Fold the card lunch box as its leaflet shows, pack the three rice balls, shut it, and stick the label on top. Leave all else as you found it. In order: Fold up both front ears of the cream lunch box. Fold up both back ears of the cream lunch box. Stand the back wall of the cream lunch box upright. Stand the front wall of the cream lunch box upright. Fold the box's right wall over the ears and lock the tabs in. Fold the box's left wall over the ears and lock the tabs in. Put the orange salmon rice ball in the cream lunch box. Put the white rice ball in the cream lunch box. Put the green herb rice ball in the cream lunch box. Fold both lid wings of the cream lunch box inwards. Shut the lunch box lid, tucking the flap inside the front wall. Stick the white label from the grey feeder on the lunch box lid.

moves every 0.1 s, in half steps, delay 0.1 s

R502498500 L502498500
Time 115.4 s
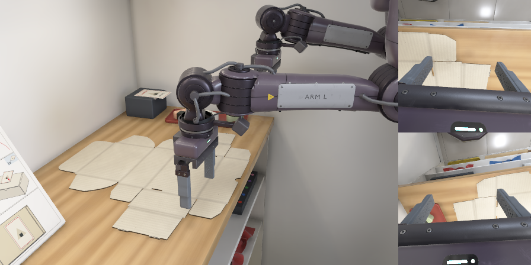C524 R546590509500600500460500408110e634555517 L498608418500600500461500408110e588555413

B501504501
B505513502
R502500498 B510525505
B514537507
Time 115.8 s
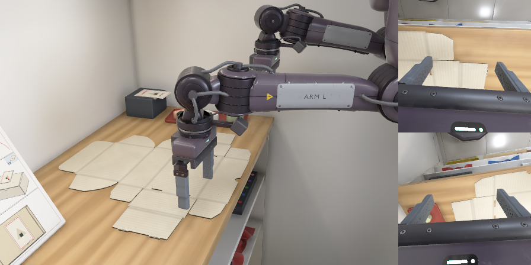C524 R544590507500600500461499408110e632555515 L496607416500600500461500408110e587555411

B517545509
B519550509
B519551510
B518548509
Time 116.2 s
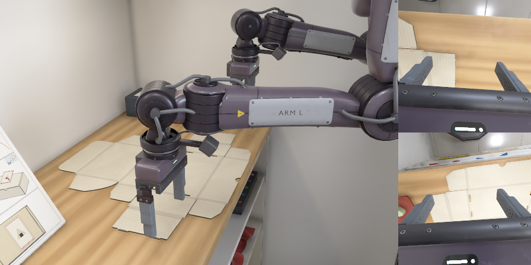C524 R526590487500600500463500407110e616555501 L480608395500600500464500407110e573555396

B515542508
B512533506
B508522504
B504510502
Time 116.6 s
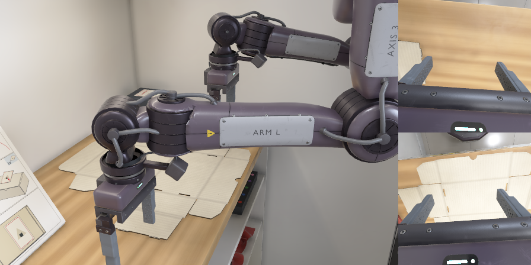C524 R513590471500600500465500406110e602555486 L469608378500600501466501406110e562555380

hold
hold
hold
hold
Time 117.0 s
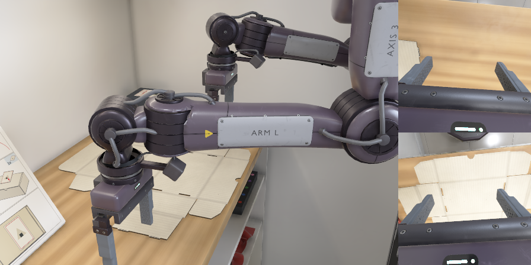C524 R513590472500600500465500406110e600555484 L470608378500600500466500406110e560555378

hold
hold
hold
hold
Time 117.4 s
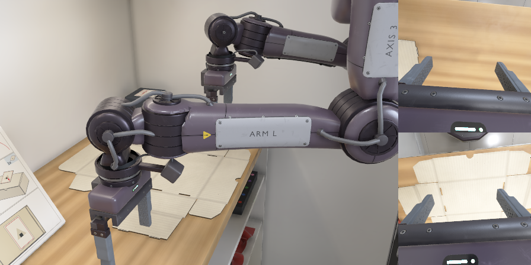C524 R512590471500600500465500406110e600555484 L469608377500600500466500406110e560555378

hold
R516518535500500510460 L524498539504500506460
R529536569501498518460 L544500574509500512460
R538540582499498522460 L554498586511500514460
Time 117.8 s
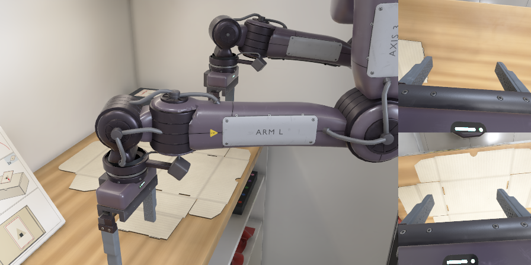C524 R513593476496600500466499406110e603554485 L472608383498600503466502406110e562555379

R536540580499498524460 L554498586511502514500
R532540577501498522460 L552500584511502514460
R528542577503500522460 L550502584511500514460
R528550573503500522500 L548502582511500514469
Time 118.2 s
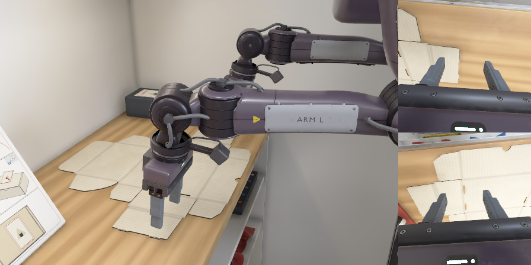C524 R521602494479598500468493406055e620551477 L484608402487599510465505407060e578552380

R527560563501498518500e499486430 L548502582511502514500
R520574539501500512500e495498482 L550510582511502514500
R509580520e499504516 L548524576511500512500
R504552508e499504518 L532554551506500508500
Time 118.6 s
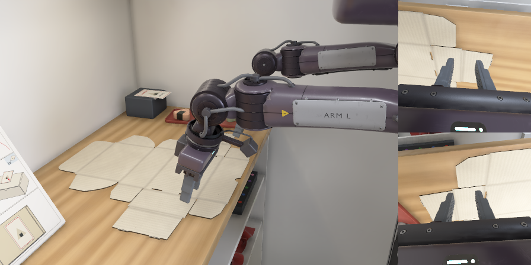C524 R526617505468595500469490405036e622548464 L494610420477596518463508407036e587549372

R502516502 L515572525504500504500
L506550508
hold
hold
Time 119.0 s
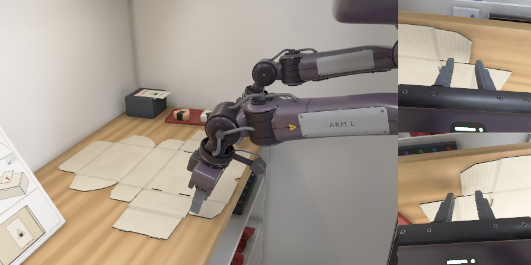C524 R526622506468595501469490405036e621548466 L497622426475595520464510407036e588548373

L502498498
hold
hold
R500522496 L502524502
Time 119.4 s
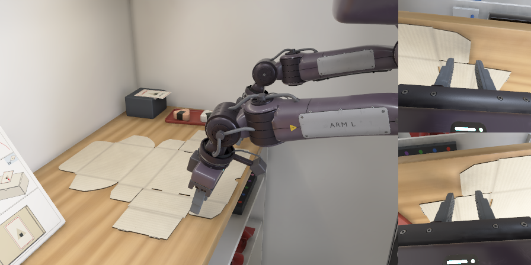C524 R526622506468595501469490405036e622548466 L497621426475595520464510407036e588548373

R500542492 L504544506
R495530484 L509530516
R493508476 L511508521
R493506472 L511504523500502500500
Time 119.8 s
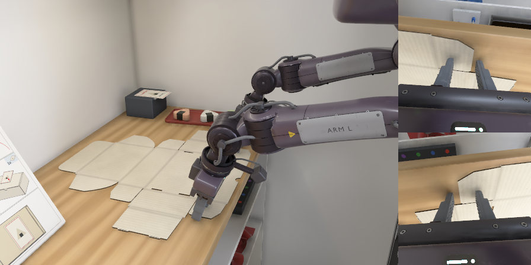C524 R526627504468595502468491406037e622549468 L498627428474595519464509407038e587549374

R493502474 L509502522
R493494478496498502500 L505494514
R493486480 L507484514
R495476480 L509474516506502500500
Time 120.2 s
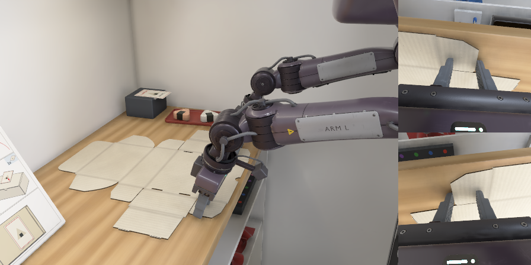C524 R525626503468595502468492406039e623549469 L498627429474595518464507407039e586549373

R497472478 L509472516508502500500
R500470492496500504500 L504470506
R497468488496498504500 L506468510504502500500
R495468482496498502500 L509468518506502502500
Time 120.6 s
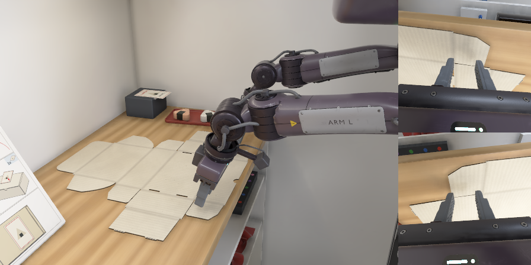C524 R524620499466594500470489405036e623548467 L500620432474594521463511408036e587548373

R491468472496498504500 L511470523506502500500
R488474463494498504500 L514474535506502500500
R488482455494498504500 L518482543508502500500
R486492451494498506500 L520492547508502500500
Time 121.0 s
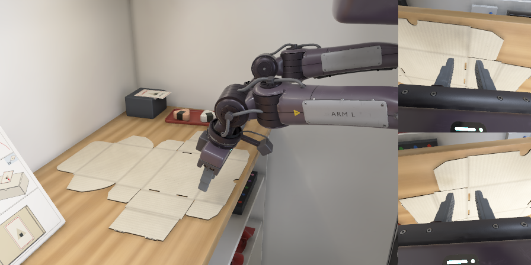C524 R521614493463593496472484405036e624547463 L502614439474593526461515409036e588548373

R486500449494496506500 L520498551508504502500
R486506449494496504500 L520504549508504502500
R486510453494498504500 L520510543508502500500
R488520465494498506500e496502502 L516522533508502500500
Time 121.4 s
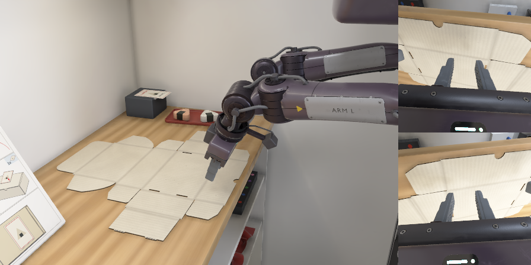C524 R518615482460591491475479406036e625546462 L506615450475591532459520411036e589548376

R493530474494498506500e496504510 L511532521508504500500e498500506
R497532482494496504500e494506508 L509532514508504500500e494502498
R499528488494496502500 L506526508506502500500e492504494
R500518494496498502500 L504518504504500500500e492504492
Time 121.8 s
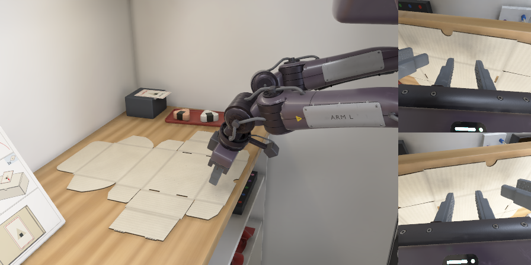C524 R516622477457589486477474406036e624547464 L508621455476589538458525413036e589548378

R502510496 L502512500e492504490
Le494502494
hold
hold
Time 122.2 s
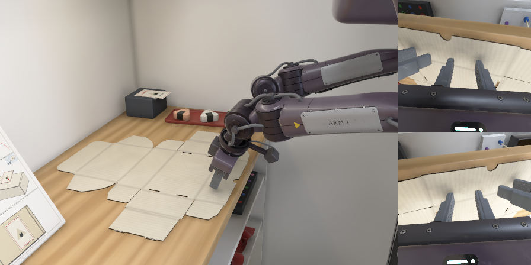C524 R516624476457589485478473406036e623547463 L509624455476589539458526413036e587549376

hold
hold
hold
L502498498
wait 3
R514488535506504496500 L486488461494498500500
R525480571512506491500 L470480421486496501500
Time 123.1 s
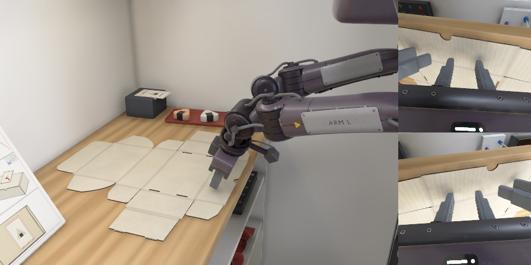C524 R516624476457589485478473406036e623547463 L509624455476589539458526413036e587549376

R530488585513506487500 L463488406482496501500
R530500587513506487500 L461500404482494499500
R526510587514506489500 L461510406484494499500
R526516579512506491500 L464516416486496501500
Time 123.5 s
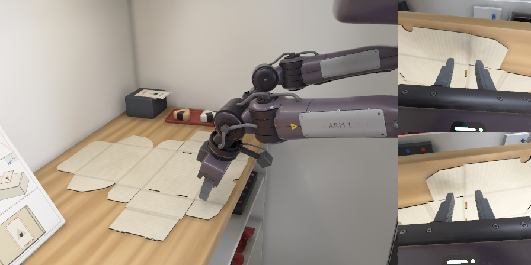C524 R522621493464593495472484405036e624548468 L501621436475593527461516409036e586549370

R516510547 L480512449
hold
L504498498498500500500
hold
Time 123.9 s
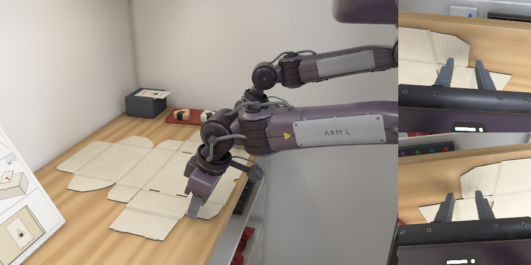C524 R525624504467594500469490406036e623549471 L496624424475594521462510408036e585549368

R502500500 L500498500500500500500
R502500500
hold
R500500498 L502502500
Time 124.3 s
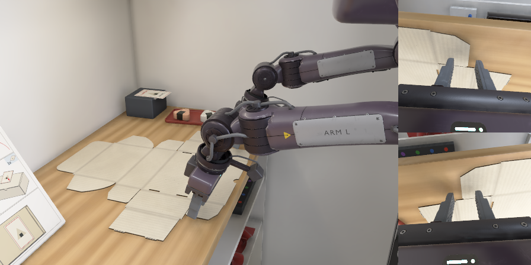C524 R525624504467594501469490406036e623549471 L496624424475595520462510408036e585549368

R500514494 L502514502
R498524490 L502526504
R495518486 L504520510
R495506484 L507506516
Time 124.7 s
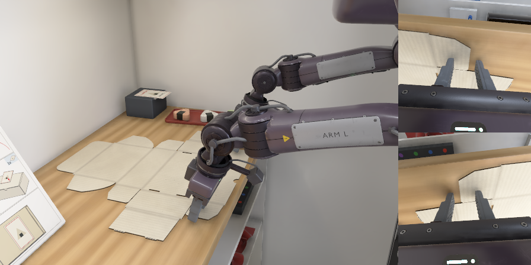C524 R525627503467594501469490406036e623549472 L496627425475595520462510408036e584549368

R493504478 L509504522
R491504476 L509504522
R493504480 L507504520
R493502480 L507504520
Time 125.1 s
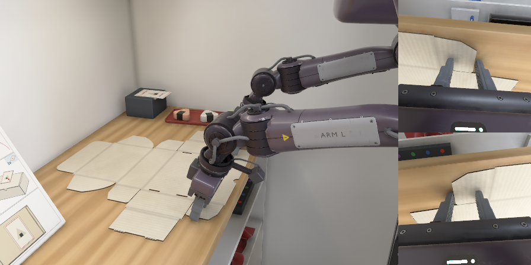C524 R524627501467595502468491406037e624549473 L497627427474595519463508408038e582550368

hold
R493502482
hold
hold
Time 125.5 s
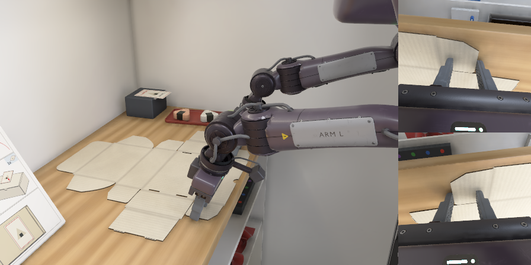C524 R524627500468595503468492406039e624549474 L497627428474595518464507407039e581550367

R493496482 L507498518
R493492482 L507492518
R493484482 L507484518
R497480482 L509480518508504500500
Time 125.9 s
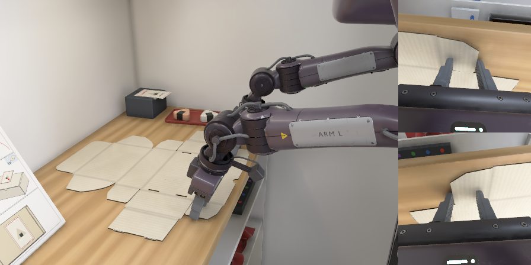C524 R523626501468595503468492406039e624549474 L496626428474595518464507407039e581550367

R497478480 L511476517
R497478478494498504500 L513476517
R495476476 L513474521506502500500
R493474472492496504500 L513472525508502498500
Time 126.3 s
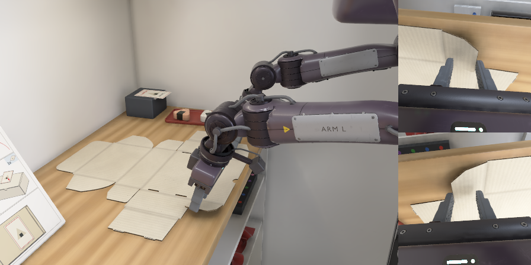C524 R523621500467594503468491406038e625548473 L497621429473594519463508408039e583549366

R490472466492496504500 L516472531510504498500
R488474461490496504500 L518474537510504498500
R486480461492498504500 L518480539510502500500
R486484453492498506500 L520484545510504500500
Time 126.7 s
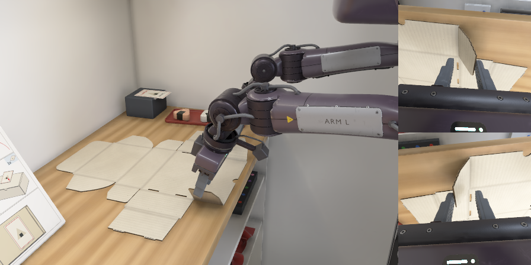C524 R521615493464593498470486405036e625548470 L499615435474593524461513409037e584549367

R486490449492496506500 L522490549510504500500
R485498447492498506500 L522498551508502500500
R486506449494498504500 L522504549508502500500
R486510453494496504500 L520510543508504500500
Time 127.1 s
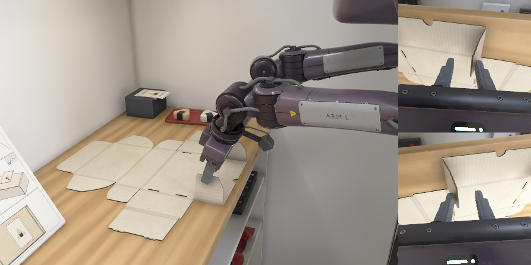C524 R517614482461592492473480406036e626547467 L504614446475592531459519411037e584549369

R488520465494496506500 L516522533508504500500
R493530474494498506500 L511532523508502500500
R497534484494498504500 L509532514508502500500
R500530490494498504500 L506528508506502500500
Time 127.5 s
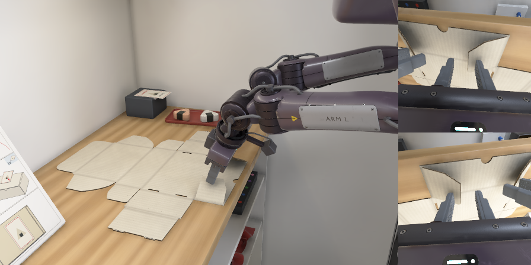C524 R515619475457590488476475406036e624547466 L507620453476590537457524413036e585549374

R500520494 L504520504504502500500
R502510496 L502512502
R502504498 L502504500502500500500
hold
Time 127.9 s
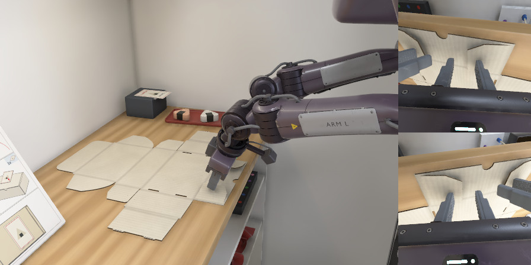C524 R515623474456589486477473406036e623548465 L507624454476589539456526414037e586549376

hold
hold
R504478504 L500480494
R500456510 L494458492
R479444523502500498500 L468442494496498500500
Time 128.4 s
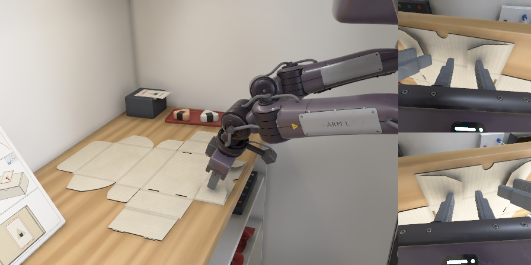C524 R515622475456589486477473406036e623547465 L507622453477589540457527414036e587549375

R458444540506502494500 L440442495490498500500
R447466563508504492500 L417466490490498500500
R444492577508504494500 L409494480490496500500
R448508581508504494500 L407508472488496501500
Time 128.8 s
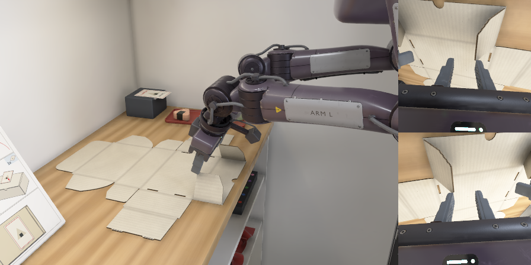C524 R507611484459591489474478406036e616550467 L495611451476591534458522412036e579552377

R452514582508504494500 L408512468490496500500
R454514582510504494500 L412514468490496500500
R454514580510504494500 L412516470490498500500
R450518578508504496500 L411518474492498500500
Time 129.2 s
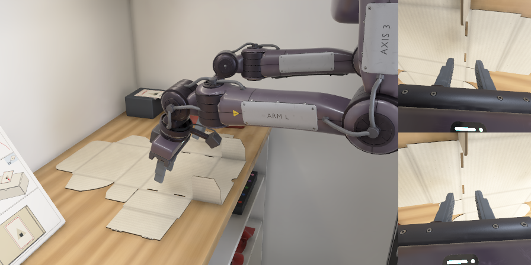C524 R495614502464593496471485406036e600554475 L474614445475593526460515409036e565554383

R443520573506502496500 L409520480492498500500
R435526563 L410526494
R434528549 L418528504
R461516528 L452516504
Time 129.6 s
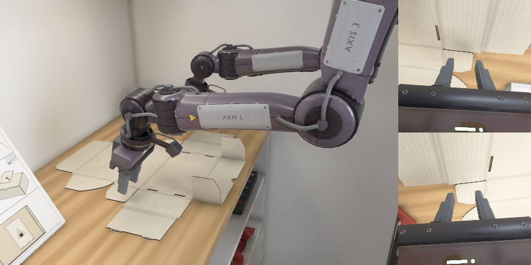C524 R482620518468595500469490406036e584554487 L454620442475595521461510408036e547553389

L488502501
L506496498
R506494496
hold
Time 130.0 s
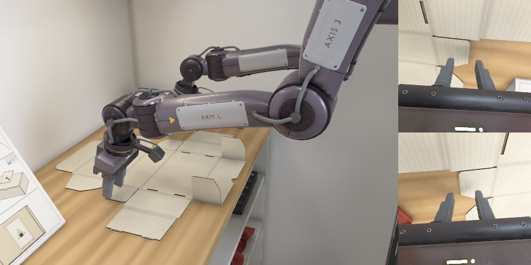C524 R477622522467595501469490406036e578552490 L447622443475595521461510408036e541552391

hold
R496502500 L496502500
R498502498
L502498500
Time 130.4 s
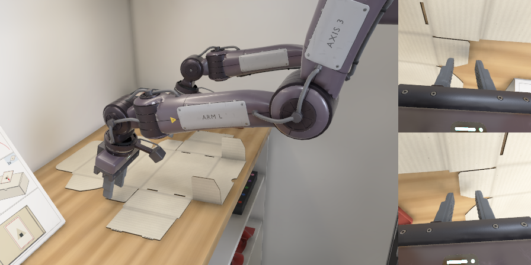C524 R477622522467595501469490406036e578552490 L447622443475595521461510408036e541552391

hold
hold
hold
R496520500 L496520502
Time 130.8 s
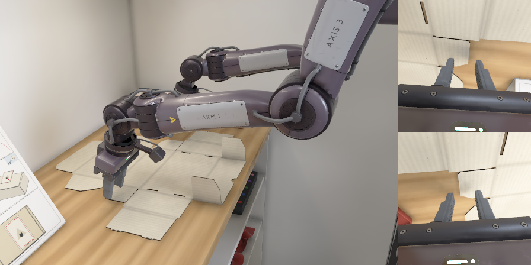C524 R477622522467594501469490406036e578552490 L447622443475594521461510408036e541552391

R492538500500502500500 L494538506
R492528494 L499530512
R495508484 L505510516
R493506476 L509508522
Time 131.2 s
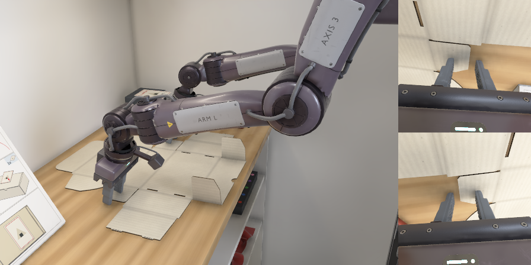C524 R475627522467595501467490406037e575551491 L446627444475595520462509408037e538550393

R491506474 L511508525
R491506476 L509508524
R493504482 L509506522
R495504482
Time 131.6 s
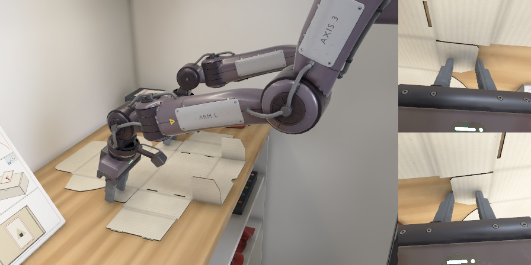C524 R474627519468595503467491406038e575551491 L447627446474595519462508408038e537550394

hold
hold
R495500484 L509500518
R495494484 L509494520
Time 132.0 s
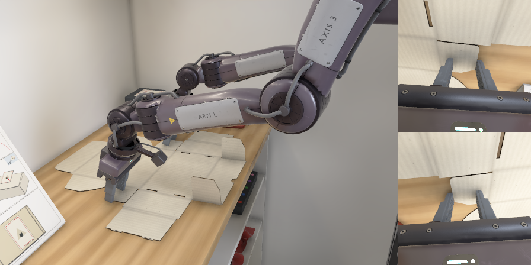C524 R474627519468595503467492406039e575551491 L447627446473595518463507407039e537550393

R495486484 L509488520
R497480482496496504500 L511480518
R499476478 L513476515508502500500
R499474476494496504500 L515474517
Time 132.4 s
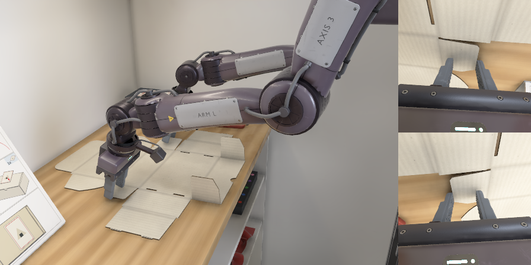C524 R474624519467595503467492406039e576552491 L447625447474595519462508408039e538551393

R495474474 L515472519506504500500
R493474470494498502500 L513472525508504500500
R490474464492496504500 L515474529508504498500
R488476459490496504500 L518476537510504498500
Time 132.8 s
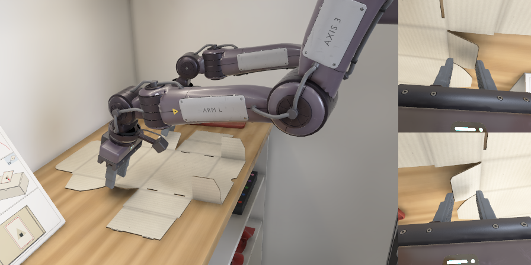C524 R473618517466594502468490406039e577552489 L448618449473594521461510408039e540551393

R486484449490496504500 L522484547512504497500
R483496441490496504500 L525494555512504495500e503498516
R481510437488496505500 L529508561510504496500e498498510
R481522437488496505500 L529524561510504496500e498500510
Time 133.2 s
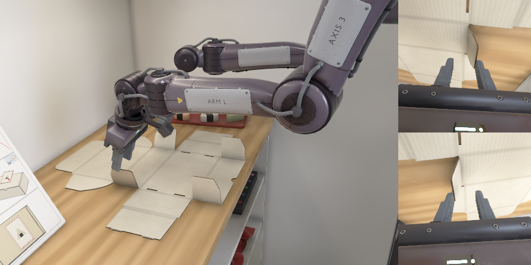C524 R470611508462592498470485406037e577552485 L451611458473592527460515410037e541551395

R485534443488496503500 L527536555510504494500e498500508
R490542452488496501500 L524544543510504494500e498500506
R494548468490496500500 L517552525508502494500e498498504
R491532472492496506500 L511534523510504500500e492494504
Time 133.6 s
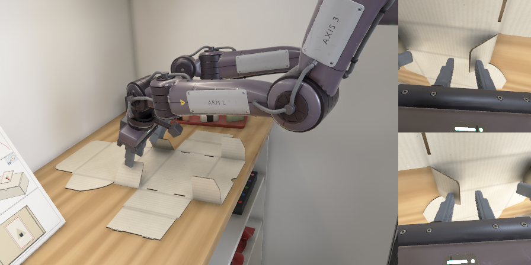C524 R466617497460591490474478406036e575552481 L456617469476591533458521412036e541551396

R501526480494498506500 L513526513510504500500e488494499
R505524486496498504500 L514524505508502500500e486496499
R504518492 L508516502
R502510496498500502500 L504512502502502500500
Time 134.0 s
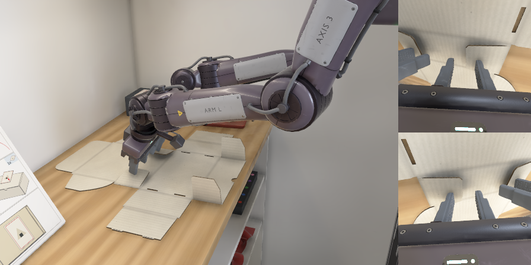C524 R465623493457589486476474406036e574551479 L458623472477589539456526414036e539550396

hold
hold
hold
R509488512505502488492 L497490486488496495492
R515476525509504474500 L495478470475494489500
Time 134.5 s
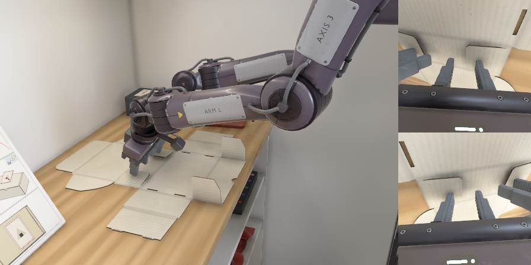C524 R465624493456589486476473407036e574551479 L458624472477589540456526414036e539550396

R514476535511504469500 L498472462473494487500
R514486535511504469500 L504474458473494485500
R512498535511504469500 L512482453473496483500
R510510540509504470500 L516490451473496485500
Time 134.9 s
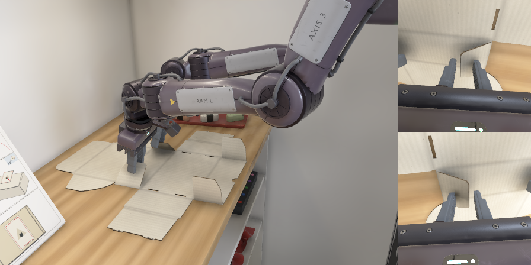C524 R468620500476597493469486406028e569550485 L457619465484597521462513409028e535549396

R508518540507502470500 L518498453475496485500
R506520534507502474500 L516502457481498487500
R505512520503502486500 L511502475490498492500
L508500490496500496500
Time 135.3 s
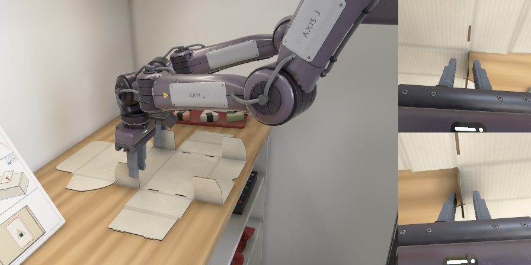C524 R469624508498600499465499406028e556542492 L460618455495600503465501407028e532548396

hold
hold
hold
L500500500
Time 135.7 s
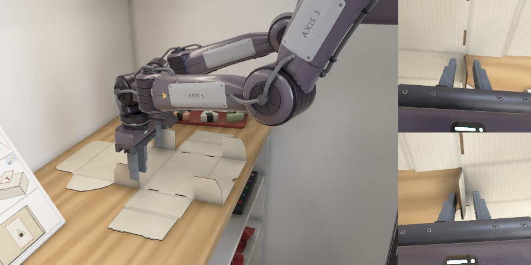C524 R470624509500600500465500406028e555542493 L461618454497600501465500406028e532548396

R502496498
R504496498
R506496498
hold
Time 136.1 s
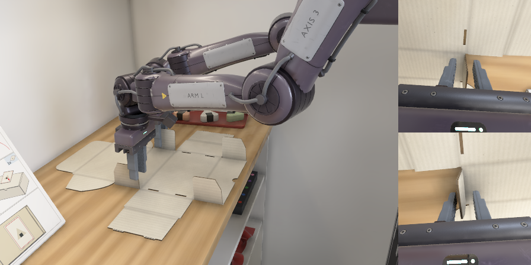C524 R469624509500600500465499406028e556542492 L461618454497600501465500406028e532548396

hold
hold
R502500500
R502500500500500500472
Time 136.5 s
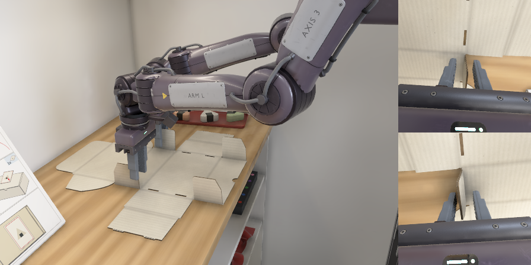C524 R470624509500600500465499406028e556542492 L461618454497600501465500406028e532548396

hold
hold
hold
hold
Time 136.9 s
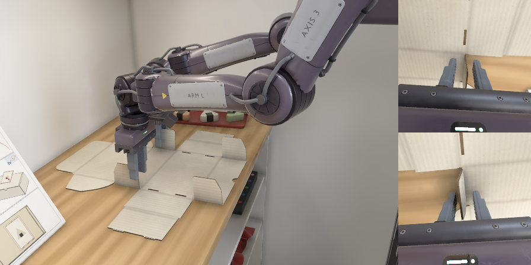C524 R470624509500600500465499406028e556542492 L461618454497600501465500406028e532548396

hold
hold
hold
R502498500502500504500
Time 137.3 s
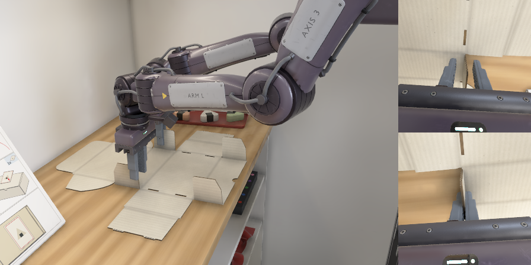C524 R470624509500600500465499406002e556542492 L461618454497600501465500406028e532548396

R506494500509500520500
R510488498514500537500
R514484495518500547500
R516484495520500551500
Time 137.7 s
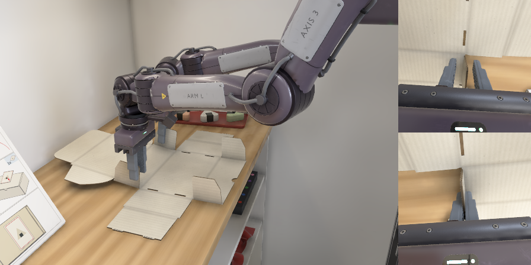C524 R470622509481598507465500406002e566548491 L461618454497600501465500406028e532548396

R518486493521500553500
R518488491519500555500
R520490491519498555500
R520492491521498553500 L500498500500500500472
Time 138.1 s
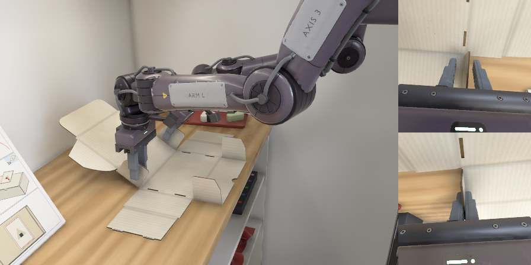C524 R474618507445581520465500406002e590554493 L461618454497600501465500406028e532548396

R516496493514500537500
hold
hold
R502504498 L500500498
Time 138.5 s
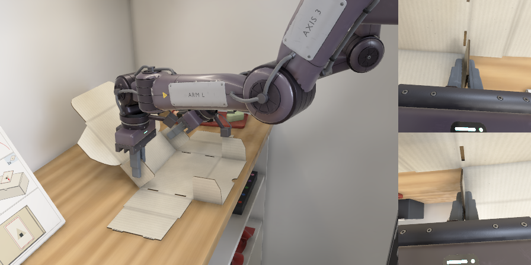C524 R476616507429566526465499406002e601554494 L461618454497600501465500406003e531548396

R502504498502500502500
R502504498502500502528
hold
hold
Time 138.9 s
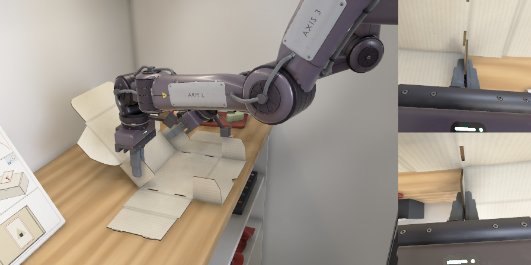C524 R476616507430566526465500406002e601554494 L461618454497600501465500406002e531548396

hold
hold
L502500500500500502500
R504498498500500500504
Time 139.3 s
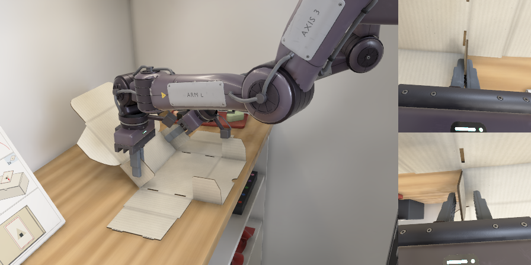C524 R476617507429566526465500406030e601554494 L461618454498600501465500406002e531548396

R531488488498500498500 L506502496505500514500
R571478479498500494500 L510502494511500529500
R595476469500500500500 L516504491514500537500
R598484463504500510500 L518504491514500539500
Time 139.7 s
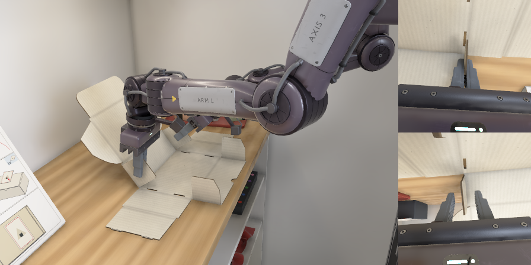C524 R486614504431567526465500406034e608553494 L462618453484598506465500406002e536550391

R594494463507500518500 L516506493514500537500
R590500466509500524500 L514508495514502537500
R579510472514500533500 L512510495514502539500
R565520477518500547500 L512510495514502537500
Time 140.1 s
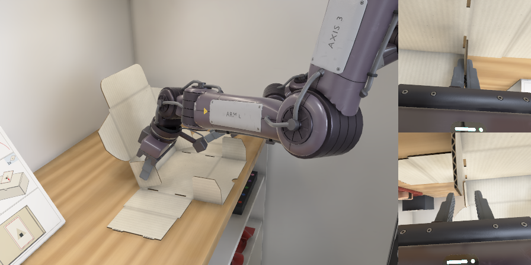C524 R507613496421555529465499406034e628547493 L465619452456589516465500406002e541553374

R551526480521502555500 L510508496509500526500
R541528482521502557500
R525518485516498541500 L502504498
R510504492
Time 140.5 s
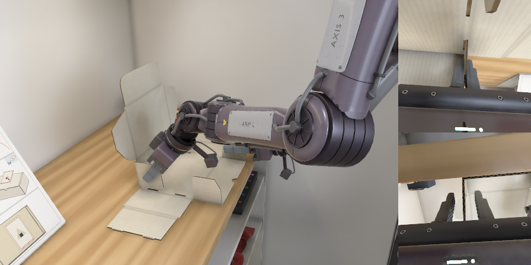C524 R518619492408516535465500406034e629547484 L466620452443580521465500406002e541552366

hold
hold
hold
hold
R500500498
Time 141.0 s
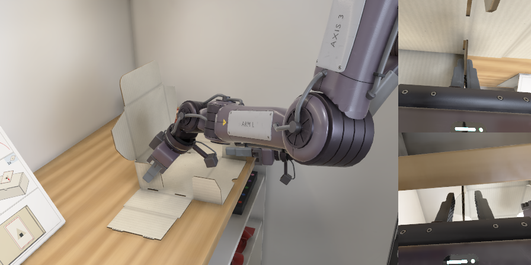C524 R518619491407512534465500406034e627548482 L466620452443580521465500406002e541552366

R500500498500500500466
hold
hold
hold
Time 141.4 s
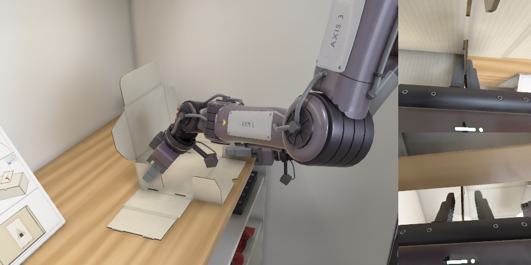C524 R518619491407512534465500406034e626548482 L466620452443580521465500406002e541552366

hold
hold
hold
hold
R500498500500500498500
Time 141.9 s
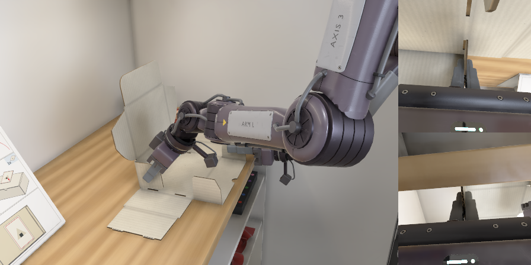C524 R518619491407512535465500406002e626549481 L466620452443580521465500406002e541552366

R494496502493500480500
R486494505484500461500
R484496505482500453500
R484496505482500453500
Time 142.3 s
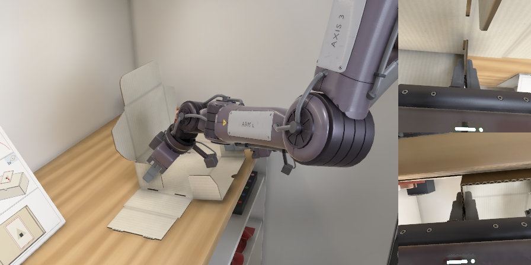C524 R516618492412533533465500406002e631546486 L466620452443580521465500406002e541552366

R484498505482500451500 L502504500500502500500
R482500505482500451500
R482502505482500451500
R482504505482502451500
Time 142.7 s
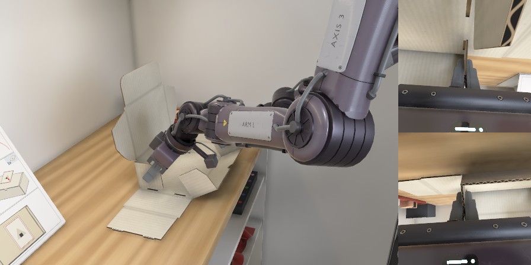C524 R512618493430567526466500406002e632546491 L466620452443579521465500406002e541552366

R482506505482502451500
R484508505482502451500
R484510505482502451500
R484512507482502451500
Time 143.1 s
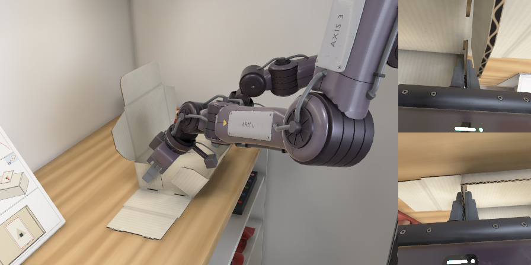C524 R508619495460591515466500406002e620551490 L466620452443579521465500406002e541552366

R486514505482502451500
R488516505482502451500
R490516502482502451500
R492516500482502453500 L504504498
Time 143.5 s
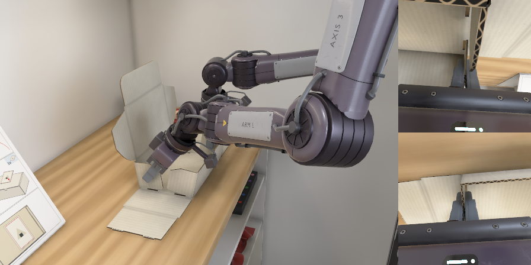C524 R505621496497600501466500406002e599555484 L466620452443579521465500406002e541552366

R496510498489502471500 L506508498505500512500
L510512496507500524500
L512516495507502524500
R504502498 L510518496507502516500
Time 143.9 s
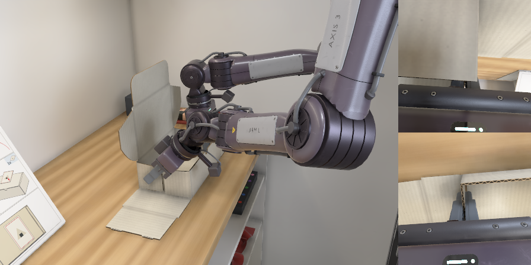C524 R504623496514599495465500406002e585554483 L466620452433570525465500406002e542552364

L508518496502502508500
R498502500
hold
hold
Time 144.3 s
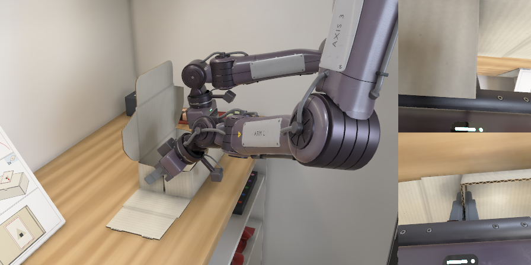C524 R505623496514599495465500406002e585554483 L467620452431567526465500406002e542552364

R498502500500500500522
hold
hold
hold
L508518496500500504500
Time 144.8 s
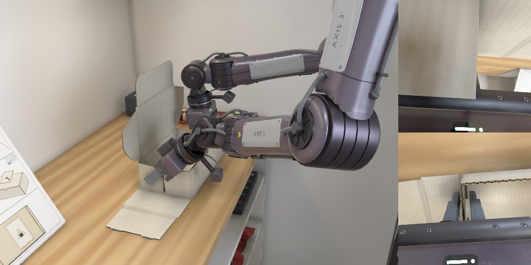C524 R504623496515599495465500406023e584554483 L467620452431567526465500406002e542552364

hold
R504476500505500512500
R510436500512500531500
R512428497512500533500
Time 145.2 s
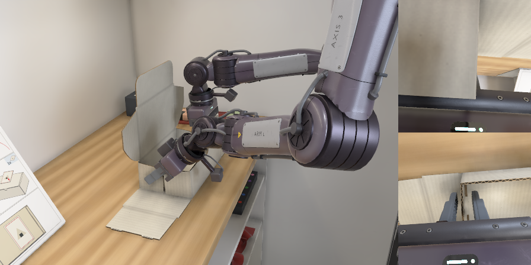C524 R505619496508600497465500406024e587554483 L467620452431567526465500406002e543552364

R508460498507502518500
hold
R498500500500500500500
hold
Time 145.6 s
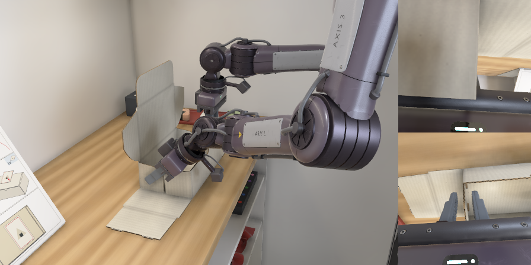C524 R506611496495600502464500407024e598555484 L467620452431567526465500406002e542552364

hold
Re488500501
R505490514500500506485
R512470541503500520500e532498492
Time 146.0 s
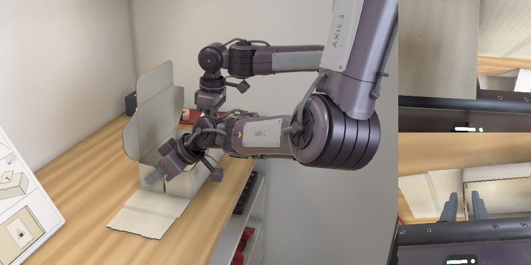C524 R506611496495600502465500406024e597555484 L467620452431567526465500406002e543552364

R515464569501498528500e541498482
R518478591495496524500e510498467
R528492617491496524500
R539506636487496527500
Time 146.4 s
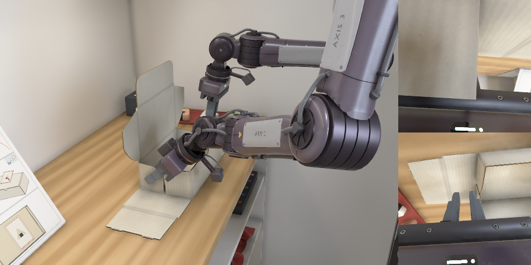C524 R505606508481598503465496406009e602554481 L467620452431567526465500406002e542552364

R541520636487494525500 L506518494502500502500
R528530617489494521500e428498503 L506518494506500502500
R512540590493496516500e454500540 L506518494510500500500
R505562564496498510500e495502556 L506518494510500500500
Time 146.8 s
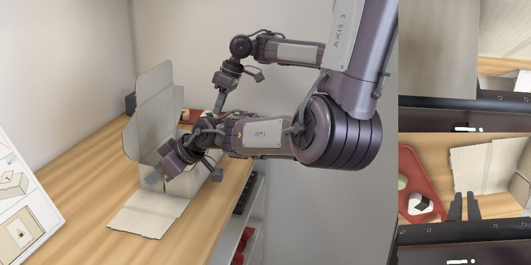C524 R511611535465593494470483406008e590554476 L467620452431567528465503406002e543552363

R506564540498500506500 L506518494508500500500
R505534518
hold
hold
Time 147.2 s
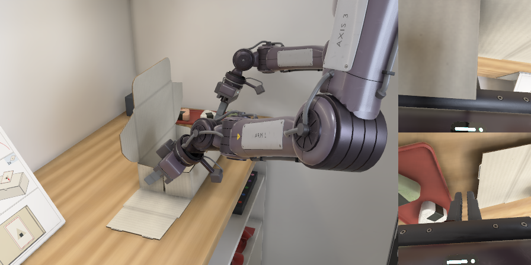C524 R512621542461592492472480406008e590554485 L467620451432567530465507406002e543551362

R498516490500498500500
R495532482498498502500 L506518496502500502500
R495522482
R495500484
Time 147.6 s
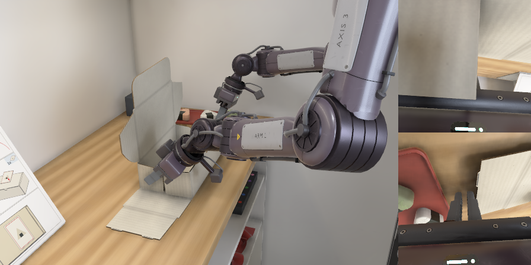C524 R511625540460591491473479406008e591554485 L467620451432567530465507407002e543551362

R493480486
R493466484500500502500
R489452479500498506500 L508518496498500504500
R484442469502498506500 L508518498494502506500
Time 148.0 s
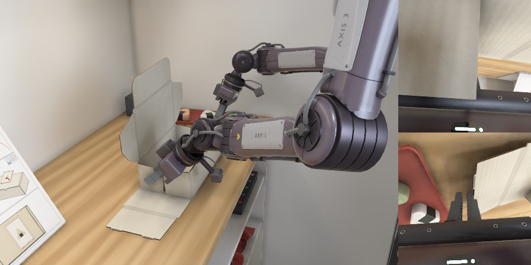C524 R510620538459591492472479406007e591554483 L467620451432567530465507406002e543551362

R478436459502500504500 L508518498492502506500
R474436453500500504500 L508518498494502506500
R482460469e498500492 L508518498496502504500
R491486488e513504521
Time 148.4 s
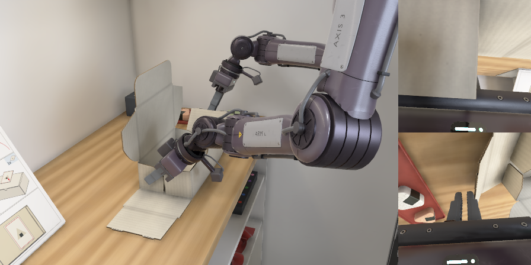C524 R506607530456590493473479406008e589554474 L467620451431567526466501406002e543552364

R498494494500498502540e513504523
R487474477498498504540e498500498
R474456455498498504540e487498483
R463460442494498506540e485498485
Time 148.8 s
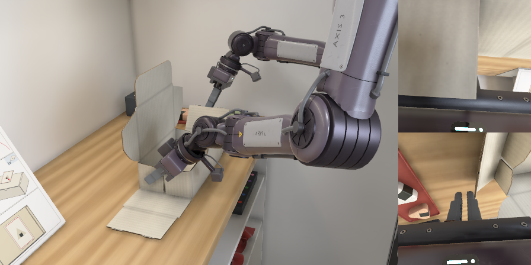C524 R504603527455589492474478406008e591554477 L467620451430567525466500406002e543552364

R461476440490496508540e494500496
R463500440490494508538e510500508
R465520436490492508500e518502505
R467534432488494509500
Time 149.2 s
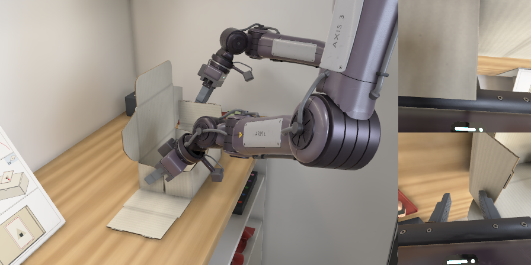C524 R495600513450586485479471407055e590554475 L467620451430567525466500406002e543552364

R469540433490494508500
R469536441496496508500
R470530451502500506500
R478526469514506501500
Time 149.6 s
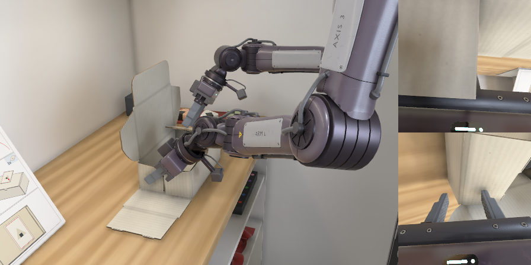C524 R488607500446581479484465408057e594554475 L467620451430567525466500406002e543552364

R491526484524514499500
R500528492532518498500
R506534496536520496500
R512540499532518494500
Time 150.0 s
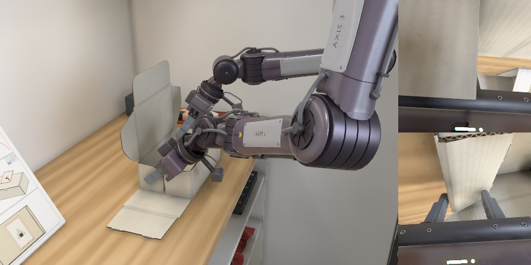C524 R486612497445584501474484405057e603554480 L467620451430567525466500406002e543552364

R512540505524514495460
R511530518516510499460
R511516525508506502460
R511506523
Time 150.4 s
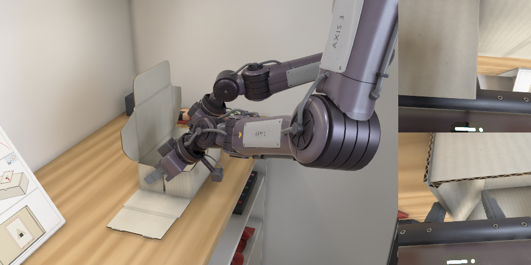C524 R488620498447583519465499406058e605554489 L467620451430567526466500406002e543552364

R509502518502500500500
R505500512502500500460
R502498506502502500471
hold
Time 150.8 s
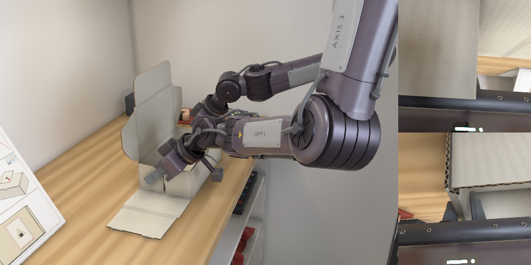C524 R490620501448583520464500407018e606554490 L467620452430567526465500406002e543552364

R500498502500500500500
hold
hold
R500506502500500500497
R500514504
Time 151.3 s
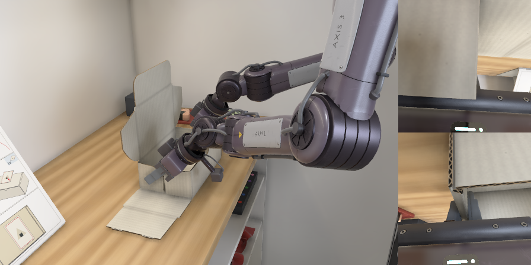C524 R490620502448583520464500407009e606554490 L467620452430567526465500406002e543552364

R502526504
R502540504
R502554504500500500507
R504558504
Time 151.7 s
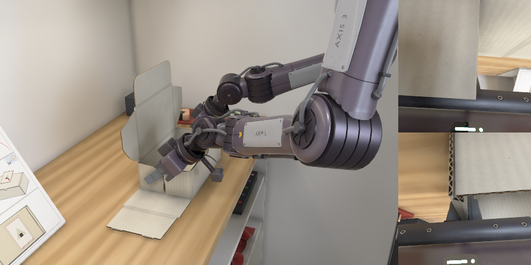C524 R490623502446582520465500406009e606554490 L467620452430567526465500406002e542552365

R502546504 L508520498500502502500
R500542504502500500507
hold
hold
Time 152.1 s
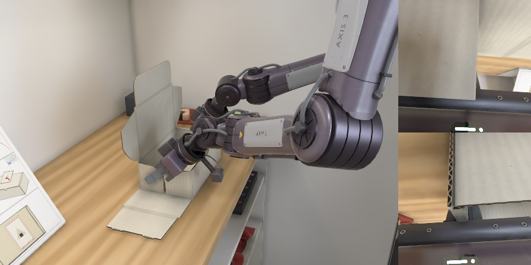C524 R490624502449584519465500406010e604554489 L467620452430567526465500406002e542552365

R500540506506502504500
R500540508510502502500
R500538508514502499500
R500538508516502499500
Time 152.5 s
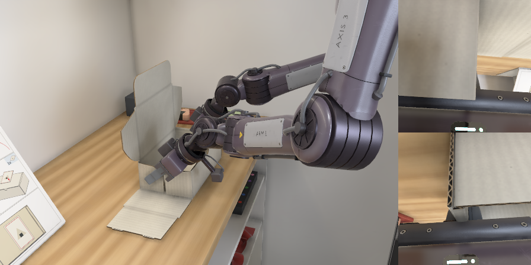C524 R490624502450584521465502406010e604554490 L467620452430567526465500406002e542552365

R500538508
hold
R500538508510504502500
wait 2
R500538510514506499490
R503538512518506499500
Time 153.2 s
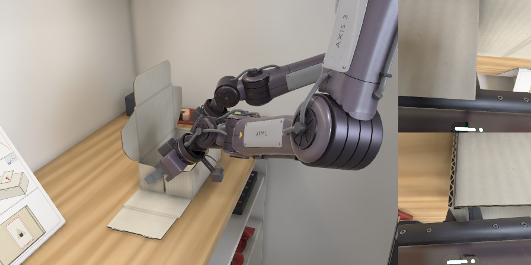C524 R490624502450584522467505406011e603554490 L467620452430567526465500406002e542552365

R503538512516506499500
hold
hold
hold
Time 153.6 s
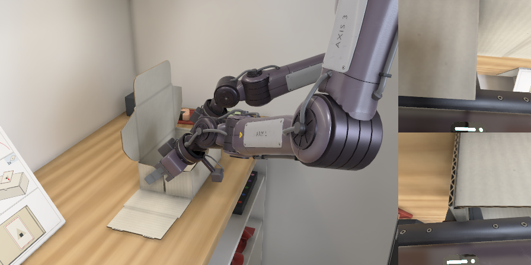C524 R490624502451584523468507406011e603554491 L467620452430567526465500406002e542552365

hold
R498526506504506504510
R496512502496506506509
R496502502496504508500
R494494502498500508500
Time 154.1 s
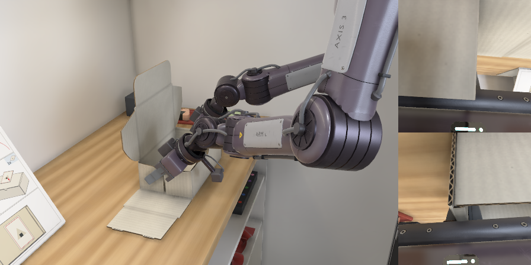C524 R490624502450584520466502406009e604554490 L467620452430567526465500406002e543552364

R494492500500500506500
hold
hold
hold
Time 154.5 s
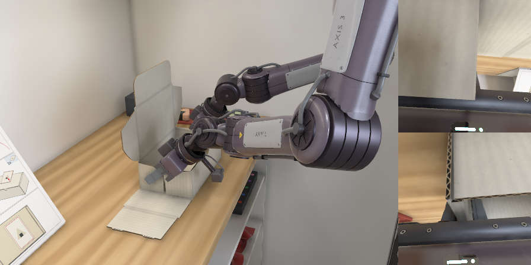C524 R489623502448583519465500406020e605554489 L467620452430567526465500406002e543552364

hold
hold
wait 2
R502502502
hold
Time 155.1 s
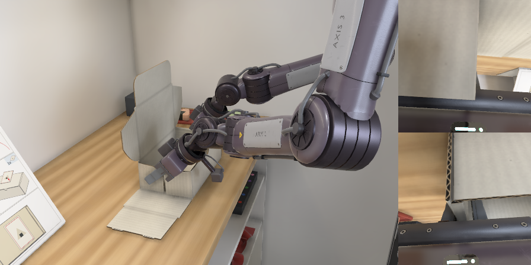C524 R489623502448583519465500406020e605554489 L467620452430567526465500406002e543552364

hold
R500502500
hold
R500502500500500500480 L506520496500502502522
hold
R500504498 L508514496498502500500
L510482494495502488500
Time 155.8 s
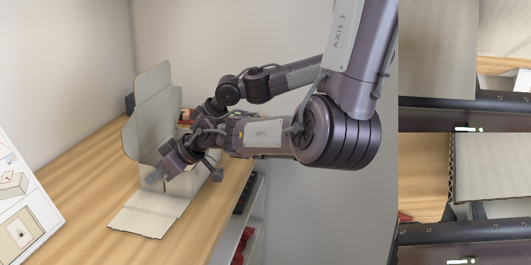C524 R489623502448583519465500406020e605554489 L467620452430567526465500406007e543552364

L514444489491500478487
R502504500 L511422477493500474500
L512434459495502472500
L511458433499504478500
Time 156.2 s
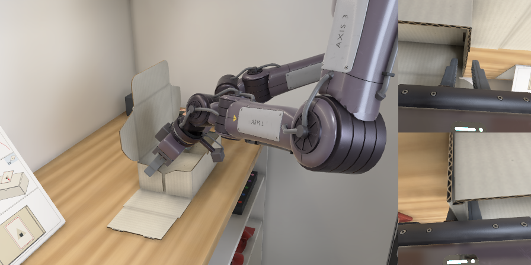C524 R489623502448583519465500406009e605554489 L469611449442578523465501406024e544551360

L508482416501506482500
L502496408503506482500
L494502408505504482500
L484510411503506482500e542510540
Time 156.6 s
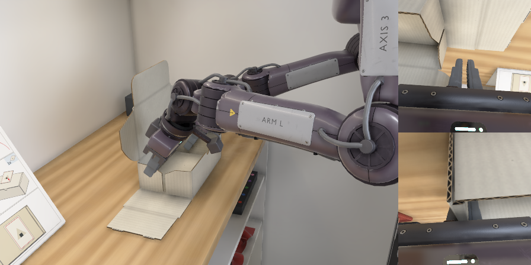C524 R489623502448583519465500406009e605554489 L470605432456586525462507408007e558551354

R502504500500500502500 L472518415503506482500
R502504500496500504500 L460526420503506482500
R502504500494500504500 L459534430503506484500
R502504502492500504500 L470552449503504488500
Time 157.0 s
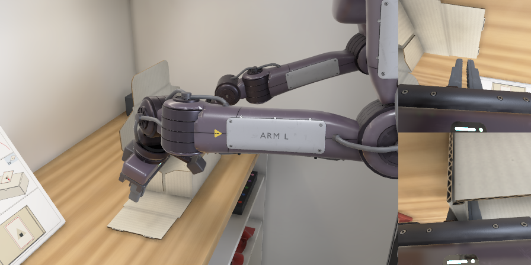C524 R489623502448583518465499406009e605554489 L464609413469591529459515410007e561554365

R502504502492500504500 L482566469502502492500
L493544484
L500514496
hold
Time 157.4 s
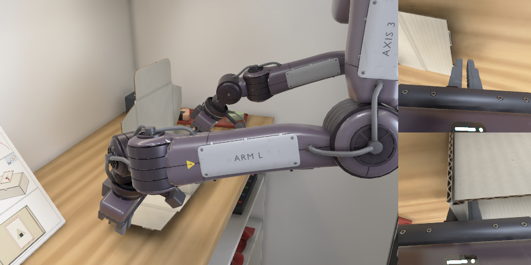C524 R489623502446583515465494406009e606554488 L459621405476592532459520411007e553554365

hold
hold
hold
L502496500
L504496502
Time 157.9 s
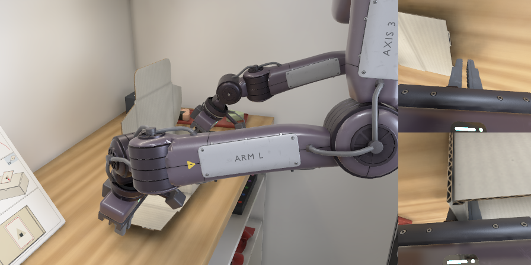C524 R489623502446583515465494406009e606554488 L460621405476592531459519411007e554554365

hold
L504498502
hold
hold
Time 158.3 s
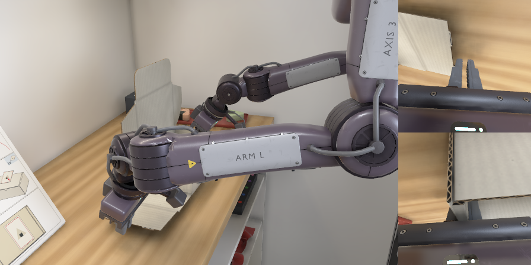C524 R489623502446583515465494406009e606554488 L460620405476592531459519411007e554554365

L504518508502500500500
L507532516504502500500
L509520518
L507498518500500500500
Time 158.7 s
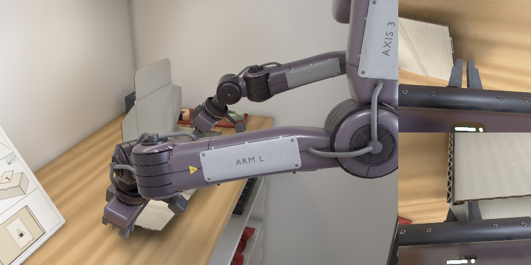C524 R489623502446583515465494406009e606554488 L461625407476591533458521412007e554554365

L507480516500500502500
L509468516
R502504496502500500500 L511454523502500504500
R502504496504500500500 L510442534504500504500
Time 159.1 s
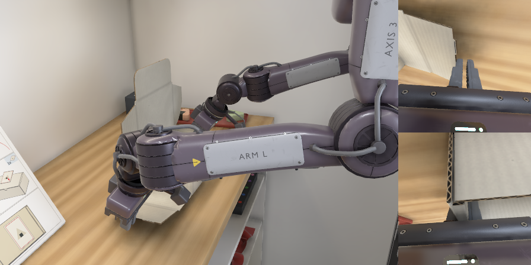C524 R489623502446583516465495406009e606554488 L461620410475591532459520411006e555554365

R502504494504500500500 L512434545502502504500
R502504494504500500500 L515432555502502504540
R502504494502498500500 L515436561504502504540
L513444565506502504540
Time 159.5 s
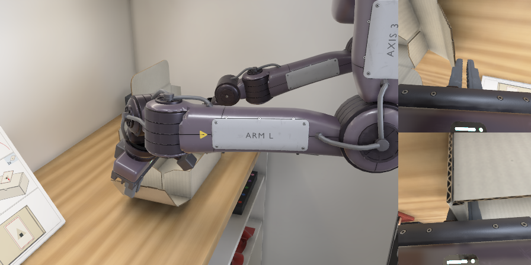C524 R489623502448583520464500407009e605554489 L464606419472590534458520412007e558554370

L511458568510504502540
L513476567512506499540
L515500569514506499539
L518520573514506499500
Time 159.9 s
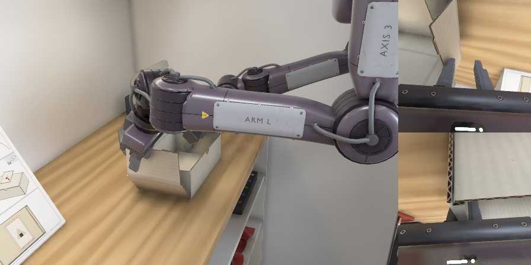C524 R489623502448583520464500407009e605554489 L466598434472587542455526415040e559555377

L519534571512506501500
L519538569512506501500
L517536561508504502500
L513528553502500506500
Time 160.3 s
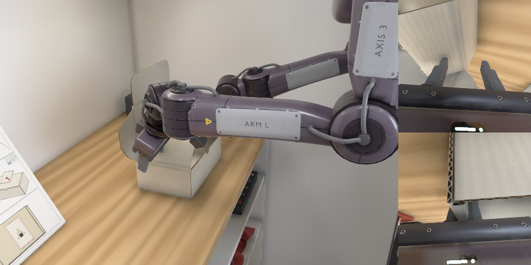C524 R489623502448583520464500407009e605554489 L470606450474582551451534420057e559555377

L508524536492494510500
L503526516483486515500
L504528506475482519500
L508532500471482521500
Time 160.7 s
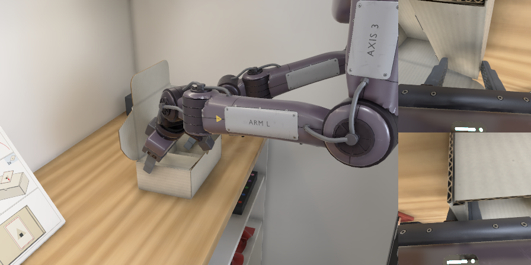C524 R489623502448583520464500407009e605554489 L471611456464583541454523414057e557555373

L508538494475482517500
L503540488481484511460
L497528480488490509460
L493514474494496506460
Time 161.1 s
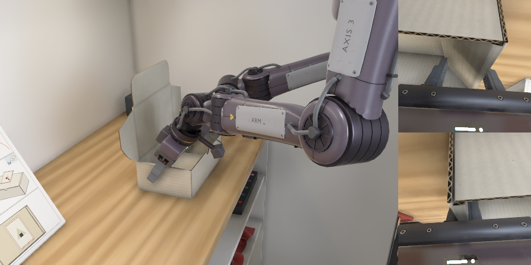C524 R489623502448583520465500406009e605554489 L472619455450584522463502407057e548554370

L493506476
L495500482
R502504500 L498498490500500502460
L498498494500500502472
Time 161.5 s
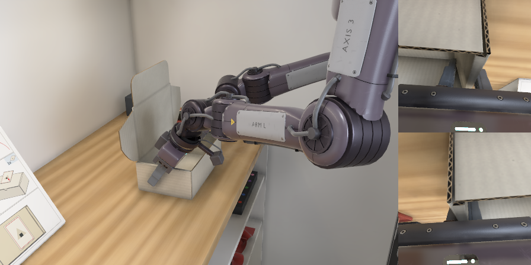C524 R489623501448583519465500406009e605554489 L471620451448583520464500407025e548553368

L498500496498498500500
hold
hold
hold
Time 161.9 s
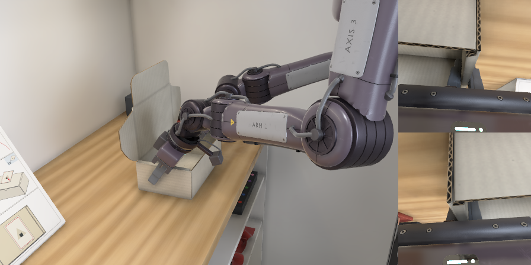C524 R489623502448583519465500406009e605554489 L470620450448583520465501406009e548553367

hold
L502510500500502500497
L502518498
L502532498
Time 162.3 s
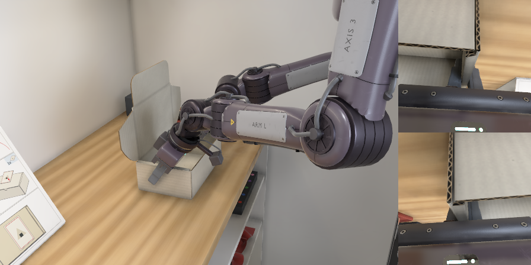C524 R489623502448583519465500406009e605554489 L470620450448583520465500406009e548553367

L500546496
L502556496498500500507
L502556496
L500542496496500502500
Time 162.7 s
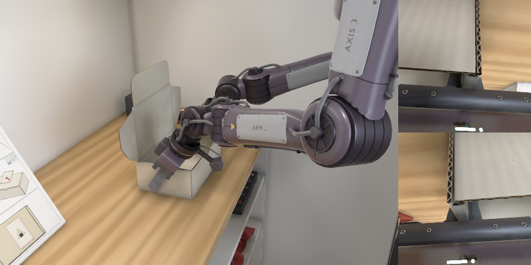C524 R489623502448583520465500406009e604554489 L470624450448583519465500406010e548553369

L498540494492500506500
L496538494488500509500
L496538494486500511500
hold
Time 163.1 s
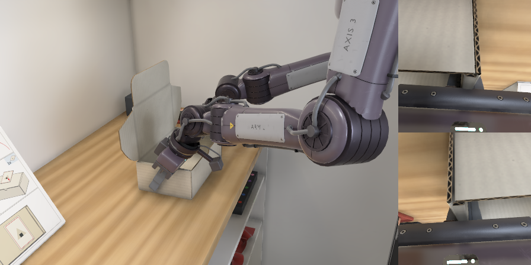C524 R490623502448583520464500407009e604554489 L470624450448584517463496407010e547553370

L496538494492496508507
hold
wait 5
R482502495500494500500 L490516492502490504500
R461500490500488500500 L481496487510486502500
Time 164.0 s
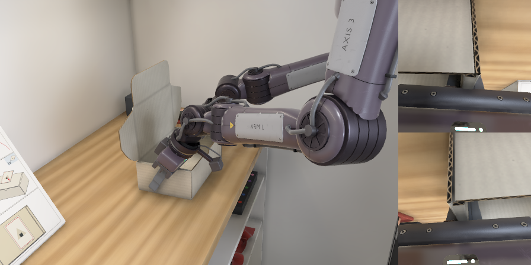C524 R489623502448583520465500406009e604554489 L470624450448584516463495407011e546553370

R441500485500482500500 L471492479510482504500
R433500481500480500500 L467492474504482504500
R443498481500482500500 L475494475500484502507
R461498486500486500536 L483496483500488502535
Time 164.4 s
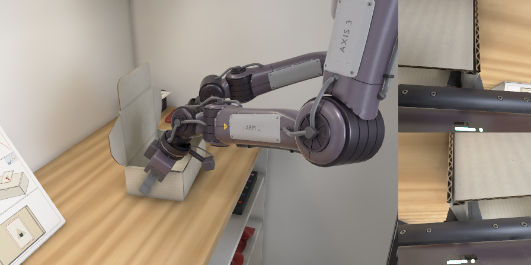C524 R476623499446583512478500403009e595555490 L464623445446584512477500403010e547554370

R482498491 L494496492
hold
hold
R502500500 L502498500502500502500
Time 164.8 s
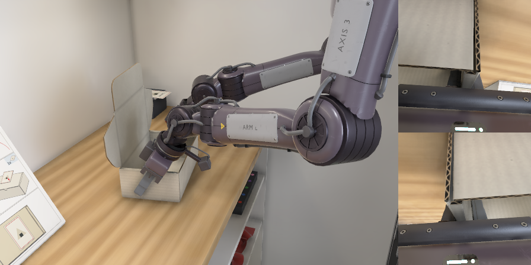C524 R472623497445583510482500402027e590554490 L462623443446583510481500402010e546554370

hold
hold
hold
hold
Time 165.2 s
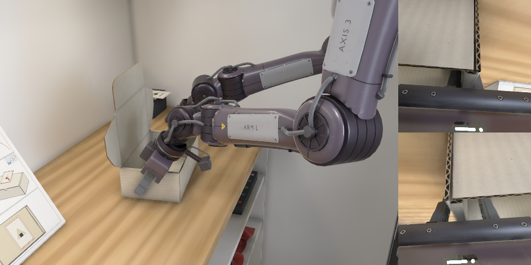C524 R472623497445583510482500402045e590554490 L462623443445583510481500402016e547554370

hold
hold
hold
R502492500 L504492500
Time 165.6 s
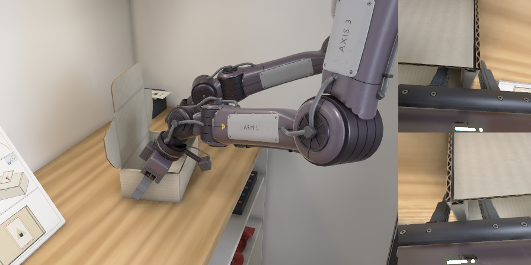C524 R472623497445583510482500402045e590554490 L462623443445583511481500402045e547554370

R510454500 L510456500
R518416501 L516416495498502500500
R535410518500502498500 L517398487492510498500
R548424540498506496526 L513400477484522493500
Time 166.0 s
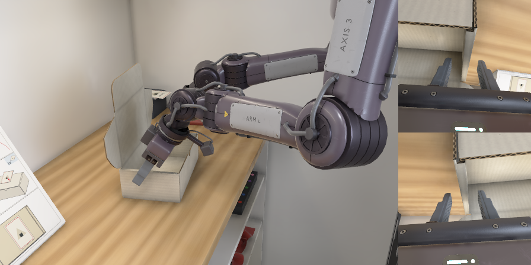C524 R474611498445583510482500402045e594554490 L464610443446583511479499402045e547553367

R551452566498510492500 L506404466473540487500
R546476586498514490500 L500410456463554486500
R529492599498514490500 L494420456459562490500
R513500605495514488500 L486430465460566496500
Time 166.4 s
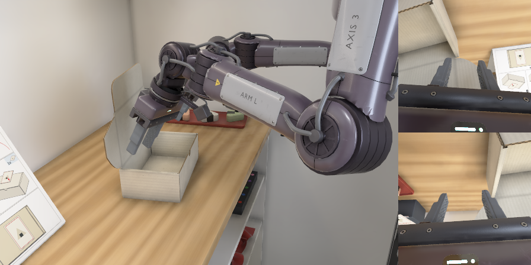C524 R485602514451586513474499404066e601554489 L465589435456589508448482416045e544551360

R503502606495514488500 L475448479464568506500
R499504606498512490500 L466464494471570515500
R497504606498512490500 L464474502475572519500
R499502604498514490500 L464480508475572521500
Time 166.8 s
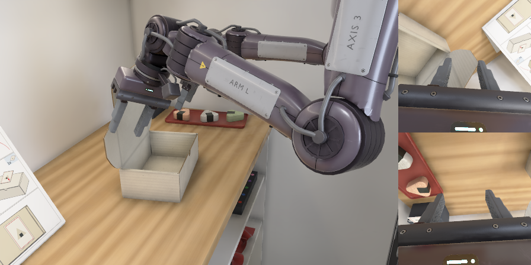C524 R485603538460591514464499407071e590554490 L459579431454588508417460461045e544552361

R499504606498514490500 L464482510475572523500
R499510604498512492500 L466482510479568521500
R497528594498510494500 L480490505489542513500
R498546580500506496500
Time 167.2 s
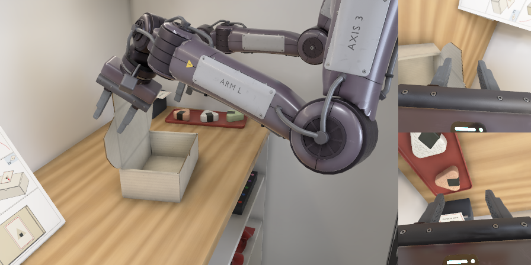C524 R484605561468593515455499410071e578550500 L451575433448583520418445514045e543552362

R502532546
R505508514 L502498498
hold
hold
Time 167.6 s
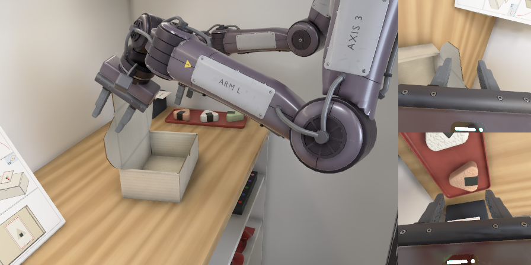C524 R484611570469594516454500411071e573547508 L451575434447583520419444516045e543552363

hold
hold
R500498498
R500498496 L502498498
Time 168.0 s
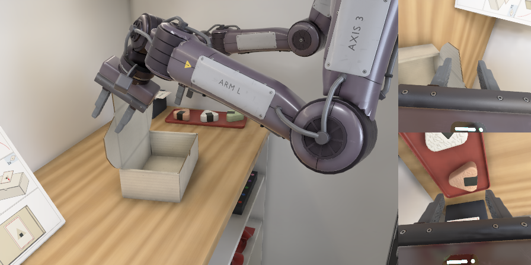C524 R484611570469594516454500411071e573547508 L451575434447583520418444515045e543552363

L502498496
hold
hold
hold
R496534502
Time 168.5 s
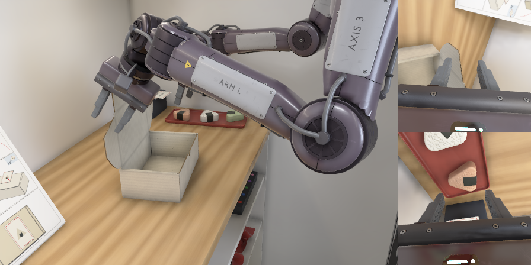C524 R484611569469594516454500411071e573547508 L451575433447583520418444515045e543552363

R492566506500500500497
R496562506
R498540504
R502518500
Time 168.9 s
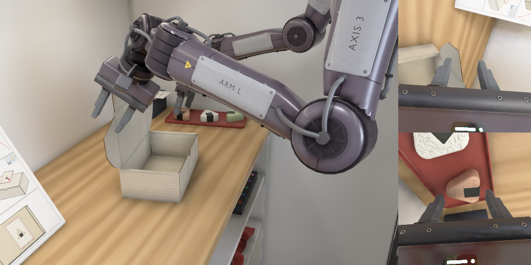C524 R482622571469594516454500411071e569544511 L451575433447583520418444515045e543552363

hold
R504498496500498500497
R502500496
R500500498500500500497
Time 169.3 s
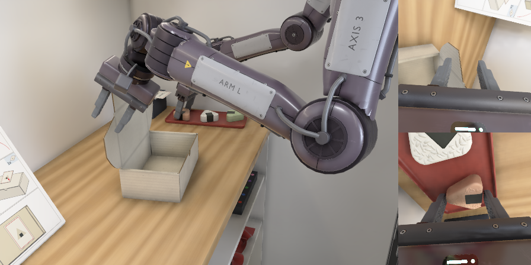C524 R482625571469594516454500411065e568543512 L451575433447583520418444515045e544552363

hold
R502496498500500500497
hold
R502498498500500500497
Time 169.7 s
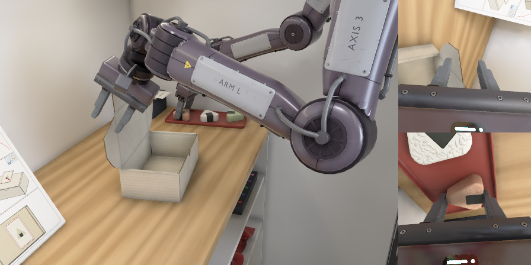C524 R482625571469594515455500411059e568543512 L451575433447583520418444515045e543552363

R502498498
R502482496
R502442490500500500497
R503410478
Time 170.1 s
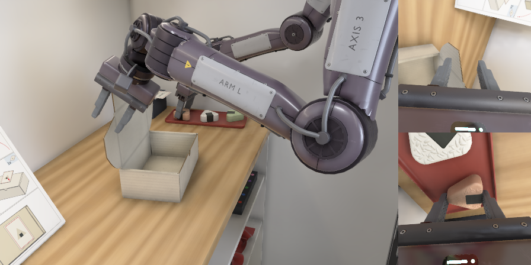C524 R482624571470594515455500411057e569544512 L451575433447583520418444515045e543552363

R506404460
R507422440500496500500
R506454416500494500497
R507482400500492500500 L500500498
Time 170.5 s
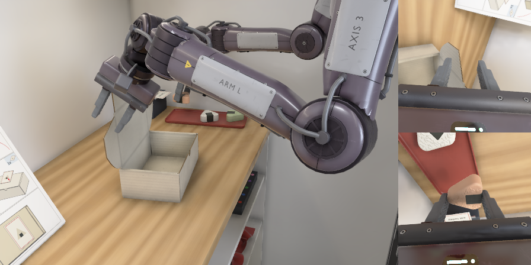C524 R483605563469594515456500410056e575549504 L451575433447583520418444515045e544552363

R507494394500492500500
R507496396500492500500
R509496395500492500500
R509496395500492500500
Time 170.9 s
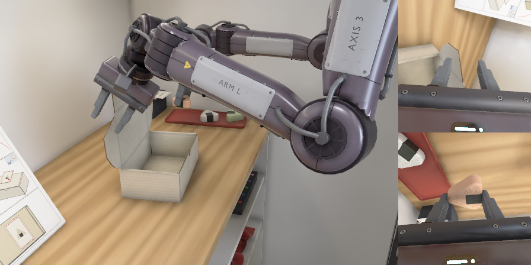C524 R484603540468594514461500408055e584553494 L450575433447583520418444515045e543552363

R507498396498492500500
R505498398498492500500
R497496398500492500500
R489496398500492500500
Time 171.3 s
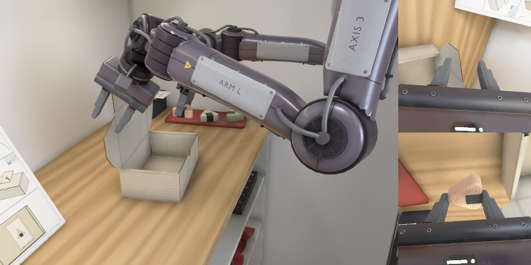C524 R485602517468594511466500406055e591554490 L451575433447583520418444515045e543552363

R479496401500492500500
R471496401500492500500
R467496401500492500500
R467496401498492500500
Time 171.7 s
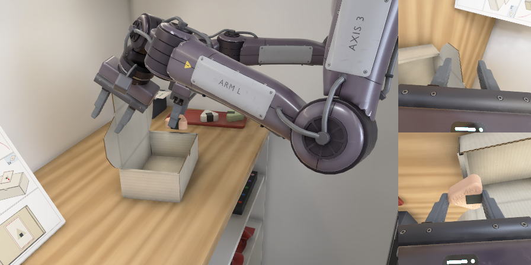C524 R481602495467594510472500404055e590554493 L451575433447583520418444515045e543552363

R469496403498492500500
R469496401500492502500
R467498401500492502500
R468512411498494500500
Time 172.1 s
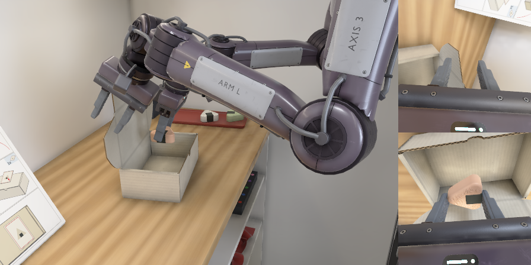C524 R473602473467594508478500402055e580552491 L450575433447583520418444515045e543552363

R469544435500496500500
R472570459500496500500
R477582485
R486576499
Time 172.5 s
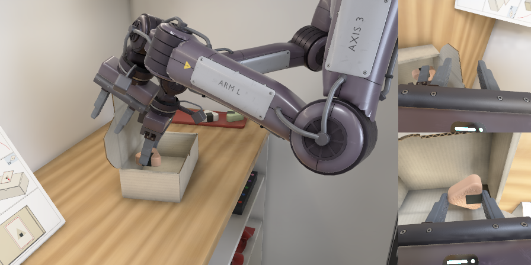C524 R465611457467594507481501402055e569549485 L450575433447583520418444515045e543552363

R492558504
R496534504e482490499
R502514504
hold
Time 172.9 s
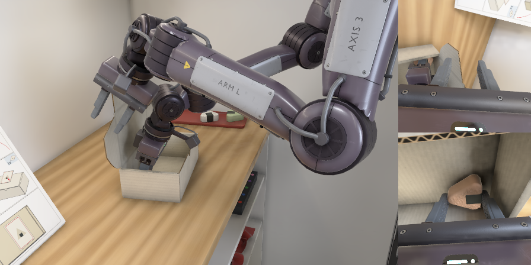C524 R462624457467594506482500402055e564547482 L450575433447583520418444515045e543552363

hold
hold
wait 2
R504498504
hold
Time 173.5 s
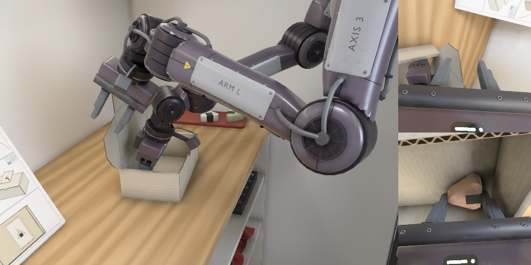C524 R463625457466594506482500402055e564547482 L450575433447583520418444515045e543552363

hold
R502498502500500500514
hold
hold
hold
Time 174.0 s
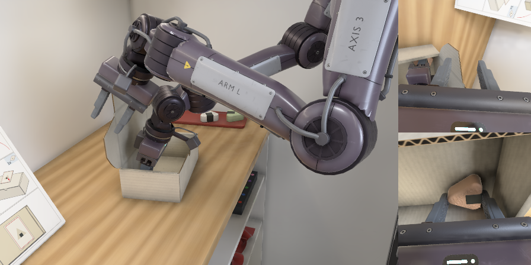C524 R463625458467594506482500402059e564547483 L450575433447583520418444515045e543552363

hold
L504498502498500500500
R504498502
R510466500
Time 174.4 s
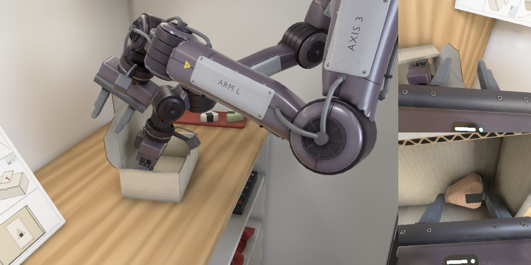C524 R463625458467594506482500402069e564547483 L451575433447583520418444516045e543552363

R520422499
R528400509500502502500
R533402524500504500500
R537430552500510500500
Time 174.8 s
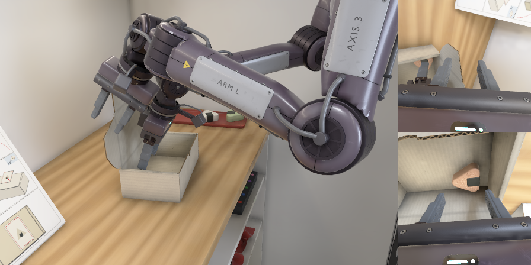C524 R467608459466594507481500402069e570550486 L451575433447583520418444516045e543552363

R538466584500516500500
R539492604500520500500
R537500608500520500500
R539500606500520500500 L502498500
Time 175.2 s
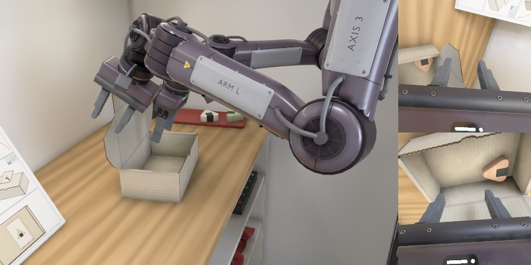C524 R475601477467594510469500405069e580552493 L451575433448583520418445516045e543552363

R539500604500520500500
R539502604500520500500
R537502602500520500503
R537502604502520500500
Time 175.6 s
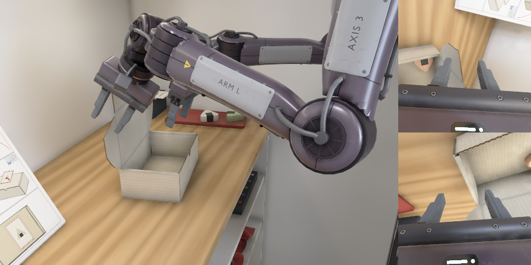C524 R483602501469594515455499411069e590554495 L451575433447583520418444516045e543552363

R537502604502520500500
R537504604500520498500
R537502602500520500500
R539502602500520500500
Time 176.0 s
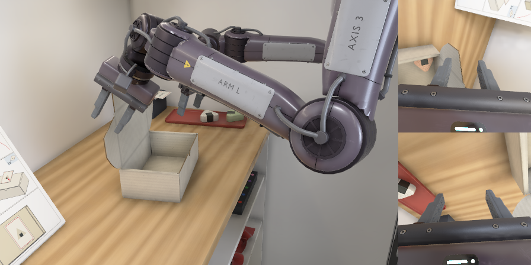C524 R491602524472594519442499419072e595554494 L451575433447583520418444516045e543552363

R539502604502518500500
R535504604502518500500
R535506602500520500500
R535524594500516500500
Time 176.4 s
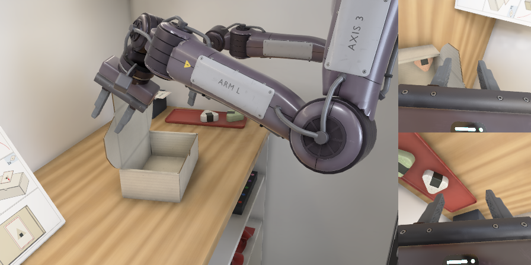C524 R499604548475594523431500428072e594554494 L451575433447583520418444516045e543552363

R530544585502510500500
R521538555502506500500
R509514520
R504500500
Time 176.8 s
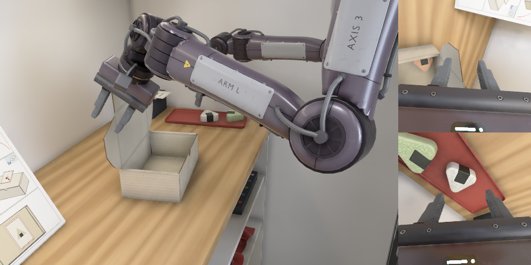C524 R504611563477594525426500433072e591553497 L451575434447583520418444516045e543552363

hold
hold
hold
hold
R500498498
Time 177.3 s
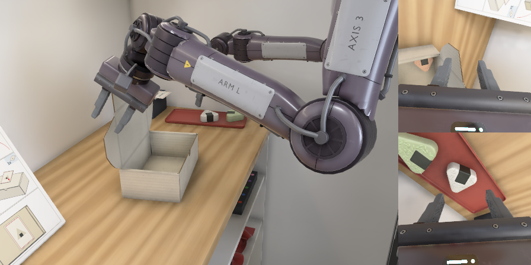C524 R504611563477594526426500433072e591553497 L451575433447583520418444516045e543552363

R500498496
hold
R502498498
hold
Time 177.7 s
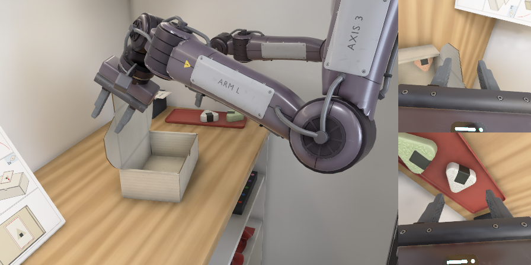C524 R504611563477594526426500433072e591553497 L451575433447583520418444516045e543552363

R502508500
R504540502
R506560504500498500497
R504552504
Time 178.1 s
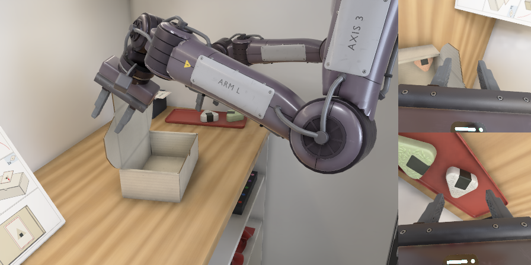C524 R504617563477594525426500433072e591553498 L451575433447583520418444516045e543552363

R500532502
R500514500
R502504498
R502500498500500500497
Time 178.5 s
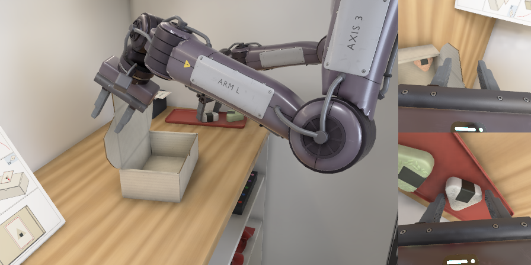C524 R504624564477594525426500433069e590553499 L451575433447583520418444516045e543552363

hold
R502498498500500500497
hold
R502498498500500500497
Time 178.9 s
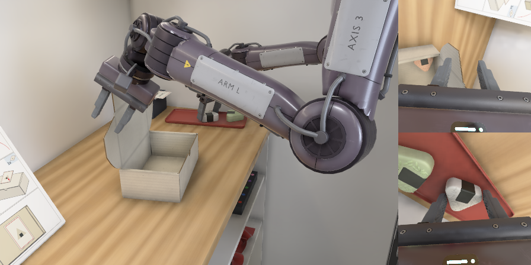C524 R505624564477594525426500433063e590553499 L451575433447583520418444516045e543552363

hold
R500498498500500502497
hold
R502498498500500500497
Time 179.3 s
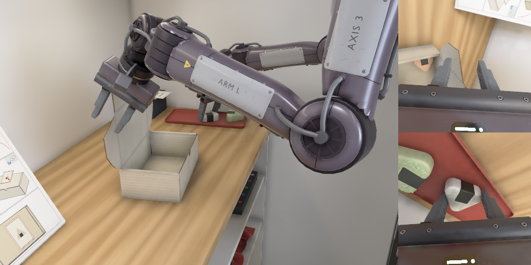C524 R504624564476594525426499433057e590553499 L451575433447583520418444516045e543552363

R502478496
R500434492
R495406478500498500500
R490406458500494500497
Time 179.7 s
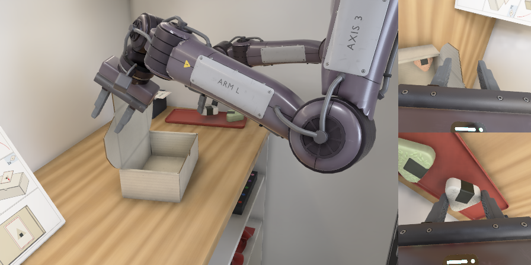C524 R504615563476594525426500432056e591553498 L451575434447583520418444516045e543552363

R481430435500488500500
R472460413500480500500
R469484401500478500500
R469494397500476500500
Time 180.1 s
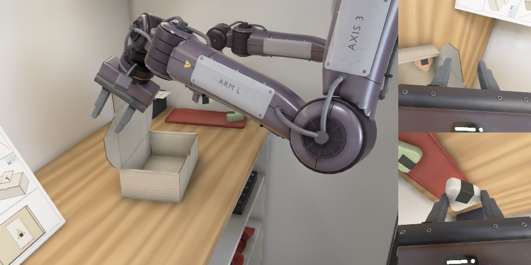C524 R499602547474594522435500424055e594554493 L451575433447583520418444516045e543552363

R469498395500476500500
R469496395500476500500
R469496395500476500500
R467494397500476500500
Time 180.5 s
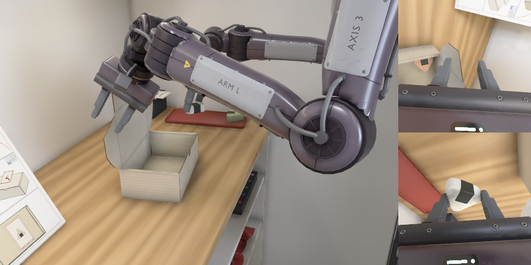C524 R492602524471594517449500414055e596554492 L451575433447583520418444516045e543552363

R463494400500476500500
R459496400498476500500
R455496400498476502500
R453496402500476502500
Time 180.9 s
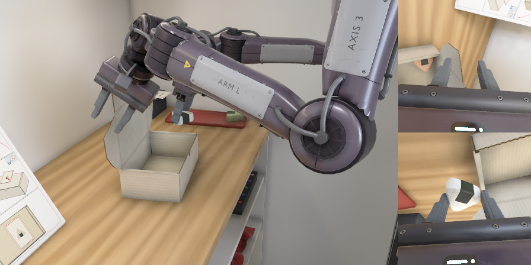C524 R483601501468594511466500406055e592554493 L451575433447583520418444516045e543552363

R456510414500478500500
R459542432500482500500e450492494
R464568456498488500500e456492496
R475582483
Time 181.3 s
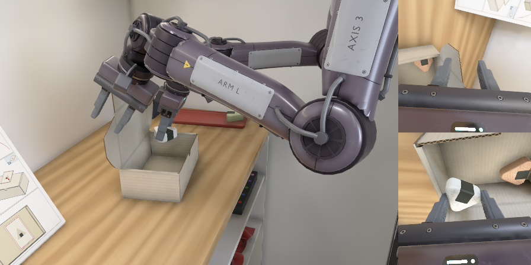C524 R473608484467594507481501402055e582553492 L450575433447583520418444516045e543552363

R484578499
R490560504500500502500
R496536502
R500514502
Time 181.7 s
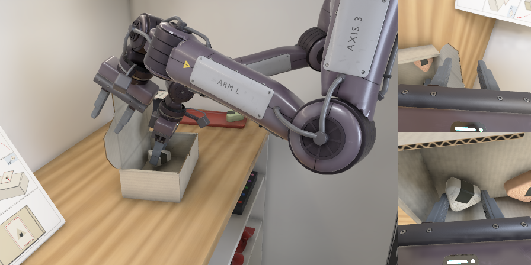C524 R468623483466594506482500402055e575551491 L450575433447583520418444516045e543552363

hold
hold
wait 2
R504498502
hold
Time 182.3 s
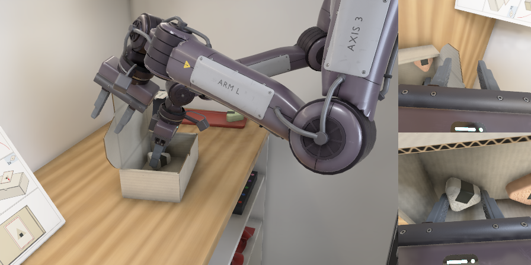C524 R468624483466594506482500402055e575551491 L450575433447583520418444516045e543552363

hold
hold
R502498502500500500514
hold
R502498500
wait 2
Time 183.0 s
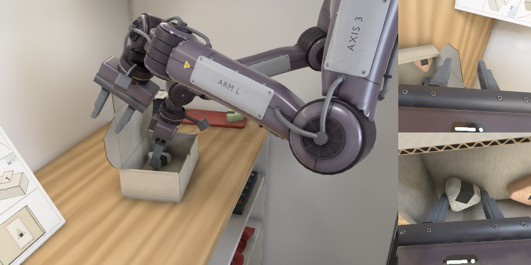C524 R468624483466594506482500402055e575551491 L450575433447583520418444516045e543552363

hold
R508478500
R516436497
R524406503
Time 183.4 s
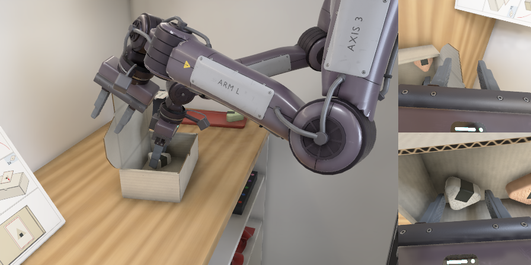C524 R469622483466594506482500402069e576552491 L450575433448583520418444516045e543552363

R533402514500504500500
R540422538500508500500
R545456568500512500500
R550484590500514500500
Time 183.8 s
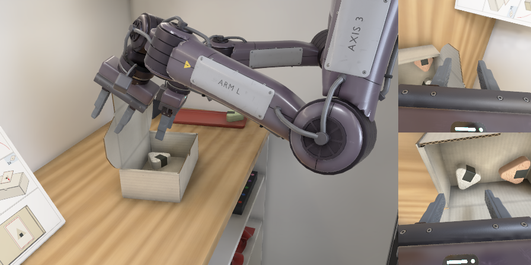C524 R475603486466594507479500402069e584553492 L451575433447583520418444516045e543552363

R551498598500516500500
R553502598500516500503
R559502593500516500500
R562502587500516500500
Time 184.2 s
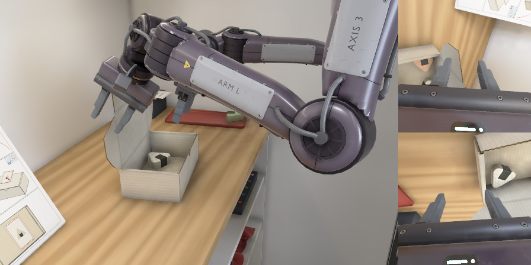C524 R486601507467594510468499405069e594554491 L451575433448583520418444516045e543552363

R564502585502516500500
R566504585502518498500
R566504585500518498500
R566502585500516500500
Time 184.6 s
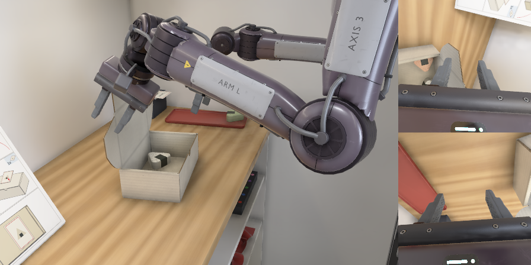C524 R500602527469594515456500410072e602555487 L451575433447583520418444516045e543552363

R566502585500516500500
R566504585500516500500
R566506585502516500500
R564516581502514500500
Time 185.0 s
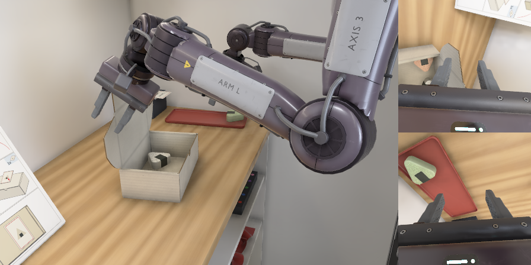C524 R515603546471594518445499416072e602555481 L451575433447583520418444516045e543552363

R558538573500510500500
R543542554
R521522525
hold
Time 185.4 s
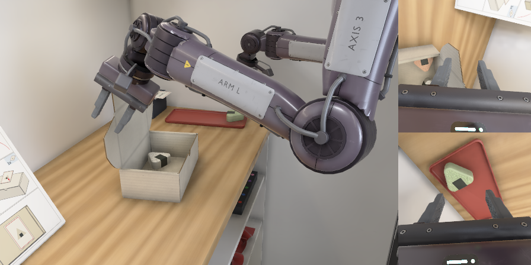C524 R527610562472594520439499421072e600555483 L451575433447583520418444516045e543552363

R502498498
hold
R500512500
R498546502500502500500
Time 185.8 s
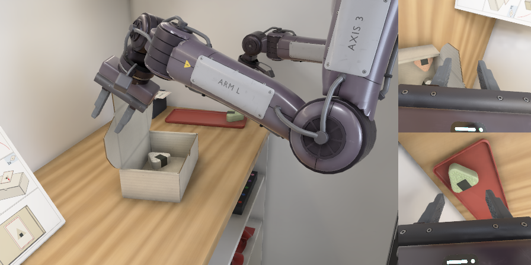C524 R527611563473594520439499421072e600555483 L451575433447583520418444516045e543552363

R498562504500502500497
R500550502
R500528500
R500510498
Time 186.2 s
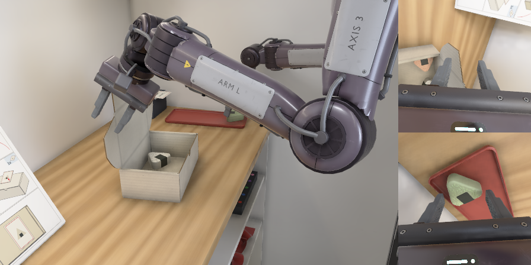C524 R527622564473594520439499421072e601555487 L451575433447583520418444516045e543552363

R502500498500502500497
R502498498
R500500498500500500497
hold
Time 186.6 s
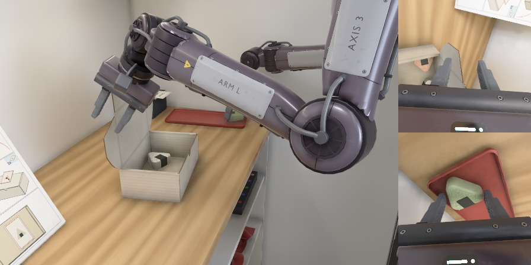C524 R527623564473594521438499422066e601555487 L451575433447583520418444516045e543552363

R502498500502500500497
R502498498
R502498498500500500497
hold
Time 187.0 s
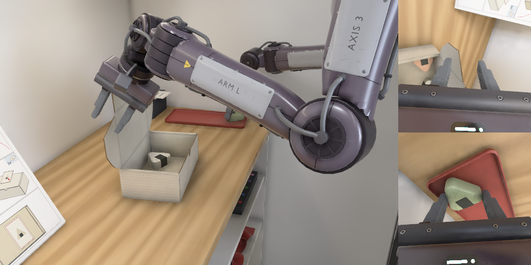C524 R527624564473594521438500422060e602555487 L451575433447583520418444516045e543552363

R500496498500500502497
R498466494
R493422488
R485404473500498500500
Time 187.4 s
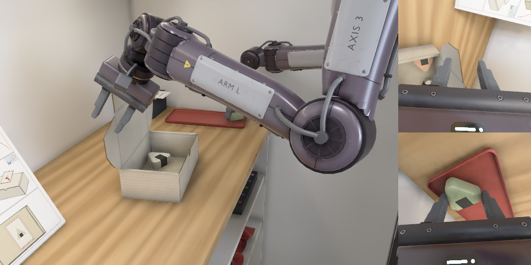C524 R526621563473594521438499422057e602555486 L451575433447583520418444516045e543552363

R472412455500494500497
R457442438500490498500
R444472423500488500500
R440490415500488500500
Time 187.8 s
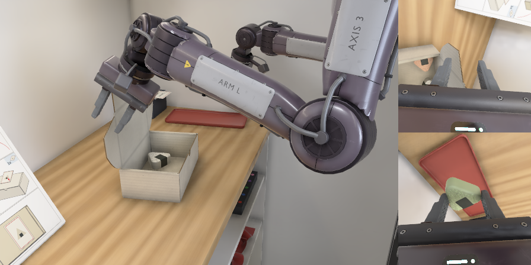C524 R520603554472594520441500419056e600555481 L451575433447583520418444516045e543552363

R438496413500486500500
R438496413500486500500
R438496413500486500500
R438496413500486502500
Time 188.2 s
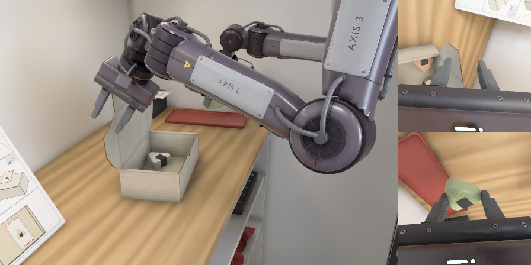C524 R506602535471594517450500413056e603555485 L451575433447583520418444516045e543552363

R440496411500486502500
R444494409498486500500
R451494406498486500500
R465494400500486502500
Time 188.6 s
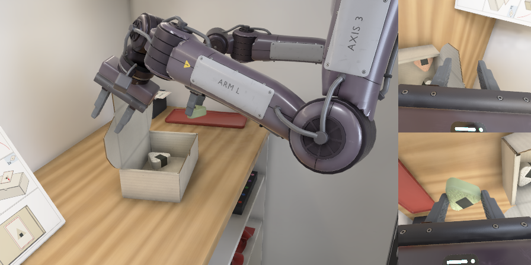C524 R492601515469594514459500409056e598554491 L451575433447583520418444516045e543552363

R479496395500486500500
R489494392500486500500
R493494394500486502500
R493494394500486502500
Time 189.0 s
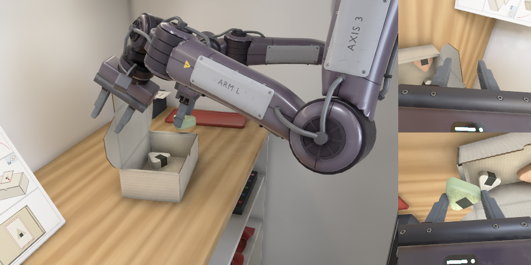C524 R486601492468594511469500405056e594554494 L451575433447583520418444516045e543552363

R491496394498486500500
R488520408498488500500
R485554429500490500500
R482576457
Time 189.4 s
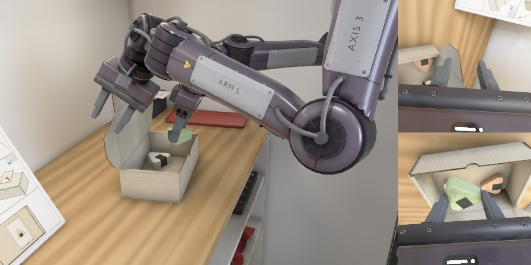C524 R483602470466594507479500402056e588554494 L451575433447583520418444516045e543552363

R481584487
R486574501498498500500e477496489
R492554504
R498528504
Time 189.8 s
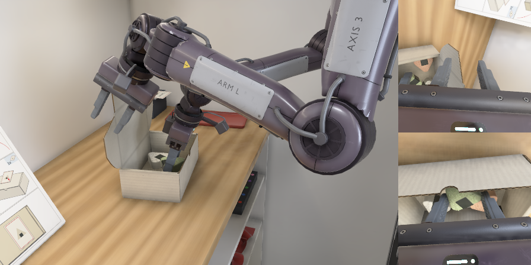C524 R479620464467594506482500402056e582553492 L450575433447583520418444516045e543552363

R502508502
hold
hold
R502498500500500500513
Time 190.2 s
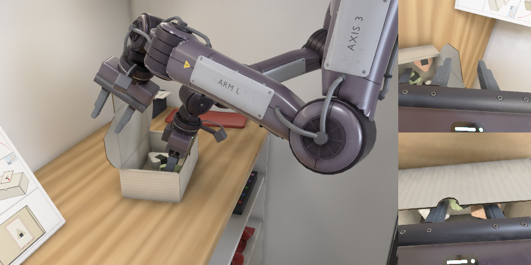C524 R479623465466594506482500402056e581553491 L451575433447583520418444516045e543552363

hold
hold
R502498502
R502496502
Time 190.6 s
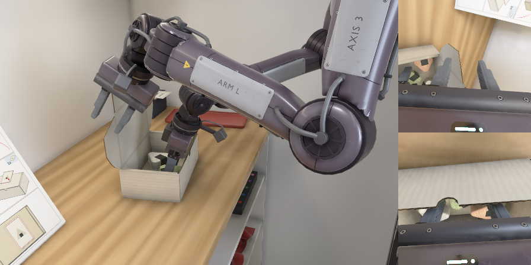C524 R478623465467594506482500402069e581553491 L450575433447583520418444516045e543552363

R510466500
R518424497
R522400505502494502500
R521398517506486502500
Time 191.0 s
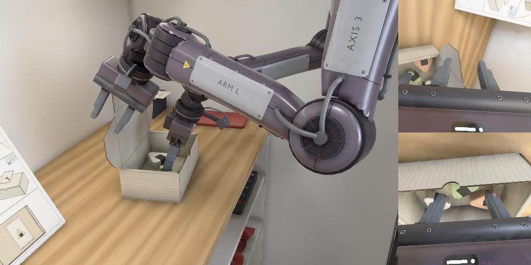C524 R481612464466594506483500401069e583553492 L450575433448583520418444516045e543552363

R510414544512466501500
R499434572520444503500
R492450590526430505500
R489458595526426505500
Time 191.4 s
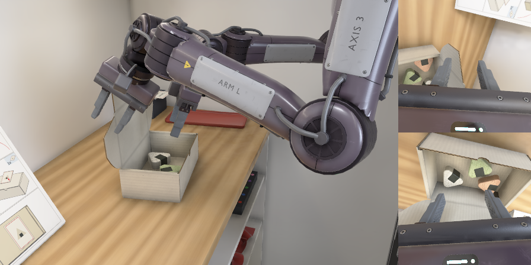C524 R482595476462592505515512402069e589553496 L451575433448583520418444516045e543552363

R489462595526426507500
R490462593528424507497
R484460585530426507500 L502500502
R472458575532428508500 L498502508
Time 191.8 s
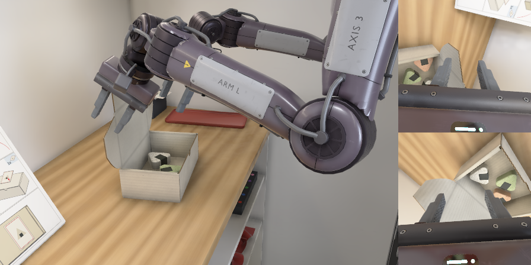C524 R479586497456590501564532430069e589554492 L451575433447583520418444516045e543552363

R449452557537430514500 L496502510
R428446537539436522497 L497502512
R445460519529456517500
R480482507512482507497
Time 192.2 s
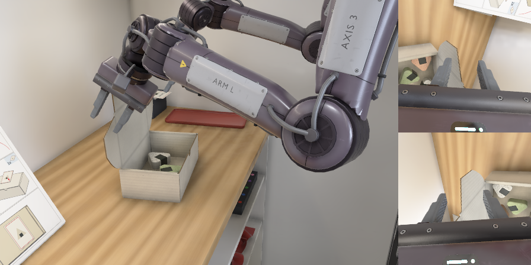C524 R466576508445584500582554480063e579550504 L449576436448583520418445516045e541551363

hold
R504498496500502502497
hold
R502500500500500500497
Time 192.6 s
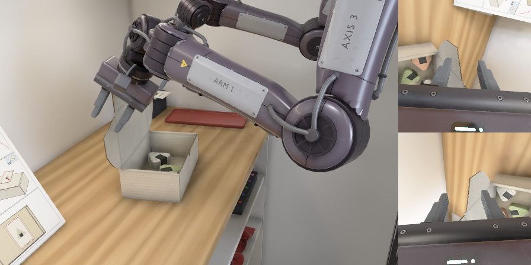C524 R465575508443582500581556485057e578548508 L450576435447583520418444516045e541551363

L500500502
R502498500500500500497
hold
R504498498500500500497
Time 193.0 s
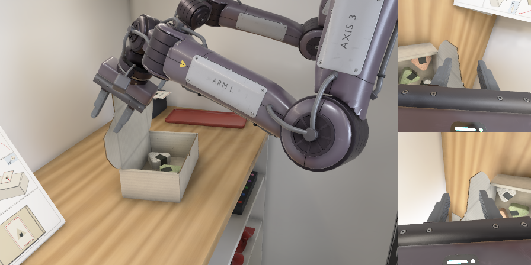C524 R465575508444583500582556485051e578548508 L449576436448583520418444516045e541551363

hold
R502500500500500498496 L502500498
R496518500500498490500 L498518500498500490500
R490540502497496480469 L496538502495502480468
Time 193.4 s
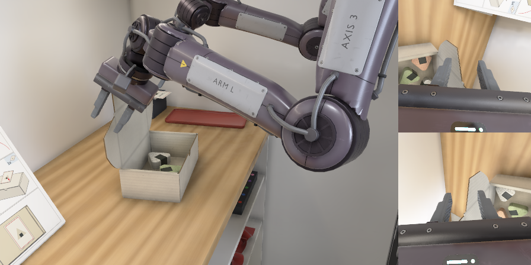C524 R465576508445584500583554485044e578548507 L450577436448583519418445516045e541551363

R488550503497496474500 L496546504495504474500
R492548502499496474500 L498546502495502474500
R516530497493508480500 L520528499499492478500
R544508490487524487500 L542510492503482484500
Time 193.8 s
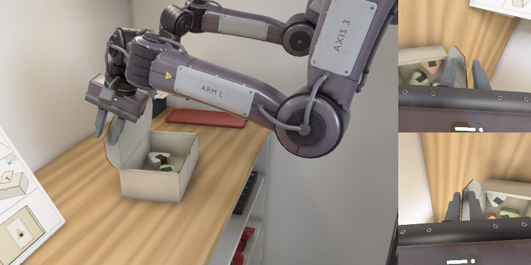C524 R462586509461592497591538486013e567545506 L449587436465592517409462518019e541553377

R555504487492520492500 L552504490504484492500
R550506490498508498487 L550506490502492498487
R528506495 L530506493
R508502498
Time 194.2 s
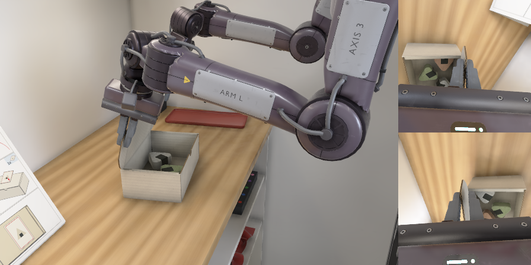C524 R473588507465594496591533474013e570548498 L459588435469594516406468509003e548554378

hold
hold
R502498500
R504498498500502500500 L504498500502498502500
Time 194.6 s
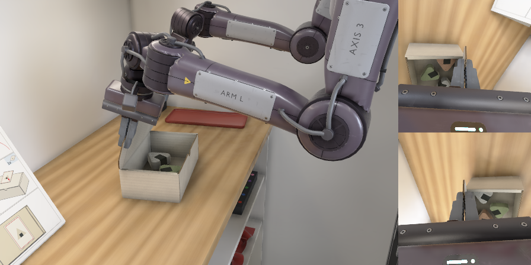C524 R472588507466594496591532474002e571549498 L458589435470594516406468509002e549554378

R510500496492522502500 L510500500508478500500
R516504491484546505500 L518504501516454497500
R521506485478568505500 L526508505524434497500
R523508479472584505500 L529508511528418497500
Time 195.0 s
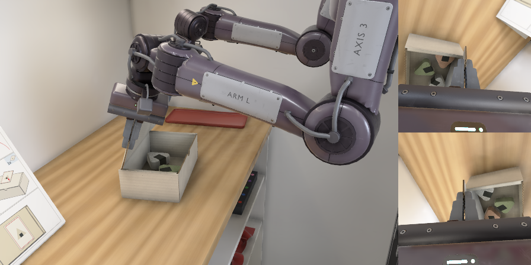C524 R475589506463593497581530450002e574550496 L461590435467593516406469483002e551554375

R517508471470590505500 L527508519532410494500
R510506467468592506500 L521508527532408494500
R502506466468594506500 L514506533532408494500
R492504462468594508500 L508506538534408494500
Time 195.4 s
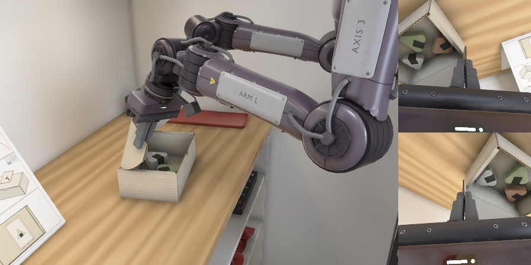C524 R478591500460591503528515405002e586554492 L466591439461591511440484422002e548553366

R490504464471586511500 L502504538532414498500
R488504469475572515500 L500506534530428505500
R495510480487544525500 L503512520523456517500
R504518492500516532500 L506520508513486529500
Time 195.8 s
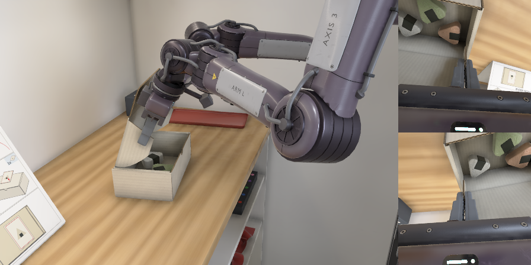C524 R475593493455589510468495405002e590554495 L466593446454589507495505400002e538552368

R510524496506500538500 L510526500508500536500
R510528498510496538500 L510530498506504538500
R508530500510496540500 L508532498506504540500
R506532500510496538500 L506534500506504540500
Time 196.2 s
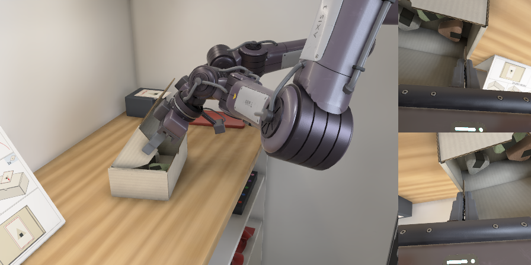C524 R477599493431571514469490405002e600551506 L468599446431572511494509401002e533548360

R504528500512496531500 L504530498504506534500
R504522500511496525500 L504524496499506528500
R502512500507496514500 L504516498499504516500
R502502500502498504500
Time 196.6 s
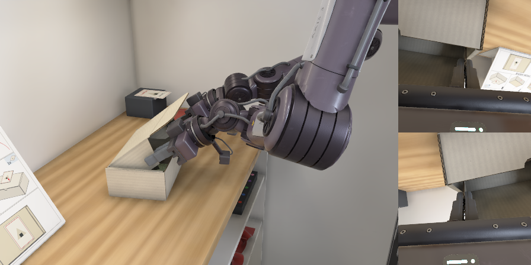C524 R478605493416552517475491404002e605550508 L468605446416552514488508401002e534549362

L502502500
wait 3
R500498498
R500498496
hold
L502502500500502500500
hold
hold
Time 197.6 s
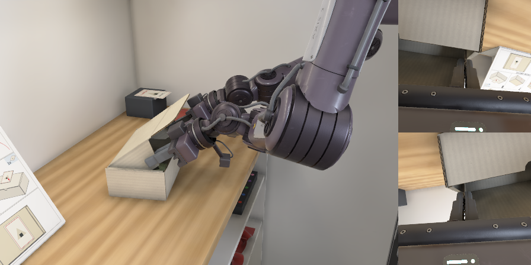C524 R478605493416551517475491404002e606550508 L468605445416552514488508401002e534549362

L502502502500502500518
hold
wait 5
L502500500
R500496500
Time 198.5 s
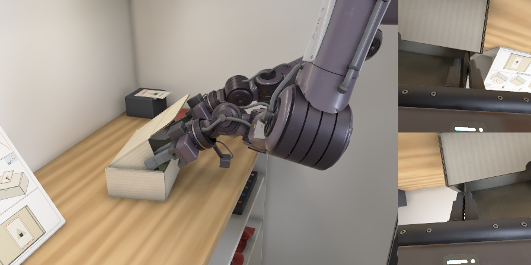C524 R478605493416552516475491404002e605550508 L468605446416552515487508401020e534549363

hold
L516486493498502498480
L543464480490510492500
L551448468483516481500
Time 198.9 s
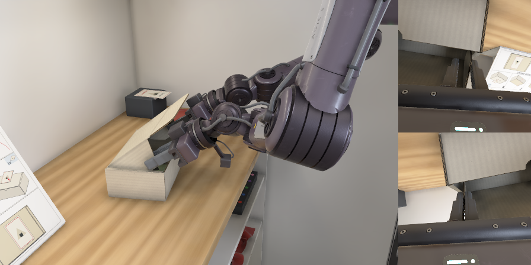C524 R477605493416553516476491403002e605550508 L469604445416552515487507401020e534549361

L532444458480518465500
L510446463480520457500
L487460481480522463500e532490456
L470476495481524473500e568524505
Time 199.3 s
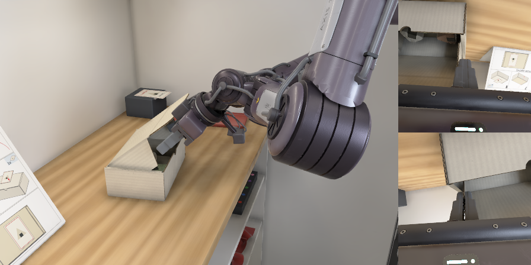C524 R478605493416552516475491403002e605550508 L477593438433572517473499404000e533543346

L464486502479528475500
L446494511473536475500
L429506521467542476500
L426516544469544477500
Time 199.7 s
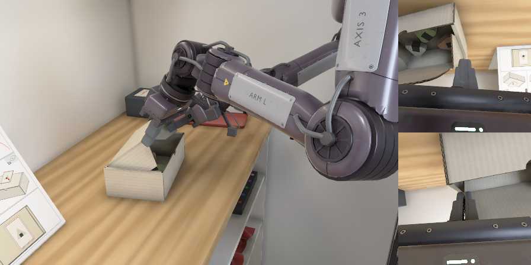C524 R477604493416552516475491403002e605550508 L467589438453587516452490413000e547551357

L433518561473544481500
L449522574482538491500
L464524584488532499500
L474526587490530502500
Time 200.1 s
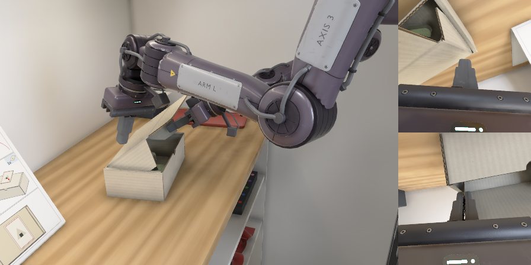C524 R477605493417553516475491403002e605550508 L453594451470595509425483436000e534551383

L474528589492528504500
L474530589492526504500
L474534587494526504500
L489552563496520504500
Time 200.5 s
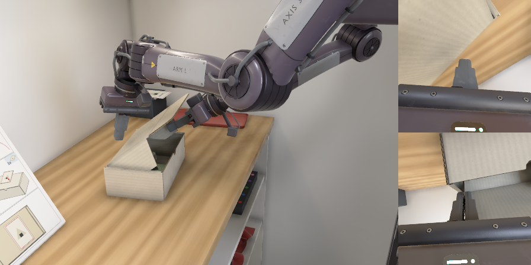C524 R478605493416552517475491403002e606550508 L447601471471595508413478456000e520542397

R502498498500500502518 L508564536498512504500
L511542512
L506512498500502502500
L504506494500500500500
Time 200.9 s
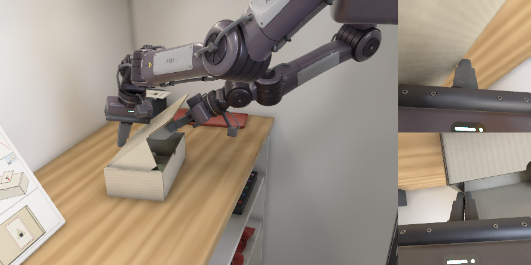C524 R478605493416552517475491404002e606550508 L446611482470595509409475467000e516535408

hold
hold
R506496498500500500480
R538474490506494498500
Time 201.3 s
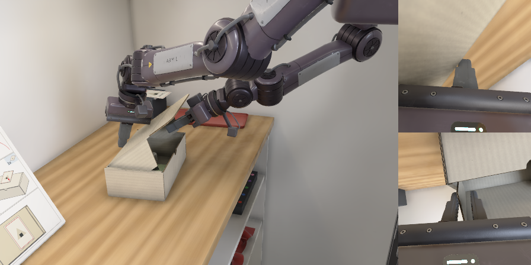C524 R477604493416552517475491403020e606550508 L446612482471595509409475467000e516534408

R569452483508486494500
R579438468500482490500
R568432455491482486500
R551428445487480485500
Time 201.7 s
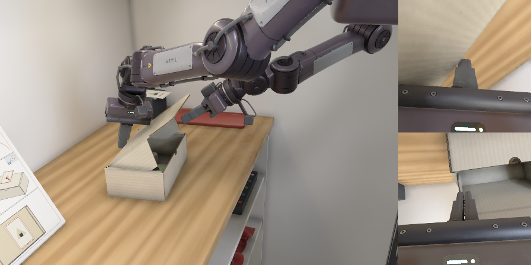C524 R489596489417555510483494402000e616545515 L446612482471595509409476467000e516534408

R531424438483480483500
R501424432483480483500
R479430435487482485500
R480458461492488490500e459520486
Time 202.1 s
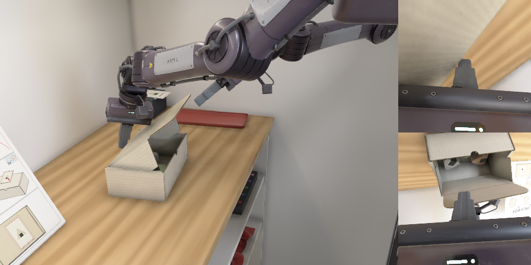C524 R496579476425565492497484401000e619541520 L446612482471595509409475467000e516534408

R493486486
hold
hold
hold
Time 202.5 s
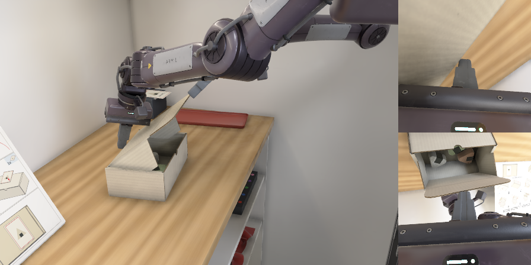C524 R493574472428568485501480402000e615543519 L446612482471595509409475467000e516534408

hold
R500500496
hold
hold
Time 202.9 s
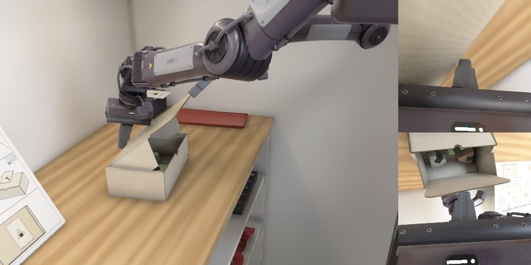C524 R494574472428568485501480402000e615543518 L446612482471595509409475467000e516534408

hold
R490510492502502500500
R481520489
R492524490500502500500
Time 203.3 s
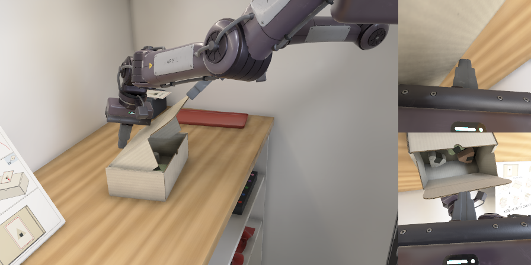C524 R492576471428568486501481402000e613544518 L446612482471595509409475467000e516534408

R508526494
R520542493
R522560493
R510568496
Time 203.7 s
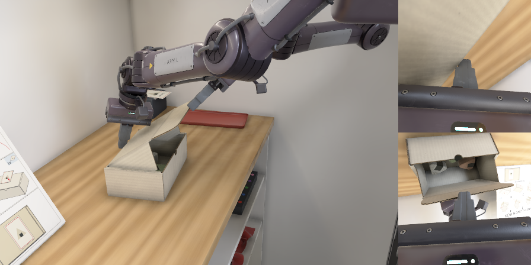C524 R494583470428568486500480402000e614544518 L446612482470595509409475467000e516534408

R494568500
R474564507
R460560510
R454544508500500500500
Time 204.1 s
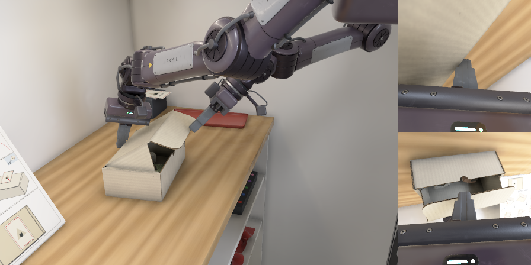C524 R492597470428568486500480402000e614545516 L445612482470595509409474467000e516534408

R458524506500500496500
R462498506498500490500 L514502497500502500500
R468480506497500486500 L516502499500502502500
R480480503497502486500 L514502497500502504500
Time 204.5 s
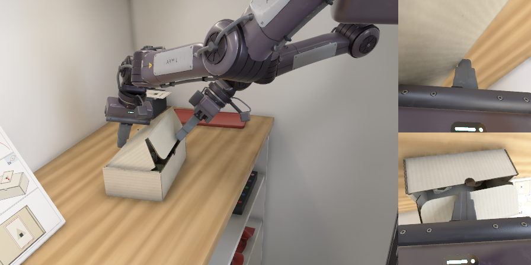C524 R484602472432572485499479402000e606548512 L446612482470595510409474467000e516534408

R492490500497502488500 L510502498502502508500
R500500500497500488500 L506502496503500516500
R504508500497500488500 L506502496503500522500
R504516500497500488500 L506502496505500524500
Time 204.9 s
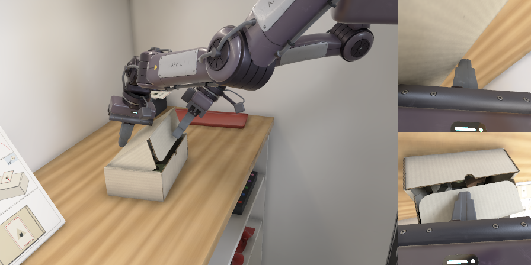C524 R483602472441579484496477403000e601550510 L446611482463592511411469467000e517537405

R506518498497500488500 L504502498505500526500
R506514498497500488500e482504493 L504502498503502526500
R506510498498500490500 L504502498503502524500
R502504500 L506504496503500516500
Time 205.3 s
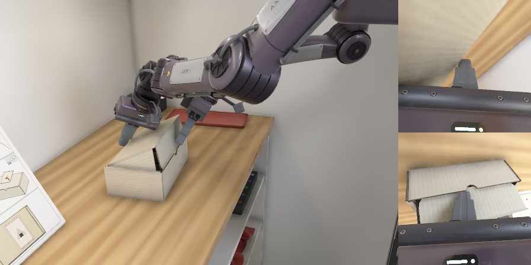C524 R485606471449584482494476403000e598551507 L446610482449585514417456466000e518540399

R500498500
R500496500500502500500
hold
hold
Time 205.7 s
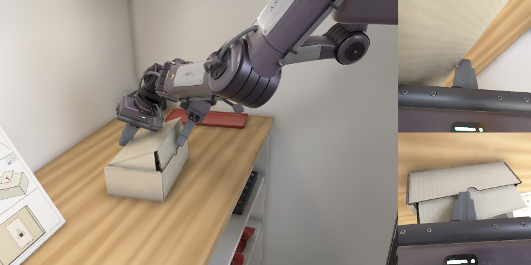C524 R485607471450585482493475403000e597551506 L446610482446583515419453466000e518541397

R516492497
R534486498498502502528 L504504498
R547478526488514509500 L502504500500504508500
R545468560477526517500 L498502502503506516500
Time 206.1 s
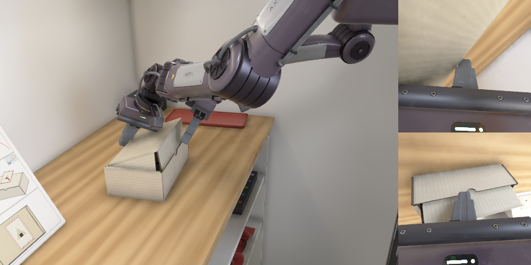C524 R490604472449584481492473404000e601551507 L446610482445582515419452466000e518541397

R526474585473532521500 L498500500505504522500
R503488594473532521500 L500498498505502526500
R487496599473532519500 L500498498505502528500
R483500599473532519500 L500498496507502528500
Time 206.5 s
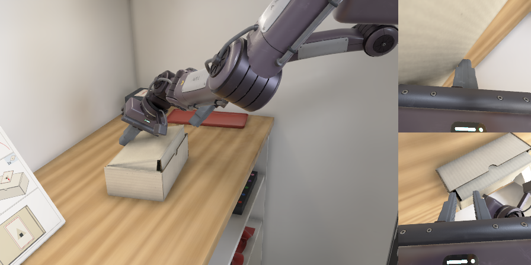C524 R494600491432571480475452416028e617547510 L446610483433572519427441466000e517541394

R483500599473532519500 L500498496507500528500
R485500599473532519500 L500498494505500526500
R485500599473532519500 L500498496505500520500
R485500599475532519500 L500500496503500516500
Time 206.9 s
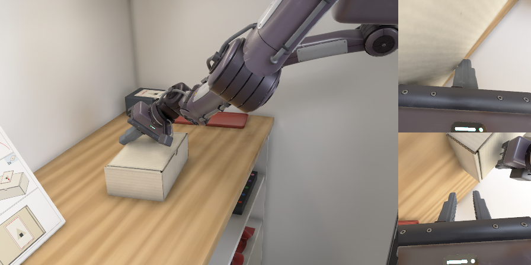C524 R490600514418556485465432436028e619547509 L446609483421558522438430463000e517541394

R485500601475532519500 L500500496503500512500
R485500601475532519500
R483500601475532519500 L500502496500500504500
R485500601473532519500
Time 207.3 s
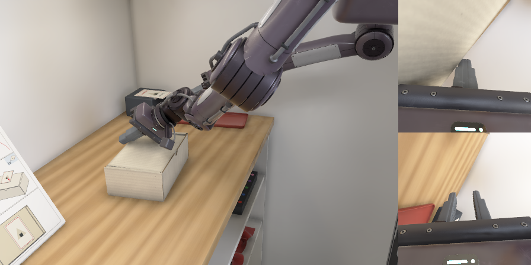C524 R486601537409541496464416460028e615549507 L446608483419553523442428462000e518541395

R487500603473532519500
R487500603475534519500
R487500601475534519500
R485504599475530517500
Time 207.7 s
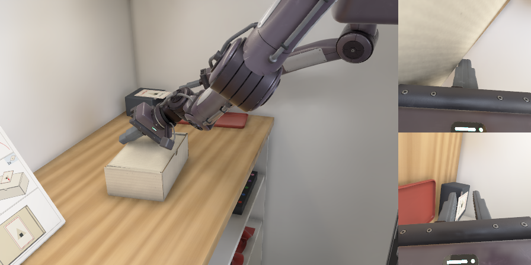C524 R483601560405527513471405488028e604550507 L446608483419553523442428463000e518541395

R472520585479524513500
R463532566486518511500
R476522533494510504500
R494506508498504500500 L500504494
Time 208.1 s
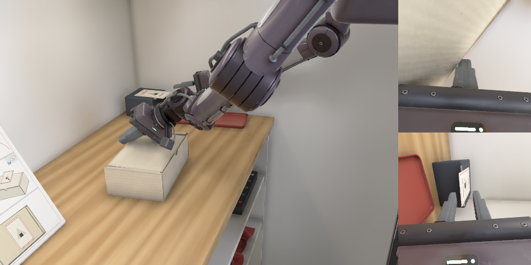C524 R476606578405520525481402505028e587548514 L446608483419553523442428463000e518541395

hold
hold
hold
L502504496500500504500
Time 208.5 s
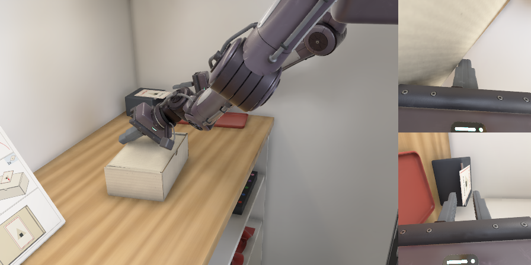C524 R476606578406520526481402506028e585547515 L446608483418553523442428462000e518541395

R488502499
R466512506
R456512510
R460508508e416444540
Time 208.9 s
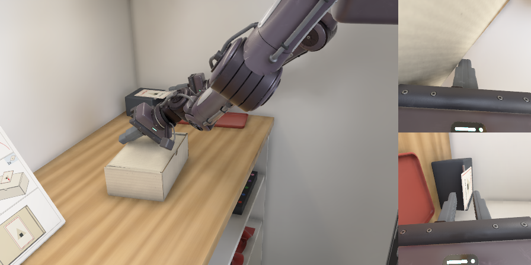C524 R471608579405520526481402506028e579544517 L446608483418553523443427462000e518541395

R478504505
hold
R504496498
hold
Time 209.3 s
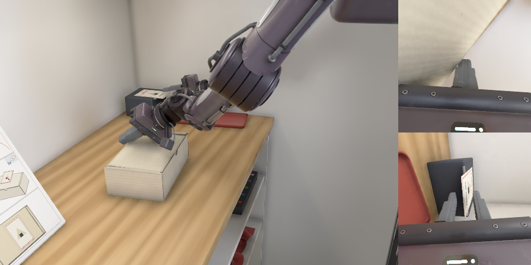C524 R467610581405520526481402506028e566535523 L446608483418553523442428462000e518541395

R502494494500500500472
hold
hold
hold
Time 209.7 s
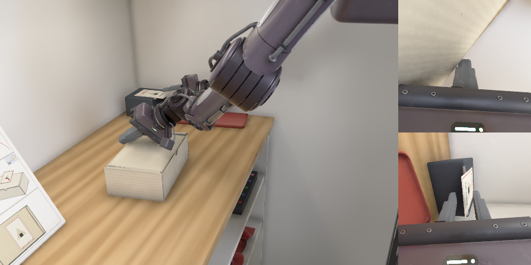C524 R467610581406520526481402506025e566535523 L446608483418553523442427462000e518541395

hold
hold
hold
hold
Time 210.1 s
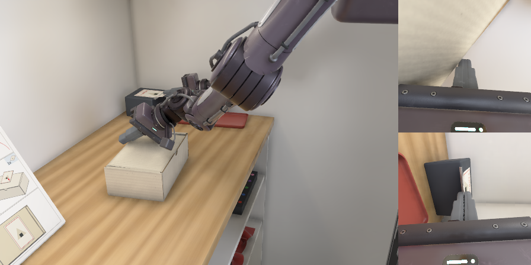C524 R466608581405519526482402506000e566535523 L446608483418553523443427462000e518541396

R505496482 L506496494498498492500
R515482477 L510486492497498484500
R527468481 L510476492499498480500
R527460481 L509472488497498478500
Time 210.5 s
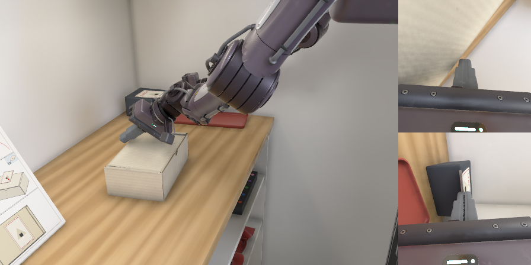C524 R468607579406520526481402506000e574542518 L447607482423560521437432463000e517541393

R523464477 L510472490497498478500
R508460458500498500500e530524457 L515466485496498466500
R493454428500496500500e529528439 L523452471494496450500
R490456406 L524440459493494444500
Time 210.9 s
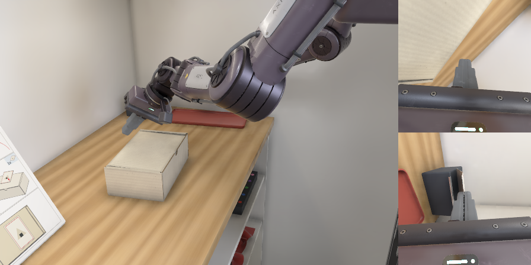C524 R471598571405521525480402506000e586549509 L450600480439577518423448463000e518542388

R493462398502498502500 L524440455491494442500
R499476396502496502500 L520460465494496458500
R507492398500496500500 L513486485497500480500
R511500395500496500500
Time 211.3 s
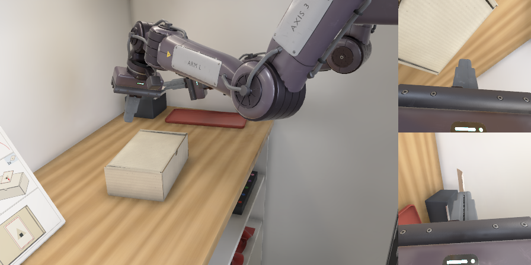C524 R470592549405521522480402505000e594554492 L454589472469594513411475462000e527546393

R511500393500496502500
R511502393500496502500
R511502391500496500500
R511502393500496500500
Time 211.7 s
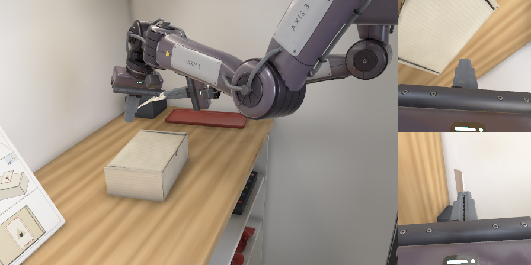C524 R472593526404521520480402505000e601554477 L454590472470595512410476463000e527546395

R511502395e526490455
R511502395500496500500e533490472
R513502395e533490486
R513502393500496502500e529492489
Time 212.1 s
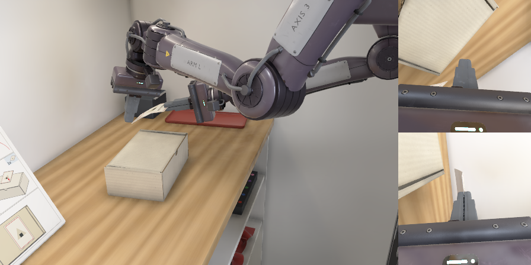C524 R475593502404521517479402504000e608552467 L454590472470595512410476463000e527546395

R513504393500496502500e524494491
R511502395500496500500e518494495
R511502397e512494495
R511502427500498500500e506498498
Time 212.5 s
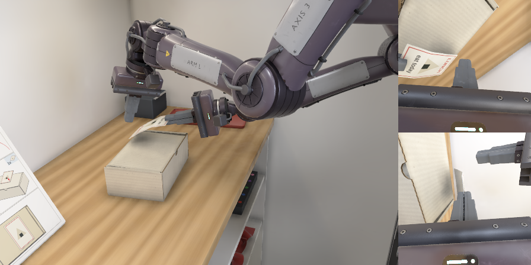C524 R477594479403521515480402504000e614550465 L454589472470595512410476463000e527546395

R505500470
L502498500
hold
hold
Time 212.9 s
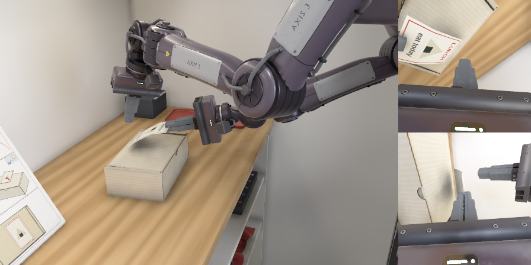C524 R478594472403521514480402504000e615550464 L454589472470595512410476463000e527546395

hold
hold
R504498502 L504498498
L504498498
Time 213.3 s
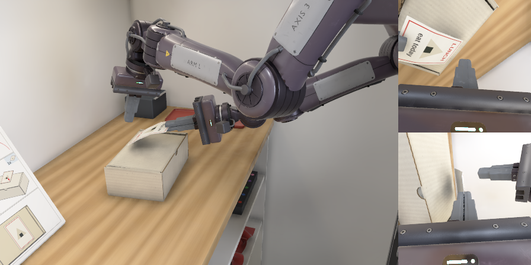C524 R478594473403521514480402504000e615550464 L454589472470595512410476463000e527546395

hold
hold
R510526498502500504500 L509518514
R516548495502498508500 L513538525
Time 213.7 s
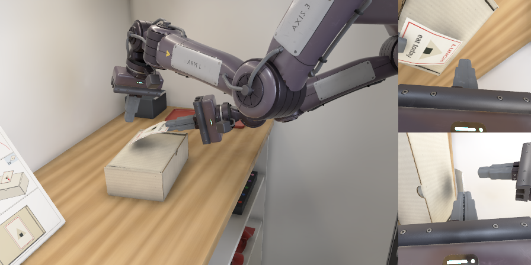C524 R478595473403520514480402503000e616550464 L454590472470594512410476463000e527546394

R514546497502498510500 L513548529500498502500
R508534500502500508500 L511548525
R498524502502500506500 L509552516
R486512503500500506500 L506552508
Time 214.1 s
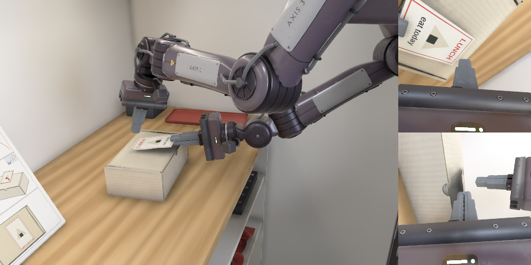C524 R480605473402514514486401501000e613551466 L457601478469594512411475462000e526545397

L504540502
R498500498500500500514 L502526498
R502498498 L502512498
hold
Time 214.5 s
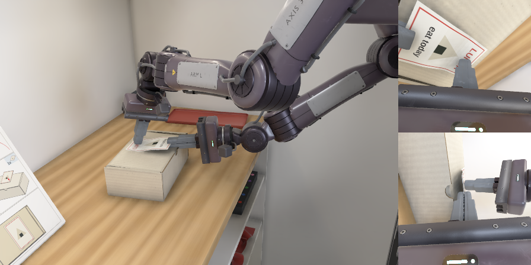C524 R478606473402512514488401501000e609552467 L457608479469594512411475462000e526544398

hold
hold
hold
R504500498
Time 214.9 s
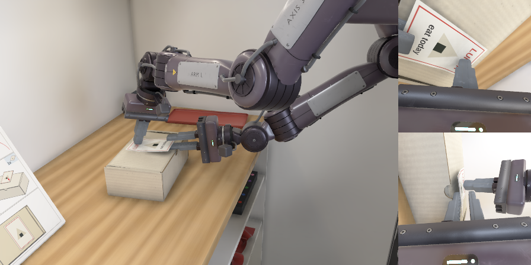C524 R478606473402512514488401501014e609552467 L457608479469594512411475462000e526544399

R516496495
R528492501 L504506498
R537488524 L512494495
R541484552 L524482493
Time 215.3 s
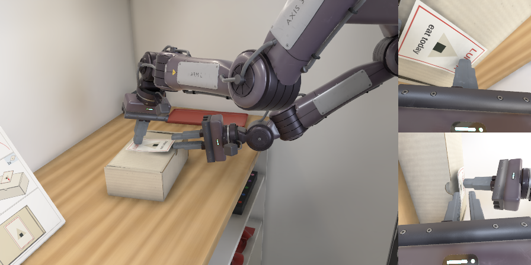C524 R482605473402512514488401501014e613551467 L457608479469594512411475462000e526544399

R539474568 L540488490
R536460572500500502540 L550502490
R534454572500500502540 L534516490
R531452571500500500540 L514520495
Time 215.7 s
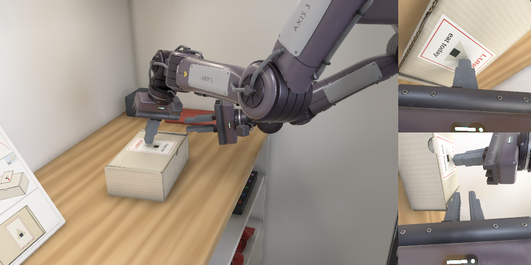C524 R490598488402512514488401501014e623549472 L465607477469594512411475462000e529547394

R527446567500502500540e538486534
R523438561500500500540 L504506498
R523434559502500500538 L512494495
R522436551 L524482493
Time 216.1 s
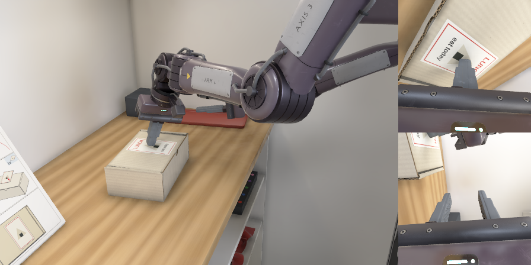C524 R496585503402513514488401501053e632546480 L466608477469594512411475462000e530548393

R515458527500500502500 L539486488
R506484506 L545502486
L531516488
L512520493
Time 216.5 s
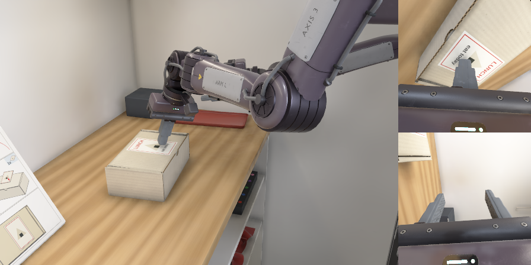C524 R499578509402512514488401501070e637543483 L474607475469594512411475462000e533550389

L502512500
L502504500
L502488500
L502466494502498500540
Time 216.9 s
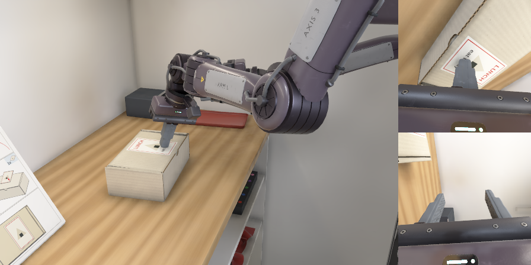C524 R498579509402512514488401501070e636543483 L475608475469594512411475462000e534550388

L503442470512478503540
L505432442520458505540
L506430426524448507540
L503434430522450507540
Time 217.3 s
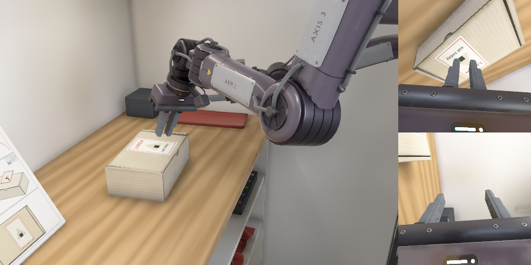C524 R498579509402512514488401501070e636543483 L475596467464592515422478442023e536552380

L502460458512470503540
L499488486504490502500
hold
hold
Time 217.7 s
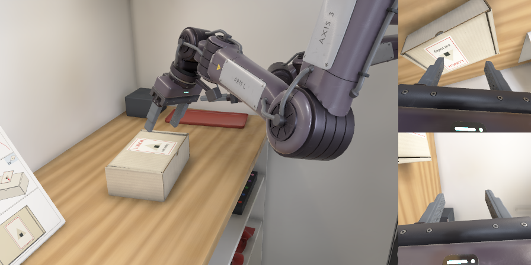C524 R498579508402512514488401501070e636543483 L475589459458590515434482427070e537551370

hold
hold
R504496496
R504498496 L500498498
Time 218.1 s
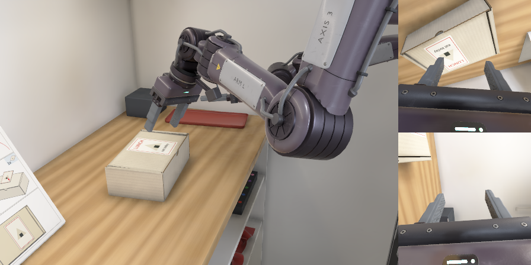C524 R498578509402512514488401501070e636543483 L475589459458590515434482427070e536551370

L500498498
hold
hold
hold
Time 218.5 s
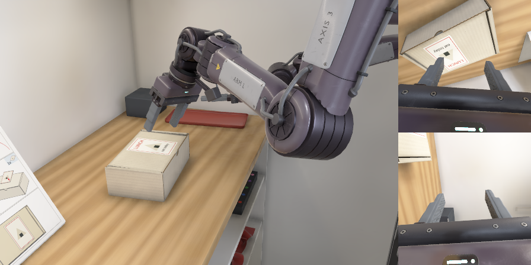C524 R499579508402512514488401501070e637543483 L475589459458590515434482427070e536551370

hold
hold
hold
hold
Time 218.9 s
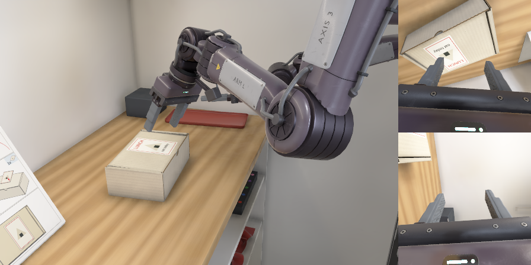C524 R499579508402512514488401501070e637543483 L475589459458590515434482427070e536551370

hold
hold
hold
hold
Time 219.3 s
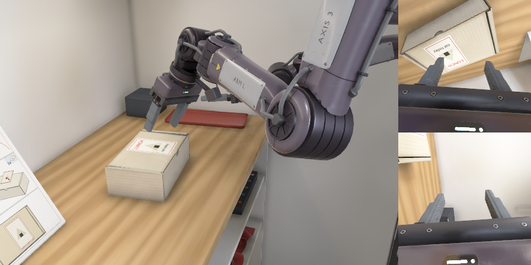C524 R499579508402512514488401501070e637543483 L475589459458590515434482427070e536551370

done
